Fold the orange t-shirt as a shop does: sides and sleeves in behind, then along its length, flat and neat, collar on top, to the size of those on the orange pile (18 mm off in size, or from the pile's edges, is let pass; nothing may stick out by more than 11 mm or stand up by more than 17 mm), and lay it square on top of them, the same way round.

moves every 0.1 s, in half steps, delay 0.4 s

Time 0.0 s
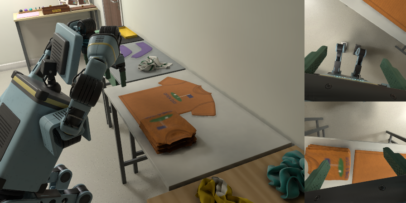C529 R453641559500600500434500575110e439615489 L415647624501600500566500425110e360629664

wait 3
R500502500e501494497 L500502500e499496503
Re501490496 Le497494505
Re503488495 Le497492505
Re503486495 Le497490505
Re503482495 Le495488506
Re502480493 Le495486506
Re502478493 L500502500e496486508
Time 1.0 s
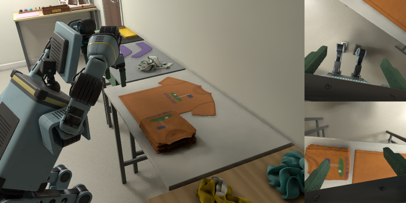C529 R453641559500600500434500575110e439613488 L415647624501600500566500425110e360628664

R502502499e502476493 Le496484508
Re504474492 Le494482508
Re504472492 Le494480508
Re504472492 L500502500e494480508
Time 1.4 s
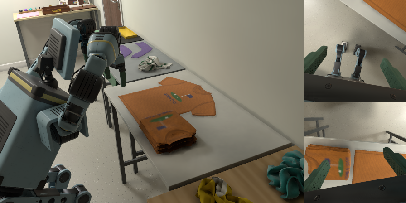C529 R453641559500600500434500575110e439609487 L415647624501600500566500425110e359625665

Re505470494 Le494480506
Re505468494 Le494478506
Re505468494 Le494478508
Re505466494 Le494478506
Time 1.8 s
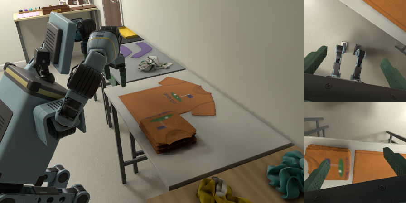C529 R453642559500600500434500575110e440603485 L415647624501600500566500425110e358621667

Re505466496 Le495476506
Re505466496 L499500498e495476506
Re505466496 Le495476506
Re506466498 Le495478506
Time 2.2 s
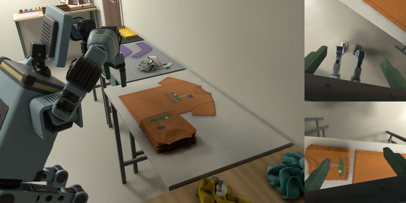C529 R453642559500600500434500575110e441596484 L415647624501600500566500425110e357616668

Re506466498 Le495478506
R502500499e506466500 Le495478506
Re506466500 Le497476505
Re505464503 Le497476503
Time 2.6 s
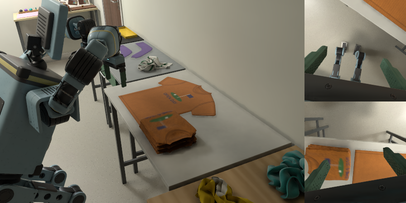C529 R453642559499600500434500575110e442588483 L415647623501600500566500425110e356610670

Re505466503 Le497476503
Re506466505 L497500499e497476503
Re506466505 Le497478503
R500500500e506464505 Le499476503
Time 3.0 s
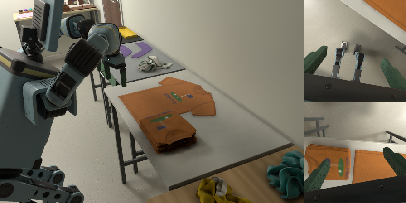C529 R453642559499600500434499575110e443581483 L415647624500600500566500425110e355605671

Re506462506 Le498474501
Re507462508 Le497474499
Re505460509 Le496472499
Re506460511 Le497472497
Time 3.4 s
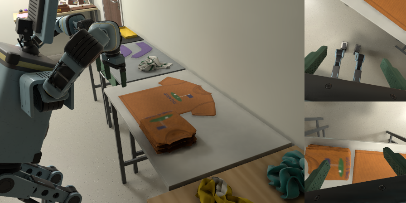C529 R453642559499600500434500575110e445573484 L415647624500600500566500425110e355600671

Re505464509 Le497474497
Re503470510 Le497478497
Re502474508 Le497482497
Re502476508 Le497484497
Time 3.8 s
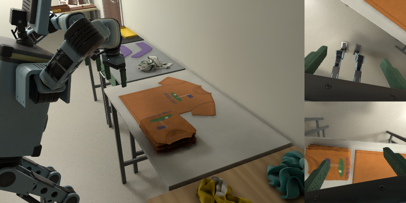C529 R453642559499600500434500575110e446564486 L415647624500600500566500425110e354594671

R500496500 L500496500
Re500484506 Le497488497
hold
Re499484504 Le496484495
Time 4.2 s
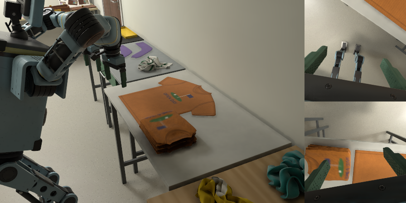C529 R453642559499600500434499575110e447558488 L415647624501600500566500425110e353590670

R499500498 L499502498
hold
hold
R500498500
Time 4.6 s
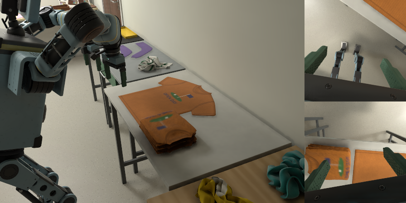C529 R453642559499600500434500575110e447556489 L415647624500600500566500425110e353588669

hold
hold
hold
B504500494
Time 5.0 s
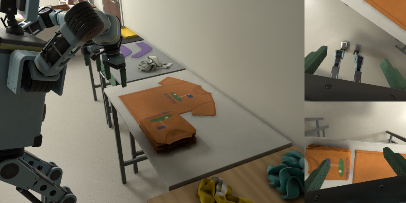C529 R453641559499600500434499575110e447555489 L415647624500600500566500425110e353588669

B512500484
B521500472
B529500461
B536499452
B543498443
B548498435
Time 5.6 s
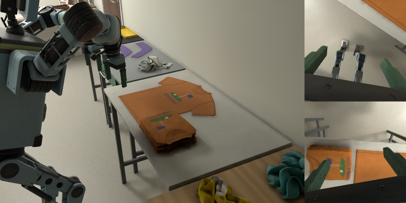C529 R455641557500600500436499577110e447555487 L419646623501600500564500423110e362587671

B552498429
B555497426
L500500500 B557497423
B558497422
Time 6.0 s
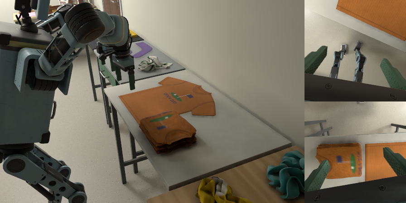C529 R470641547500600501451499587110e450555480 L447646619501600500549500413110e396587676

B557497422
B556497424
B552497430
B548498435
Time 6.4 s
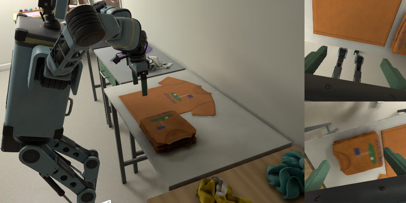C529 R487641532500600501472499596110e451555471 L480647606500600500528500404110e443587674

B541498444
B535499452
B528500461
B520500472
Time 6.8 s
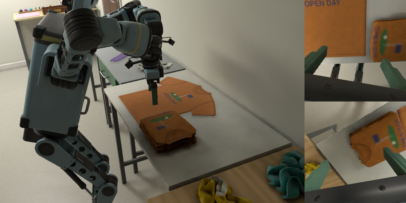C529 R497641515500600501491499600110e450555462 L505647590500600500509500400110e487587662

B512500484
hold
hold
hold
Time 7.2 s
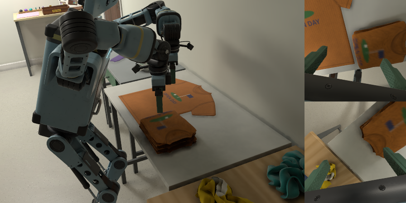C529 R502642503500600501505499600110e448555457 L520647575500600500495500400110e509587651

hold
hold
hold
hold
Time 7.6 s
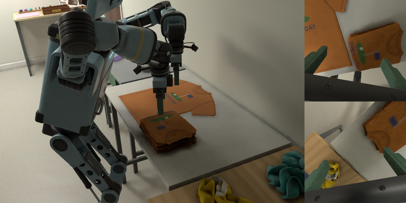C529 R502641501500600501507499600110e448555456 L521647574501600500493500400110e511587650

hold
L504504507500498500500
L511510513500496500494
L521520527500494500500
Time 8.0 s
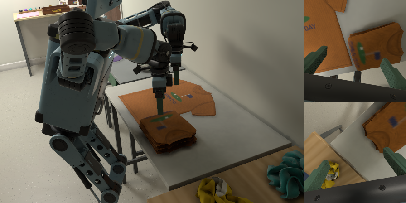C529 R502641501500600501507499600110e448555457 L522647574501600500493500400110e511587650

L531528538499492498493
L539536550501490497500
L546542559501488497493
L550546564499486498500
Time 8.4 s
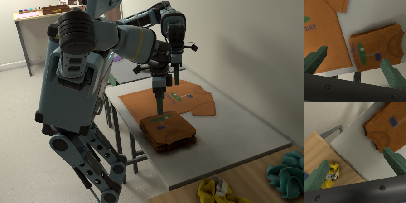C529 R502641501500600501507499600110e448555457 L523648576501600500495500400104e511589653

L550546564499486498493
L550546564501486497500e493522536
L549544562501486497493e491518532
L550546564501486497500
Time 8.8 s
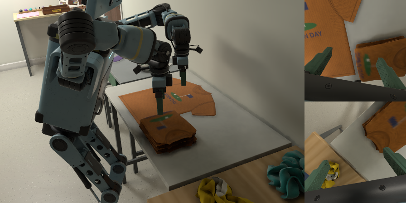C529 R502641501500600501507499600110e448555456 L533656587502600500503500400090e510594662

L550546564501486497494
L550546564501486497500
L549546562501488497493
L547546563501486497500
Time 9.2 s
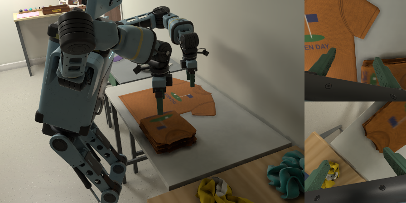C529 R502641501500600501507499600110e448555457 L545667602503600501515500401076e508599669

L549546562501486497493
L550544564501486497500
L547544561499486498496
L542540554499488498500
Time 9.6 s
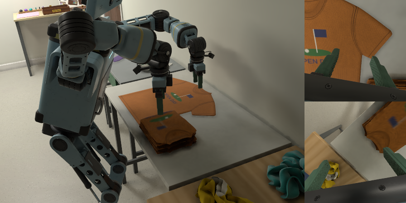C529 R502641501500600501507499600110e448555457 L554676614504600502524501403063e507606674

L535532543501492497500
L524520530501494497500
L514512519
L507506508499498498500
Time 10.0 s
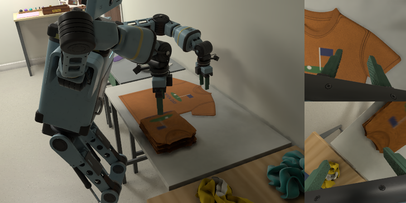C529 R502641501500600501507499600110e448555457 L566687629505600502535500406052e506612675

L501502502500498500503
hold
L500500500500500500496
hold
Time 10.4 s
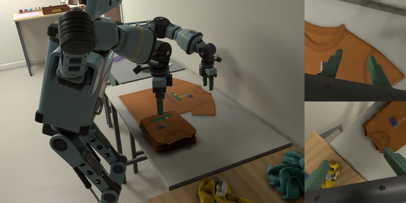C529 R502641501500600501507499600110e448555457 L570690633506600503537500407052e506614675

hold
hold
hold
R499500498
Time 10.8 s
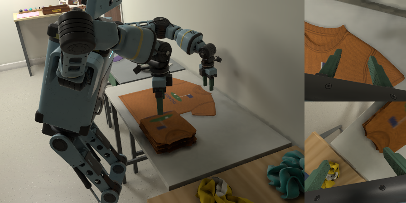C529 R502641501500600501507499600110e448555457 L570690633506600503538500408050e506614675

R499498492500502500500
R500494485501506497500
R500492481501508497500
R499492477501508497500
R500490473503508495500
R498488467503510495500e465506484
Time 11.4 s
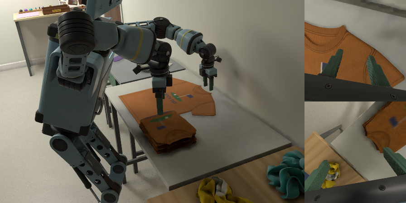C529 R502641500500600501509499600110e446556455 L570690634506600503538500408050e506614675

R495488464503512495500
R494488462505514496500
R494490460507514496500
R492492461507514496500e457522476
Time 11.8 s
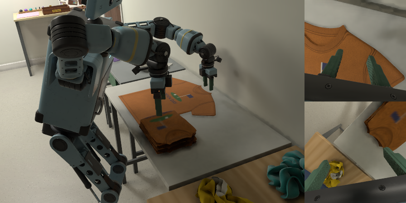C529 R502639495503600503514497599110e440557452 L570690633506600503538500408050e506614675

R490494461507514496500 Le501492497
R488496464509514495500
R487500466511514494500
R488504470513512496500
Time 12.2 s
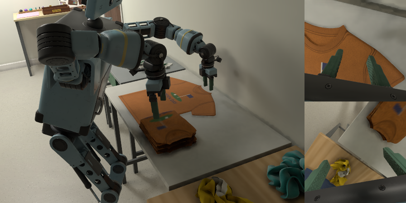C529 R501637486507600507524492597110e431562446 L570690633506600503538500408050e506614675

R490508476514512498500
R490512482514510498500e468558472
R490514488516508497500e473568473
R494518495518504498500e481570474
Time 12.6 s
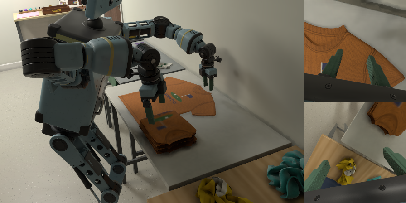C529 R498636479512598513533483593110e421571440 L570690633506600503538500408050e507613675

R499520503518502498500e491570478
R502522512516498499500e502572480
R505522522516496499500e510570484 L500502500
R507520529516492499500e519570488
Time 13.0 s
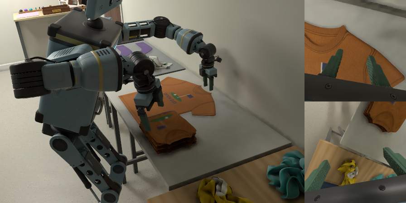C529 R496639476515595526539470587110e416584434 L570690633506600503538500408050e507613675

R510518537515490500500e530570490
R514518544513486500500e541562495
R518516549511484501500e547560496
R517510553508482499500e552550500
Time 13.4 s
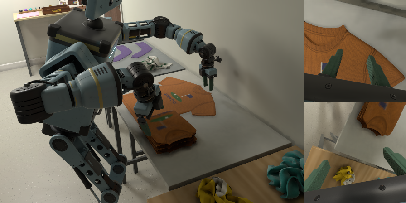C529 R497643479516592537537460584110e417600431 L570690633506600503538500408050e507613675

R516506558506480498500e561540506
R517504560504478499500e566532510
R517500560500476500500e569522512
R515498560497476499500e570512515
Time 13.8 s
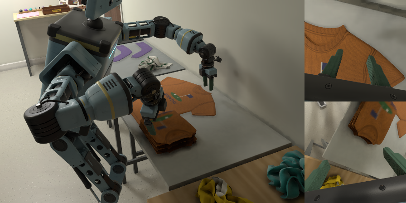C529 R500647489511588547527452583110e427613430 L570690633506600503538500408050e507613675

R512498557495476497500e569506518
R511492555492476496500e567496521
R510492551489476497500e569488524
R509492548487476498500e565480526
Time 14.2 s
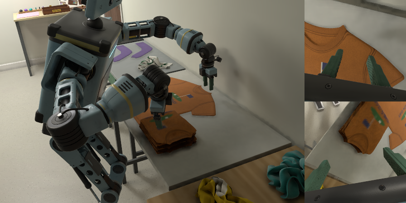C529 R504647502503587549512451586110e442618433 L570690633506600503538500408050e507613675

R507494542484478497500e561474527
R505492536484480495500e555468529
R504490532484482495500e548466527
R505490528482482495500e545462528
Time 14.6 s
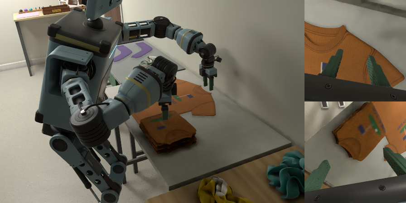C529 R506646515496591541493459591110e457615438 L570690633506600503538500408050e507613675

R503492522482484495500e541462531
R504490518481486493500e534462527
R504494513482488495500e529462526
R504492511484490495500e526462528
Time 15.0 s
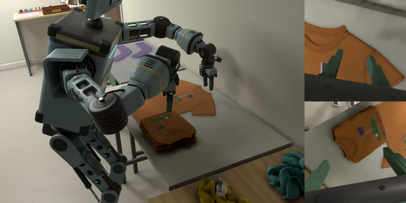C529 R507644521494595530480470593110e468608444 L570690633506600503538500408050e507613675

R505490509484492495500e519466521
R504494505486492494500e517472522
R503494503488494495500
R501496502489494497500e509474514
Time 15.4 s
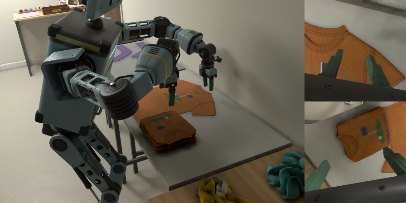C529 R508642525495599515469484594110e475600449 L570690633506600503538500408050e507613675

R503494501491496497500
R503496501493498498500
R501498502496498499500
hold
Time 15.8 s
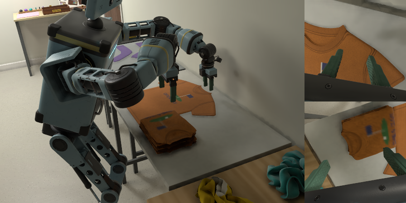C529 R509641526498600505464495593110e478594453 L570690633506600503538500408050e507613675

hold
hold
R497504505
R494510513500500500495
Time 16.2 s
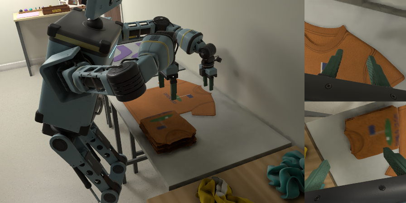C529 R509640526500600500462500592110e479592455 L570690633506600503538500408050e507613675

R485520524
R478528536500500500492e519500519
R470536550e527498531
R466542557500500500494
R461546563
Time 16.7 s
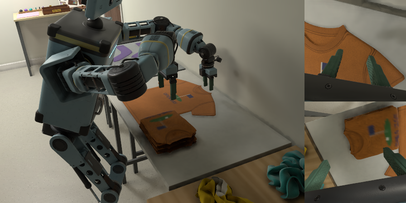C529 R508642528500600500462500592105e480593456 L570690633506600503538500408050e507613675

R462546565502500499494
R462548565
R461548563500500500494
R461546563
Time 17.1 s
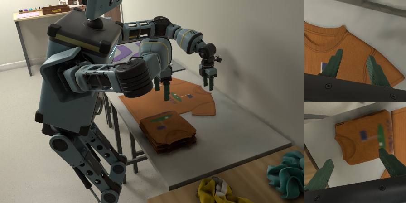C529 R501650539500600500462500592092e488594464 L570690633506600503538500408050e507613675

R461546563500500500493
R462548565e533520571
R461548563500500500494e529522577
R461548563e525526578
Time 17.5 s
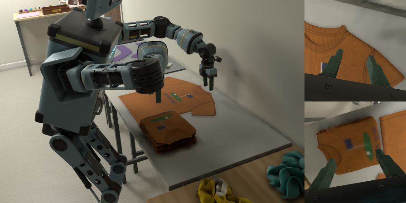C529 R493660553500600500462500593080e497598478 L570690633506600503538500408050e507613675

R461548563502500499494e520530577
R462546565
R461546563500500500494
R463546562
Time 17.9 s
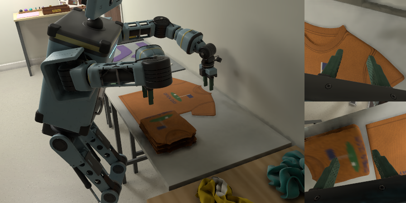C529 R483672568500600499462501593067e503603495 L570690633506600503538500408050e507613675

R463546560500500500496
R468538552
R474532542
R482522529
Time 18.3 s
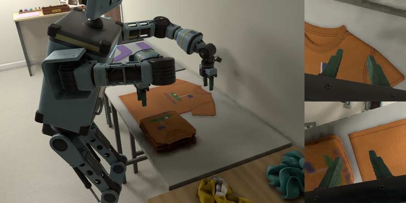C529 R476681580500600500462501593055e506611513 L570690633506600503538500408050e507613675

R489512518
R496504508
R498502501502500499503
hold
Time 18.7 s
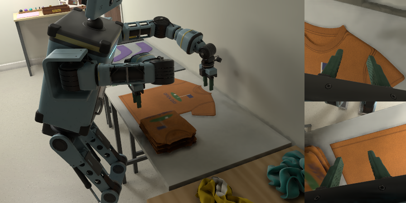C529 R470689591500600499462501593051e505617525 L570690633506600503538500408050e507613675

R500500500501500502496
hold
R500500500500500500500
hold
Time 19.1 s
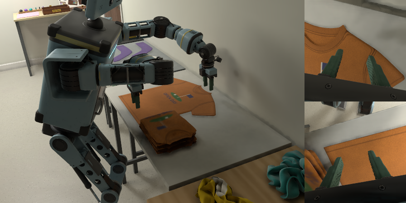C529 R469690592501600500462500593054e505617526 L570690633506600503538500408050e507613675

hold
R502508499 L501506502
R502516499 L503516501
R502528499 L503530503
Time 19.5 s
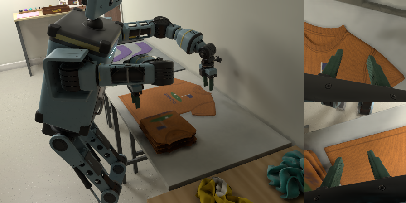C529 R469690593500600500462500593051e505617525 L570690633506600503538500408050e507613675

R502538499e497514505 L503540503
R499544498 L504544505
R499542498500498500500 L504540505
R502536499 L502536506499498503500
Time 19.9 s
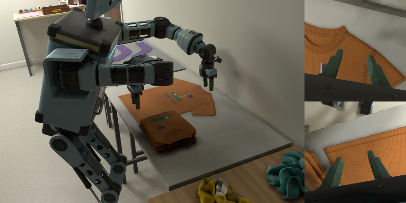C529 R469693592500600500462500593051e504619526 L570693634506600503538500408050e507615674

R502530499 L503530501
R500524500 L500526500
R500518500 L500520500
R500516500 L501516502
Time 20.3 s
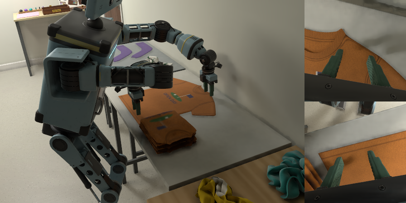C529 R469701592500600500462500592051e504624526 L571701635506600502538500408050e507620672

R500514500 L499518503
R502512499 L499520503
R502514499 L499522503
L499524503
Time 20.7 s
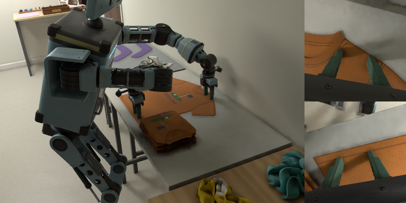C529 R469706592500600500461500592051e503627527 L571705635505600502539500408050e508622671

hold
hold
R502512499 L501518502
R502508499 L501514502
R502506499 L501510502
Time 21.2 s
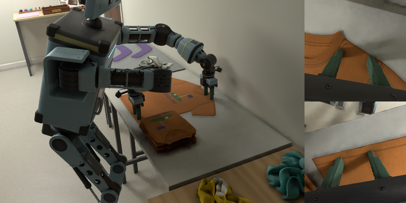C529 R469707592500600500461500592051e503627527 L571706635505600502539499408050e508623671

R502504499 L501506502
L501504502
hold
hold
R500504500500500500494 L501504502500500500494
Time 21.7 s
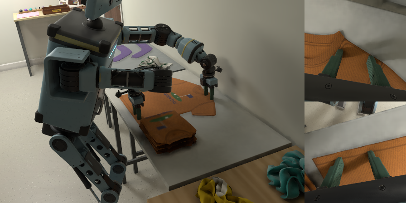C529 R469707592500600500461500592051e503627527 L571705635505600502539500408050e508622671

hold
hold
hold
R502504499500500500495 L500504500502500499495
hold
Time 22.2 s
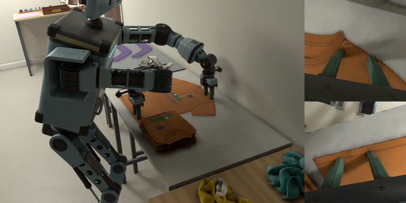C529 R469707592500600500461500592045e503627527 L571705635505600502539500408044e508622671

hold
hold
R500504500500500500494 L498504501500500500495
hold
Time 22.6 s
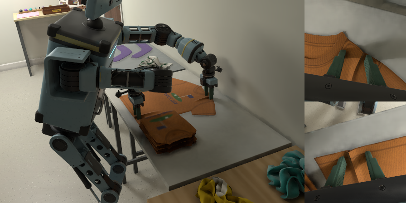C529 R469707592500600500461500592040e503627527 L571705635505600502539500408039e508622671

L501504502
hold
R502504499500500500495 L501504502500500500495
hold
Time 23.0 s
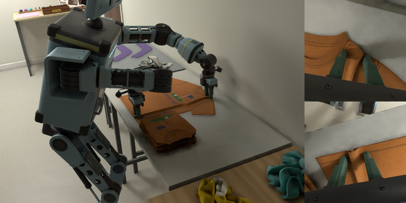C529 R469707592500600500461500592034e503627527 L571705635505600502539500408034e508622671

hold
hold
R500504500500500500495 L500504500501500502495
hold
L500504500500500500500
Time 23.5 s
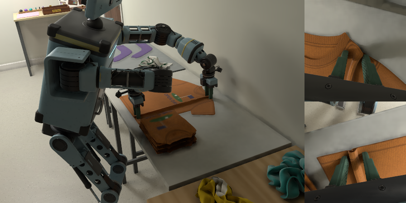C529 R469707592500600500461500592030e503627527 L571705635505600502539500408029e508622671

hold
R502504499500500500495 L501504502500500500495
hold
hold
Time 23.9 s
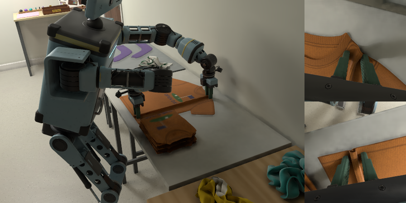C529 R469707592500600500461500592025e503627527 L571705635505600502539500408024e508622671

hold
R500504500500502500494 L500504500500500500494
hold
hold
hold
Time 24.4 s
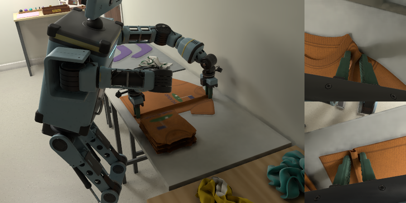C529 R469707592500600501461500592020e503627527 L571705635505600502538500408020e508622671

R502504499500500500495 L501504502500500500496
hold
hold
hold
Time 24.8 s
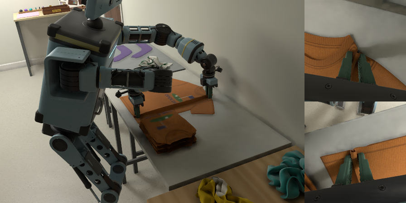C529 R469707592500600501462500592015e503627527 L571705635505600502538500408014e508622671

R500504500498500501497 L500504500500498500497
R500504500498500501497
L500504500500500500500
hold
hold
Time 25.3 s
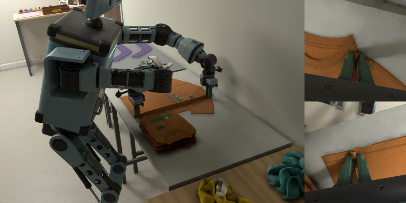C529 R469707592500600500462500592007e503627527 L571705635505600502539500408006e508622671

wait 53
L499504503
R502502499500498500500 L499502503
R502500499 L498500507500498500495
R500496500500498500500 L497496509
R500492500500498500500 L495492512500496500500
R501488497500496500495 L496488514500496500500
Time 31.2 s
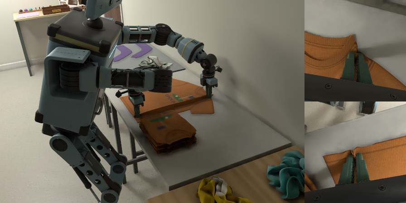C529 R469707592500600500461500592006e503627527 L571705635505600502539500408006e508622671

R501486497500494500500 L495486516500496500500
R502484499500494500500e504482499 L493484519500494500500
R502482499500494500500e504480499 L492482521500494500500
R502480499500492500500 L491480526502492499500
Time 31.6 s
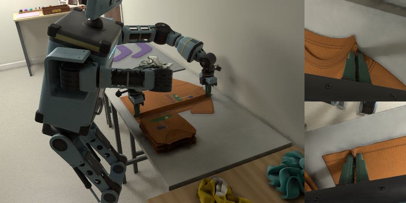C529 R469705592500600500459500591004e503626527 L570703638505600502541500409004e507621674

R504478499501492502500 L490478528500492500500
R506474500501492502500 L489476531500492500500
R506470500500490500500 L488470535500490500500
R506468500500488500500 L485468538501488502500
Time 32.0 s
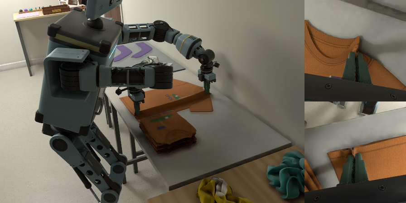C529 R470701592500600500454500589004e504622526 L569699643505600503546500411004e505618678

R509466501500488500500 L484466541501486502500
R511466501500486500500 L484466541500486500500
R510464499500486500500 L484466541500488500500e475478533
R510464499500486500500 L484464541500488500500e476474531
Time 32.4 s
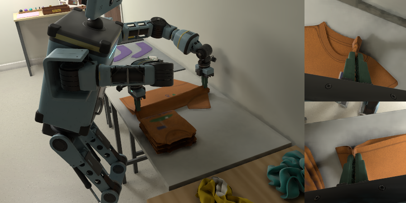C529 R472694592500600500447500585004e505618525 L566693651504600503553500415004e501615685

R511464501498486501500 L480462542500486500500
R513462500498486501500 L478464543500486500500
R513462502500486500500e500468494 L480462544500486500500
R515462501499486498500 L480462542500484500500
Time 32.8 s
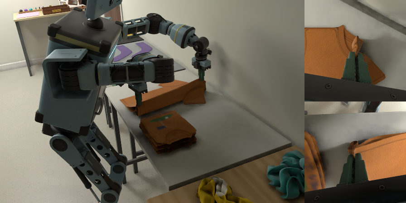C529 R474686592500600501439500579004e505613523 L562685660504600503561500421004e495610693

R519460500497486499500 L480462542500484500500
R521460502497486499500 L480462544499486498500
R525460505497484497500 L483460545497486497500
R527460504496484495500 L482460543497484497500
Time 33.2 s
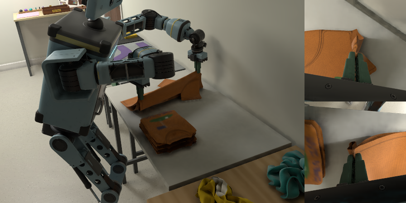C529 R477679592501600500432501573004e505607522 L558678668505600503568499427004e488606700

R528460504496484495500 L482460543497484497500
R531458505496484495500 L482460543497484497500
R533458504496484495500 L484458543494484495500
R533458506494484494500 L482460542494484494500
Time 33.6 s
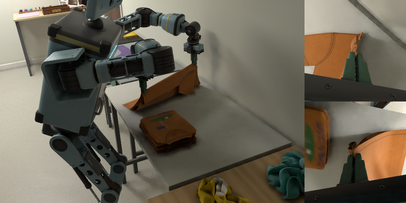C529 R482670593503600498424504565004e505601521 L554669677506600502576496435004e480604707

R533460506494484494500 L481460540496484493500
R533460506496484493500 L481460540496484493500
R533460506498484492500 L482460537496484493500
R533460506495484491500 L481462533496484493500
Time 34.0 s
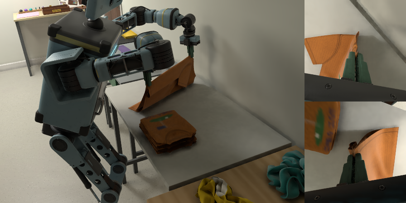C529 R490660594508600495416510554004e504596521 L549659688511599498583490446004e471604712

R533462504495484491500e491468505 L481462531496484493500
R533462506495484491500 L479462532496484493500
R531462505498486492500 L478462530498484492500
R531464505498486492500 L477466528498486492500
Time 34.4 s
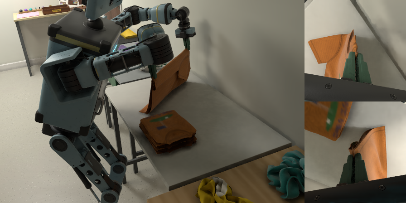C529 R497651595514599493411516543004e503591522 L545651695516599496589484456004e463604716

R531462505497486490500 L476464524497486490500
R529464505496484489500 L476462522497486490500
R531462505496484487500 L476462522494484489500
R531462505496486487500 L475462521494484489500
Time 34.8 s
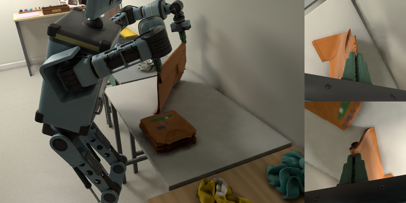C529 R503644596520598493408521534004e501586523 L541644701522598496591478466004e455605719

R532460507496486487500 L475462521496486489500
R531462505498486486500 L476462518498486486500
R531464505498486486500 L476462516498484486500
R531464505498486486500 L475464514496484487500
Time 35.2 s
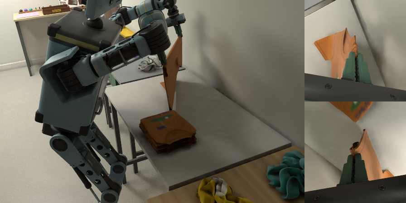C529 R511635598531595493407531521004e500581524 L535634706531595495593469479004e447607721

R532466507498484486500 L477464514496486487500
R532466507500484485500 L477468514498486486500
R531468505500486487500 L476470512498486488500e477518499
R531470505498488488500e492482496 L478470509499486490500e484518501
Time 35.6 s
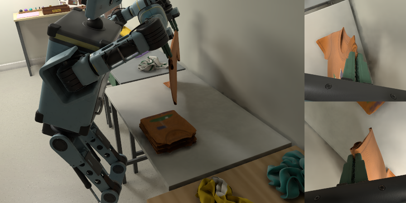C529 R517627599541591496409541510004e498577524 L529626710541591497591459490004e439610722

R532472507498488488500 L480472509499486490500
R532472507501486489500 L482472508501486489500
R531482505500486494500 L481482506500486494500
R533480506500488494500 L482480504501486496500
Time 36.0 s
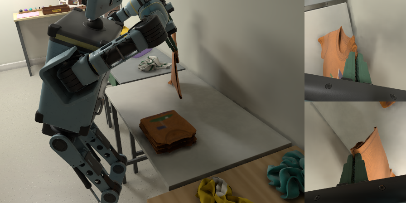C529 R524620601549587500413549500004e497575523 L524619712549587500587451500004e434614722

R533482506501488496500 L484482503501488496500
R532484507501488496500 L485482505501488496500
R532486507501488496500 L486484502501488497500
R532486507501490496500 L488486502501488497500
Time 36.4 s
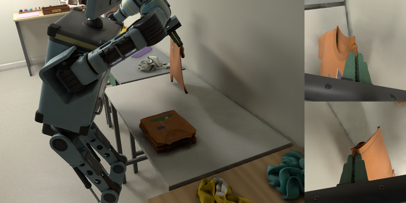C529 R530616602553585504416553493004e496573522 L521615713553585504584447507004e431615722

R531488505501490497500 L487486500501488497500
R529490505499490498500 L488488502501490497500
R527490506499490498500 L492490501501490497500
R525492507501492497500 L492492501499490498500
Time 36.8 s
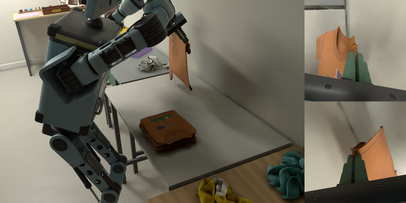C529 R537612604555583510418556486004e497574522 L518612713555583509582445514004e430616722

R522494503501494497500 L494492500499492498500
R520494504499494498500 L496492499502494499500
R518496505499494498500 L496494499502494499500
R516498503500494500500 L496496499500494500500
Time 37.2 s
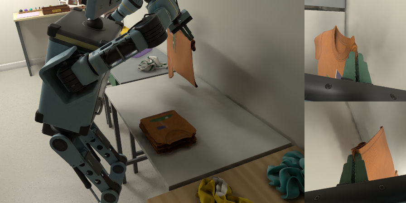C529 R543610605555582514420557480004e497576522 L516610713555582514580443520004e430616722

R513498502500496500500 L496498499500494500500
R511498503500496500500
R509500503
R507502502 L498500501500498500500
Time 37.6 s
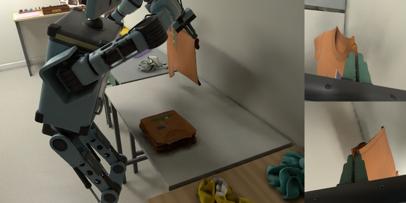C529 R547609607555582517422557476004e498577523 L515608713555582517579443524004e430615722

R506502500500500500500
R504500499 L498498501500498500500
hold
L500500500
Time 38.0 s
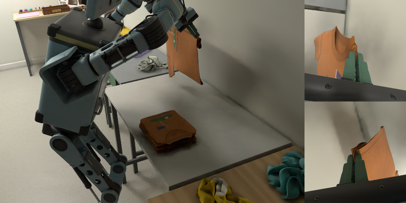C529 R549609607554582518422557475004e498577524 L514608713554582518578443525004e430615722

hold
hold
hold
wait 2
R501500497 L502500499 B500500501
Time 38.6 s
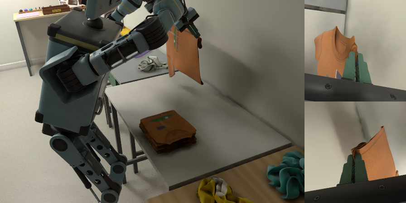C529 R549609607554582518422557475004e498577524 L514608713554582518578443525004e430615722

R503500497e497494499 L506500500 B499499502
R505500494 L510500499 B499498504
R505498490500502500500 L513498496500502500500 B499497506
R507498489500504500500 L519498494500504500500 B499497508
R508502487500504500500 L525500494500504500500 B498496510
R510502486499506498500 L528502495502504499500 B497495512
R512500484499506498500 L531500492502506499500 B497495514
R512498479500506500500 L534498489500506500500 B497494516
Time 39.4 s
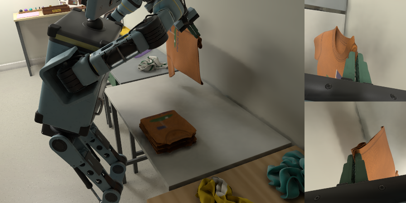C529 R549609607554582518422557475004e498577523 L514608713554582518578443526004e429614722

R516500478498506501500 L541500489499506498500 B497493517
R518500477498508501500 L544502488500506500500 B497493518
R518500477500508500500 L544500488500508500500 B496492519
R518500477500508500500 L549500489500508500500 B496492521
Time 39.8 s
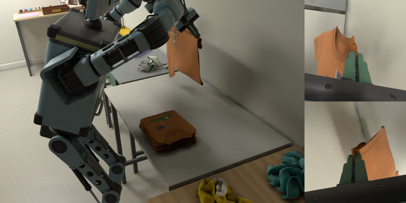C529 R549609607555582518422558475004e499577523 L514608713554582518578443525004e426611720

R517500474500510500500 L550500486499508498500 B496492522
R519498473499510498500 L552500486501508497500 B496491522
R521500474499508498500 L555502487502508499500 B495490523
R521500472500510500500 L556500484500510500500 B495490524
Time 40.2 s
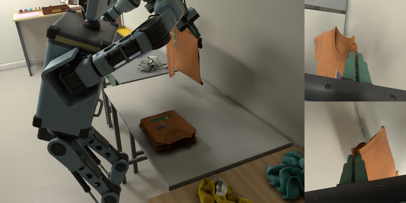C529 R549609607554582518422557474004e501577523 L514608713554582518578443526004e422607717

R520500471500510500500e500492485 L556498484500510500500 B496491524
R521500472500510500500e500492487 L556500486500510500500 B496491524
R521500474498510501500 L559502487500510500500 B495491524
R521502472498510501500 L556504486500508500500 B495490524
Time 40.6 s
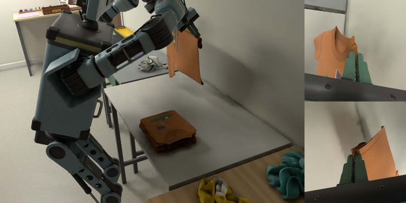C529 R549609607555582518422558474004e503578522 L514608713554582518578443526004e419603713

R518496471499508498500 L554496485501508497500 B496490523
R518500471500508500500 L554498485502508499500e539480492 B496491523
R521502474500508500500 L554500485500508500500 B496491522
R520500477500510500500 L551500488500508500500 B496491522
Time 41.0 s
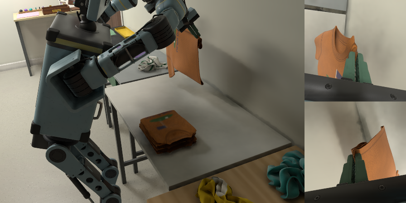C529 R549609608554582518422557475004e505577522 L514608713554582518578443526004e416599709

R515502476500508500500 L547504489500508500500 B496492521
R516500478499508498500 L544500488499508498500 B496493519
R515500481497508499500 L541500491499506498500 B496493518
R515500481498506501500 L537500492500506500500 B497493517
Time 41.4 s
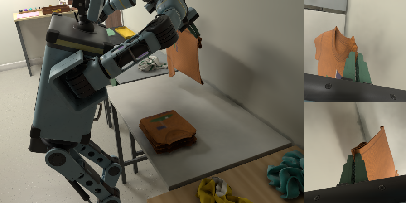C529 R549609608554582519422557474004e508577521 L514608713554582518578443526004e414596703

R514498483500506500500 L535500491502506499500 B497494515
R512500484500506500500 L533500492502504499500 B498495513
R510500486 L526500496500504500500 B498496511
R510500491500504500500 L522500497 B498496510
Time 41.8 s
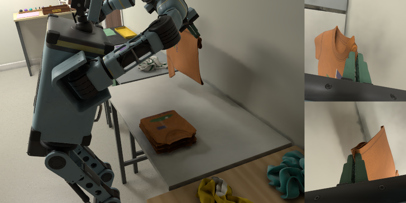C529 R549609608554582518422557474004e510577522 L513608713554582518578443526004e413594699

R506500492 L518502496500502500500 B498497508
R504500492 L511500496 B499498506
R505498494 L508498498500502500500 B499498504
R502500499
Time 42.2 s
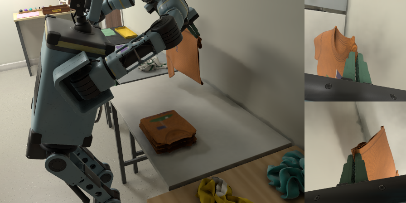C529 R549609608554582518422557474004e511577522 L514608714554582518578443526004e413593696

R499500498500502500500
hold
R500500500
L501500502
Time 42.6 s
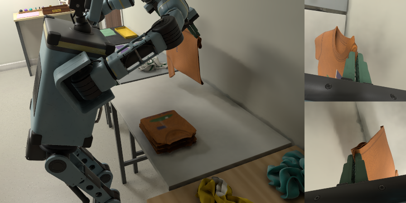C529 R549609608554582519422557474004e512577521 L513608713554582518578443526004e413593694

hold
hold
hold
R500500500 L500500500
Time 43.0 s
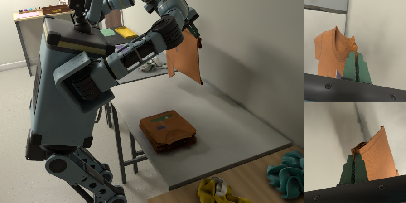C529 R549609608554582519422557475004e512577521 L513608713554582518578443526004e413593694

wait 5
R508500504 L503500503500498500500
R517500507498498501500 L509502508
R529502512497496499500 L514504512500496500500
R536504516499494498500 L519504513500494500500
R540504519500494500500 L519504515502494499500
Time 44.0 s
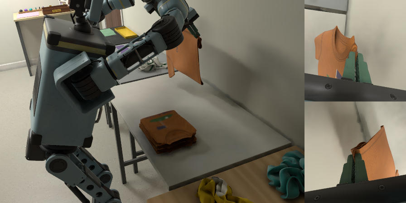C529 R549609608554582519422557475004e512577522 L514608713554582518578443526004e413593694

R540502519500496500500 L519504515502494499500
R538502519501496497500 L519502515500494500500
R537502518501496497500 L519502513500494500500
R531502513499496498500 L516502510
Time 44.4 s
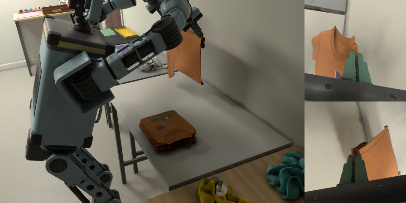C529 R556610612553582520423557471004e511580526 L518609716554582520577443528004e417593693

R522502510 L511502507
R510502505499498498500 L504502505500498500500
R502502499 L499502503
R494504495 L493504498
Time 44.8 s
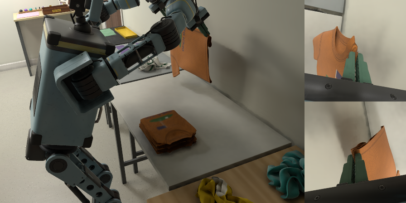C529 R564610615553582522424557469004e510583532 L522610718553582521576443531004e422592691

R492508494 L488508495
R487512494 L486512494
R485514492 L484516495
R481520492e508494479 L479520492
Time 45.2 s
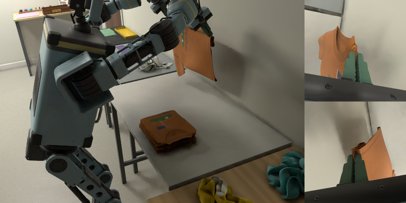C529 R565611616553582522425557468004e510583533 L522610719553582522576443532004e422592691

R477522488e510496478 L476522491
R473524488 L472524490
R470530486 L469530489
R468532485 L467530488
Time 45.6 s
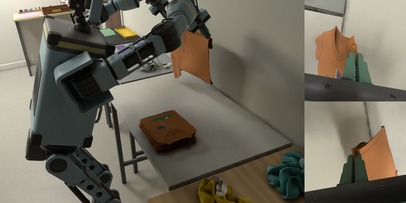C529 R562613615553582522425558468004e511583529 L519613718553582522576443532004e417594693

R465536484 L464536484
R464538484 L462538485
R464538484 L462538485
R464540484 L462538485
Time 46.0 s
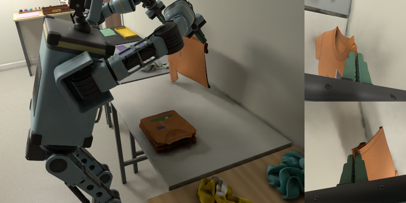C529 R556619613553582522425558468004e514584523 L513618715553582522576443532004e410597696

R464538484 L462540485500500500500
R464540484e506506486 L462540485
R465540484e505504484 L462540485
R466538486 L464538484
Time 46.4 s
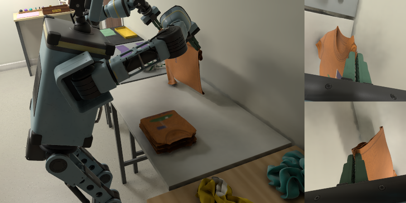C529 R548627609553582522425558468004e516587519 L505626712553582522576443532004e401602697

R466538486 L464538484
R465538484 L464538484
R464538484 L464540484
R464540484 L462540487
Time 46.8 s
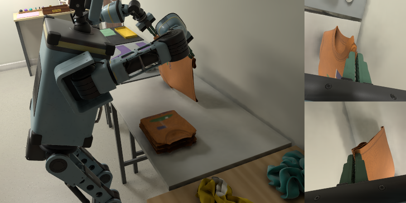C529 R540636606553582522425558468004e518589516 L497635709553582522576443532004e392605698

R466538486 L462540487
R466538486 L464540484
R465540484 L464538484
R465540484e502508499 L464538484
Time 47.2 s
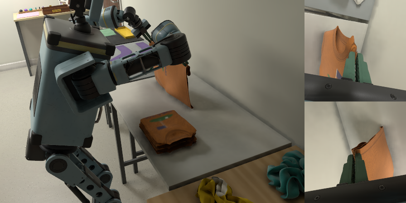C529 R533644603553582523425558468004e519592514 L490643705553582522576443532004e383608697

R464538486 L464540484
R464536486 L464538486
R464540484 L462538487
R465540484 L464538484
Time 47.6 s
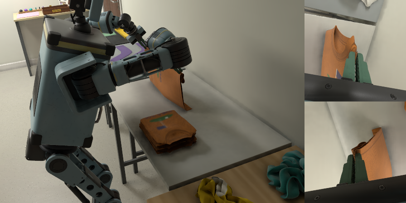C529 R525653600553582523425558468004e520595514 L482652702553582522576443532004e375610696

R464540486 L464540484
R464540486 L464538486
R464538484 L462540487e467508488
R465540484e499520511 L464538484e468510485
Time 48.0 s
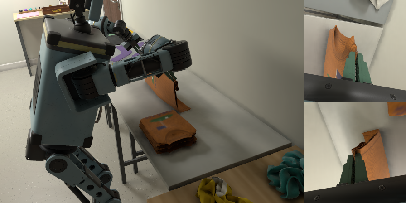C529 R516662596553582523425558469004e520599515 L473661699553582522576443532004e368611693

R465540484498500501500e498518513 L464538484
R464536486e497518516 L464536486
R462544485e499530515 L462544485
R465538484e495526516 L464536486
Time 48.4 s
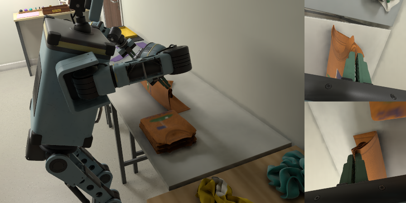C529 R508671593553582522424557468004e520604518 L465670695553582522576443532004e361613691

R465540484 L464538484
R465540484 L464540484
R464538484 L464538486
R464536486 L464536486
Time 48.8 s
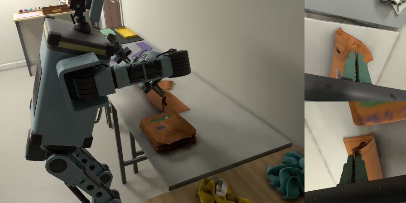C529 R502678590553582522424557468004e519609521 L459677693553582522576443532004e354613687

R464536486 L464536486
R464538484 L464536484
R466534486 L466534486
R470532484 L469530487
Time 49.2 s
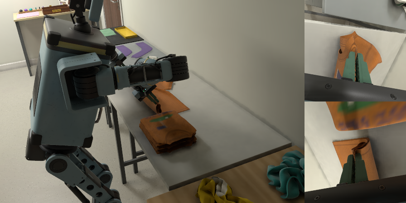C529 R494686587553582522424557468004e518616525 L451686689553582522576443532004e350613685

R470530486e489522518 L469528489
R474526490 L472526490
R476522491 L478522490
R482518491 L481518492
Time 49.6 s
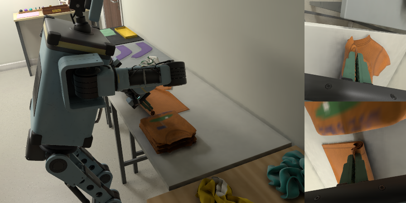C529 R486694584553582522424557468004e516623528 L444694686553582522576443532004e346613682

R485514492 L483514493
R486512494 L486512496
R490510495 L491510497
R494506495 L493506498
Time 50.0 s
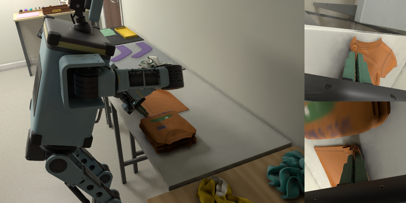C529 R481699582553582522424557468004e514627531 L438699684553582522576443532004e343613680

R497504497 L496504499
R497502499
hold
hold
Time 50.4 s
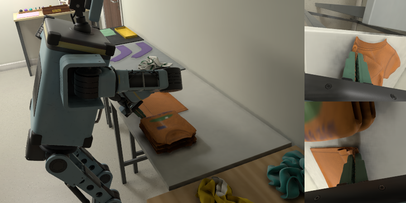C529 R478702580553582522424557468004e513630532 L435701683553582522576443532004e342614679

R500500500500500500517 L498500501502500499516
hold
L500498500
hold
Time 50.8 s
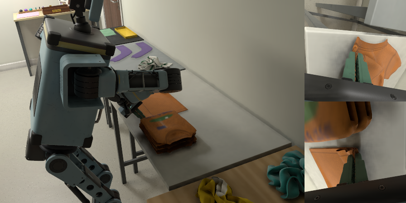C529 R478702580553582522424557468004e513630532 L435702683553582522576443532004e342614679

R500498500500500500504 L500498500500500500504
R497494499 L497494499
R492488496 L492488496
R488482495 L487482494
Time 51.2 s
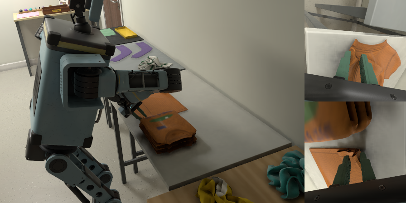C529 R478702580553582522424557468021e512630532 L435702683553582522575442532020e342614679

R486478494 L486478494e479490479
R483476493 L486476494e476488478
R484476495 L485476492
R491484497 L490486495
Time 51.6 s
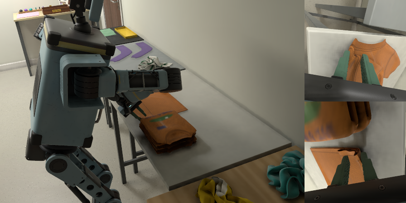C529 R476700580553582523424557469025e512630533 L433699682553582522575442532024e339612677

L497496499
hold
hold
R501496502498500501500 L502496499499500503500
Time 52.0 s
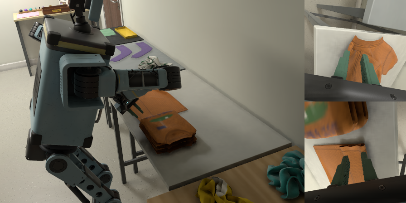C529 R473695578553582523424557468025e512628534 L430695681553582522575442532024e335610673

R503492501497500503504 L506490500497500505505
R508482504498500507500 L513482500496500508500
R512474505497500511500 L520474502495500510503
R516466505495502516500 L528466502494500514500
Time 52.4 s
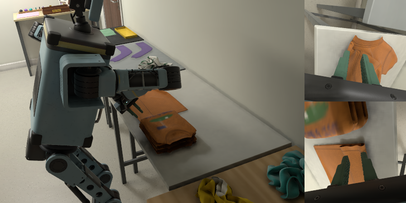C529 R473695578552582522424557468025e512628534 L431694681552582522576443532024e336609673

R519462508492502519500 L534460502493500519503
R525468511492500519500 L540462502492502519500
R529480512492500519503 L547466502492502519500
R534490514493500517500e513482469 L552470504493500517500
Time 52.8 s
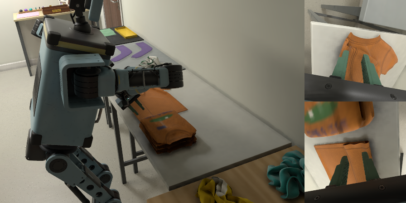C529 R476689579546587519420550467029e515624529 L435689681546587519580450534027e341606678

R537498518494500514504e510486474 L554472506494500514500
R542502518495500512500e509492476 L557476507495500512500
R544500520497500511506 L559476508495500512503
R547500521495500512500 L562478510495498512500
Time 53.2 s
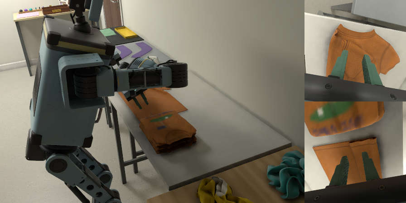C529 R483685582532594513413534464029e519619522 L446680682532594513587466536030e353608687

R552500523495500512500 L566476508495500512500
R556502524495500512500 L568480510495500512500
R558502525495500512500 L571482511495500512503
R559502527495500512500 L575482512495500512500e590502513
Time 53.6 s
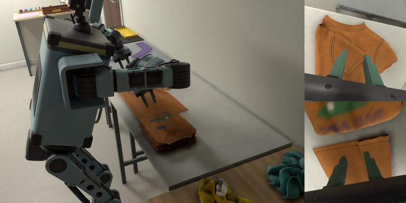C529 R492685587523597509411525463035e520618517 L459675683523597510590475537033e369611694

R562500531495500512503 L576484514495500512500e595494508
R567500531497500511500 L580486514495500512500e595498501
R570502530495502512503 L580490514495500512500e595502495
R574498533497502509500 L582492514495500510500
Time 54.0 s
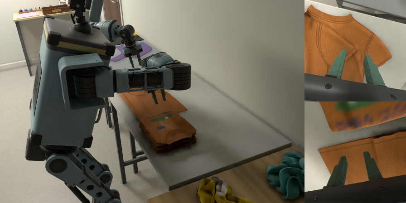C529 R505685593514599505409515462035e520618516 L474670686514599506592485537036e388613698

R569502533497500509500 L580496514497500509503
R562500529496500508500 L571496513499500509500
R550498524498500507500 L557496509498500507500
R535500516499500504500 L538498507
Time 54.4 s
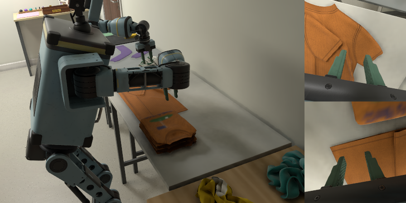C529 R519685599506600503407506463039e519619521 L490668688506600502592494538036e410613697

R522500510499500503500 L523500505499500503500
L509500503
hold
hold
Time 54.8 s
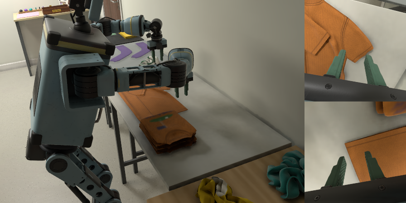C529 R530685604500600500407500462039e516620528 L503668690501600500593499538039e425613692

hold
R500504500 L504508501
R500508500500500500503 L508518499500498500503
R500516500 L513532500
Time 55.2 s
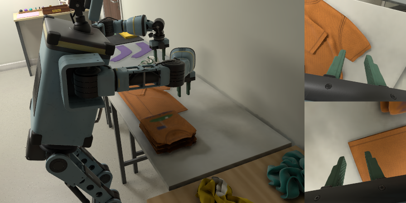C529 R531685605500600500407500462039e516620529 L504668691500600500593500538039e427613692

R500520500500498500494 L516542499500500500494
R498524501 L518550498
R498524501 L519552500502500499496
R498524501e499506504 L519552500
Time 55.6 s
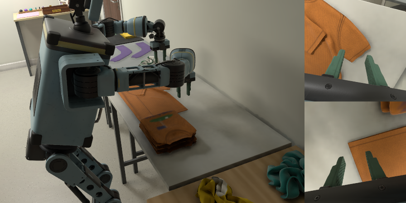C529 R531687605500600500407500462042e515621529 L505671691500600500592500538042e428615691

R498522501 L520552498
R500522500 L519552500500498500500
R499524503500498500496 L519550500
R498526501 L518550498e526516481
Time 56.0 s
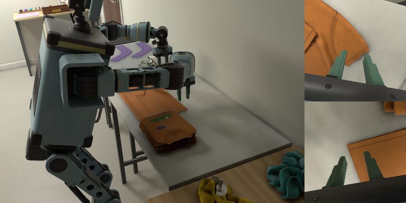C529 R530692605499600500408500461036e515624530 L510682691500600500592500538035e433620688

R498522501 L518546498499500498497
R500516500 L515534500
R498512501 L508524499500500500500
L504510501
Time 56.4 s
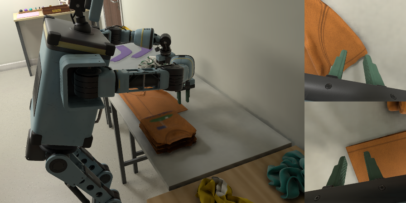C529 R530698605500600500408500461032e514626531 L515694690500600500592500539035e438624685

hold
hold
hold
hold
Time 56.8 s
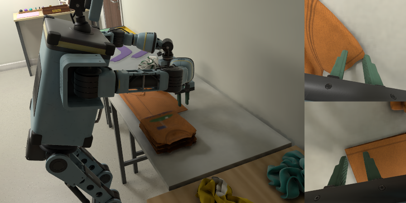C529 R530700605499600500408500461032e513628531 L516699690500600500592500539032e441627682

hold
R502506499 L500504500
R500512500 L500512500
R498518501 L499518498
R498520501 L499520498
R500522500 L499522498
R500522500 L497522499
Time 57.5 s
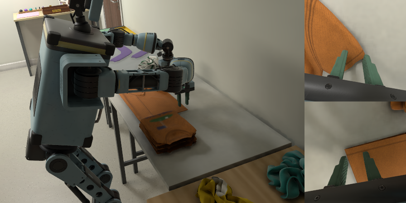C529 R530700605500600500408500461032e513628531 L516699690500600500592500539032e441627682

R498518501 L497518499
R498514501 L499514498
R500508500
hold
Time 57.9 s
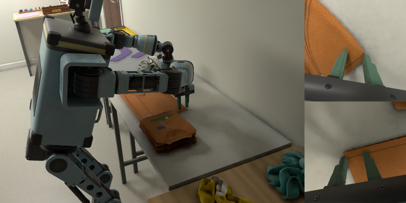C529 R530705605499600500408499461032e512631532 L516704690500600500592500539032e442630681

R500506500
L499508498
R500506500500500500495 L499508498500500500496
R497506499
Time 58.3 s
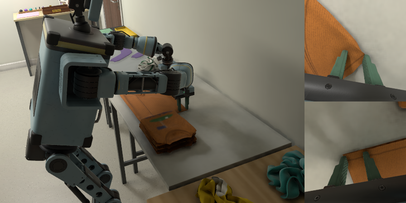C529 R530707605500600500408500461032e512632532 L516705690500600500592500539032e442630681

R497506499500500500496 L497508499499500503494
R497506499
R497506499500500500495 L497508499500500500496
R495506497 L495508497500500500500
R497506497500500500496 L495508497501500502496
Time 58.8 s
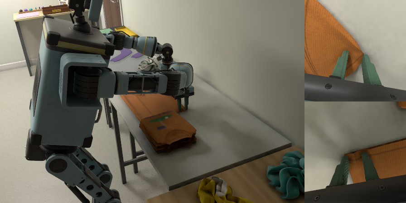C529 R529707605500600500408500461024e512632532 L516706690501600500592499539023e442630681

R497506497
R497506497500500500496 L497506499499500503496
R497506497 L496506499
R497506497498500501497 L496506499500500500497
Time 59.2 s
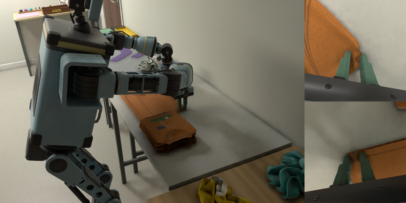C529 R528707605500600500408500461016e512632531 L515706689501600500592499540016e441630681

R497506497
R497506497500500500497 L496506499500500500497
R497506497
R497506497500500500503 L496506499499500503504
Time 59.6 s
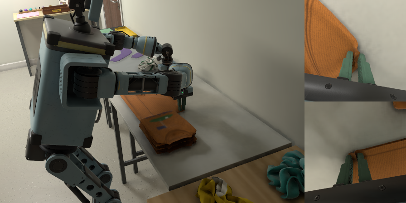C529 R528707605500600501408500460008e513632531 L515705689500600500592500540009e441630682

hold
L497506499500500500497
hold
hold
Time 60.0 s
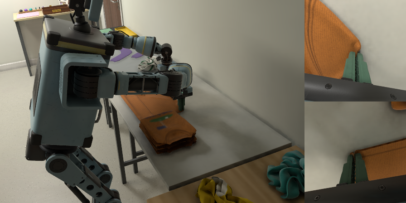C529 R527707604500600501408500460004e513632530 L515705689501600500592499539004e440630682

hold
hold
hold
hold
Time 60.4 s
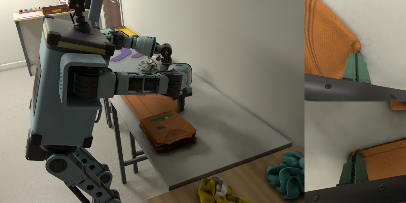C529 R527707604500600501408500460005e513632530 L514705689501600500592499539002e440630682

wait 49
L500504500
R499504498 L500500500
R499502498 L498494501
R499498498 L498488501
R497494499 L499480503
R497490499500500500495 L499474503
R497488499 L498470501
R497486499 L496466501
R497484499 L496462501
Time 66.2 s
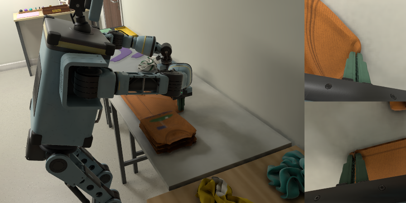C529 R527706604500600500408500460005e513631530 L514704689500600500592500539002e439629683

R497482497 L494460500
R494484495e507484496 L492458501
R494484495 L489456499
R491484497 L484458495
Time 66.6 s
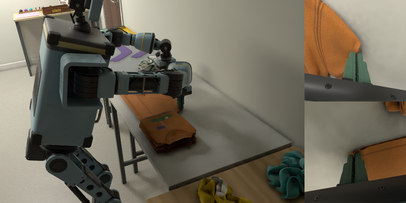C529 R526703604500600500408500460003e514630529 L514696690501600500592499539002e437625685

R491484497 L478460490
R491486497 L474462490
R490488495 L471464488
R488490495 L469466487
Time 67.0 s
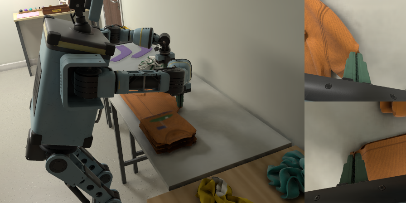C529 R525700603500600500408500460003e515627527 L511687689501600500592499539002e434621688

R488490495 L466470486
R487490494499500498500 L464470484
R486490494501500496500 L461472483500500500500
R486490494503500495500 L461476483501500497500
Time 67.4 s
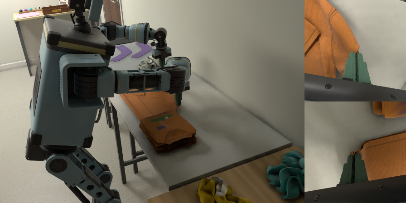C529 R523697602500600500408500460003e516625526 L505679687501600500592499539002e427618691

R486492494503500495500 L461480483501500496500
R485496492502500493500 L458486482501500496500e457488511
R483498493504500492500 L458490482501500497500
R483498493504500492500 L457494482501500497500
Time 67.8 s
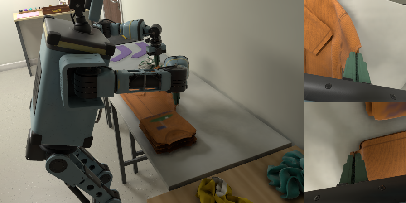C529 R520694601503600501408503460003e517624523 L496672683502600501592498539002e419615694

R483500493504500492500 L454498481501500496500
R484500495503500491500 L454500481503500495500
R484500495503500491500 L456498480503500495500
R486500494503500491500 L458500482501500496500
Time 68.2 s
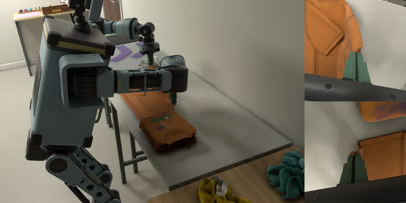C529 R516693599508600504409509461003e518623521 L487670679505600502592495539002e409613697

R485502492505500490500e503490495 L458504482501498496500
R487504494505500490500 L461510483503500495500
R487506494503500491500 L461516483503500495500
R487510494502500493500 L463522482501500496500
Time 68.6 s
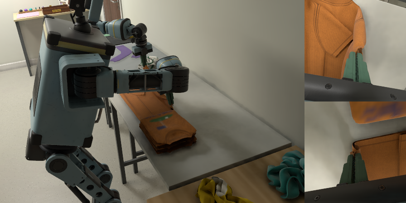C529 R513693598514599506409515461003e519623519 L478669675508600504592491539002e399613698

R488510495504500492500 L464526484501500496500
R488510495503500491500 L464528486503500495500
R488512495503500491500 L466528486503500495500
R488512495505500490500 L468530485503500495500
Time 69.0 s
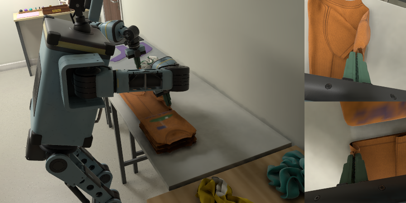C529 R510694596521597509411523461003e519622519 L470672672512599505591487539002e391614698

R489512493505500490500 L468532485503500495500
R489514493503500491500 L469534487503500495500
R490514495503500491500 L473536488502500493500
R491512499503500491500 L476538491
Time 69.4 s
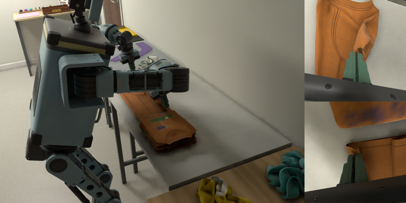C529 R507696595527595512412530462003e519623519 L462678669516599507590483539002e384614697

R495512497502500493500 L481536493501500497500
R497510499503500495500 L486536494501500497500
R499508498 L490534495
R500506500501500497500 L492530496501500497500
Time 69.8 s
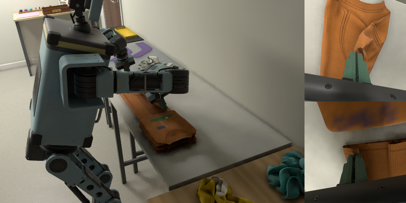C529 R505699594534593515415537463003e519625519 L456686666520598508590479539002e378615696

R500506500501500497500 L492526496
R500506500501500497500 L495522497
R499506498 L496520499
R499504498499500498500 L497518499
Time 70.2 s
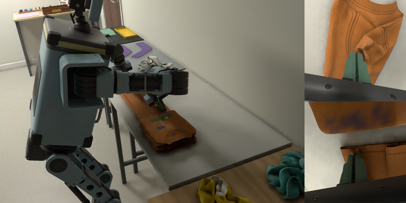C529 R505701594537591516416541464003e518627519 L453694664521597509589477539002e378616696

R500502500 L499514498499500498500
L500508500
L500504500
hold
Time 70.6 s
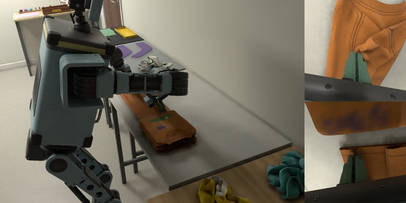C529 R505702594538591517417542464003e518627519 L452699664522597510589476539002e378618696

hold
hold
R500500500500500500514 L500500500500500500518
R500500500500500500513
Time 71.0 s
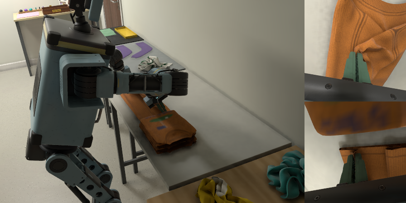C529 R505703594539591517417542464003e518627520 L452700664522597509589476539002e378618696

hold
R500500500500500500497
R500500500500500500492
hold
R497500499500500500513 L500500500500500500504
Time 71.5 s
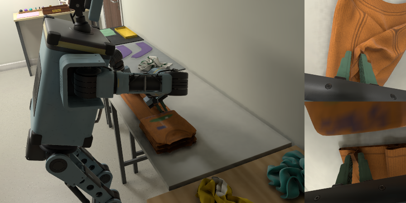C529 R505702594539591517417542464016e518627520 L452700664522597509589476539020e378618696

R497500499499500503500 L497500499501500502500
R495502497497500505500 L492500496499500504500
R491500497497500509500 L487500494498500507500
R488500495495500512500 L481500493497500509500
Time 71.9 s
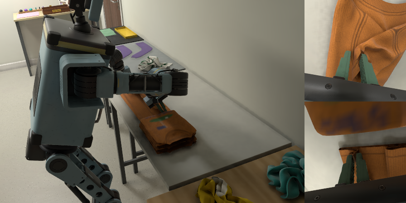C529 R505702594539591517417542464007e518627520 L452700664522597509589476539020e378618696

R486500494494500514500 L479500492495500510500
R483500493493500517500 L478500490493500511500
R483500493493500517500e502494499 L478502490494500513500
R483500493493500517500 L479502492495500512500
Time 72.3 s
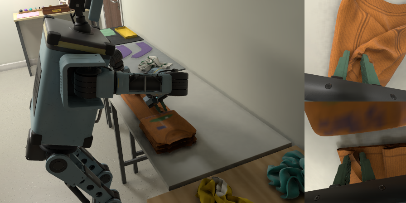C529 R503703593534593515415537463020e518627519 L450700663518598508590480539024e378618696

R486498494493500517500 L483500493495500512500
R488498495494500514500 L486500494495500510500
R488500495495500512500 L488500495497500509500
R491500497495500512500 L491500497496500508500
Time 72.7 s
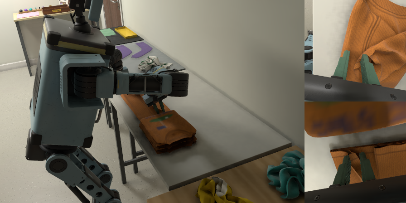C529 R499703592523597510411525461020e518627519 L445701661510599504591489540024e378618696

R495498497495500510500 L495500497498500507500
R497496499496500508500 L497498499498500507500
R498492501496500508500 L502494499497500505500
R500484500498500507500 L504486499
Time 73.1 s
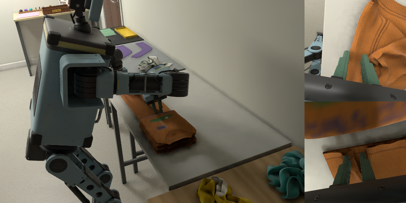C529 R497702590511599505409512461020e518627518 L442700660502600501592498540024e379618696

R501474502498500507500 L506476498499500503500
R499466503497500505500 L510466497499500504500
R499458503497500505500 L512460498499500504500
R499454503497500505500 L516456497499500503500
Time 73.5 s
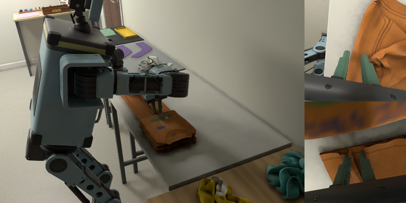C529 R496700590505600502408506460020e519627518 L442699660499600499592501540024e380618696

R499452503 L518452496499500503500e514486504
R499454504499500503500 L518454496
R499460504 L516460499
R499472503 L510474499
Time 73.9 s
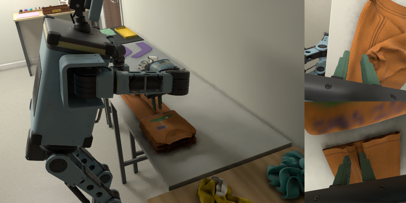C529 R496693591502600501408502460020e519623518 L444692659496600499592504540024e381617697

R498480501 L508482499
R500490500 L504490501
hold
hold
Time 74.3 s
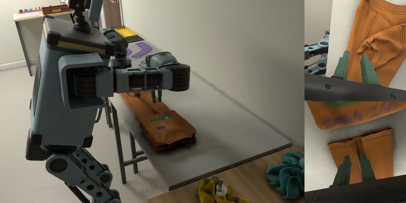C529 R496684591500600500408500460020e520619518 L447682658496600498592505540024e384615697

R500500500
hold
L503502501500498500500
L505506503500492500500
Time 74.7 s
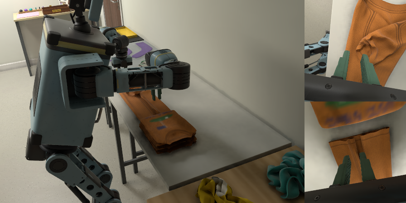C529 R496682591500600500408500460020e520618518 L448681659495600498592505540024e384614697

L508510504500482500503
L510514505501474497500
L511516507501470497495
L511518509501468497500
L513518508503468497496
L513518508503468497500
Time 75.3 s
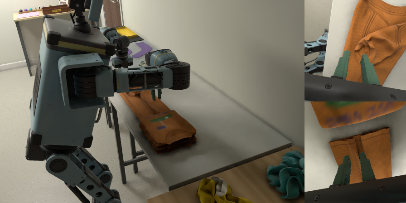C529 R496682591500600500408500460020e520618518 L450683659496600498586504550027e385615697

L513518508503468497500
L513518508501468497500
L511516507502472499500
L508510506502480499500
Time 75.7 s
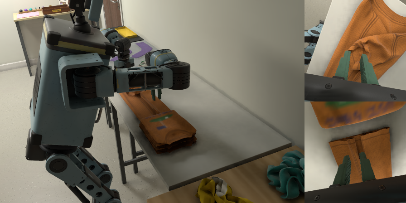C529 R496682591500600500408500460020e520618518 L452686661498600499574502567021e386616697

L505506503501488497500
hold
L500500500500498500500
hold
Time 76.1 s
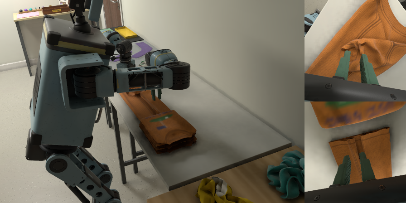C529 R496682591500600500408500460020e520618518 L455690663499600500557501582021e388618697

hold
L500506500
L500514500
L501522502
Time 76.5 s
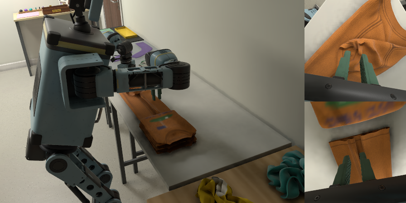C529 R496682591500600500408500460020e520618518 L455690663500600500554500584021e388618697

L501526502500500500504
L501528502
L500528500
L500528500
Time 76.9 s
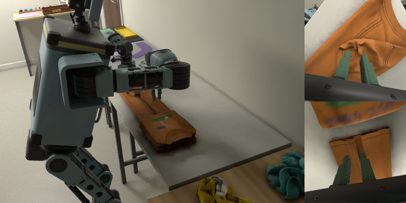C529 R496682591500600500408500460020e520618518 L455692663500600500554500584021e389618697

L501528502e511502501
Re501492502 L501522502
L503514501
L500508500500500500497
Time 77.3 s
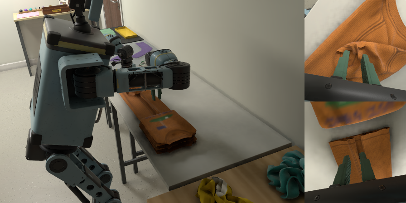C529 R496682591500600500408500460020e520618518 L455698663500600500554500584025e390620697

L500504500500500500496
hold
hold
hold
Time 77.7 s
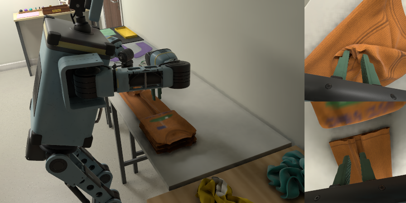C529 R496682591500600500408500460020e520617518 L456703664500600500554500584023e392620697

hold
L500500500500500500497
L500500500500500500497
hold
hold
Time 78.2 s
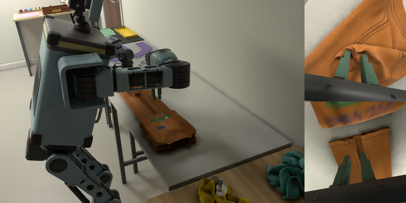C529 R496682591500600500408500460020e520617518 L456703664500600500554500584021e392620697

L500500500500500500493
hold
hold
hold
L500500500500500500497
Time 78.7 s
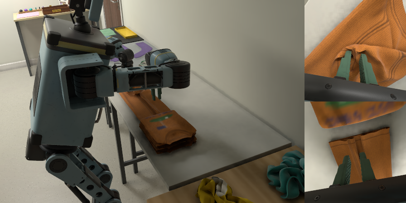C529 R496682591500600500408500460020e520617518 L456703664500600500554500584011e392620697

L500500500500500500504
L500500500500500500514
L500500500500500500503
L500500500500500500495
hold
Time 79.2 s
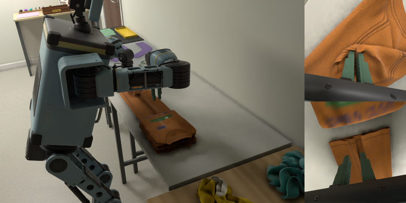C529 R496682591500600500408500460020e520617518 L456703664500600500554500584005e392620697

hold
hold
hold
hold
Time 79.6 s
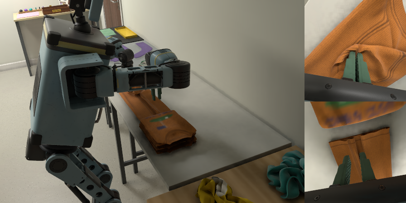C529 R496682591500600500408500460020e520617518 L456702664500600500554500584003e392620697

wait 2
L500498500500502500500
L497494499500504500500
L497490499500508500500
L495486497500512500500
L493482498500516500500
L493482498500518500500
L491486497500518500500
L490490495500520500500
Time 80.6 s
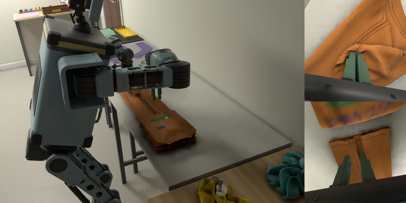C529 R496682591500600500408500460020e520617518 L455700663500600500559500581003e391620697

L491496497500522500500
L489498497500522500500
L486500496500522500500
L486502496502524499500
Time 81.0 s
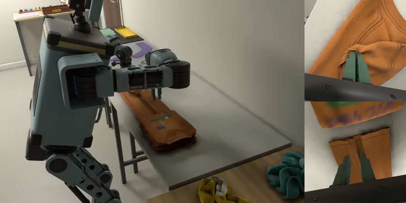C529 R496682591500600500408500460020e520617518 L453697663501600500569499572003e388619697

L486504496501524497500
L486504496503526495500
L484504497503526495500
L484506495503526495500
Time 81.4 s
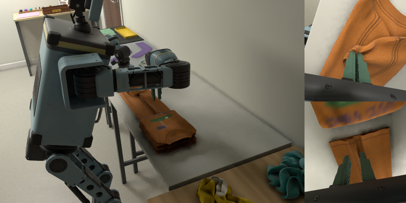C529 R496682591500600500408500460020e520617518 L451697662501600500579499561003e386618697

L486506496503526495500
L486506496503524495500
L491506497501516496500
L494504500499508498500
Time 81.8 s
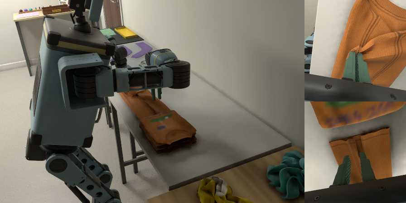C529 R496682591500600500408500460020e520617518 L448698661504600502589495545003e382618697

L497502499500504500500
hold
hold
hold
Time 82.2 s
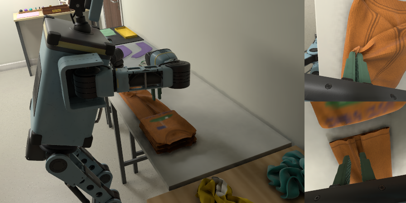C529 R496682591500600500408500460020e520617518 L445699660508600502595491531003e379617696

hold
L501502502501500497500
L503502503
L505502503501500496500
L509502503502500493500
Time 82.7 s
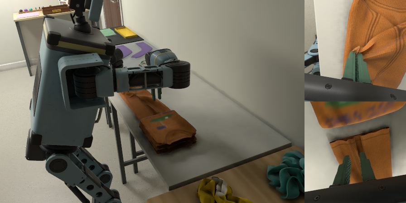C529 R496682591500600500408500460020e520617518 L445700660508600502595492530003e379617696

L509502503502500493500
L509502503503502495500
L512504505502502493500
L512504505502500493500
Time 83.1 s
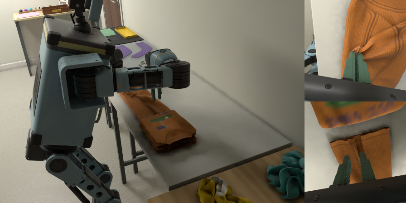C529 R496682591500600500408500460020e520617518 L446700661512599504595488530003e378617696

L510502505502500493500
L510502505502500493500
L508502504
L504502501501500497500
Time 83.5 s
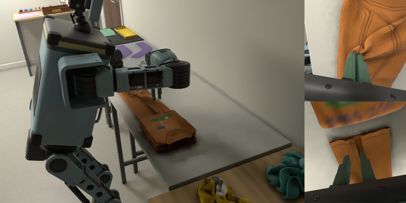C529 R496682591500600500408500460020e520617518 L449701662516599505594483529003e379617696

hold
L500500500
hold
hold
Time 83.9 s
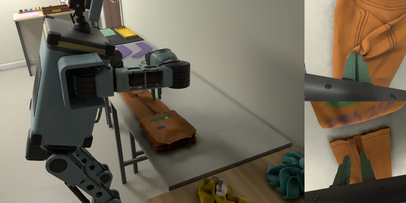C529 R496682591500600500408500460020e520617518 L450701663520598506593480529003e379618696

hold
L503496501
L505490503
L508480504
L513472506499500503500
L518466509497500505500
L522464510497500505500
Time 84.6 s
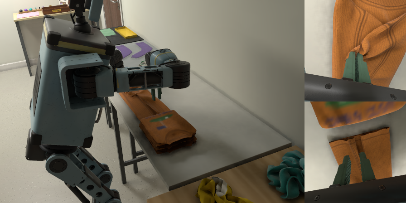C529 R496682591500600500408500460020e520617518 L451701663520598506593479529003e379617696

L525462513499500504500
L525464513500500506500
L528464514498500507500
L530464516498500507500
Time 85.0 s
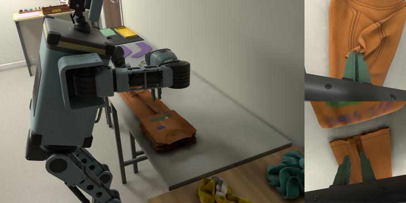C529 R496682591500600500408500460020e520617518 L454694664517598505594482529003e380616696

L530466516498500507500
L535468516498500507500
L538466519497500509500e541492504
L538468519497500511500e547488504
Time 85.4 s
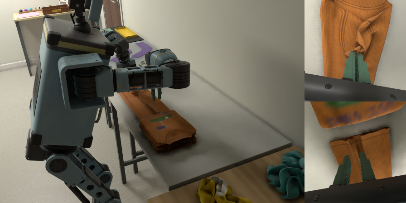C529 R496682591500600500408500460020e520617518 L459686667513599504595486529003e385616697

L538470519497500509500
L535474516497500509500
L528478514498500507500
L515490508
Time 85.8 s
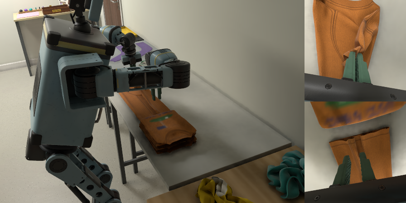C529 R496682591501600500408500460020e520617518 L467678671507600502595493530003e393614698

L505496503
L496502499
L486506494501500497500
L478510490
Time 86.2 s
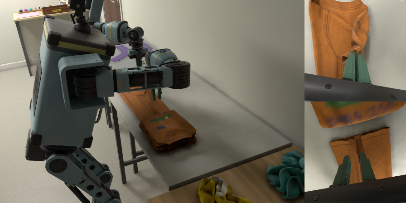C529 R496682591500600500408500460020e520617518 L474674674501600500596500530003e400613698

L471514488501500496500
L469518487502500493500
L468520485502500493500
L470522484502500493500
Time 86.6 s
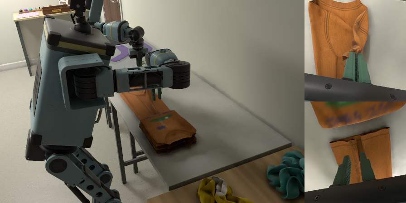C529 R496682591500600500408500460020e520617518 L472674673502600501596498530003e397614698

L470524486501500491500
L471526488503500491500
L474530490505500490500
L474534490505500488500
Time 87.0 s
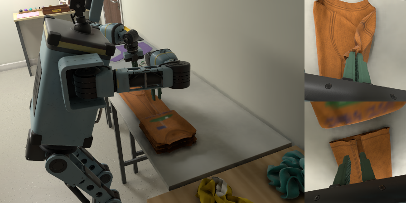C529 R496682591500600500408500460020e520617518 L465678671506600502595493530003e390614698

L475534489503500489500
L477532488501500491500
L480534490502500493500
L483534493502500493500
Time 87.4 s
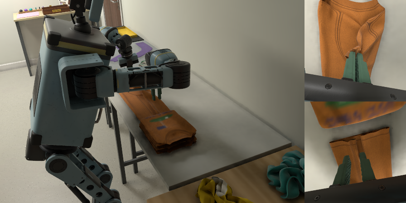C529 R496682591500600500408500460020e520617518 L459684668514599505594486529003e382615697

L486532494503500495500
L487530494501500496500
L490528495
L491524497
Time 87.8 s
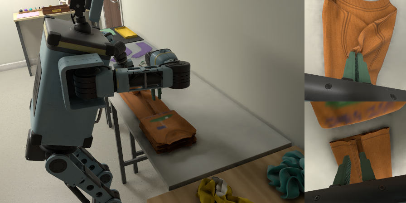C529 R496682591500600500408500460020e520617518 L455692666520598506593479529003e378616696

L495516497
L499510498501500497500
hold
hold
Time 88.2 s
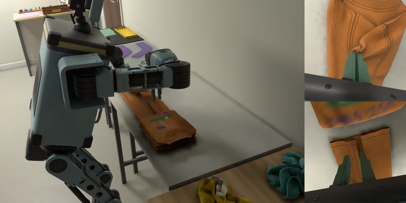C529 R496682591500600500408500460020e520617518 L452698665523597507593476529003e377617696

hold
L498496501498502501500
L499490503496504499500
L499482504493504498500
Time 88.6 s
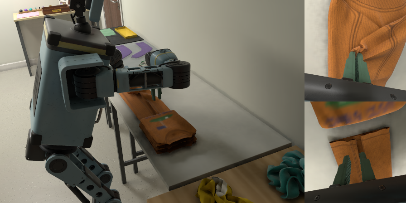C529 R496682591500600500408500460020e520617518 L452700664524597507592475529003e377617696

L499476504489506497500
L499472504486506496500
L499472504486506496500
L501472504486508496500
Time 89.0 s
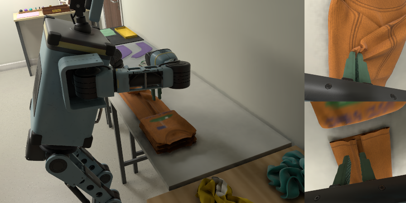C529 R496682591500600500408500460020e520617518 L452699665524597505593476528003e374616695

L501472504486508496500
L501472504487506498500
L504472505487506498500
L507474508486508496500
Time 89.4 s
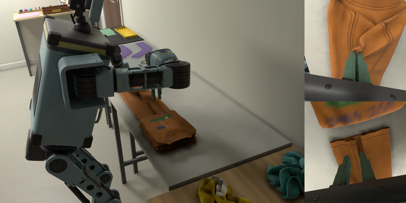C529 R496682591500600500408500460020e520617518 L451693666526596494593476526003e368613694

L511474509484508497500
L513478508485506499500
L513480508487506500500
L510484505491506499500
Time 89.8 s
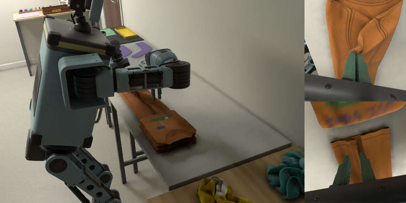C529 R496682591500600500408500460020e520617518 L452686667528594483594476524003e365611692

L507490502495504497500
L504496501
L503498501
hold
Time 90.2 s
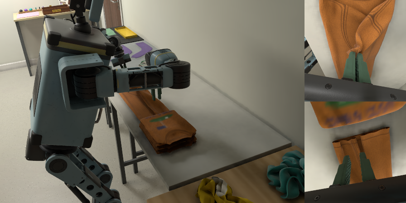C529 R496682591500600500408500460020e520617518 L455682668528592472595478521003e365611693

hold
hold
hold
hold
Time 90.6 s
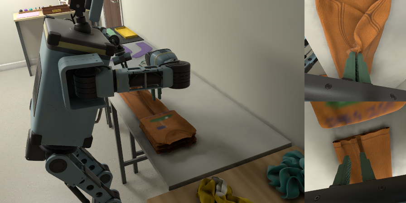C529 R496682591500600500408500460020e520617518 L455681669529591470595477520003e365611693

L500500500499502504500
L500502500499504509500
L500502500498506513500
L502504499498508520500
L501504497497510524500
L501506497496512527500
L502506499496512528500
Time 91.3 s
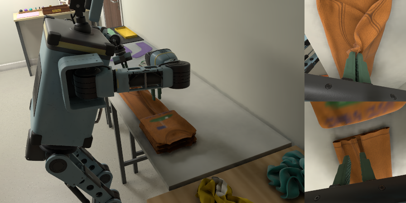C529 R496682591500600500408500460020e520617518 L455681669524592469596481519003e369612694

L504504499496512528500e562506512
L504504499498512528500
L502504499498512528500
L499508498496512528500
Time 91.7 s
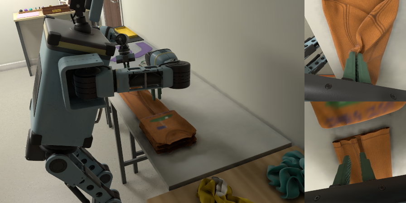C529 R496682591500600500408500460020e520617518 L456682668505594466599499511003e380615697

L502506499496512528500
L504504499498512528500
L504504499498512528500
L502504499498512526500
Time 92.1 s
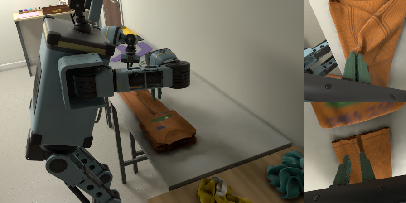C529 R496682591500600500408500460020e520617518 L456683668482592465598520502003e393616698

L501504497497510524500
L501504497499508517500
L500502500501506508500
L498500501499502504500
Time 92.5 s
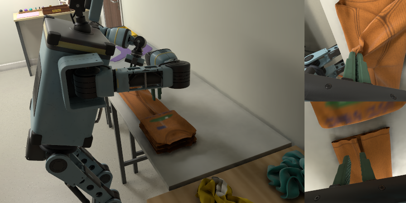C529 R496682591500600500408500460020e520617518 L457684668460585466591540493003e406619697

L500500500
L500502500500500500500
hold
hold
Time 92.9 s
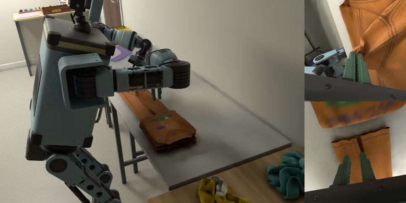C529 R496682591500600500408500460020e520617518 L457684668450580467586549488003e411620696

L497500499
L495502497
L491504497501500502500
L487506494499500504500
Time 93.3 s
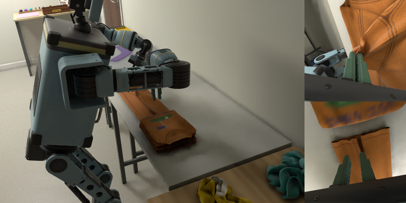C529 R496682591500600500408500460020e520617518 L457685668449580467586550488003e411620696

L485510492499502504500
L482512491
L485514492
L487514494499500503500
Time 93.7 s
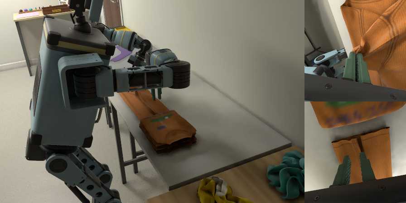C529 R496682591500600500408500460020e520617518 L456685667449579467586550488003e410621696

L490516495
L492520494501500502500
L494520495504500501500
L496520495
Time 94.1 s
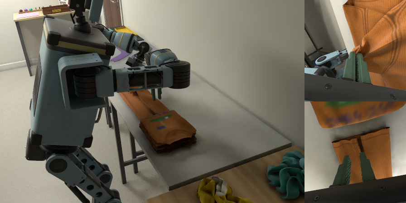C529 R496682591500600500408500460020e520617518 L452688665447578467584552487003e409622696

L496522495504500499500
L499522496506500498500e508498499
L501518497506500498500e506498500
L506514498506498494500
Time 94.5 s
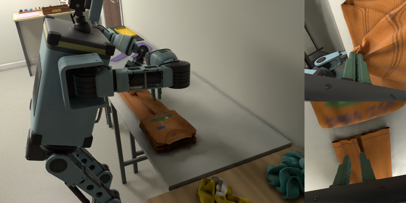C529 R496682591500600500408500460020e520617518 L451692664446578469584553488003e409623696

L506516498510494491500
L506514500510492486500
L506512500510492486500
L508508499509494489500
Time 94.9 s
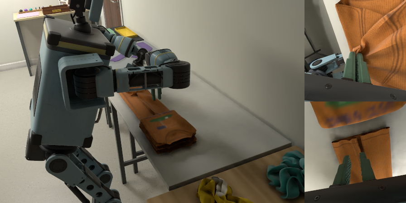C529 R496682591500600500408500460020e520617518 L451697663448581472585552491003e410623696

R500500500 L506506500506496492500
L504504501505498494500
hold
hold
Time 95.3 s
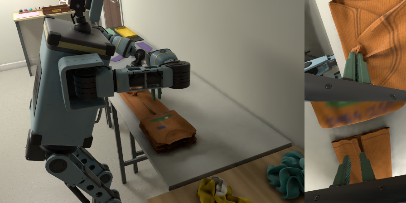C529 R496682591500600500408500460020e520617518 L452699663457586475589545499003e407623696

hold
L500502500503498495500
L500502500505496488500
L501502502508494479500
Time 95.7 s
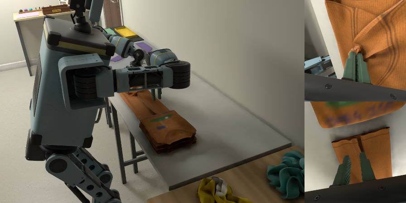C529 R496682591500600500408500460020e520617518 L453700663460589477591542501003e406623696

L501502502512494471500
L500502500513494469500
L502500499514494466500
L503500501514494466500
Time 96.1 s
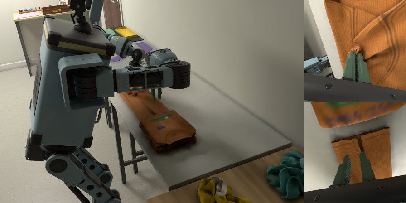C529 R496682591500600500408500460020e520617518 L453700663468592479594533504003e402622697

L503502501514496466500
L502502499514496466500
L500502500514496466500
L500502500514498466500
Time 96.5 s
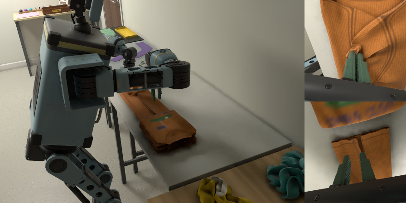C529 R496682591500600500408500460020e520617518 L453700664493599488599508511003e390620697

L500502500513500469500
L502500499509500476500
L503500501505500484515
L500500500
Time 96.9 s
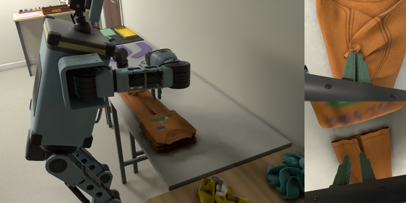C529 R496682591500600500408500460020e520617518 L453701664521598500597479513002e380618696

hold
hold
L500500500500498500504
L498500501501498502500
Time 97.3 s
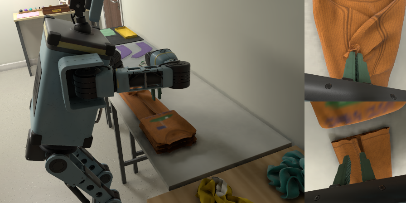C529 R496682591500600500408500460020e520617518 L454701664531595503594469512016e375617695

L495502497501500504500
L489502493500502506500
L482502491497500511500
L480502490499500515500
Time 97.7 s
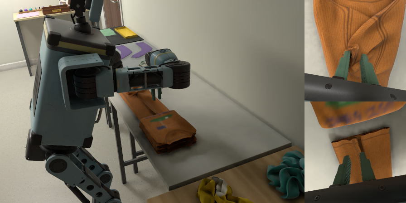C529 R496682591500600500408500460020e520617518 L453701663530595504595470513021e375617695

L477502488499500515500
L477502488497500518500
L478502490497500518500
L482502491497500516500
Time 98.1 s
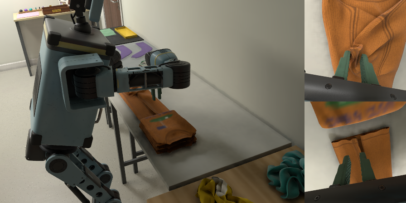C529 R496682591500600500408500460020e520617518 L450701662523597503597477512022e376617696

L485500492499500515500
L487500494498500513500
L490500495497500511500
L493500498499500509500
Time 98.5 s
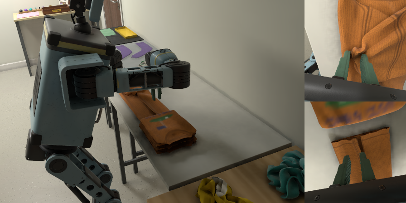C529 R496682591500600500408500460020e520617518 L445702659509600501599491513022e378618696

L497500499501500508500
L500494500500500506500
L503486501499502504500
L504474505499502504500
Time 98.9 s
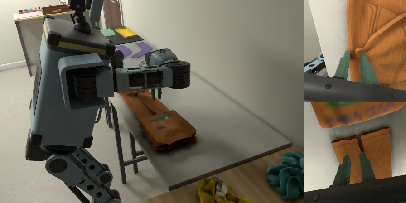C529 R496682591500600500408500460020e520617518 L443702658502600500599498513022e381619696

L506462506499504504500
L509452508499504504500
L511442509499506504500
L516436510501506502500
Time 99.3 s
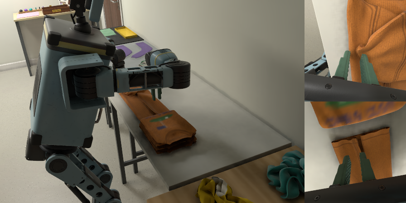C529 R496682591500600500408500460020e520617518 L444699659498600500599502512021e382619697

L516436512501506502500e505478503
L514444510e506484500
L513454508501504502500e507490502
L508470506499504503500
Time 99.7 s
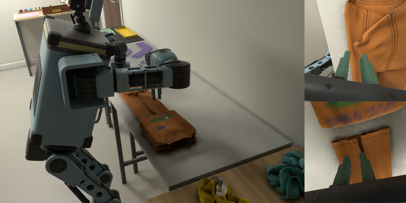C529 R496682591500600500408500460020e520617518 L446687661496600500600504508021e382616697

L508482504
L505490503
hold
hold
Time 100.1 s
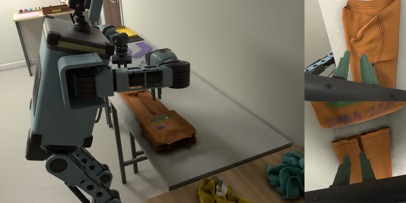C529 R496682591500600500408500460020e520617518 L449677662495600500600505504021e383613697

hold
L502502499500504500500
L504504499500508500504
L509506495499516498500
L513508494499522498500
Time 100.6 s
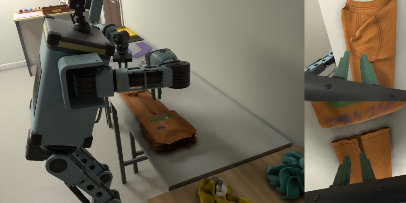C529 R496682591500600500408500460020e520617518 L449675663495600500600505504021e383613697

L517510493499530498500
L520510491499534498500
L522510491499536498500
L522512491498536501503
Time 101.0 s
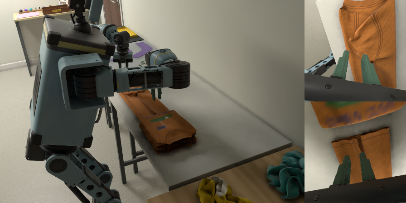C529 R496682591500600500408500460020e520617518 L451676662495600500600505495025e385613697

L522512491498536501500
L522512491499536498497
L520512491499536496500
L520512491499538498500
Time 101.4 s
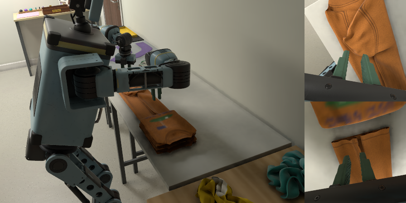C529 R496682591500600500408500460020e520617518 L455678660496600501595504470025e391615698

L522512491499536498500
L522512491499536498500
L522512491497536499500e527500498
L522512491497536499505
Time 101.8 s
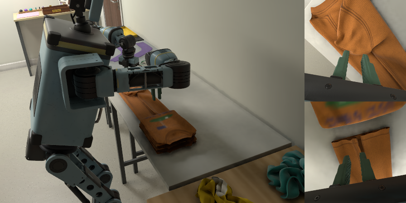C529 R496682591500600500408500460020e520617518 L460681658498600501584502445026e396616698

L522510491499536498500
L520510490499536498500
L518510490499532498497
L515508493499526498500
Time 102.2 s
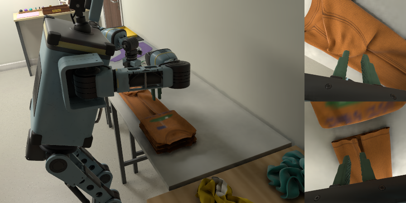C529 R496682591500600500408500460020e520617518 L465684656499600500566501425026e402617698

L511506496500518500500
L508504498500510500500
L502502499500504500500
L500500500
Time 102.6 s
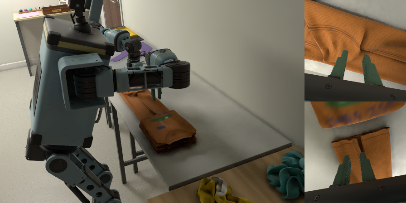C529 R496682591500600500408500460020e520617518 L469686654500600500544500410028e406618697

hold
hold
L500508500
L502516499
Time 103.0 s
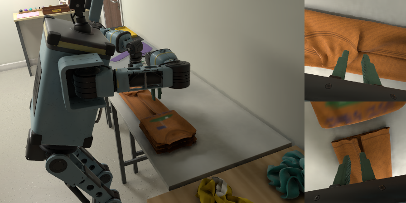C529 R496682591500600500408500460020e520617518 L470687654500600500538500408028e407619697

L501526497
L501532497
L503536497
L504534499
L504534499
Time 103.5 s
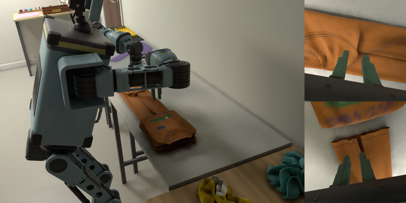C529 R496682591500600500408500460020e520617518 L470690654500600500538500408028e408620697

L503534497
L502528499e508504498
L500520500
L502508499
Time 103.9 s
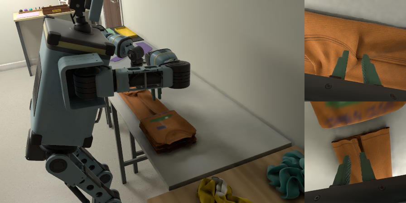C529 R496682591500600500408500460020e520617518 L471698653500600500538500408028e410623696

hold
L500500500
hold
L500500500500500500492
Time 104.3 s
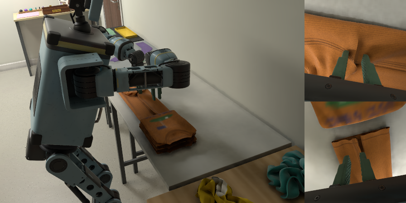C529 R496682591500600500408500460020e520617518 L471702653500600500538500408028e411624695

hold
hold
hold
L500500500500500500493
hold
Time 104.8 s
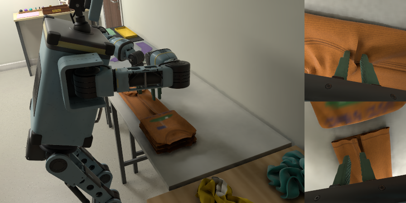C529 R496682591500600500408500460020e520617518 L471702653500600500538500408020e411624695

L500500500500500500495
hold
L500500500500500500495
hold
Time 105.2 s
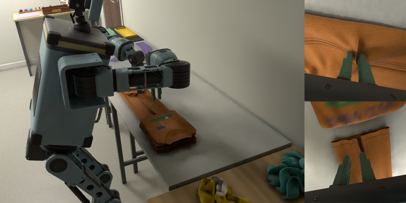C529 R496682591500600500408500460020e520617518 L471702653500600500538500408006e411624695

hold
hold
hold
hold
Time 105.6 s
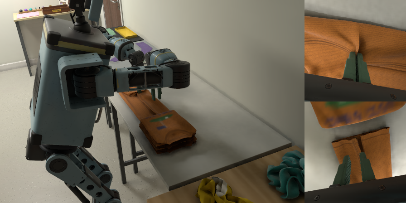C529 R496682591500600500408500460020e520617518 L471702653500600500538500408002e411624695

L501496502
L503494501
L504488501
L506484500
L507484502
L507486502
L509490501
L509496501
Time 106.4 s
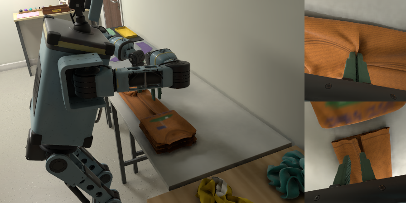C529 R496682591500600500408500460020e520617518 L472700653500600500538500408002e411623695

L509500501
L509500501
L509502501
L509506501
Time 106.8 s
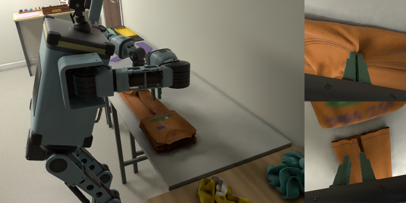C529 R496682591500600500408500460020e520617518 L474697653500600500538500408002e412623695

L507508502
L507510502
L505508503
L503506501
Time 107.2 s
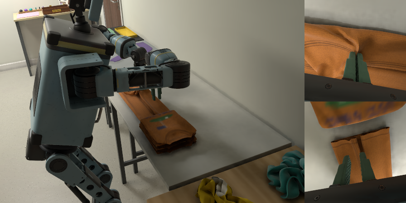C529 R496682591500600500408500460020e520617518 L476698654500600500538500408002e414623695

hold
L500502500
hold
hold
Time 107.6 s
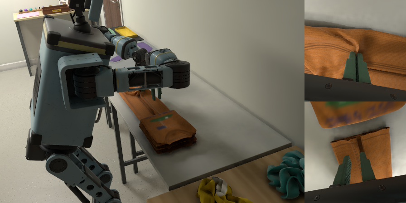C529 R496682591500600500408500460020e520617518 L477699654500600500538500408002e415624695

L500504500
L499506498
L497510499
L497510499
L497510499
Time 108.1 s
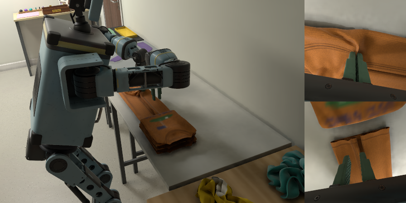C529 R496682591500600500408500460020e520617518 L477700654500600500538500408002e415624695

L497508499500500500538
hold
hold
hold
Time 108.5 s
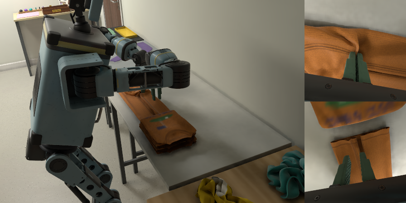C529 R496682591500600500408500460020e520617518 L476702654500600500538500408003e415625694

hold
hold
hold
hold
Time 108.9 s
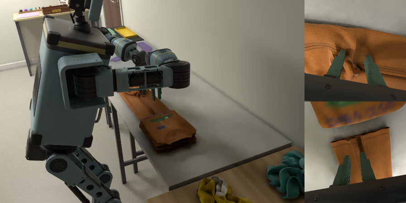C529 R496682591500600500408500460020e520617518 L476703654500600500538500408040e415625694

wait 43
L500494500
L497486499
L495474497
L493466498
L493464498
L493464498
L492460496
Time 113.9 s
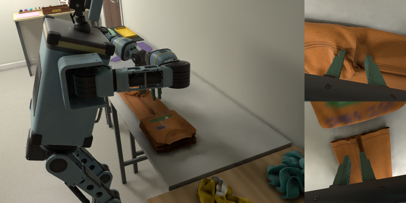C529 R496682591500600500408500460020e520617518 L476700654500600500538500408040e414624695

L492460496
L493462498
L495466497
L495474497
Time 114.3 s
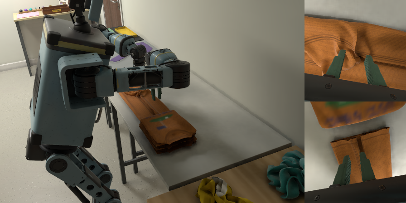C529 R496682591500600500408500460020e520617518 L474691653500600500538500408040e412621696

L496482499
L497490499
hold
hold
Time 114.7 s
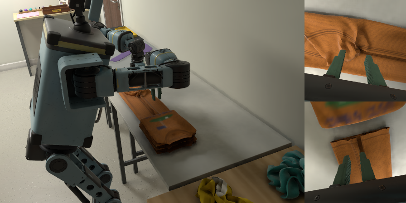C529 R496682591500600500408500460020e520617518 L473684652500600500538500408040e410618696

hold
L492502502500496500503
L481502506500492500495
L467504508500484500500
L459506509500478500489
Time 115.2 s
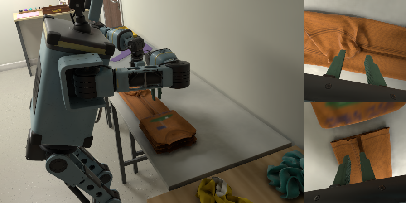C529 R496682591500600500408500460020e520617518 L472683652500600500539500408040e410618696

L453508511500476500500
L452508513500476500497
L452506513500476500500
L451506511500476500497
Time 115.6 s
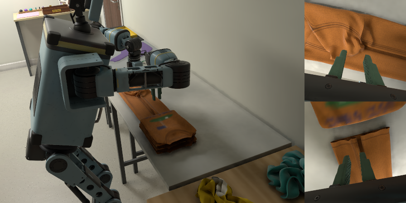C529 R496682591500600500408500460020e520617518 L466684654500600500548500412031e403618697

L453506511500478500500
L454506513500478500500
L463506510500482500500
L477504505500488500500
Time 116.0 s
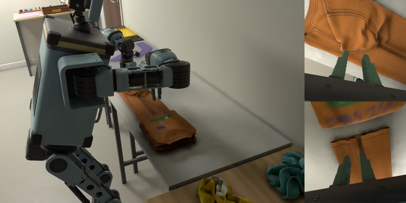C529 R496682591500600500408500460020e520617518 L456685657500600500563500423025e392617698

L488502502
L496500501500498500503
hold
L500500500500500500495
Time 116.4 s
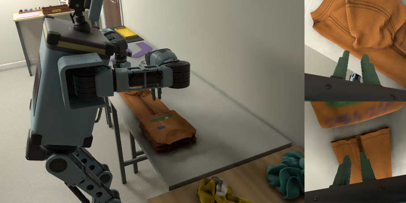C529 R496682591500600500408500460020e520617518 L448686659500600500573500432025e382616697

hold
hold
hold
L506504498
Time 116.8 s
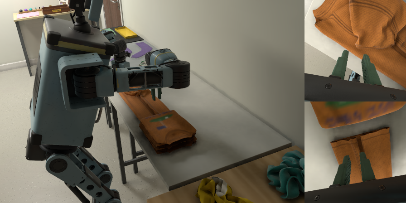C529 R496682591500600500408500460020e520617518 L447687659501600500574500432028e382615697

L513508496500498500503
L525516492
L532522490500496500503
L534526487500494500500e549510503
L528526489500494500500
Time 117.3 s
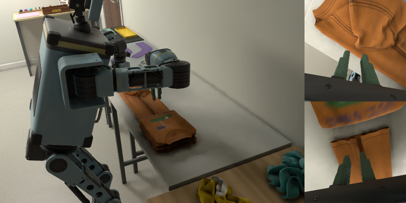C529 R496682591500600500408500460020e520617518 L448687658500600500574500432023e383616697

L519524494
L508526498500498500500
L503526501
L500526500
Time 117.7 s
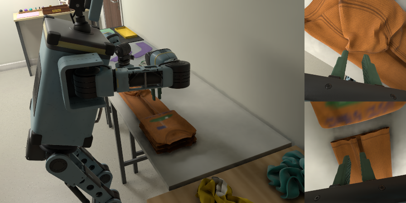C529 R496682591500600500408500460020e520617518 L454692656500600500576500435029e393619698

L500526500
L501526502
L500526500
L500522500
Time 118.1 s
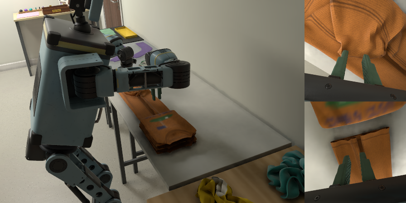C529 R496682591500600500408500460020e520617518 L456698656500600500577500436029e395621697

L502516499
L502510499
L500506500
hold
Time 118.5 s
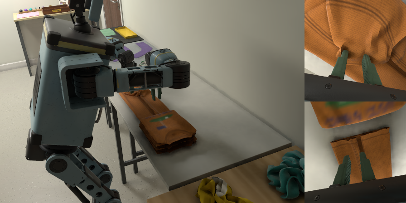C529 R496682591500600500408500460020e520617518 L456703656500600500577500436029e397623697

hold
L501494502
L501484502
L503470501
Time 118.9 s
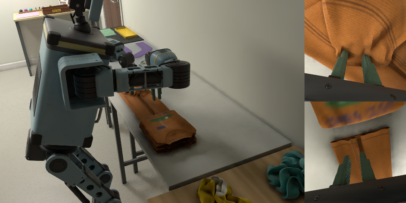C529 R496682591500600500408500460020e520617518 L457705656500600500577500436029e397623697

L504460501
L505458503
L505458503
L505458503
L505460503
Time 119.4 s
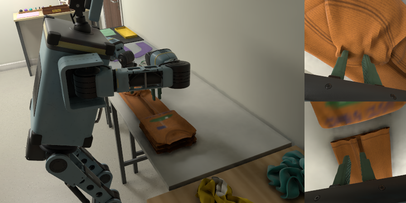C529 R496682591500600500408500460020e520617518 L457699656500600500577500436029e396621697

L503468501
L503476501
L503486501
hold
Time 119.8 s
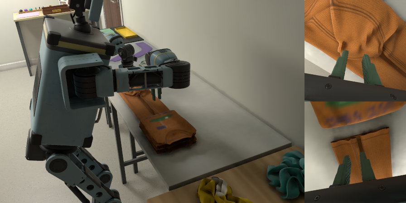C529 R496682591500600500408500460020e520617518 L458691657500600500577500436029e395619698

hold
hold
L496504501500508500500
L490508501500518500500
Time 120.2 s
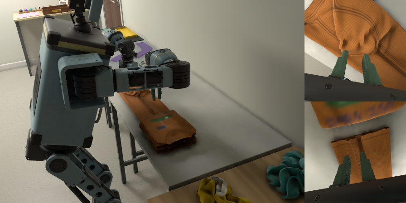C529 R496682591500600500408500460020e520617518 L458686657500600500577500436029e394618698

L484514503500526500500
L482516504500534500500
L481518506500538500500
L481516506500538500500
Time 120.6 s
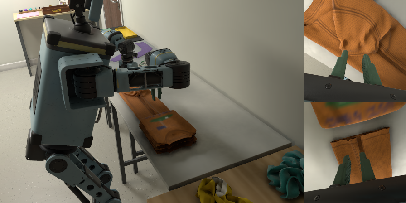C529 R496682591500600500408500460020e520617518 L457687657500600500573500431029e393618698

L480516504500538500500
L482516504500536500500
L484514503498530501500
L489510504500522500500
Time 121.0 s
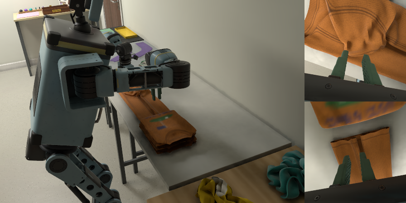C529 R496682591500600500408500460020e520617518 L453691658500600500552500414029e389618698

L494506502500512500500
hold
hold
hold
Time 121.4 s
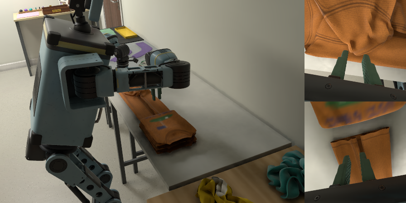C529 R496682591500600500408500460020e520617518 L450694659500600500530500405029e386618697

L500506500e506496500
L499514498
L499522498
L497526497
L497526497
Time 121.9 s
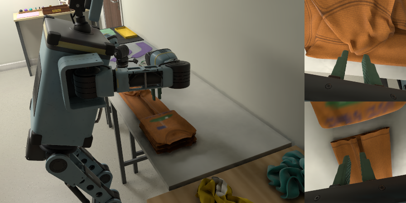C529 R496682591500600500408500460020e520617518 L450694659500600500530500404029e387618697

L499526496
L499524498
L499518498
hold
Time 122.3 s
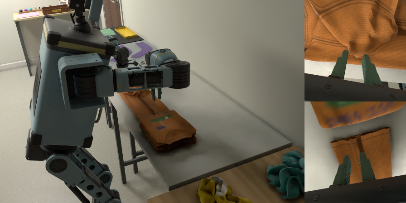C529 R496682591500600500408500460020e520617518 L450699658500600500530500404029e388619697

hold
L500500500
hold
L500500500500500500492
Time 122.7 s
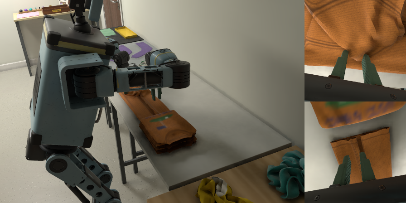C529 R496682591500600500408500460020e520617518 L449704658500600500530500405029e389621697

hold
hold
hold
L500500500500500500492
hold
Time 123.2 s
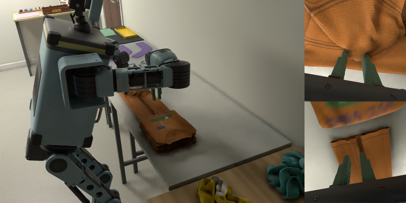C529 R496682591500600500408500460020e520617518 L449704658500600500530500405021e389621697

hold
hold
L500500500500500500495
hold
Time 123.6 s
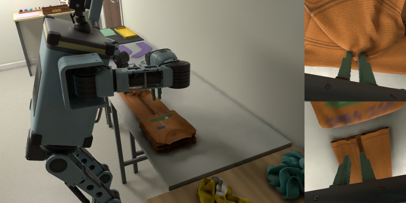C529 R496682591500600500408500460020e520617518 L449704658500600500530500405013e389621697

hold
hold
L500500500500500500495
hold
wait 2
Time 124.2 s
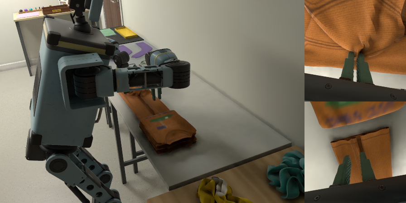C529 R496682591500600500408500460020e520617518 L449704658500600500530500405007e389621697

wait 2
L498496501
L498492501
L496486501
L492484502
L490486503
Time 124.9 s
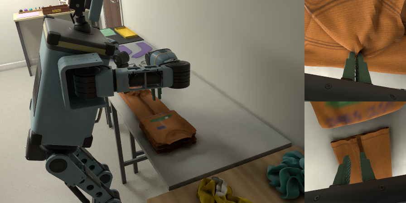C529 R496682591500600500408500460020e520617518 L449703658500600500530500405004e389620697

L490492501
L490496501
L490500501
L488504502
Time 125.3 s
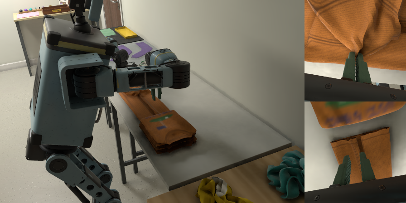C529 R496682591500600500408500460020e520617518 L448700658500600500530500405004e386619697

L488506502
L490506501
L494506500
hold
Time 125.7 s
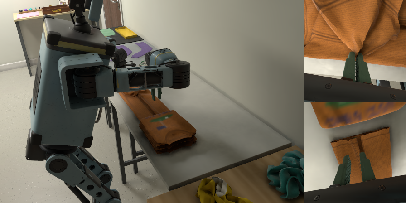C529 R496682591500600500408500460020e520617518 L446700658500600500530500405004e384618697

hold
hold
hold
L501500502500498500500
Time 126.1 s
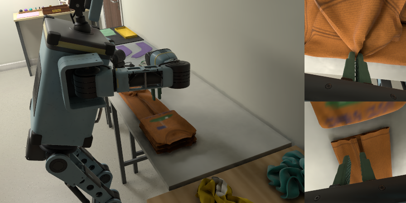C529 R496682591500600500408500460020e520617518 L444701659500600500530500405004e383618697

L499502504500494500500
L500504506500492500500
L500504506500490500500
L501504508500488500500
L501504508500488500500
L500504506500488500500
L500504506500490500500
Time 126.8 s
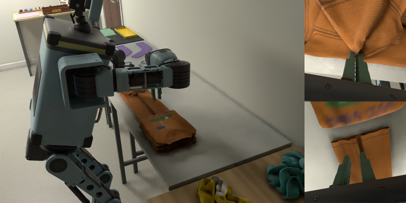C529 R496682591500600500408500460020e520617518 L444702659500600500534500406004e383618697

L500504506500492500500
L499502504500492500526
hold
L501500502
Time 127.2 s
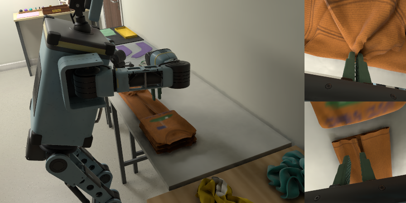C529 R496682591500600500408500460020e520617518 L444703661500600500542499409004e382618697

hold
hold
L502494499
L506488500
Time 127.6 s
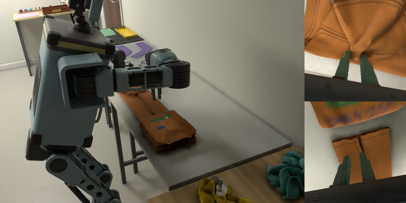C529 R496682591500600500408500460020e520617518 L444703662500600500546499411030e382618697

L511478503
L516470503
L518464503
L518464503
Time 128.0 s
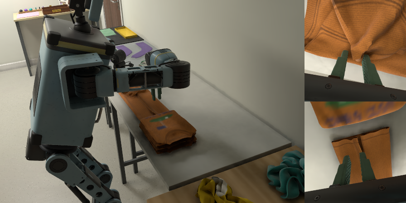C529 R496682591500600500408500460020e520617518 L445702662500600500546499411030e382618697

L518464505
L518462505
L518464505
L520464502
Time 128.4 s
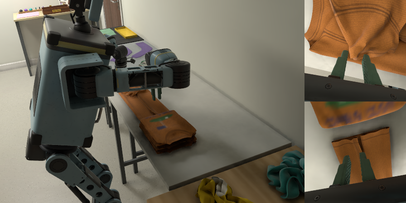C529 R496682591500600500408500460020e520617518 L448695663500600500546499411030e383617697

L518464503
L516466503
L513476502
L509484501
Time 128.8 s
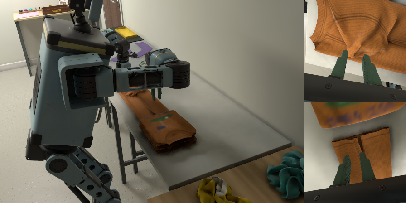C529 R496682591500600500408500460020e520617518 L452686663500600499546499411030e384616697

hold
hold
L500500500
hold
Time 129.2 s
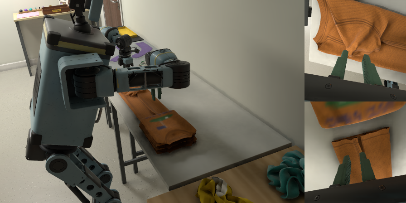C529 R496682591500600500408500460020e520617518 L455681664500600499546499411030e386615697

hold
R503500501 L499500498
R504500501501496502504 L500500494500500500504
R508500504501490502500 L500500485
R512500505500486500500 L500498479502500499500e513492502
R514500506500482500500 L500498473502502499500e518492503
R517500507501478502500 L502496466e521502502
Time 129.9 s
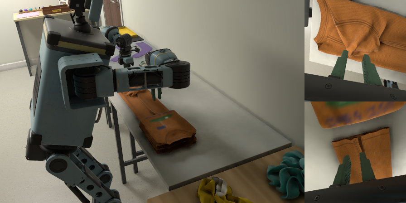C529 R496682592500600500408500460020e520617518 L455680664500600500546499411031e386615697

R522500510503472501500 L503498457
R525500511503468501500 L504498453499502498500
R524502509501468502505 L505498450501502497500
R521502508501468502504 L504496448501502497505
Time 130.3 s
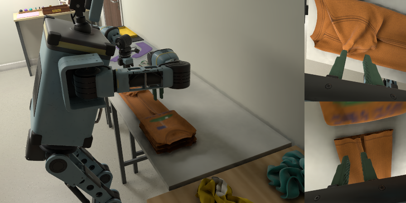C529 R499682593499600500415499447024e520617518 L455680658501600501545500411034e390614698

R519502508503468501500 L506498448
R519502508503466501500 L508500447499502498500
R517502507503466501500 L508500447
R514504506501466502504 L510498446499502498500e562504489
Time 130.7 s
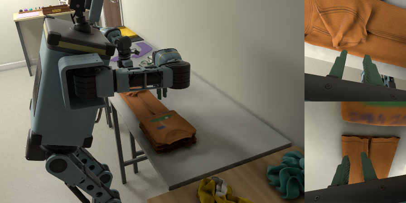C529 R504682595497600501430499428028e520618518 L456679647502600501544500410038e398616698

R513504506501466502500 L512498446501502497500e564500490
R512504505503468501500 L513500448501502497500e566506483
R509504503503468501500 L513500448
R507504502501468502503 L513500448499502498500
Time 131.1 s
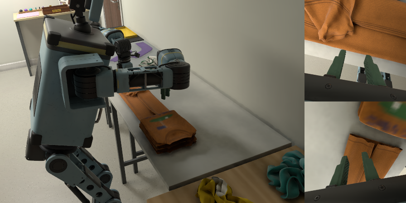C529 R508683597496600501451499413031e520618519 L458679635503600501543500410039e410618696

R504504501501468502500 L515502447
R503504501503468501500e501496502 L517504446499502498500
R500504500503470501500 L518508444
R500506500500474500500 L518512444501502497500
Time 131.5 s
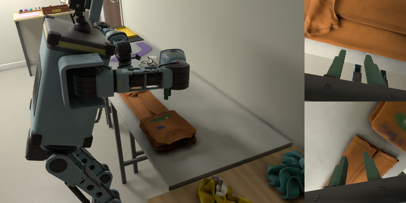C529 R510683598494600501471500404035e519619520 L460679625504600502542500409039e425620692

R500510500500476500500 L518516446
R498514501501474502503 L520518445
R498516501501474502500 L522522443499502498500e556516453
R498518501500474500500 L524526442
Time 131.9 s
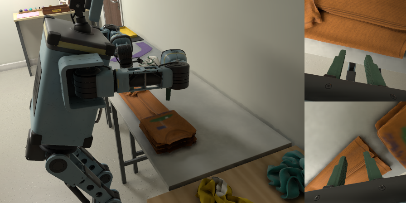C529 R510685598493600500496500400035e519619520 L464681612506600503540500409039e439623684

R496520499500476500500 L524528442499502498500
R496520499500476500500 L524528444
R496518499500478500500 L522528449
R496516499500482500505 L520524456501502497500
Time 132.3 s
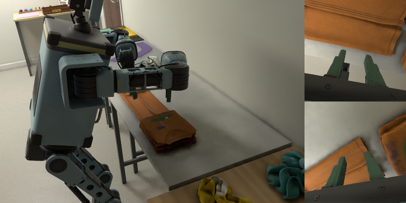C529 R510687598492600499513500401038e519621521 L468685601507600503540500408039e451627674

R496514499500486500500 L516520465
R497512499500488500497 L514514472
R497508499500492500500 L509510482
R498504501500494500500 L505506488
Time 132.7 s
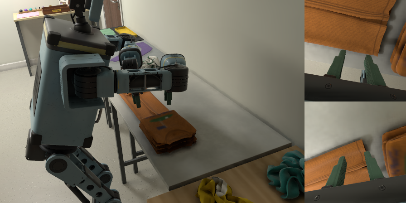C529 R509692598492600498530500405040e518623522 L473691590507600503539500408039e460632663

L503504495
hold
L500500500
hold
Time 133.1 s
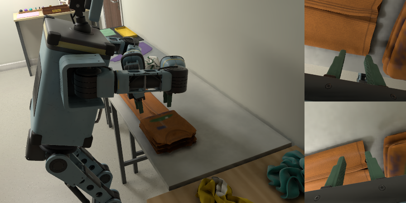C529 R508694597492600497537500407040e518624523 L475694584508600504538500408039e462634659

hold
R500504500 L500504500
R498510501 L500508500
R498518501 L502516499
R498522501 L502520499
R498526501 L502522499499500503500
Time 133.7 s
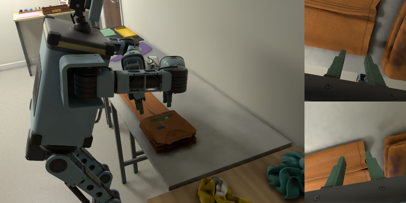C529 R508694597492600497538500407040e518624523 L476694584508600503538500408039e462635658

R498526501e497506505 L502522499
R500526500 L502524499
R500524500501500497500 L502524499
R498526501 L504522499
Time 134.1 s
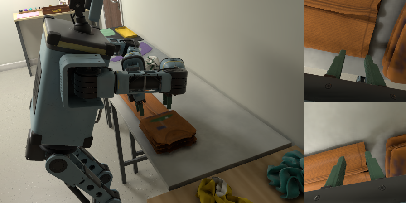C529 R508698598492600497538500407040e517627523 L476698584508600503538500408039e462637658

R498524501 L501522497
R498518501 L499518498
R498512501 L502512499
R500508500
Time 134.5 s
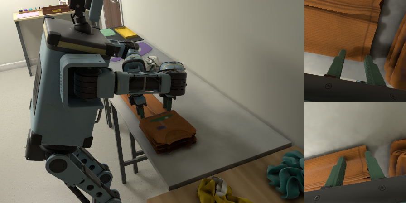C529 R508704598493600497538500408040e516629524 L477703584507600503538500408039e461639658

L500502500499500503500
R500508500
hold
hold
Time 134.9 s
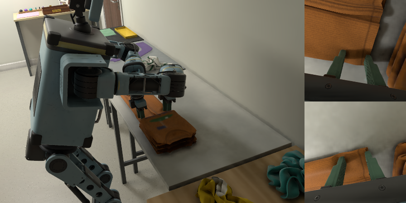C529 R507706598493600498538500408040e516630525 L477706583507600503538500408039e461641657

L500504500
R500508500500500500494 L501506502500500500495
R498508501
R499508503500500500492 L499506504500502500490
R499508504 L497506505
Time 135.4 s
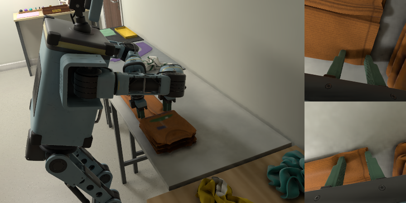C529 R507706598493600497538500408040e516630525 L477706583506600502538500408039e460641657

R497508505500500500495 L498506507502500499496
R497508505 L496506508
R497508505500500500494 L497506509501500502494
R497506505
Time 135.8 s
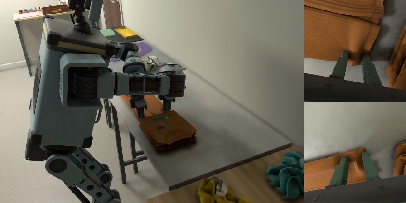C529 R507706598494600497538500408029e515630525 L477706583507600502537499407028e460641658

R497506505500500500494 L498506507501500502495
L498506507
R499506504501500502495 L499506509501498502494
R497506505 L497506509
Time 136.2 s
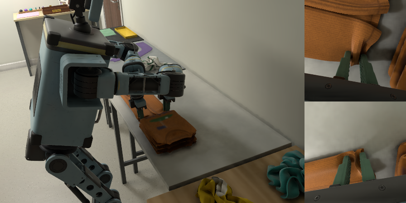C529 R507706599494600497538500408020e515631526 L476706584507600502537499407019e460640659

R497506505500500500497 L498506507500500500497
R497506505 L498506507
R499506504 L496506508
R499506504
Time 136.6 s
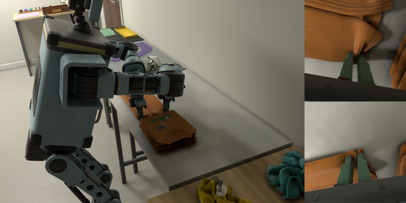C529 R506706600493600497538500408010e515631527 L476706586507600502538499408010e459640660

hold
hold
hold
hold
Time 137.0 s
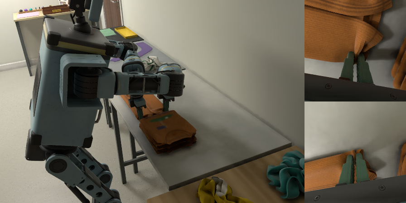C529 R506706601494600497538500408006e514631528 L476706586507600502538499407008e458640660

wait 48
R500502500 L499502504
R501496502 L499496504
R499486503 L499484504
R499474504 L499472504501500502500
R497464505501500502500 L497464505
R495458506499500503495 L495458506
R496454508 L496454508501500502500
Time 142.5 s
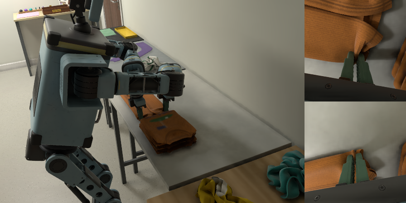C529 R506705601494600497538500408005e515630528 L475705587507600502538499407008e459639661

R495454512e501472508 L497456509
R494458513499500503500e499472511 L495458512499500503500
R494458514 L494458514
R493460517 L493460517
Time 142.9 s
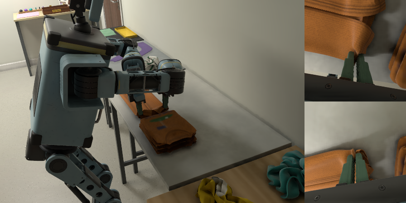C529 R506697602493600497538500408004e515626528 L475697588506600502538500407007e459634663

R492458519501500502500 L492460519501500502500
R490462520 L490462520
R492464521 L490462522
R491466524499502503500 L491466524499500503500
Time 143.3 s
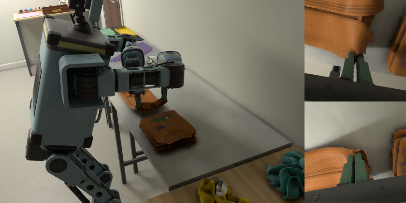C529 R504688605492600496538500408003e515621531 L474687591505600502538500407007e458629666

R490466526 L491466524
R490468526 L490468526
R488468527 L488468529501500502500
R486472530 L486472530
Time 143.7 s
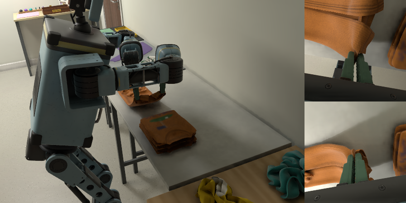C529 R502679610491600497538500408003e513617535 L472679595504600502538500407007e455624671

R488474529499500503500 L488474527
R490478526 L490478526499500503500
R490482522e486484521 L490484522
R492488515 L492488515
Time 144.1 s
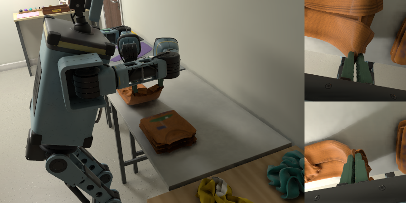C529 R500672616490599496538500407003e510614541 L469671602503600501538500407007e450620677

R497492509 L497492509
hold
R501500502 L501500502
hold
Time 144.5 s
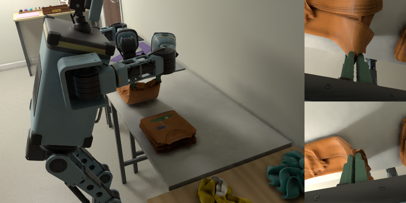C529 R497668621489599495538500407003e507611546 L467667607502600500538500407007e446617681

hold
hold
hold
hold
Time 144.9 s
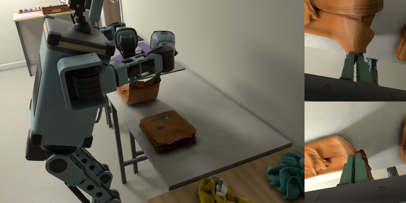C529 R497667622489599495538500407003e507611546 L467667607502600501538500407007e445617681

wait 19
B500502500
B500508500
B500515500
B499522499
B499527499
B499531499
B499533500
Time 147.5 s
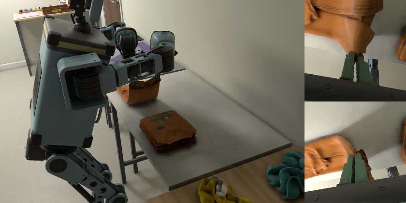C529 R496667624489599496538500407003e506611549 L466667610501600501538500407007e444617684

B499534500
B499533499
B499530499
B499526499
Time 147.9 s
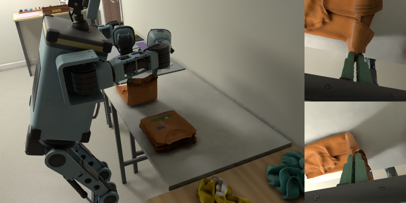C529 R491667636489599495537500407003e501611561 L461667622502600501537500407007e439617696

B499520500
B500514500
hold
hold
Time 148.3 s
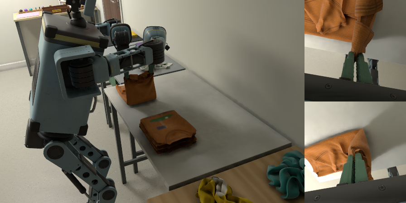C529 R487667647489599495537500407003e495611573 L456667633502600500537500407007e435617708

hold
hold
hold
hold
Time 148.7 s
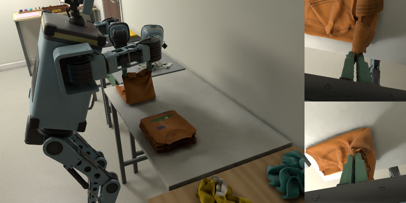C529 R485667652489599495537500407003e494611577 L454667638502600500537500407007e433617712

hold
hold
hold
R502500493 L503500495 B500502501
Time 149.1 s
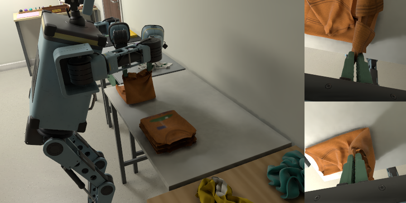C529 R485667652489599495537500407003e494611576 L455667637502600501537500407007e433617711

R506500486500502500500 L504500486500502500500 B501505503
R509500476 L508500479 B502508505
R511500469500502500500 L510500474500502500500 B502510507
R512500467500504500500 L511500469500504500500 B502512509
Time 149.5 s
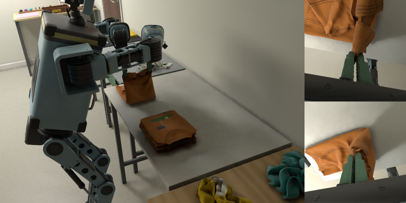C529 R485667651489599495537500407003e495611576 L455667637502600501537500407007e434617711

R511500463 L510500465 B502513509
R510500465498504501500 L509500468500504500500 B502513508
R510500472 L508500472 B502511507
R508500479500502500500 L507500481 B501508505
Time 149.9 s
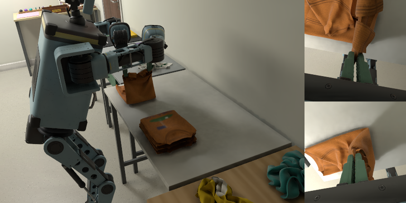C529 R486667651489599496537500407003e498612576 L455667637501600501537500407007e436617711

R506500486 L505500488 B501504503
hold
R501500496 L501500496 B500500501
R502502493 L503500495 B500501501
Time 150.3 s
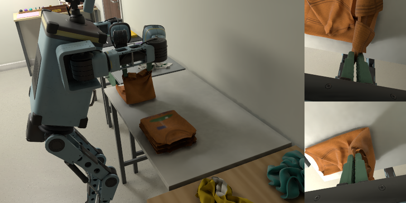C529 R485667652489599495537500407003e501612577 L455667637501600501537500407007e438618712

R502500493 L502500493498502501500 B500503502
R503500491500502500500 L504500492 B501504502
R505500488e506492487 L503500491 B501505503
R506500486 L506500486500502500500 B501505503
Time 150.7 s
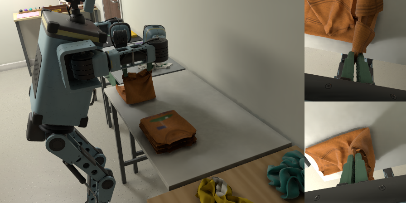C529 R485667651489599496537500407003e502612576 L455667637501600501538500407007e438618712

R507500483500502500500 L505500484 B501506504
R506500479 L505500482 B501507505
R506500479 L507500481499502498500 B501508505
R507500477500502500500 L508500479 B501508505
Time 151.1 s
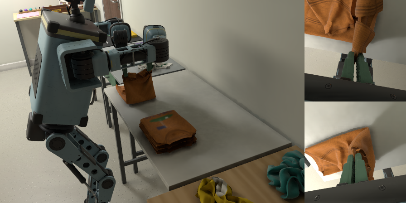C529 R485667651489599496537500407003e503611576 L455667637501600500537500407007e439618712

R509500474 L507500477500502500500 B502508506
R510500472500502500500 L509500474500504500500 B502509506
R512500471498504501500 L509500474 B502510506
R510500472 L509500476500502500500 B502510507
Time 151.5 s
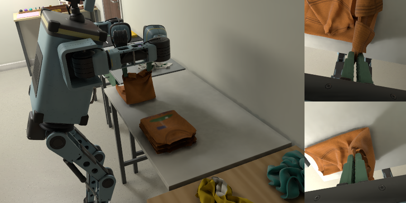C529 R485667651489599496537500407003e504611576 L455667637502600500538499407007e439618712

R510498472500502500500 L509500474500502500500 B502510507
R511500469500502500500 L510500472500504500500 B501510507
R511500467500504500500 L510500472 B501511507
R509500468e511494467 L508498472500502500500 B502511507
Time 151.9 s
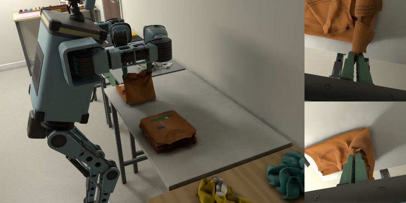C529 R486667651489599495537500407003e506612577 L455667636502600500537500407007e440618712

R510500472500502500500e509492468 L508498472500502500500 B502511507
R512500471 L510500474500504500500 B502510507
R511500469500504500500 L510500472 B502510507
R509502470 L508502472500502500500 B502510507
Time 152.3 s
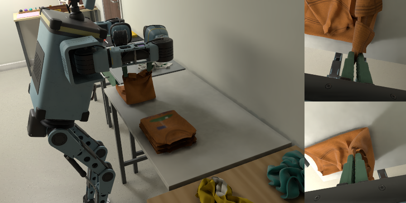C529 R485667650489599496537500407003e508611577 L455667636501600501537500407007e441618712

R510500472500502500500 L509500476500502500500 B502510507
R509498474500502500500 L509500476 B501509506
R509498476 L507500477499502498500 B501509506
R509500476500502500500 L505500477499504498500 B501508505
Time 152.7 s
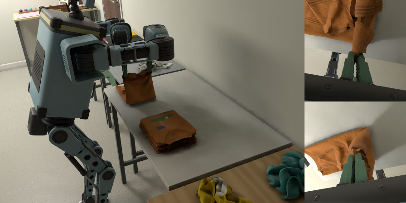C529 R486667650489599496537500407003e509611577 L455667636501600501537500407007e441618712

R508500479 L507498481 B502507505
R507500481498502501500 L507498483 B502507505
R507500481 L507500483 B501506504
R505500484500502500500 L504500486500502500500 B501505503
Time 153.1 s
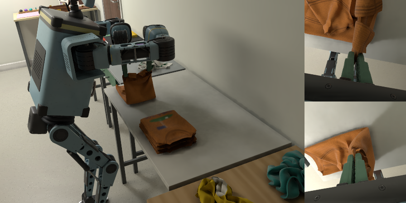C529 R485667651489599496538500407003e509611577 L455667636502600501538500407007e440618711

R504500486 L503500489 B501504503
R503500491 L503500491 B500504503
R502500493 L504500492
R501500496 B500502501
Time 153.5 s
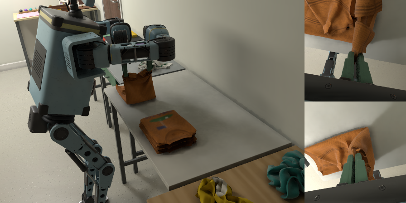C529 R486667650489599495538499407003e509611577 L455667636502600501538500407007e440618711

R501500497500502500500
hold
hold
hold
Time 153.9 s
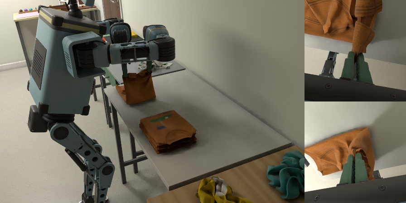C529 R485667650489599495538500408003e509611577 L455667636502600501538500407007e439618711

hold
hold
hold
hold
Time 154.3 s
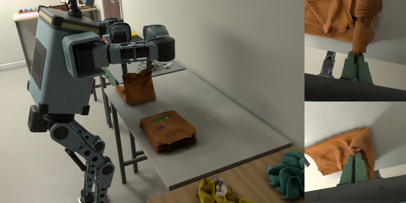C529 R485667651489599495537500407003e509611577 L455667636502600501538500407007e439618711

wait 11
R499498503500498500500 L499498503
R497496505 L497496505
R496490508 L496490508
R495486510497500499500 L495488510497500499500
R493484517 L492486515
R490484522497498499500 L490484522497500499500
R489484525497498499500 L490482526497500499500
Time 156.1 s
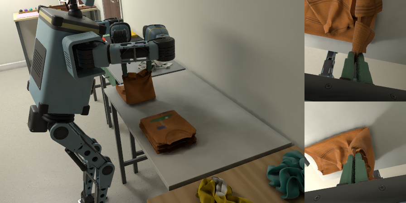C529 R485667651489599495538500408003e509611578 L454666637502600501538500407007e439617712

R486486530497500497500 L486484530495500497500
R486490534495500497500 L485490532
R484492535495500497500 L484494535497500499500
R484498535497500497500 L484498535497500497500
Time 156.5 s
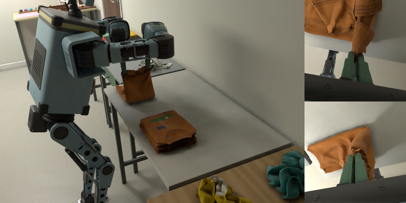C529 R483663655490599493539498408003e508609584 L453663641503600499538498407007e436616718

R484504536497500497500 L484502535495500497500
R482512537497500497500 L482512537495500497500
R481520540497498497500e480500548 L479520540
R482528542495498497500 L480528542497500499500
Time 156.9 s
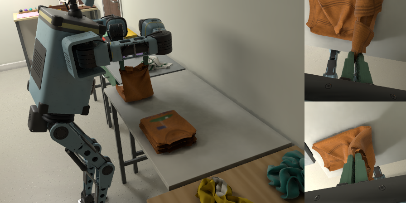C529 R480661662492599490539494408003e506608594 L449660648505600496538494408007e431616726

R482530542497500497500 L481532540495500497500
R482534537497500497500 L482534537495500497500
R486534534497500497500 L484534535497500497500
R486534530497500497500 L484532530497500497500
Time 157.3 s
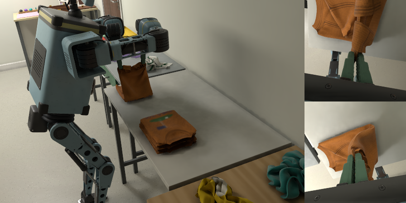C529 R476664671494599487539490409003e501608605 L445664656507600493538491408007e422620736

R488532527497500497500 L486532528497500497500
R489534525497500497500 L487534525497500497500
R489536525497498497500 L489536525495500497500
R488536523495498497500 L488536523
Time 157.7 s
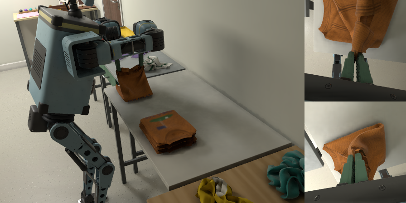C529 R472672679496599484539486409003e496612614 L441672665509599489537486408007e412625744

R490538520495500497500 L488536521497500497500
R493536517497500497500 L491536518497500497500
R494536513497500497500e479512521 L494536513495500497500
R493536511497500497500 L493536511
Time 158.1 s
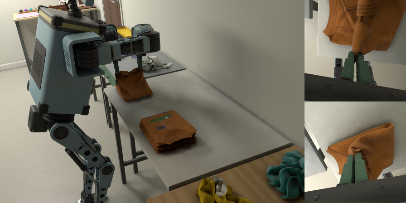C529 R470679684498598481539484410003e491617621 L439678670511598486537483409007e402630749

R493534511497500497500 L493536511497500497500
R494534508497498497500 L495534510497500497500
R496532508497498497500 L494532508495500497500
R497530505495500497500 L497528505
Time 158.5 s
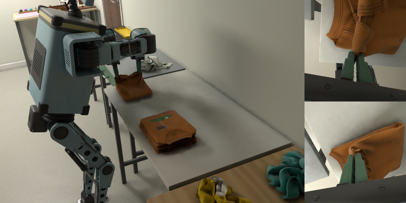C529 R468688688500598478539479410003e486620626 L437687673513598483537480409007e395634751

R497526503 L497526503497500499500
R499520503497500499500 L496520501497502499500
R501514502 L498514501
R500510500499500498500 L501510502499500498500
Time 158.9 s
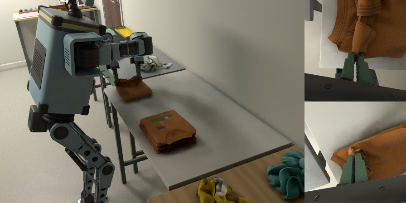C529 R467695689502597475539476411003e482624629 L436694675515597480536476410007e389637752

R500508500499500498500 L500506500
L500502500
hold
hold
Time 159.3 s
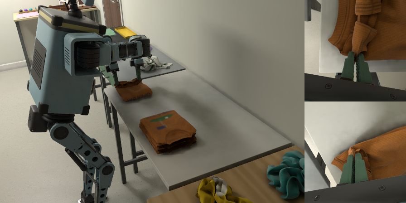C529 R467698690503596474539475411003e480627630 L436698675515597479535475410007e387639752

R499500498500500500540 L500500500500500500540
R500500500500500500540 L500500500500500500540
R500500500500500500540 L500500500500500500540
R500500500500500500537 L500500500498500501536
hold
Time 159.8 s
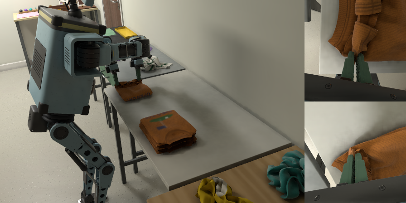C529 R467699690504596474539474411009e479627630 L436698675516596479535475410009e387639752

hold
hold
hold
L500500500502500499500
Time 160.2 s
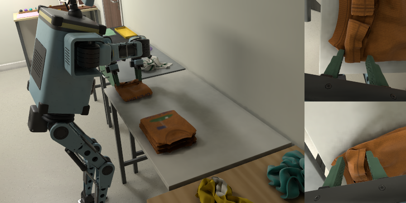C529 R467699690504596474539474411059e479627630 L436698675516596478535474410059e386639752

R499500503503500501500 L499502503504500501500
R497502505508500504500 L497502505508500504500
R498504507514500506500 L498502507513498506500
R497504509517502507500 L497502509517498507500
R495502512517502507500 L495502512516498505500
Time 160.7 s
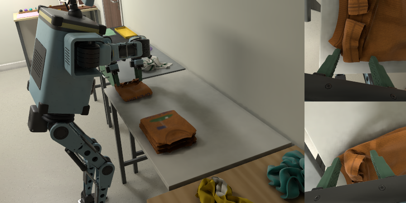C529 R467699690504596474539475411061e480627630 L436698675516597479535475410059e387639752

R494502514514500506500 L494502514514498504500
R492502515509500503500 L492502515510500505500
R493500517508502504495e499496503 L493502517508500504495
R493500519508502504500 L493500517508500504500
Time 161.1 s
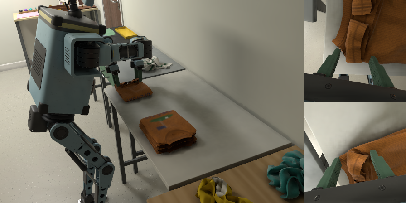C529 R466700692499599484539486409061e484628626 L435699677512599489537485408059e392639750

R493500519507500502490 L491500518508500504493
R492502519507500502500 L492500519507500502500e499488504
R492500519505500503495 L492500521505500503495
R490500520505500503500 L492500521505500503500
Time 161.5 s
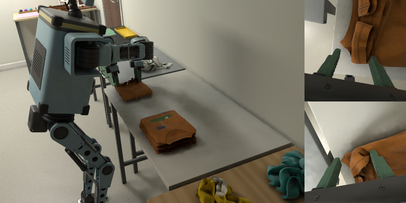C529 R464700696495600492538494408056e484628626 L434699681509600497538494408054e393638750

R490500522504500501495 L490500522504500501495
R492502519 L492502519
R493500517 L493502517
R495500512 L495500512501498502500
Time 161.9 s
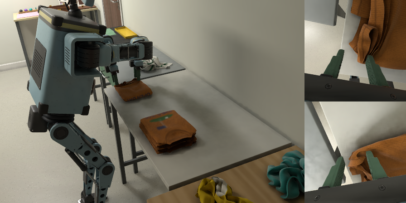C529 R463700700494600496538499408045e482629628 L432699686507600502538499407045e391636752

R498496507 L497496505
R499492503 L498490501500500500500
R500480500 L500482500
R502470499 L500470500
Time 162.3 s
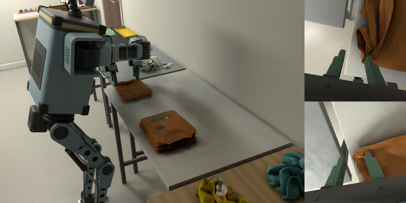C529 R461700703494600497538500408040e479629630 L430699689507600502538500407040e388635754

R501462497 L502462499
R501458497 L503460497
R503460495 L503462495
R504464492e514474491 L504462492
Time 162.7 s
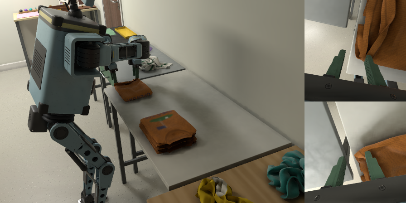C529 R461697704494600497538500408040e479627630 L430696689507600503538500408040e388633754

R507466483501500502500 L507464483
R514466470 L515466468
R521468455 L521470455
R526468443 L528470443
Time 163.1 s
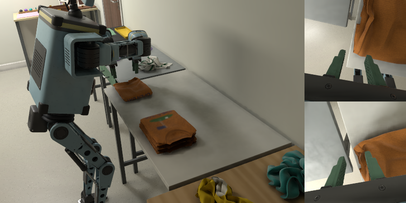C529 R462687703494600497538500408040e482622629 L431687688507600503538500408040e390629754

R527472435 L530472436
R530474430e547480437 L533474431e584490448
R527480439e539482444 L527480439e569490453
R520486458e525488460 L520486456
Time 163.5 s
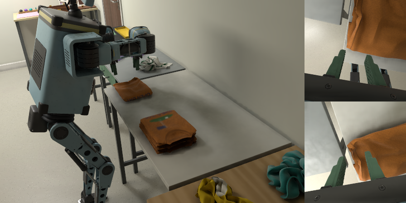C529 R466680694494600498538500408040e491618621 L435680679507600503538500408040e402627749

R509496476 L511494475
R503498491
hold
hold
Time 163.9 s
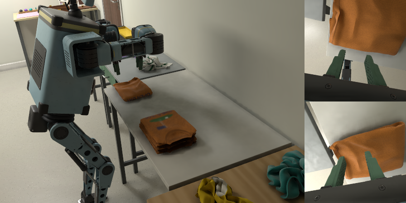C529 R471676681493600498538500408040e499615609 L440675667506600503538501408040e417626739

hold
R503500495500500500505 L504500492500500500505
R508500485503500501500 L508500485503500501500
R514502470505500503497 L512502471505500503497
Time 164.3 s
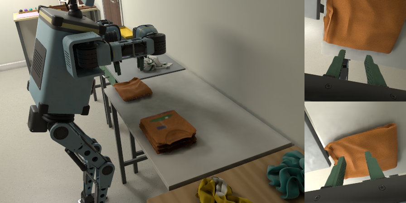C529 R472676680493600497538500408040e500615607 L441675666506600503538500408040e418626738

R518504458508502504500 L518504458508500504500
R522504449509502503500 L522504451509500503500
R523506447509500503500 L523506447509500503500e555482434
R522510449510500505500 L522508449510500505500e552468433
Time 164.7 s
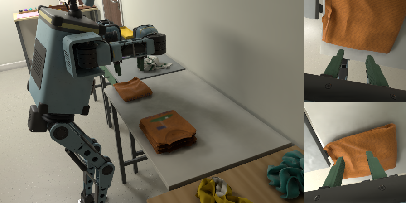C529 R473676678493600499538501408045e502615603 L442675663506600504538502408045e422626735

R520512452510500505500 L521510453510498505500e544476435
R520514456512500505500 L520512456509498503500
R517512461512502505500 L517514461509500503500
R514512466509502503500 L515514468509500503500e525486446
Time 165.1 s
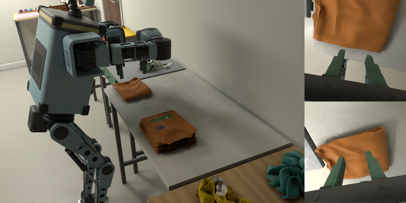C529 R477677667490599505538509408042e507617588 L447676653503599511538509408042e433623721

R512516471509500503500 L512514473510500505500e523474448
R509520476510500505500 L511516475510500505500e518484452
R509522476510502505500 L510522478509500503500
R508524481509500503500 L508526481511498503500
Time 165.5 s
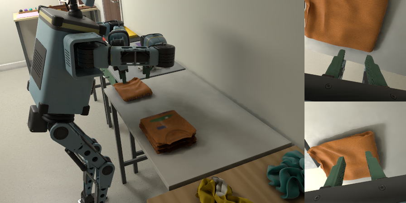C529 R481680658487598514536518409042e509621574 L450679644499598519539518409042e440621708

R507528483509500503500 L507528483511498503500
R506528486509500503500 L506526487509500503500
R503524491508502504500 L506522492508500504500
R503518495505502503500 L503518495505500503500
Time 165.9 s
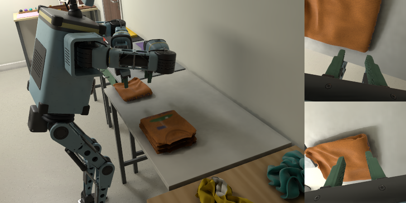C529 R484685652484596522535527410042e508624564 L453684638496596528539528412042e444620698

R501512497504500501500 L499512498503500501500
hold
hold
hold
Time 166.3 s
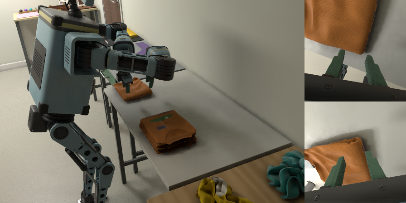C529 R484690650481594528534533412042e507628558 L454689636493594534538534414042e445622692

R500504500 L503504501
R499508503e501498504 L501508502
R497516503e502502506 L501516504
R497520503e500508506 L499522504
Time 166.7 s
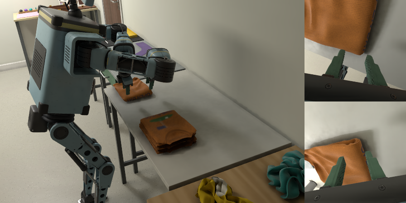C529 R484690650481594529534534412042e507628557 L454690636493594534538534414042e445622691

R494524502e497512505 L499524504
R497524503 L499522504
R497526503 L499524504
R499524503 L499524504
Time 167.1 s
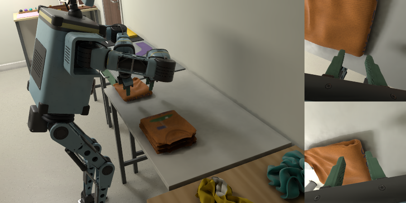C529 R484694650481594529534534412042e507629558 L454693637493594534538534414042e444624692

R499522504 L499522503
R499522503 L499522503
R499520503 L499520503
R499520503 L499520503
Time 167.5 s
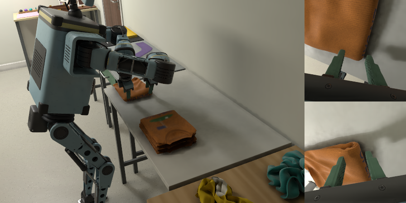C529 R483699651481594529534534412042e506632560 L454698638493594534538534414042e444627692

R499516503 L499516503
R500510500 L498510501
R500504500 L500504500
hold
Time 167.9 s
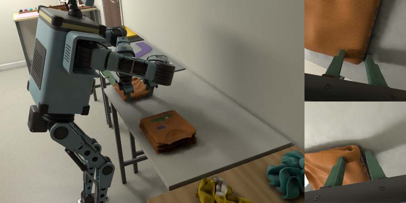C529 R483703652481594529534534412042e506634561 L454703638493594534538534414042e443629692

hold
hold
hold
R500502500500500500496 L500500500500500500495
R499502503500500500491 L501500502500500500490
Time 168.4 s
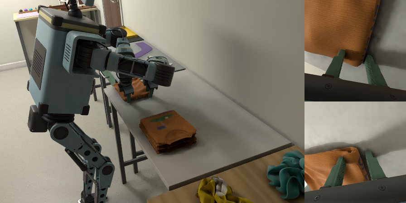C529 R483704652481594529534534412042e506635561 L454704638493594534538534414042e443630692

R499504503 L499502503
R501502502500500500494 L499502503500500500495
R501502502
R499502503501500502496 L501502502500500500495
R499504503 L499504503
R501504502500500500495 L499504503500500500495
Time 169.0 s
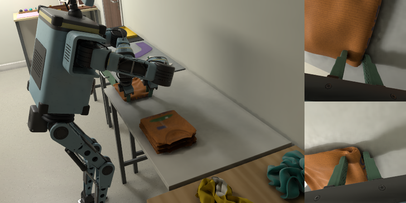C529 R483705652481594529534534412027e506635561 L454704639493594534538534414027e443630692

hold
R499504503498500501495 L499504503500500500495
R499504503 L499504503
R499504503500500500494 L499504503500500500496
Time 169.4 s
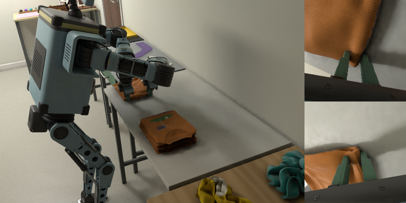C529 R483705652481594530534535412019e506636562 L454705639493594534538534414018e443630692

R499506503
R500508500499500498495 L499504503500500500496
R498508501 L499506503
L499506504
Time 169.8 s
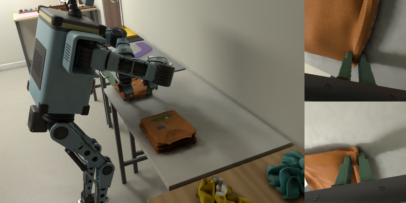C529 R483705653480594529534534412012e506636562 L453705639493594534538534414011e443630692

hold
R500510500498500501495
hold
hold
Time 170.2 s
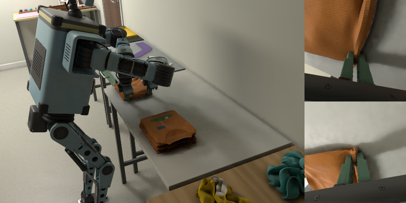C529 R482705653481594530534535413010e506636562 L453705640494594534538534414009e443630693

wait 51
R499506498 L501502502
R499504498 L501500502
R499498498 L501492502
R499490498 L501484502
R500480500 L500478500
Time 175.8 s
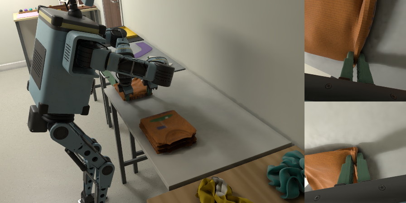C529 R482705653481593530534535413008e506636562 L453705640494594534538534414009e443630693

R500472500498500501500 L500472500
R500462500496500499500 L502462499497500499500
R502456499 L502456499496500499500
R503452501497500499500e508468504 L502452499496500499500
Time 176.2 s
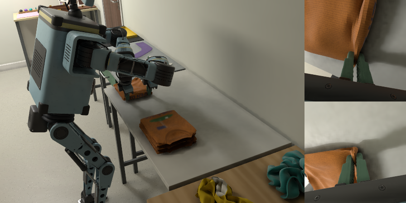C529 R482703653481594529534534413007e506634562 L453703640493594534538534414008e443628693

R502450499496500499500 L504450499496500499500
R503448497493500498500 L503448497495500497500
R503446497493500498500 L504448499495500497500
R504446499493498498500 L503448497493500498500
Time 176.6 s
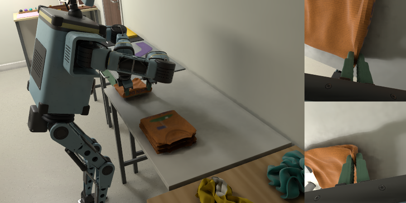C529 R483695653482594527534532412007e507629563 L454694640494595532538532413008e444623696

R504446499493498498500 L505448496493500498500
R505444496492498496500 L507444496492500496500
R508440493491498497500 L510442493491500497500
R511438488486498496500e504454513 L511440488488500495500
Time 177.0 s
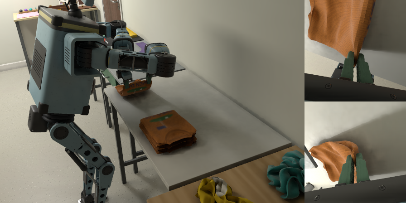C529 R483683653483596523535528410007e509623564 L454682639496596528539528412008e444617699

R512440486484498495500e503450516 L513440488486500494500
R514440485483498493500 L514440485483500493500
R515438482483498493500 L517440480483500493500
R517440480481498493500 L518444477481500493500
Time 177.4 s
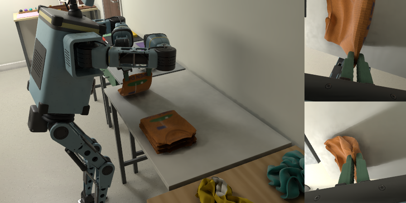C529 R485669651486598515537519409007e510614567 L456668637499598520539519410008e443611702

R518442477481498492500 L520444477481500492500
R519446475481498492500 L520448477481500492500
R519450475481496492500 L519452475482500491500
R519454475483496493500e493460511 L521456472483500493500
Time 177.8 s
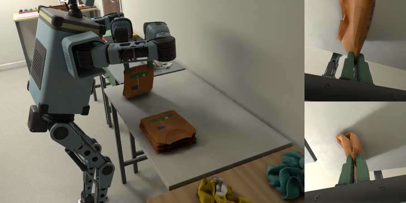C529 R489655647491600502539505408007e509605570 L460655633504600507540505408008e442607705

R519458473483498493500e490450503 L521458472483500493500
R520462471483498493500e489446497 L520462471483500493500
R520462471483496493500e487446498 L521464468483500493500
R523464466483496493500e486446494 L523464466483498493500
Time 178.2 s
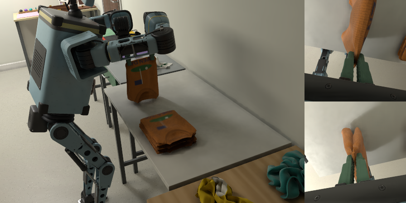C529 R492646642497599489541491409007e508597572 L463645628510599495540491409008e442604705

R524464463483498493500e482450491 L524464463484498490500
R523468459483498493500e484454488 L525468460484500490500
R523470459485496492500e482454483 L524472457483500493500
R525474459485496492500e482460485 L525474459483498493500
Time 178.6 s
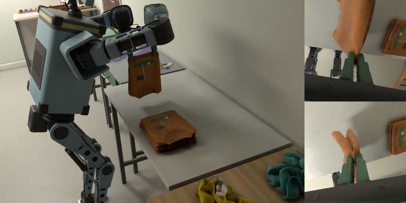C529 R497637636503597477542478412007e506585571 L468637622515597483539478410007e442603704

R525474459485498492500e481460485 L525474459485498492500
R522480464487498494500e479460488 L522480464487500494500
R517486469490498495500e482468491 L517486469490500495500
R514488477491498497500e485474492 L515490474492500494500
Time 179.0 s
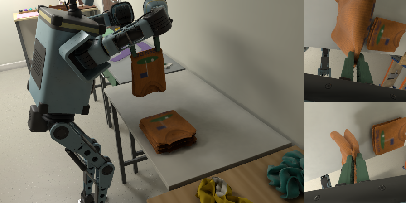C529 R502630627509594466542466416007e502575567 L473630613520594471538465414007e443602700

R510492480492498496500e488480495 L512492479492500496500
R508496487495498497500e494490495 L508494487
R506496492 L504496492497500499500
R503500497497500499500
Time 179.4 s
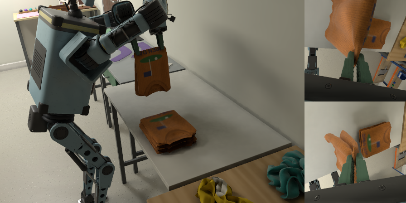C529 R506626619513590458542457420007e498568565 L477626605525590463536456418007e444602696

hold
L500500500
hold
hold
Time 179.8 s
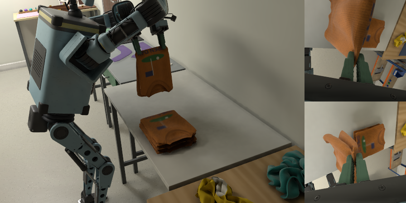C529 R508625617515588456542454422007e497567564 L479625602526588461536454419007e445602694

hold
hold
hold
hold
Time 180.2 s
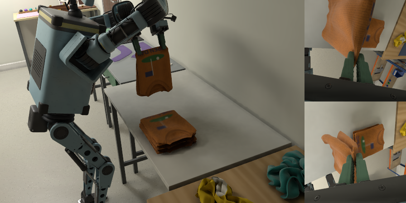C529 R508625617515588455542453422007e497567564 L479625602526588461536453419007e445602694

hold
hold
hold
hold
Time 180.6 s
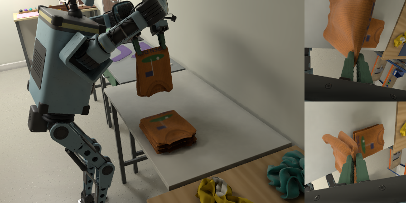C529 R508625617515588455542453422007e497567564 L479625602526588461536454419007e445602694

hold
hold
hold
hold
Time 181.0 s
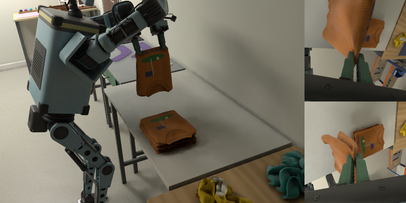C529 R508625617515588455542453422007e497567564 L479625602526588461536454419007e445602694

B500499500
B499496500
B499493499
B498489499
B497486499
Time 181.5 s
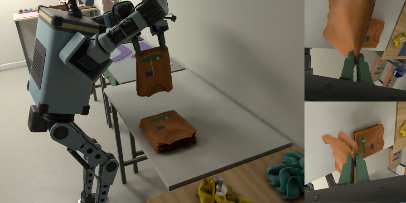C529 R508625617515588455542453422007e497567564 L479625602526588461536453419007e445602694

B496483499
B496480498
B496477498
B495474498
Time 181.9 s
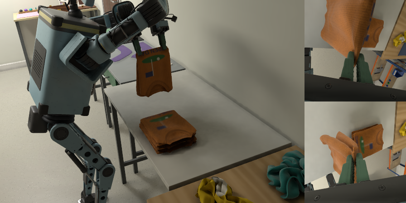C529 R510625612515588455542453422007e499567560 L480625598526588461536453419007e446602690

R501500497 B495472498
B494469497
B494467497
B493465497
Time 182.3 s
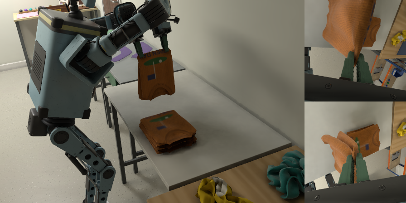C529 R512625604515588455541453422007e502567550 L483625590526588461535453419007e450602680

B493464497
B493463497
B493462497
B493462497
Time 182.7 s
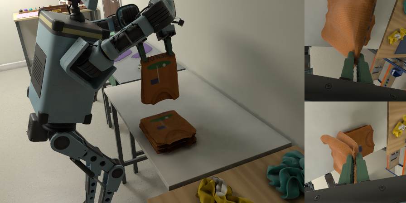C529 R517625589515588455540453422007e506567535 L487625576525588460534453418007e455602666

B492461497
B492461496
B492461496
B493461497
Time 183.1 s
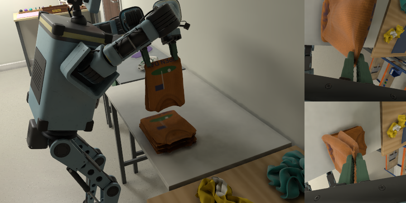C529 R522625572514588455540453421007e510567518 L492625559525588460534454418007e461602650

B493463497
B493464497
B493465497
B494467497
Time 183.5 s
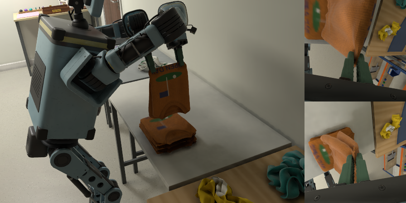C529 R527625554514588455539453421007e515567500 L497625541525588460533454418007e467602632

B494469497
B494471498
B495474498
B496476498
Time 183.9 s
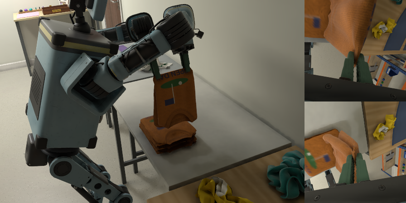C529 R532625536513588454538453420007e519567484 L502625523524588460532454417007e472602617

B496479498
B496482499
B497485499
B498488499
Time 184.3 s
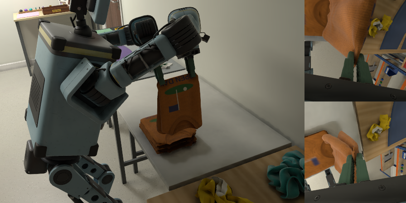C529 R535625525513588454538453420007e522567472 L505625512524588460532454417007e476602605

B499492499
B499495499
hold
hold
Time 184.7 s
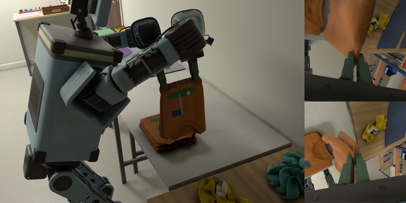C529 R537625517513588454537453420007e524567465 L507625504524588459531454417007e478602598

hold
hold
hold
hold
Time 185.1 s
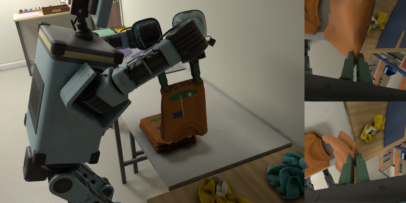C529 R538625515513588454537453420007e524567464 L508625503524588459531454417007e479602597

hold
hold
hold
hold
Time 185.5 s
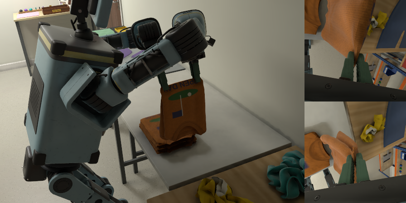C529 R538625516513588454537453420007e524567464 L508625503524588459531454417007e479602597

hold
hold
hold
hold
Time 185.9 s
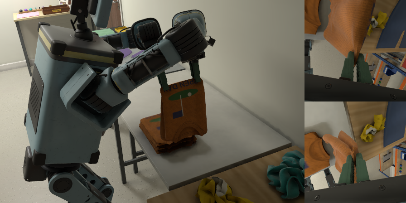C529 R538625516513588454537453420007e524567464 L508625503524588459531454417007e479602597

R502502499 L502502499
R503506497 L503506497
R505512494497500499500 L505512494497500499500
R506518492 L506518492
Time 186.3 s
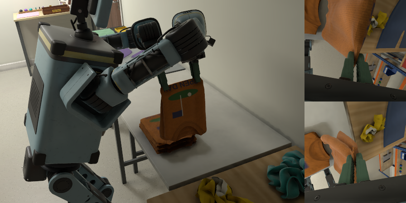C529 R538625516513588454537453420007e524567464 L508625503524588459531454417007e479602597

R508524491496498499500 L508524491495498497500
R510528491496498499500 L510530491
R506534494 L506534494
R503536497 L505536496497500499500
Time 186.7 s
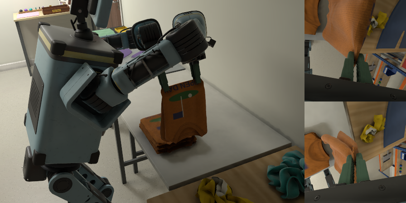C529 R538627515513588453537452420007e525568463 L508627502524588459531453418007e479604596

R502538499499500498500e506510506 L503538501
R501540504 L500538506
R498534507 L495534506
R497528509 L496528508
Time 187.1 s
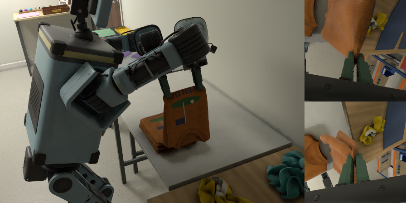C529 R540635513514587452538450422007e527572464 L510635500525586457531450419007e479609597

R494518514 L494518514
R491510524 L491512524503500501500
R484506535 L486506534
R482504542503500501500 L481504540
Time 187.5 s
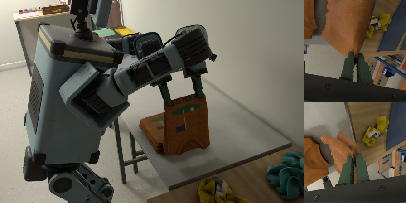C529 R540642514514586452537450422007e528574466 L510642502526586456531450419007e479613599

R480504544e497496543 L479506545
R480506544 L479506547503500501500
R480508544 L480508544
R482512542 L482512542
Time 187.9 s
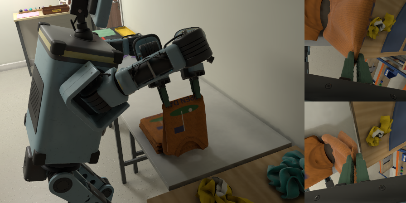C529 R537644520514587452537450422007e529575472 L508644507525587457531451419007e477614606

R484516541 L483518539
R484520541 L483520539
R483522539e495510544 L483520539
R484520536e494508540 L484520536
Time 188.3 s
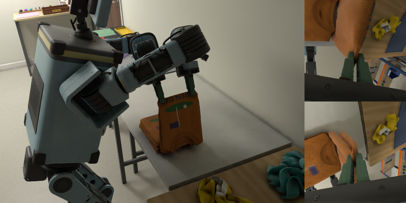C529 R533646529514587453538451421007e528576482 L503646517525587458531452418007e474616615

R486518530e495508531 L486520530
R491514524 L488516523
R494512514 L492512515
R497508509 L497508509
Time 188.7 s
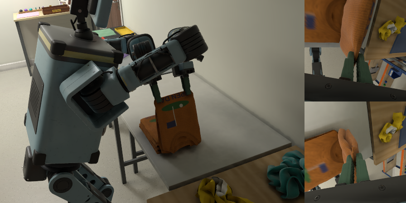C529 R530650538514587453538451421007e528578491 L500650525525587458531452418007e470620623

hold
hold
R498500501
hold
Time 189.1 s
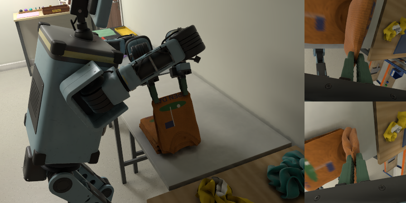C529 R528653542514587453538451421007e527580495 L498653530525587458531452418007e467621627

hold
hold
R499502503 L497502505
R498504507 L496506508
R496510514 L494512513
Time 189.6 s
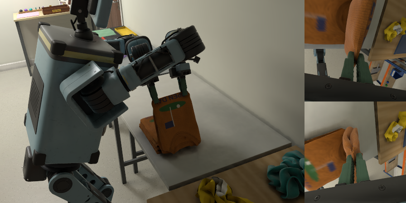C529 R527653543514587453538451421007e527580496 L498653530525587458531452418007e467621627

R492516519 L492516519
R489522525 L489522525
R488526529 L486526530
R486530530 L485528532
R487530531e489516537 L485530532
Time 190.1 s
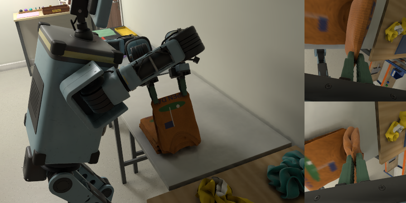C529 R526655545514587453538451421007e527582499 L496656533525587458532452418007e465623630

R487530531 L486530530
R487528531 L486530530
R486530530 L485530532
R486532530 L485532532
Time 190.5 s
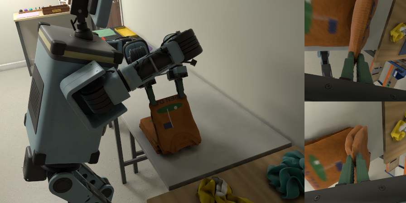C529 R524661551514587453538451421007e525586506 L494661539525587458531452418007e460627636

R486532530 L486530530
R486532530 L486532530
R486532530 L486532530
R486532530 L486532530
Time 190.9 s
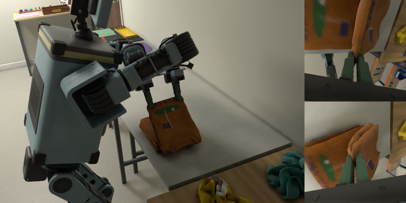C529 R521667558514587453538451421007e523591513 L491667546525587458532452418007e453631642

R488532529e481522531 L486532528
R488532529 L486532528
R488532527 L488532527
R489532525 L489532525
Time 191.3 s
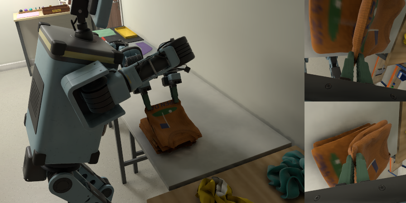C529 R518674564514587453538451421007e520597520 L488674552525587458531452418007e446634647

R492526519 L490528520
R492520515 L493520517
R497514511 L494514513
R498510507 L495510506
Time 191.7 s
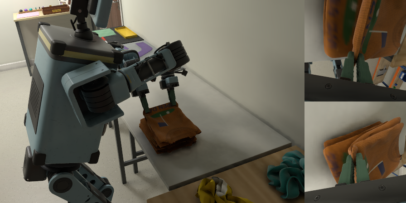C529 R515681570514587453538452421007e516603526 L485681558525587458532452418007e439637651

L499504503
hold
hold
hold
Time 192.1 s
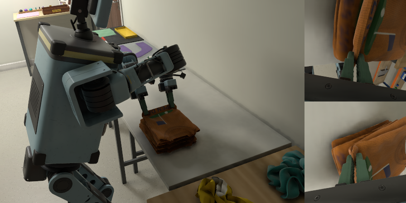C529 R514686574514587453538452421007e514606529 L484686561525587458531451418007e435638653

R499502503 L499502503
R497504505 L497504505
R498506507 L496506508
R497506509 L496506508
R496508508 L496508508
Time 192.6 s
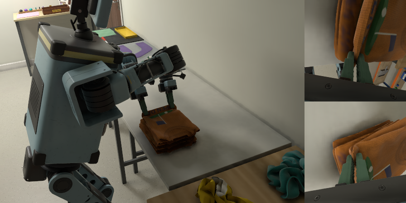C529 R514686574514587453538452421007e514606529 L484686561525587458532452418007e435638653

R496510508 L496508508
R498510507 L495508506
R497508505 L497508505
R497506505 L497508505
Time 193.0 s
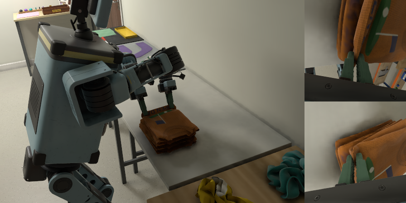C529 R513687575514587453538452421007e513608530 L483687563525587458531452418007e433639654

R497506505
R499506503 L499506503
hold
hold
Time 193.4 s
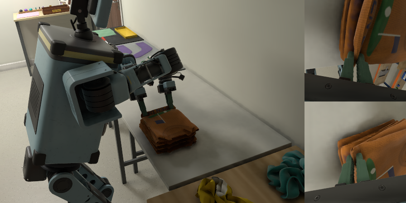C529 R513688576514587453538451421007e511610531 L483689564525587458531451419008e431639655

R499504503
hold
R499504503503500501507 L498502501503500501505
hold
R501502502500500500509 L500502500500500500508
R501498502500500500500 L501498502500500500500
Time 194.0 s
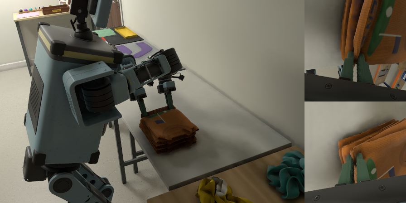C529 R513689576514587453538451421007e511610532 L483689564525587457531451419008e431639655

R499498503503500501508 L501496502500500500508
R497496503 L499496504503500501500
R497496505503500501505 L497496505503500501506
R498496507503500501500 L498496507503500501500
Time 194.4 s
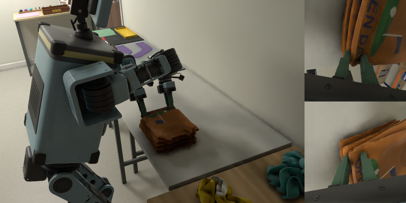C529 R512689577514587453538451421023e511610532 L482689564525587458532452418021e431639655

R498494507503500501505 L497496509504500501504
R496494508505500503500e499486503 L497494509505500503500
R495494510507500502500e500488500 L497494509506500505500
R494494513508502504500 L495494512508500504500
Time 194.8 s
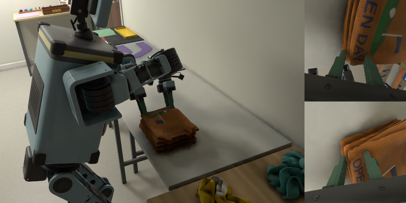C529 R512688578513588455538453420036e511610532 L482688565524588459532453418036e431638655

R494494514510502505500 L494494514509498503500
R495492516512500505500 L492492515512498505500
R493490517512500505500 L492490515513500506500
R493488517512502505500 L493488517512500505500
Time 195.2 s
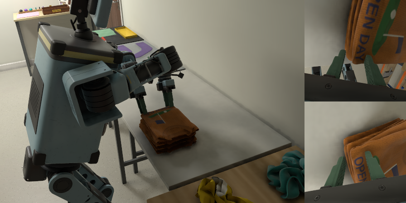C529 R511687580511590459539458418041e511608531 L481687568522590463533458416040e432636656

R493486517512502505500 L493486517512498505500
R493482517510500505500 L493482519512498505500
R493478517510500505500 L493478517510500505500
R493474519510500505500 L493474517510500505500
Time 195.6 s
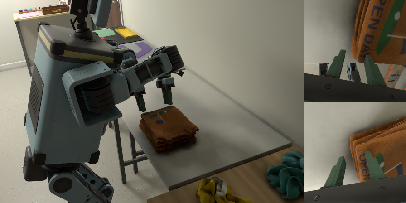C529 R509685584508594467539466414041e513606530 L480685571520594472535466413040e434633656

R493472519510502505500 L493474517510500505500
R494478514508502504500 L494478514508500504500
R497484509505500503500 L497484509505500503500
R497492505 L497492505
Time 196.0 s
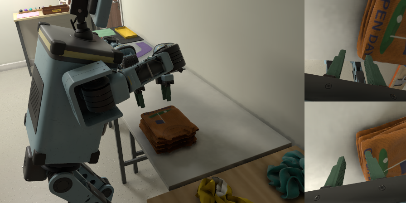C529 R508680588504596474540475412041e514604528 L478680575517596480537475410040e435629656

hold
L501500502
hold
R500500500500500500497 L500500500500500500497
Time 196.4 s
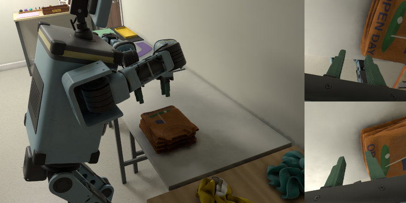C529 R507676590502598478540479411041e515603527 L477677577515598484537479410040e436626656

R503500495e501490497 L503500495
R503500491502500499500 L506500487502500499496e522494489
R509500482503502501500 L515500474504500501500
R514500470504502505496 L523500459504500501497
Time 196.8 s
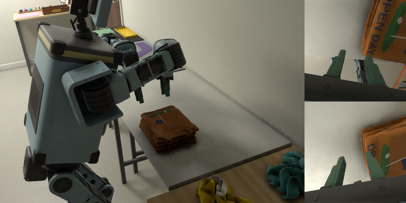C529 R507676590502598478540479411038e515603527 L477676577515598484537479410036e436625656

R519500462506502505500 L531500446507500502500
R521500455508502506500 L537500438509500501496
R521498453508500506500 L536498436509500501500
R521500455508502506495e532490444 L533500439509500501496
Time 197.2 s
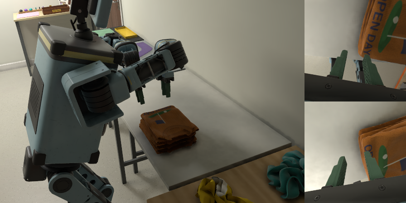C529 R509677586500598480540481410034e518601523 L480677572514598486537481409029e444625652

R518500458506502505500 L530500444507500502500
R517500461506502505500 L528500449506500500497
R515500468506502505500 L523500455506500500500
R514500470506500505496 L521500462507500502496
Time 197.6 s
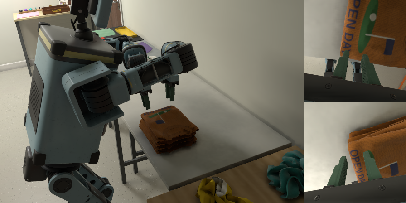C529 R513676576497599486539488409029e526599511 L488676559513599493538488408021e460625637

R510500474506500505500 L517498467507500502500
R510502478505502503500 L513500475506500500500
R509510482505502503500 L510510480504500501500
R505522484505500503500 L507522483505500503500
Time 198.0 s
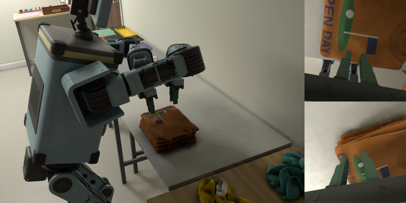C529 R517676568493599491539494408025e530599501 L493677548511599499538494408014e468624625

R505534488505500503500e506512486 L505532488505500503500
R503540491 L503538491
R503538495 L501538496
R502534499 L500534500
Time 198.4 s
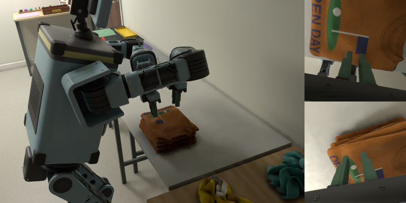C529 R518679565491599494538498408025e533600494 L495679544510599502538498408014e472624618

R501526502 L500524500500500500497
R500522500 L500520500
R499518498 L500514500
R500512500 L498510501
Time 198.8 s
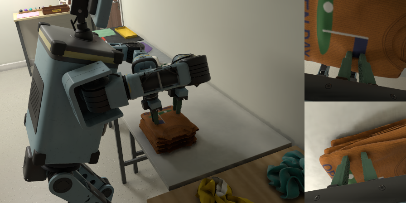C529 R519687564490599496538500408025e533604494 L496687543510599504538500408014e472628616

L498510501
hold
L500508500501500502505
hold
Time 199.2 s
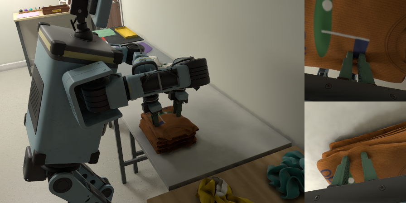C529 R519690564491599496538500408025e533606494 L496689543510599504538499407012e472629616

hold
L499508503500500500497
hold
hold
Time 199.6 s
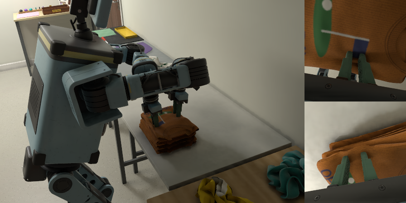C529 R519690564491599496538500408025e533606494 L496689543510599504538500407015e472629615

R500502500 L501504502
R500496500 L501498502
R500486500 L501490502
R500474500 L498478501500500500504
R500466500 L498470501
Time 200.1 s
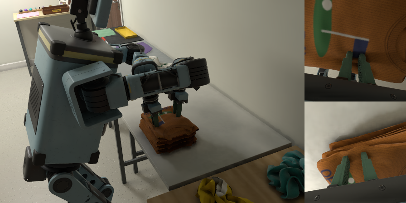C529 R519689564491599496538499408025e533606494 L496689543510599504538499407013e472629616

R499462498500500500516e499472492 L500464500500500500523
R505458494e500470487 L498458501
R508454491500500500535e501472483 L494454502500500500529
R510448486e501472477 L490450501
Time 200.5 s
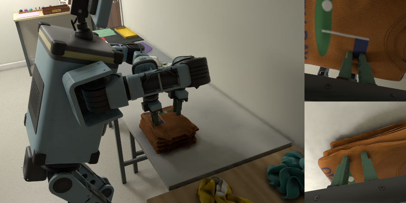C529 R519686564491599496538500408025e534604493 L495686543510599504538500407017e472627616

R510448484500500500526e500472475 L490446501500500500526
R508458487e500478481 L492458501
R507472489e500486487 L494472500
Re499490492 L498486501
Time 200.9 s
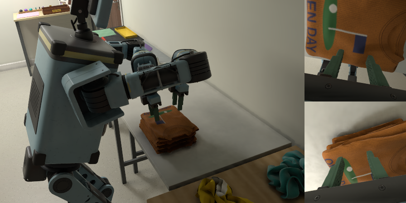C529 R520676562491599496538500408060e534597490 L495676543510599503538499407060e473622617

R502494499 L500494500
hold
hold
R505502494500500500495 L500502494502500499494
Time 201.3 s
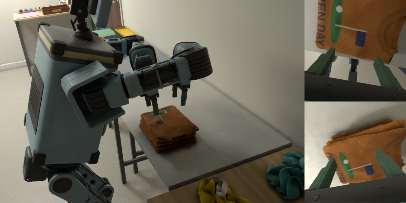C529 R522668559491600496538500408080e533593486 L493668543510599503538499407080e473618617

R511502488500500500489 L502502487502500499489
R519502479 L503502478
R523502474501500502483 L504502473500500500494
R526504469 L503502470
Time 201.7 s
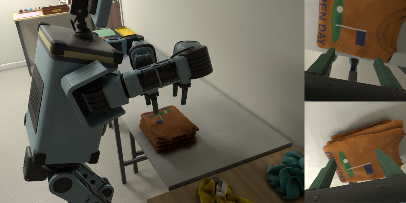C529 R522668559491599496538500408080e533593486 L493668543510599504538500407075e473618616

R526504469500500500482 L505502469498500501497
R526502469 L504502467
R526502469 L504504467500500500500
R526504471e501498470 L505504469
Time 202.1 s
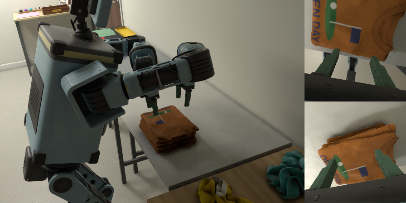C529 R527668554490599496538500408064e535594480 L494668537510599504538500407063e475618611

R526504471e500496475 L505502471
R520500477 L503500478
R514500485 L501500485
R506500494 L499500492
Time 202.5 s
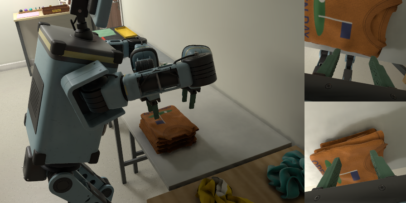C529 R533669547490599496538500408060e535595474 L495669530510599504538500407060e477618604

hold
hold
R504504499500500500496 L497504497500500500495
R508510498501500497492 L493510490499500503490
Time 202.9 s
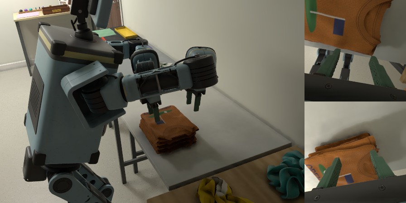C529 R536669543490599496538500408060e535595470 L495669527510599504538500407060e478618601

R513518496 L488518481
R517526495501500496496 L483526474497500505495
R517530493503500495500 L481530473497500505500
R517532493503500495495 L482532476499500504495
R515532495 L485532480499500503500
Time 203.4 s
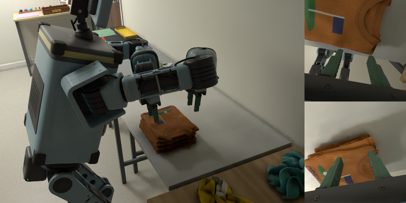C529 R537670543491600496538500408052e535596470 L494670525509600504538500407050e478620599

R511534496501500497497 L491532484499500503496
R508534498e501510504 L494534487
R506534498 L496534493
R504532499 L497532497
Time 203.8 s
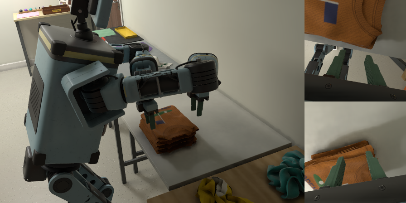C529 R541677542494600498538500408043e536600469 L490677520506600503538500407040e478624595

R501534497 L497532499
R502534499 L499532498
R502532499 L499530498
R500522500 L499522498
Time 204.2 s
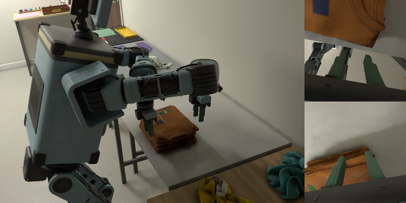C529 R542685541495600498538500408040e536603470 L489685518505600502538500407036e478628593

R500514500 L500512500
L501506502
hold
L500500500
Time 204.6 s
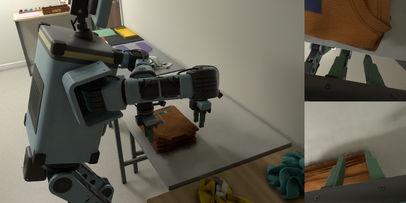C529 R543691541495600498538500408040e536607471 L489691517505600502538500407036e477631592

hold
hold
R497500497 L503500501
R492500496 L507500502
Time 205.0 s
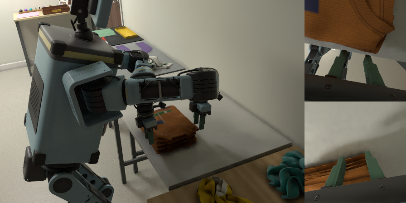C529 R543692541495600498538500408040e537607471 L489692517505600502538500407036e477631593

R491502497 L509500503
R491502499 L508500504
hold
hold
hold
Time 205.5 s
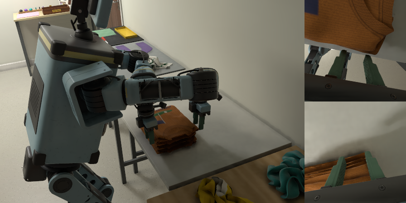C529 R541692540495600498538500408040e536607470 L490692518505600502538500407036e477631593

R497500499 L502500499
R495500497 L504500501
R492500496 L505500503
R493500498
L503500501
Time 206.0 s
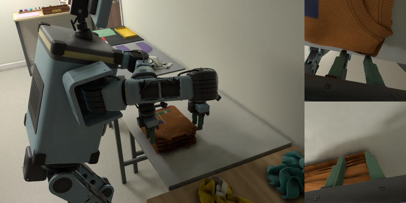C529 R541692540495600498538500408040e536607470 L490692518505600502538500407036e477631593

hold
R499500498
hold
hold
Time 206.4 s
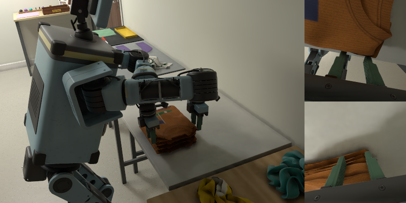C529 R539692540495600498538500408040e536607469 L491692518505600502538500407036e477631593

R497500499
R495500497 L503502501
R492500496 L504502501
R491502497 L505502503
R493502498
hold
L503500501
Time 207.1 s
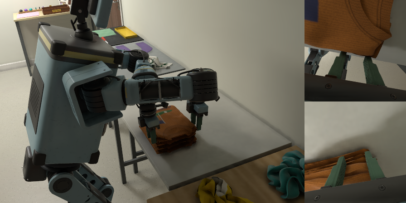C529 R539692539495600499538500408040e536607469 L491692518505600502538500407036e477631593

hold
hold
hold
R497500499e499492504
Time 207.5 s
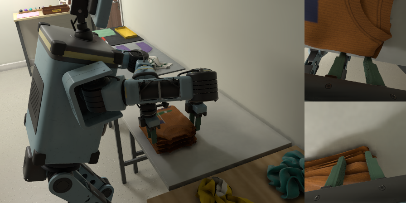C529 R538692539495600498538500408040e536607469 L492692519505600502538500407036e477631593

R496500499
R493500498 L502500499
R492502496
hold
hold
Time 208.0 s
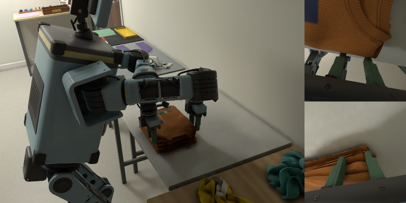C529 R537692539495600498538500408040e536605469 L492692519505600502538500407036e477631593

hold
R503502501 L498500501
R505500503 L496500499
R510500505 L493500498
R514498506 L492498496
R514496506 L492494496
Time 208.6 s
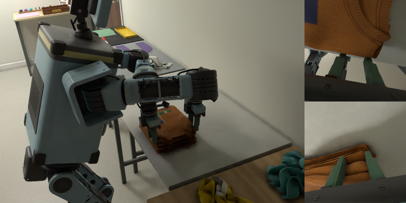C529 R536692539495600498538500408040e536606469 L492692519505600502538500407036e477631593

R512492505 L492490496
R508482504 L496482499
R504470505 L499472504
R502458506498500501500 L501462508499500498500
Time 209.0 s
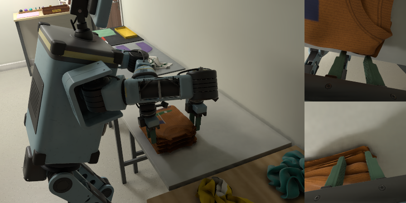C529 R539692540495600498538500408040e536606469 L491692518505600502538500407036e477630593

R500450506499500503500 L501454510501500497500
R498452507499500503500 L504452511501500497500
R496454508499500503500e497474505 L504454513
R492458509499500503500e497474503 L509460516501500497500
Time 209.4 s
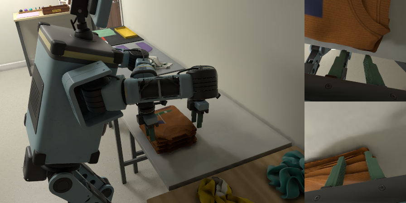C529 R540686541495600498538500408040e536603469 L490686519506600502538500407036e478627594

R490462507499500503500e497480505 L513464521
R485466507499500504500e497484505 L516466522501500497500
R485472507499500504500 L518472524501500497500
R489480504499500503500 L514480519501500497500
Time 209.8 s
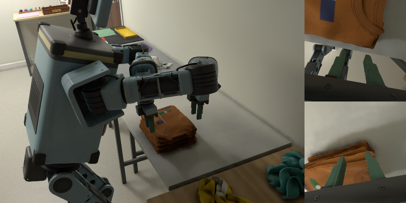C529 R539677542493600497538500408040e536598470 L491677521507600502538500407036e478622597

R492490502 L508488512
R496494501
L503498501
hold
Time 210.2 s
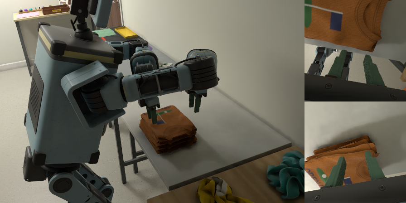C529 R537670543491600496538500408040e535595470 L494670526509600503538500407036e478618601

hold
R497508490500500500494 L504508492501500497495
R492516482499500503488 L506516486501500497490
R490524474 L507526481
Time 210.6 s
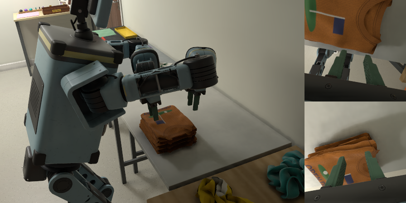C529 R536669543491599496538500408040e535595470 L495669527509599504538500407036e478618601

R489530472499500503494 L508532481500500500495
R490536474 L509534482501500497500
R493538479500500500496 L506536486501500497497
R496538487e501512497 L503538491
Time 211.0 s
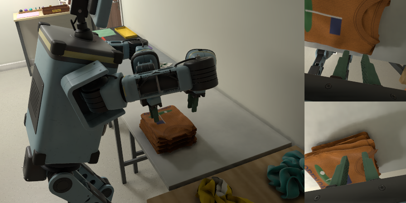C529 R535672540490599496538500408028e535596468 L496672524510599504538500407026e478619598

R496540495 L501540496
R497542499 L499542498
R500544500 L500540500
R502538499 L499534498
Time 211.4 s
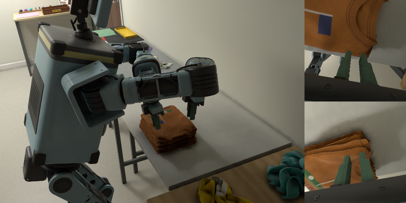C529 R533680535489599495538500407018e536600465 L498680521511599505538500407018e479623595

R502528499 L500528500
R500516500 L500516500
hold
hold
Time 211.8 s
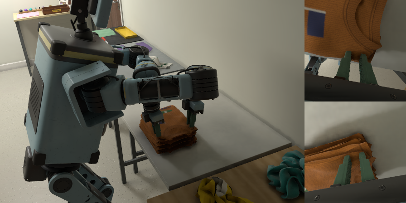C529 R533689535489599495538500408018e536605466 L498688521511599505538500407018e478627594

hold
hold
R499504498 L500504500
R499496498 L500496500
R500486500 L500486500
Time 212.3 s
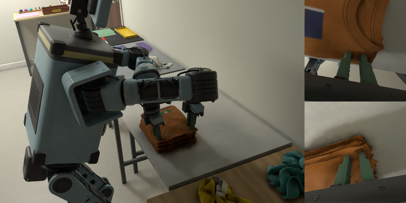C529 R533690536489599495538500407018e536605466 L498690521512599505538500407018e478627594

R500472500 L500474500
R499462503e497476499 L499464503
R493462517e498474513 L494462514
R485468532 L488468529
R483482545 L485482538e494498540
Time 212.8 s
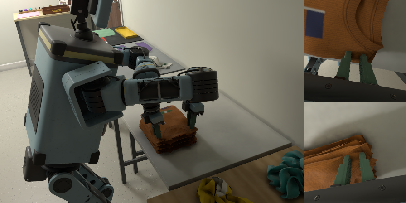C529 R533687535489599495538500408018e536604465 L498687521511599505538500407018e478626594

R482496550 L484496543
R481514546 L483514539
R485526538 L488526533
R492536521 L492536519
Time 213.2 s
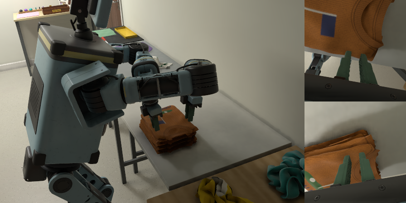C529 R530680541489599495538500408018e536600470 L495680526512599505538500407018e478623600

R498538507 L497536505
R500534500e501514508 L499532498
R502526499e500508506 L499524498
R500514500 L498514501
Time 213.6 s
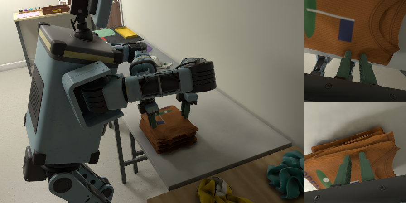C529 R527685549489599495538500408018e536604479 L493685533512599505538500407018e476626607

hold
hold
hold
L501506502
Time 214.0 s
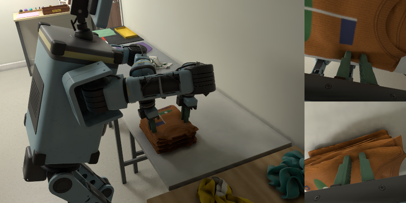C529 R527690550489599496538500408018e536606480 L493690533512599505538500407018e475628606

R499506498 L501504502
R499498498 L500496500
R500486500 L500486500
R500474500 L501474502
R499464504 L500464506
R488462529 L499464523
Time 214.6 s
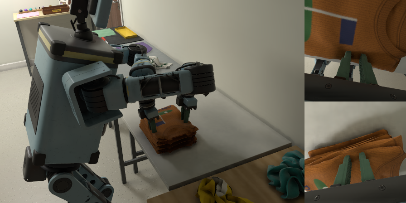C529 R527689549489599496538500408018e536606480 L493689533512599505538500407018e475628606

R474468557e490484556 L498470547
R465482580e485492578 L497482568
R462496592e480504588 L495498577
R464514585e478518583 L495516571
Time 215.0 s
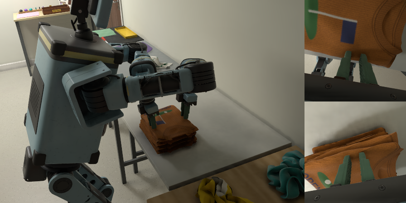C529 R526683552489599496538500407018e536603481 L492683535511599505538500407018e475624609

R469526569e478524570 L497526558
R482536537e486526542 L498534532
R495540512e495524516 L499536511
R500536500e498520507 L500532500
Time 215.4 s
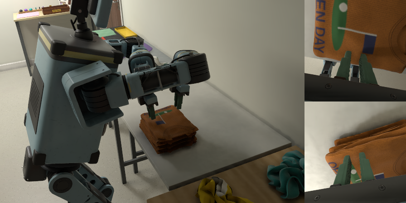C529 R519681570489599495538500408018e532603499 L492682550512599505538500407018e470622623

R499528498 L501524497
R500516500 L500514500
L498510501
L500510500
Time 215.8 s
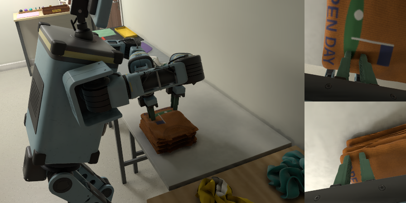C529 R516690575489599495538500408018e530608505 L492689554511599505538500407018e467626626

hold
hold
R502508499
R502502499 L500504500
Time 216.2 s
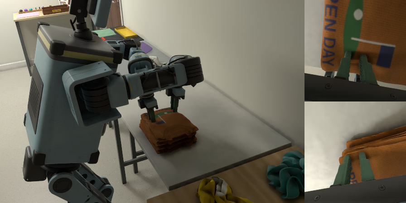C529 R516690575489599496538500408018e530609505 L492689554512599505538500407018e467626626

R502496499 L500498500
R502484499 L500486500
R500470500 L500474500
R499460498 L500466500
R501460496500500500517 L501462497500500500517
R507460489e503470484 L499462492
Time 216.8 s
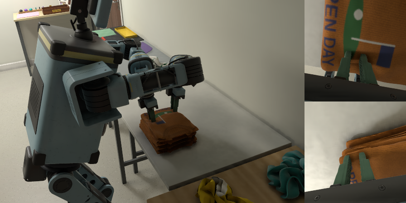C529 R516689575489599495538500408018e530608504 L492689554511599505538500407018e467626626

R514462479500500500531 L497462484500500500525
R521462466 L497462476
R528464455500500500517 L497464470499500503516
R532464448 L497464463
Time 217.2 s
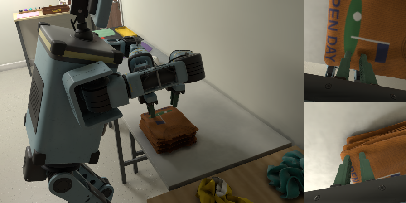C529 R516681574489599496538500407026e531603502 L492681554512599505538500407032e468621626

R532466444500500500517e511476442 L496466461499500503516
R528474455 L496474468
R519484469499500498500 L497482478
L497492490
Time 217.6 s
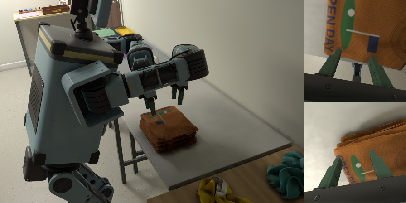C529 R522672565490599496538500407065e533598492 L491672547511599504538500407065e471617621

R503498497
hold
hold
R484506503500500500486 L500502494500500500491
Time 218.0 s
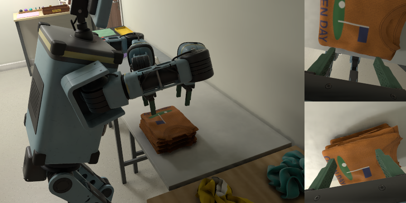C529 R527668557491599496538500407081e534595484 L490668542510599504538500407079e473615617

R465514509501500497473 L499502484501500502481
R448524514 L497504470499500503500
R438530518503500495479 L497508457499500503491
R442532516e493502532 L495512451499500503500
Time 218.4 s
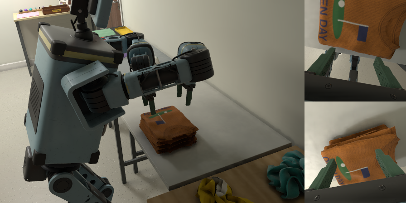C529 R527668557491599496538500407081e534595484 L490668542510599504538500407079e474615616

R450534514501500497487 L496514447499500503490
R463534510501500497500 L496518447499500503500
R475536506501500497497 L495520451497500503490
R489536504 L497522459
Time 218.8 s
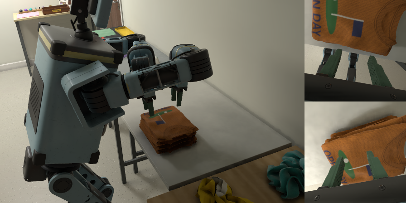C529 R515673561494600497538500408040e533596490 L489669535508600504538500407051e476617608

R496538501 L500524466499500503491
R500540500 L502526472
R500538500e499518511 L505526477
R500532500 L505530482
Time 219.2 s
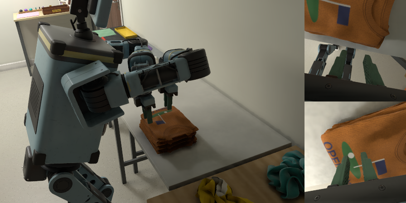C529 R508681562495600498538500407024e533599494 L488673524506600502538500408031e478619599

R500522500 L503534484
R500512500 L505536488
L505540490
L504540492
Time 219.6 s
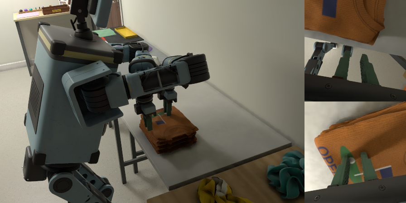C529 R508689563495600498538500407024e533604496 L489680518505600502538500408022e479623593

L505536496
L501526497
L500516500
R502500499
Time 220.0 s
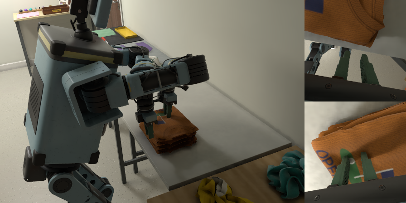C529 R508690563495600498538500407024e533604496 L490688516505600502538500407022e478627591

R500488500
R500474500
R504464499
R518462496
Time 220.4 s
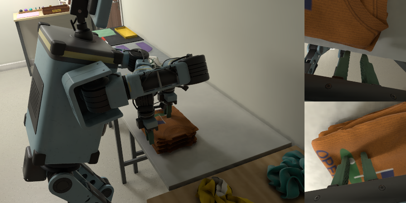C529 R508690563495600498538500407024e533604496 L490692515505600502538500407022e478629590

R534468495
R547482496e503488482
R554496493
R550514492
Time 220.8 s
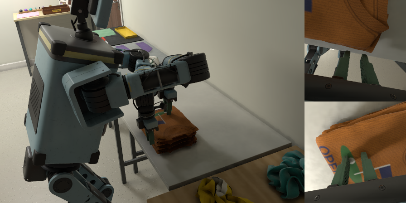C529 R509684562495600498538500407024e533601494 L490692515505600502538500407022e478629590

R540528494
R524536497
R508538499
R500536500
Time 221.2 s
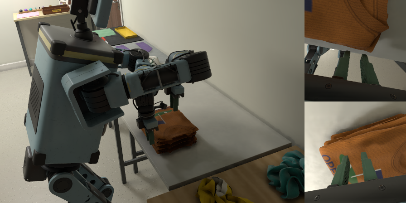C529 R520681561495600498538500407024e534600490 L490692515505600502538500407022e478629590

R500528500
R500516500
hold
hold
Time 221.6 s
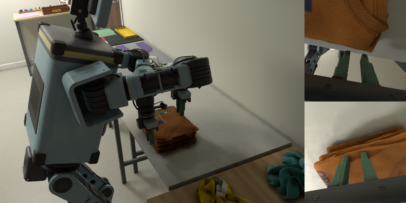C529 R523688561495600498538500407024e534605490 L490692515505600502538500407022e478629590

hold
hold
hold
R500500500e499492503
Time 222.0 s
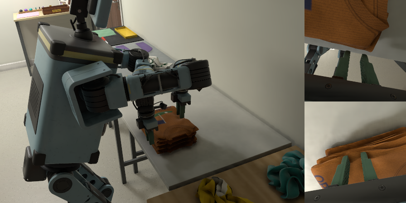C529 R523690561495600498538500407024e534606490 L490692515505600502538500407022e478629590

R500486500
R498472501
R499464496
R507462483
R513468469
R517480455
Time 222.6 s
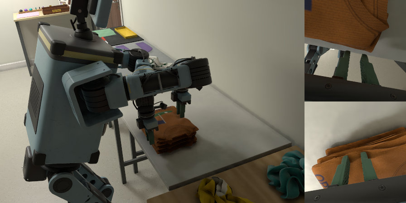C529 R523687561495600498538500407024e534604490 L490692515505600502538500407022e478629590

R522496449e506492452
R520514452e505498456
R516526459
R509536476
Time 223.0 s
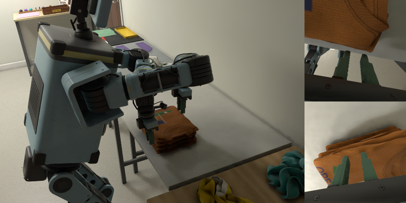C529 R525681556495600498538500407024e535600482 L490692515505600502538500407022e478629590

R504540492
R500538500
R500526500
R500516500
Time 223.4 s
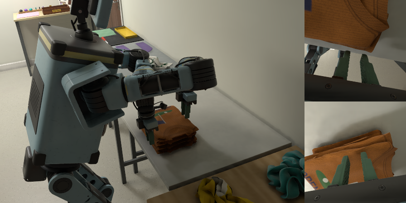C529 R529684546495600498538500407024e536601475 L490692515505600502538500407022e478629590

hold
hold
hold
hold
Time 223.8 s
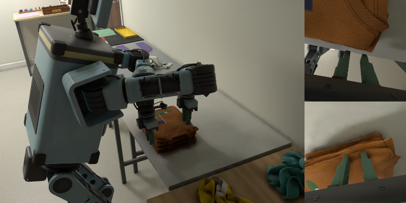C529 R529690546495600498538500407024e536604476 L490692515505600502538500407022e478629590

hold
R500504500
R500494500500500500497
R500478500
R498464501e497474497
R498462501
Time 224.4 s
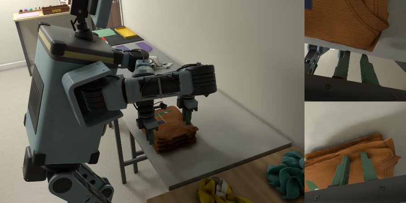C529 R529690546495600498538500407024e536604476 L490692515505600502538500407022e478629590

R502470499
R515486493
R530494488500500500505
R546498481
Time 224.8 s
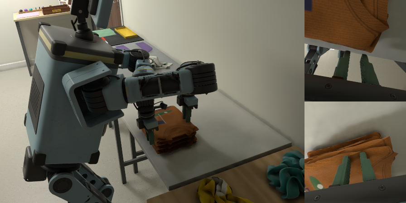C529 R529683546495600498538500408021e536600475 L490692515505600502538500407022e478629590

R553500475500500500497
R545502477
R532506481
R519518486
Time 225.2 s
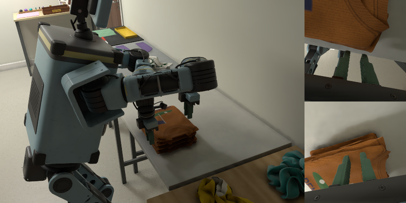C529 R535681544495600498538500408026e536600472 L490692515505600502538500407022e478629590

R513530488e501510497
R508540491e501512504
R505540494
R501532497
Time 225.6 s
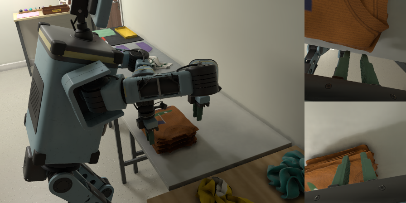C529 R542682540495600498538500407023e536602468 L490692515505600502538500407022e478629590

R499524498
hold
R499504498
hold
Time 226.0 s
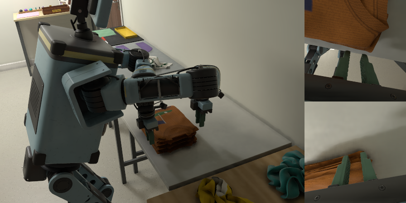C529 R543690538495600498538500407023e536605468 L490692515505600502538500407022e478629590

hold
L502500499
R496500499 L503500501
R493500498 L505500503
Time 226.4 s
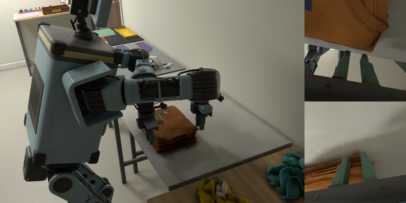C529 R543692538495600498538500407023e536606468 L490692515505600502538500407022e478629590

R491500497 L505500503
R490500495 L505500503
R488500495 L507500502
R488500495 L507502502
R488502495 L505502503
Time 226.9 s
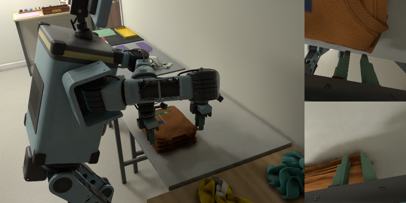C529 R542692538495600498538500407023e536606468 L491692516505600502538500408022e478629590

R490502495 L505500503
R490502495 L507500502
R491502497 L507500502
R493502498 L505502503
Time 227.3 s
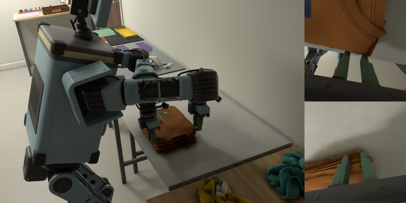C529 R540692537495600498538500407023e536606467 L492692516505600502538500407022e478629591

hold
hold
R499500498
hold
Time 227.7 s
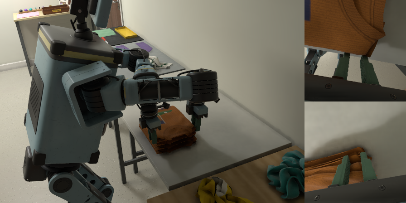C529 R538692536496600499538500407023e536606466 L493692516505600502538500408022e478629591

R500500500
hold
hold
R503500501 L500500500
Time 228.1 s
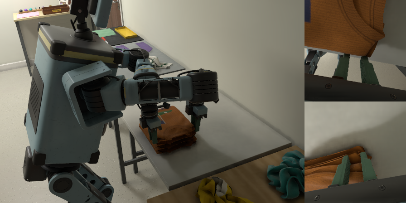C529 R538692536495600498538500407023e536606466 L493692517505600502538500408022e478629591

L497500499
R505500503 L495500497
R509498503 L492498496
R510498505 L492496496
R509496503 L493494498
R509494503 L495494497
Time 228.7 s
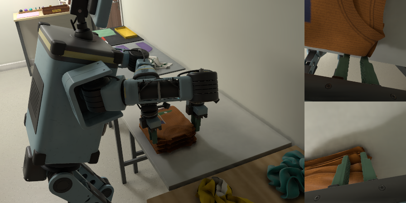C529 R539692536495600498538500407023e536606466 L493692516505600502538500407022e478628591

R508490504 L497490499
R502482506 L499482504
R501472508498500501500e499482504 L499472511
R497462511e499476509 L499464515
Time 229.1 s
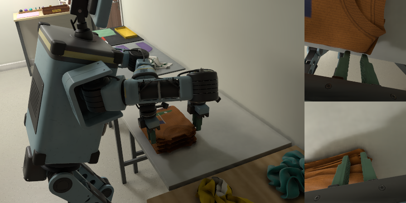C529 R541691537495600498538500407023e536606467 L491691516505600502538500408022e478628591

R497454516499500503517e498476507 L497456518501500497518
R495450518e497476511 L500454521
R493452517499500503535e497476511 L499456523502500499537
R488452523 L500454527502500499500
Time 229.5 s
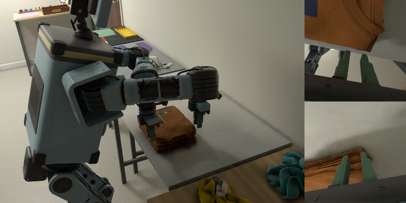C529 R541686538495600497538500407023e536603468 L491685518505600502538500407022e478625593

R481456527499500503527 L502456533501500497528
R473452534 L501454537
R470454537499500503526 L503454541501500497526
R469458535499500504500 L505458541
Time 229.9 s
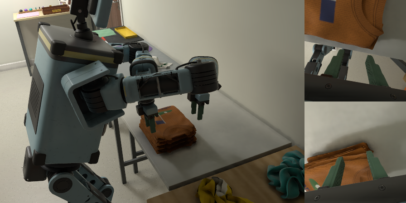C529 R540676542494600497538500407060e536597470 L491677522507600503538500407059e478620598

R472464530499500504516e493478525 L505464534501500497516
R479476521 L502474525
R488486514 L501486516
R494494506 L501494508
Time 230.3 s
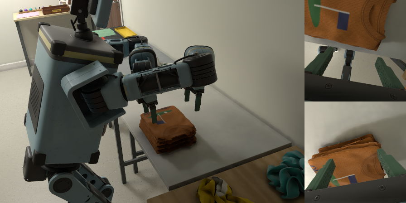C529 R534666549492600496538500407100e535593476 L491666530509600503538500407099e477614606

hold
hold
hold
R502504493500500500482
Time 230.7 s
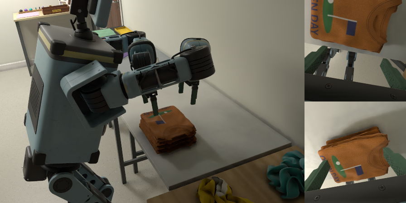C529 R530662553490599496538500407110e534591479 L492662535510599504538500407110e476611609

R505510484499500498464
R509518468501500497500
R511526455503500497464
R511532448501500497500
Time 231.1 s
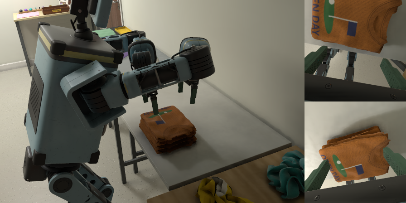C529 R530662552491599496538500407099e534591479 L492661535510599504538500407110e476611609

R511534448501500496474e501506456
R511534455 L500500500
R508534460501500497477
R505536469
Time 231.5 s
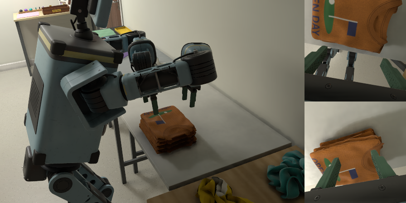C529 R532667544493600497538500407056e535593470 L492662535510599504538500407110e476611609

R503534478499500498489
R503534489
R501532496
R499534496
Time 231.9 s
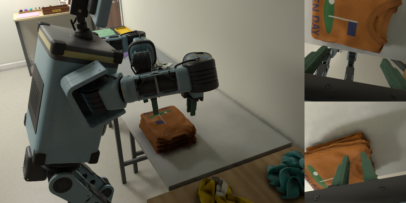C529 R534675535495600498538500407013e535596462 L492662535510599504538500407110e476611609

R497532499
R497530499
R500526500e502506506
R500520500
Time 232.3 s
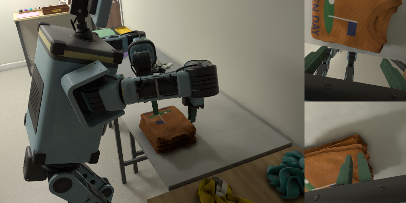C529 R534682534495600498538500407012e535600462 L492662535510599504538500407110e476611609

R500512500
hold
hold
hold
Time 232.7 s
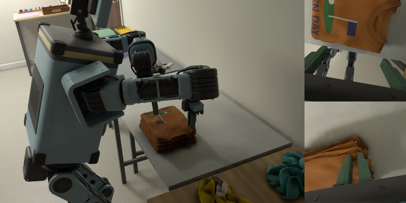C529 R534687533495600498538500408012e536602463 L492662535510599504538500407110e476612609

hold
R500498500
R500492500
R500486500
R500480500
R502474499
R503472501500500500518
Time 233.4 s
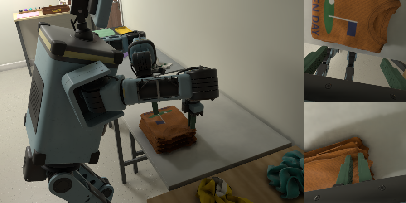C529 R534688533495600498538500407012e536602463 L492662535510599504538500407110e476612609

R501470502
R499470503500500500534
R499468509
R497466516501500502526
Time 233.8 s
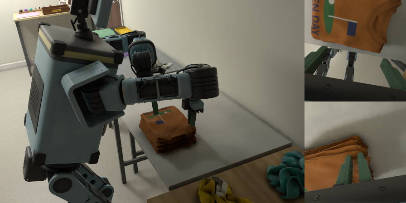C529 R534682534495600498538500407016e535600462 L492661535510599504538500407110e476612609

R496466527499500503500e498478521
R493464538499500503526
R491462545499500503500
R489462550497500505526
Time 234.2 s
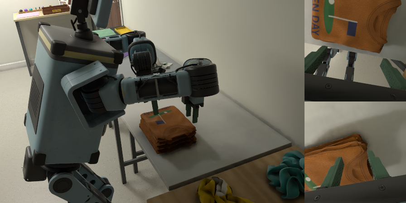C529 R534676535495600498538500407057e535597462 L492662535510599504538500407110e476612609

R488464554
R489468550499500503500
R491476538499500503500e495488537
R495484525e495488525
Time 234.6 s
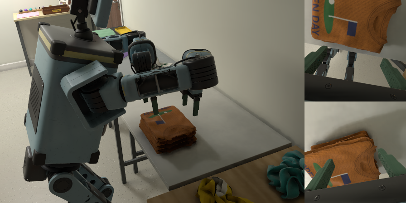C529 R532668543493600497538500407097e535593471 L492662535510599504538500407110e476612609

R497492511501500502500
R501498502
hold
hold
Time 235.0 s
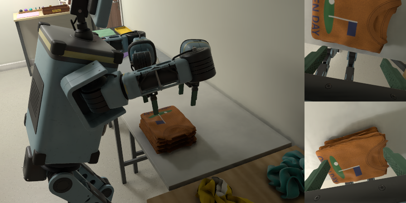C529 R530662553491599496538499407110e534591479 L492662535510599504538500407110e476612609

hold
B493500500
B482500500
B469500500
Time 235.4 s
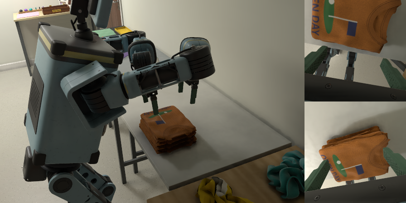C529 R530662553490599496538500407110e534591479 L492661535510599504538500407110e476612609

B457500500
B447500500
B441500500
B438500500
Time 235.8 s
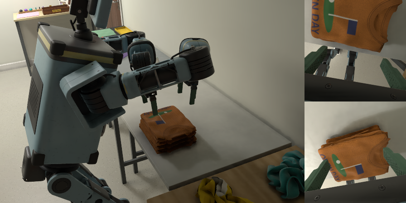C529 R526662551490599496538500407110e528591476 L488662533509600503538500407110e470612606

B436500500
B437500500
B442500500
B450500500
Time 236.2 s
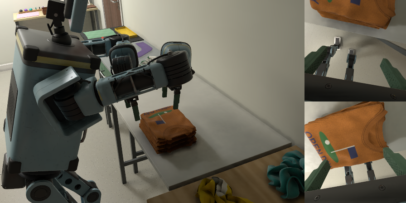C529 R502662539490599496538500407110e506591465 L463662521510599504538500407110e448612595

B460500500
B471500500
B483500500
hold
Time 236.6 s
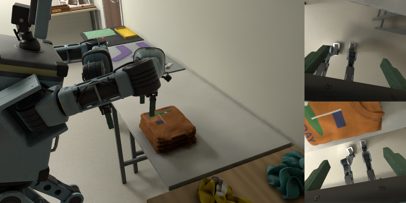C529 R480661528491599496538500407110e483591454 L442661510510599504538500407110e425612584

hold
hold
hold
hold
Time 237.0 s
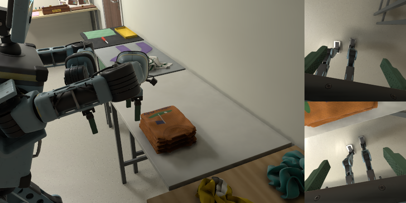C529 R471661523491599496538500407110e475591450 L432661505510599504538500407110e417612580

hold
hold
hold
hold
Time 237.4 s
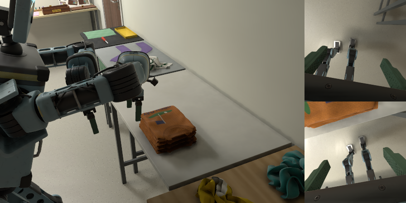C529 R472662524490599496538500407110e476591450 L433662506510599504538500407110e418612580

hold
hold
hold
hold
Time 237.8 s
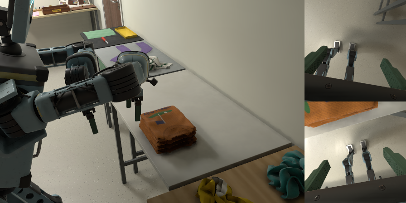C529 R472662524490599496538500407110e475591450 L433662506510599504538500407110e418612580

hold
hold
hold
hold
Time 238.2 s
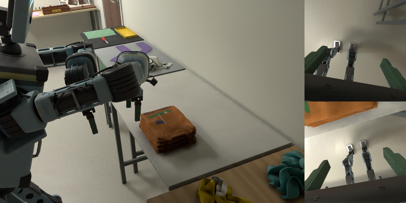C529 R471662524490599496538500407110e475591450 L433662506510599504538500407110e418612580

hold
hold
hold
hold
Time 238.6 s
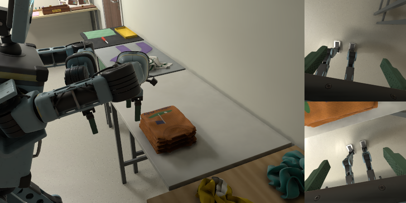C529 R471662524490599496538500407110e475591450 L433662506510599504538500407110e418612580

done
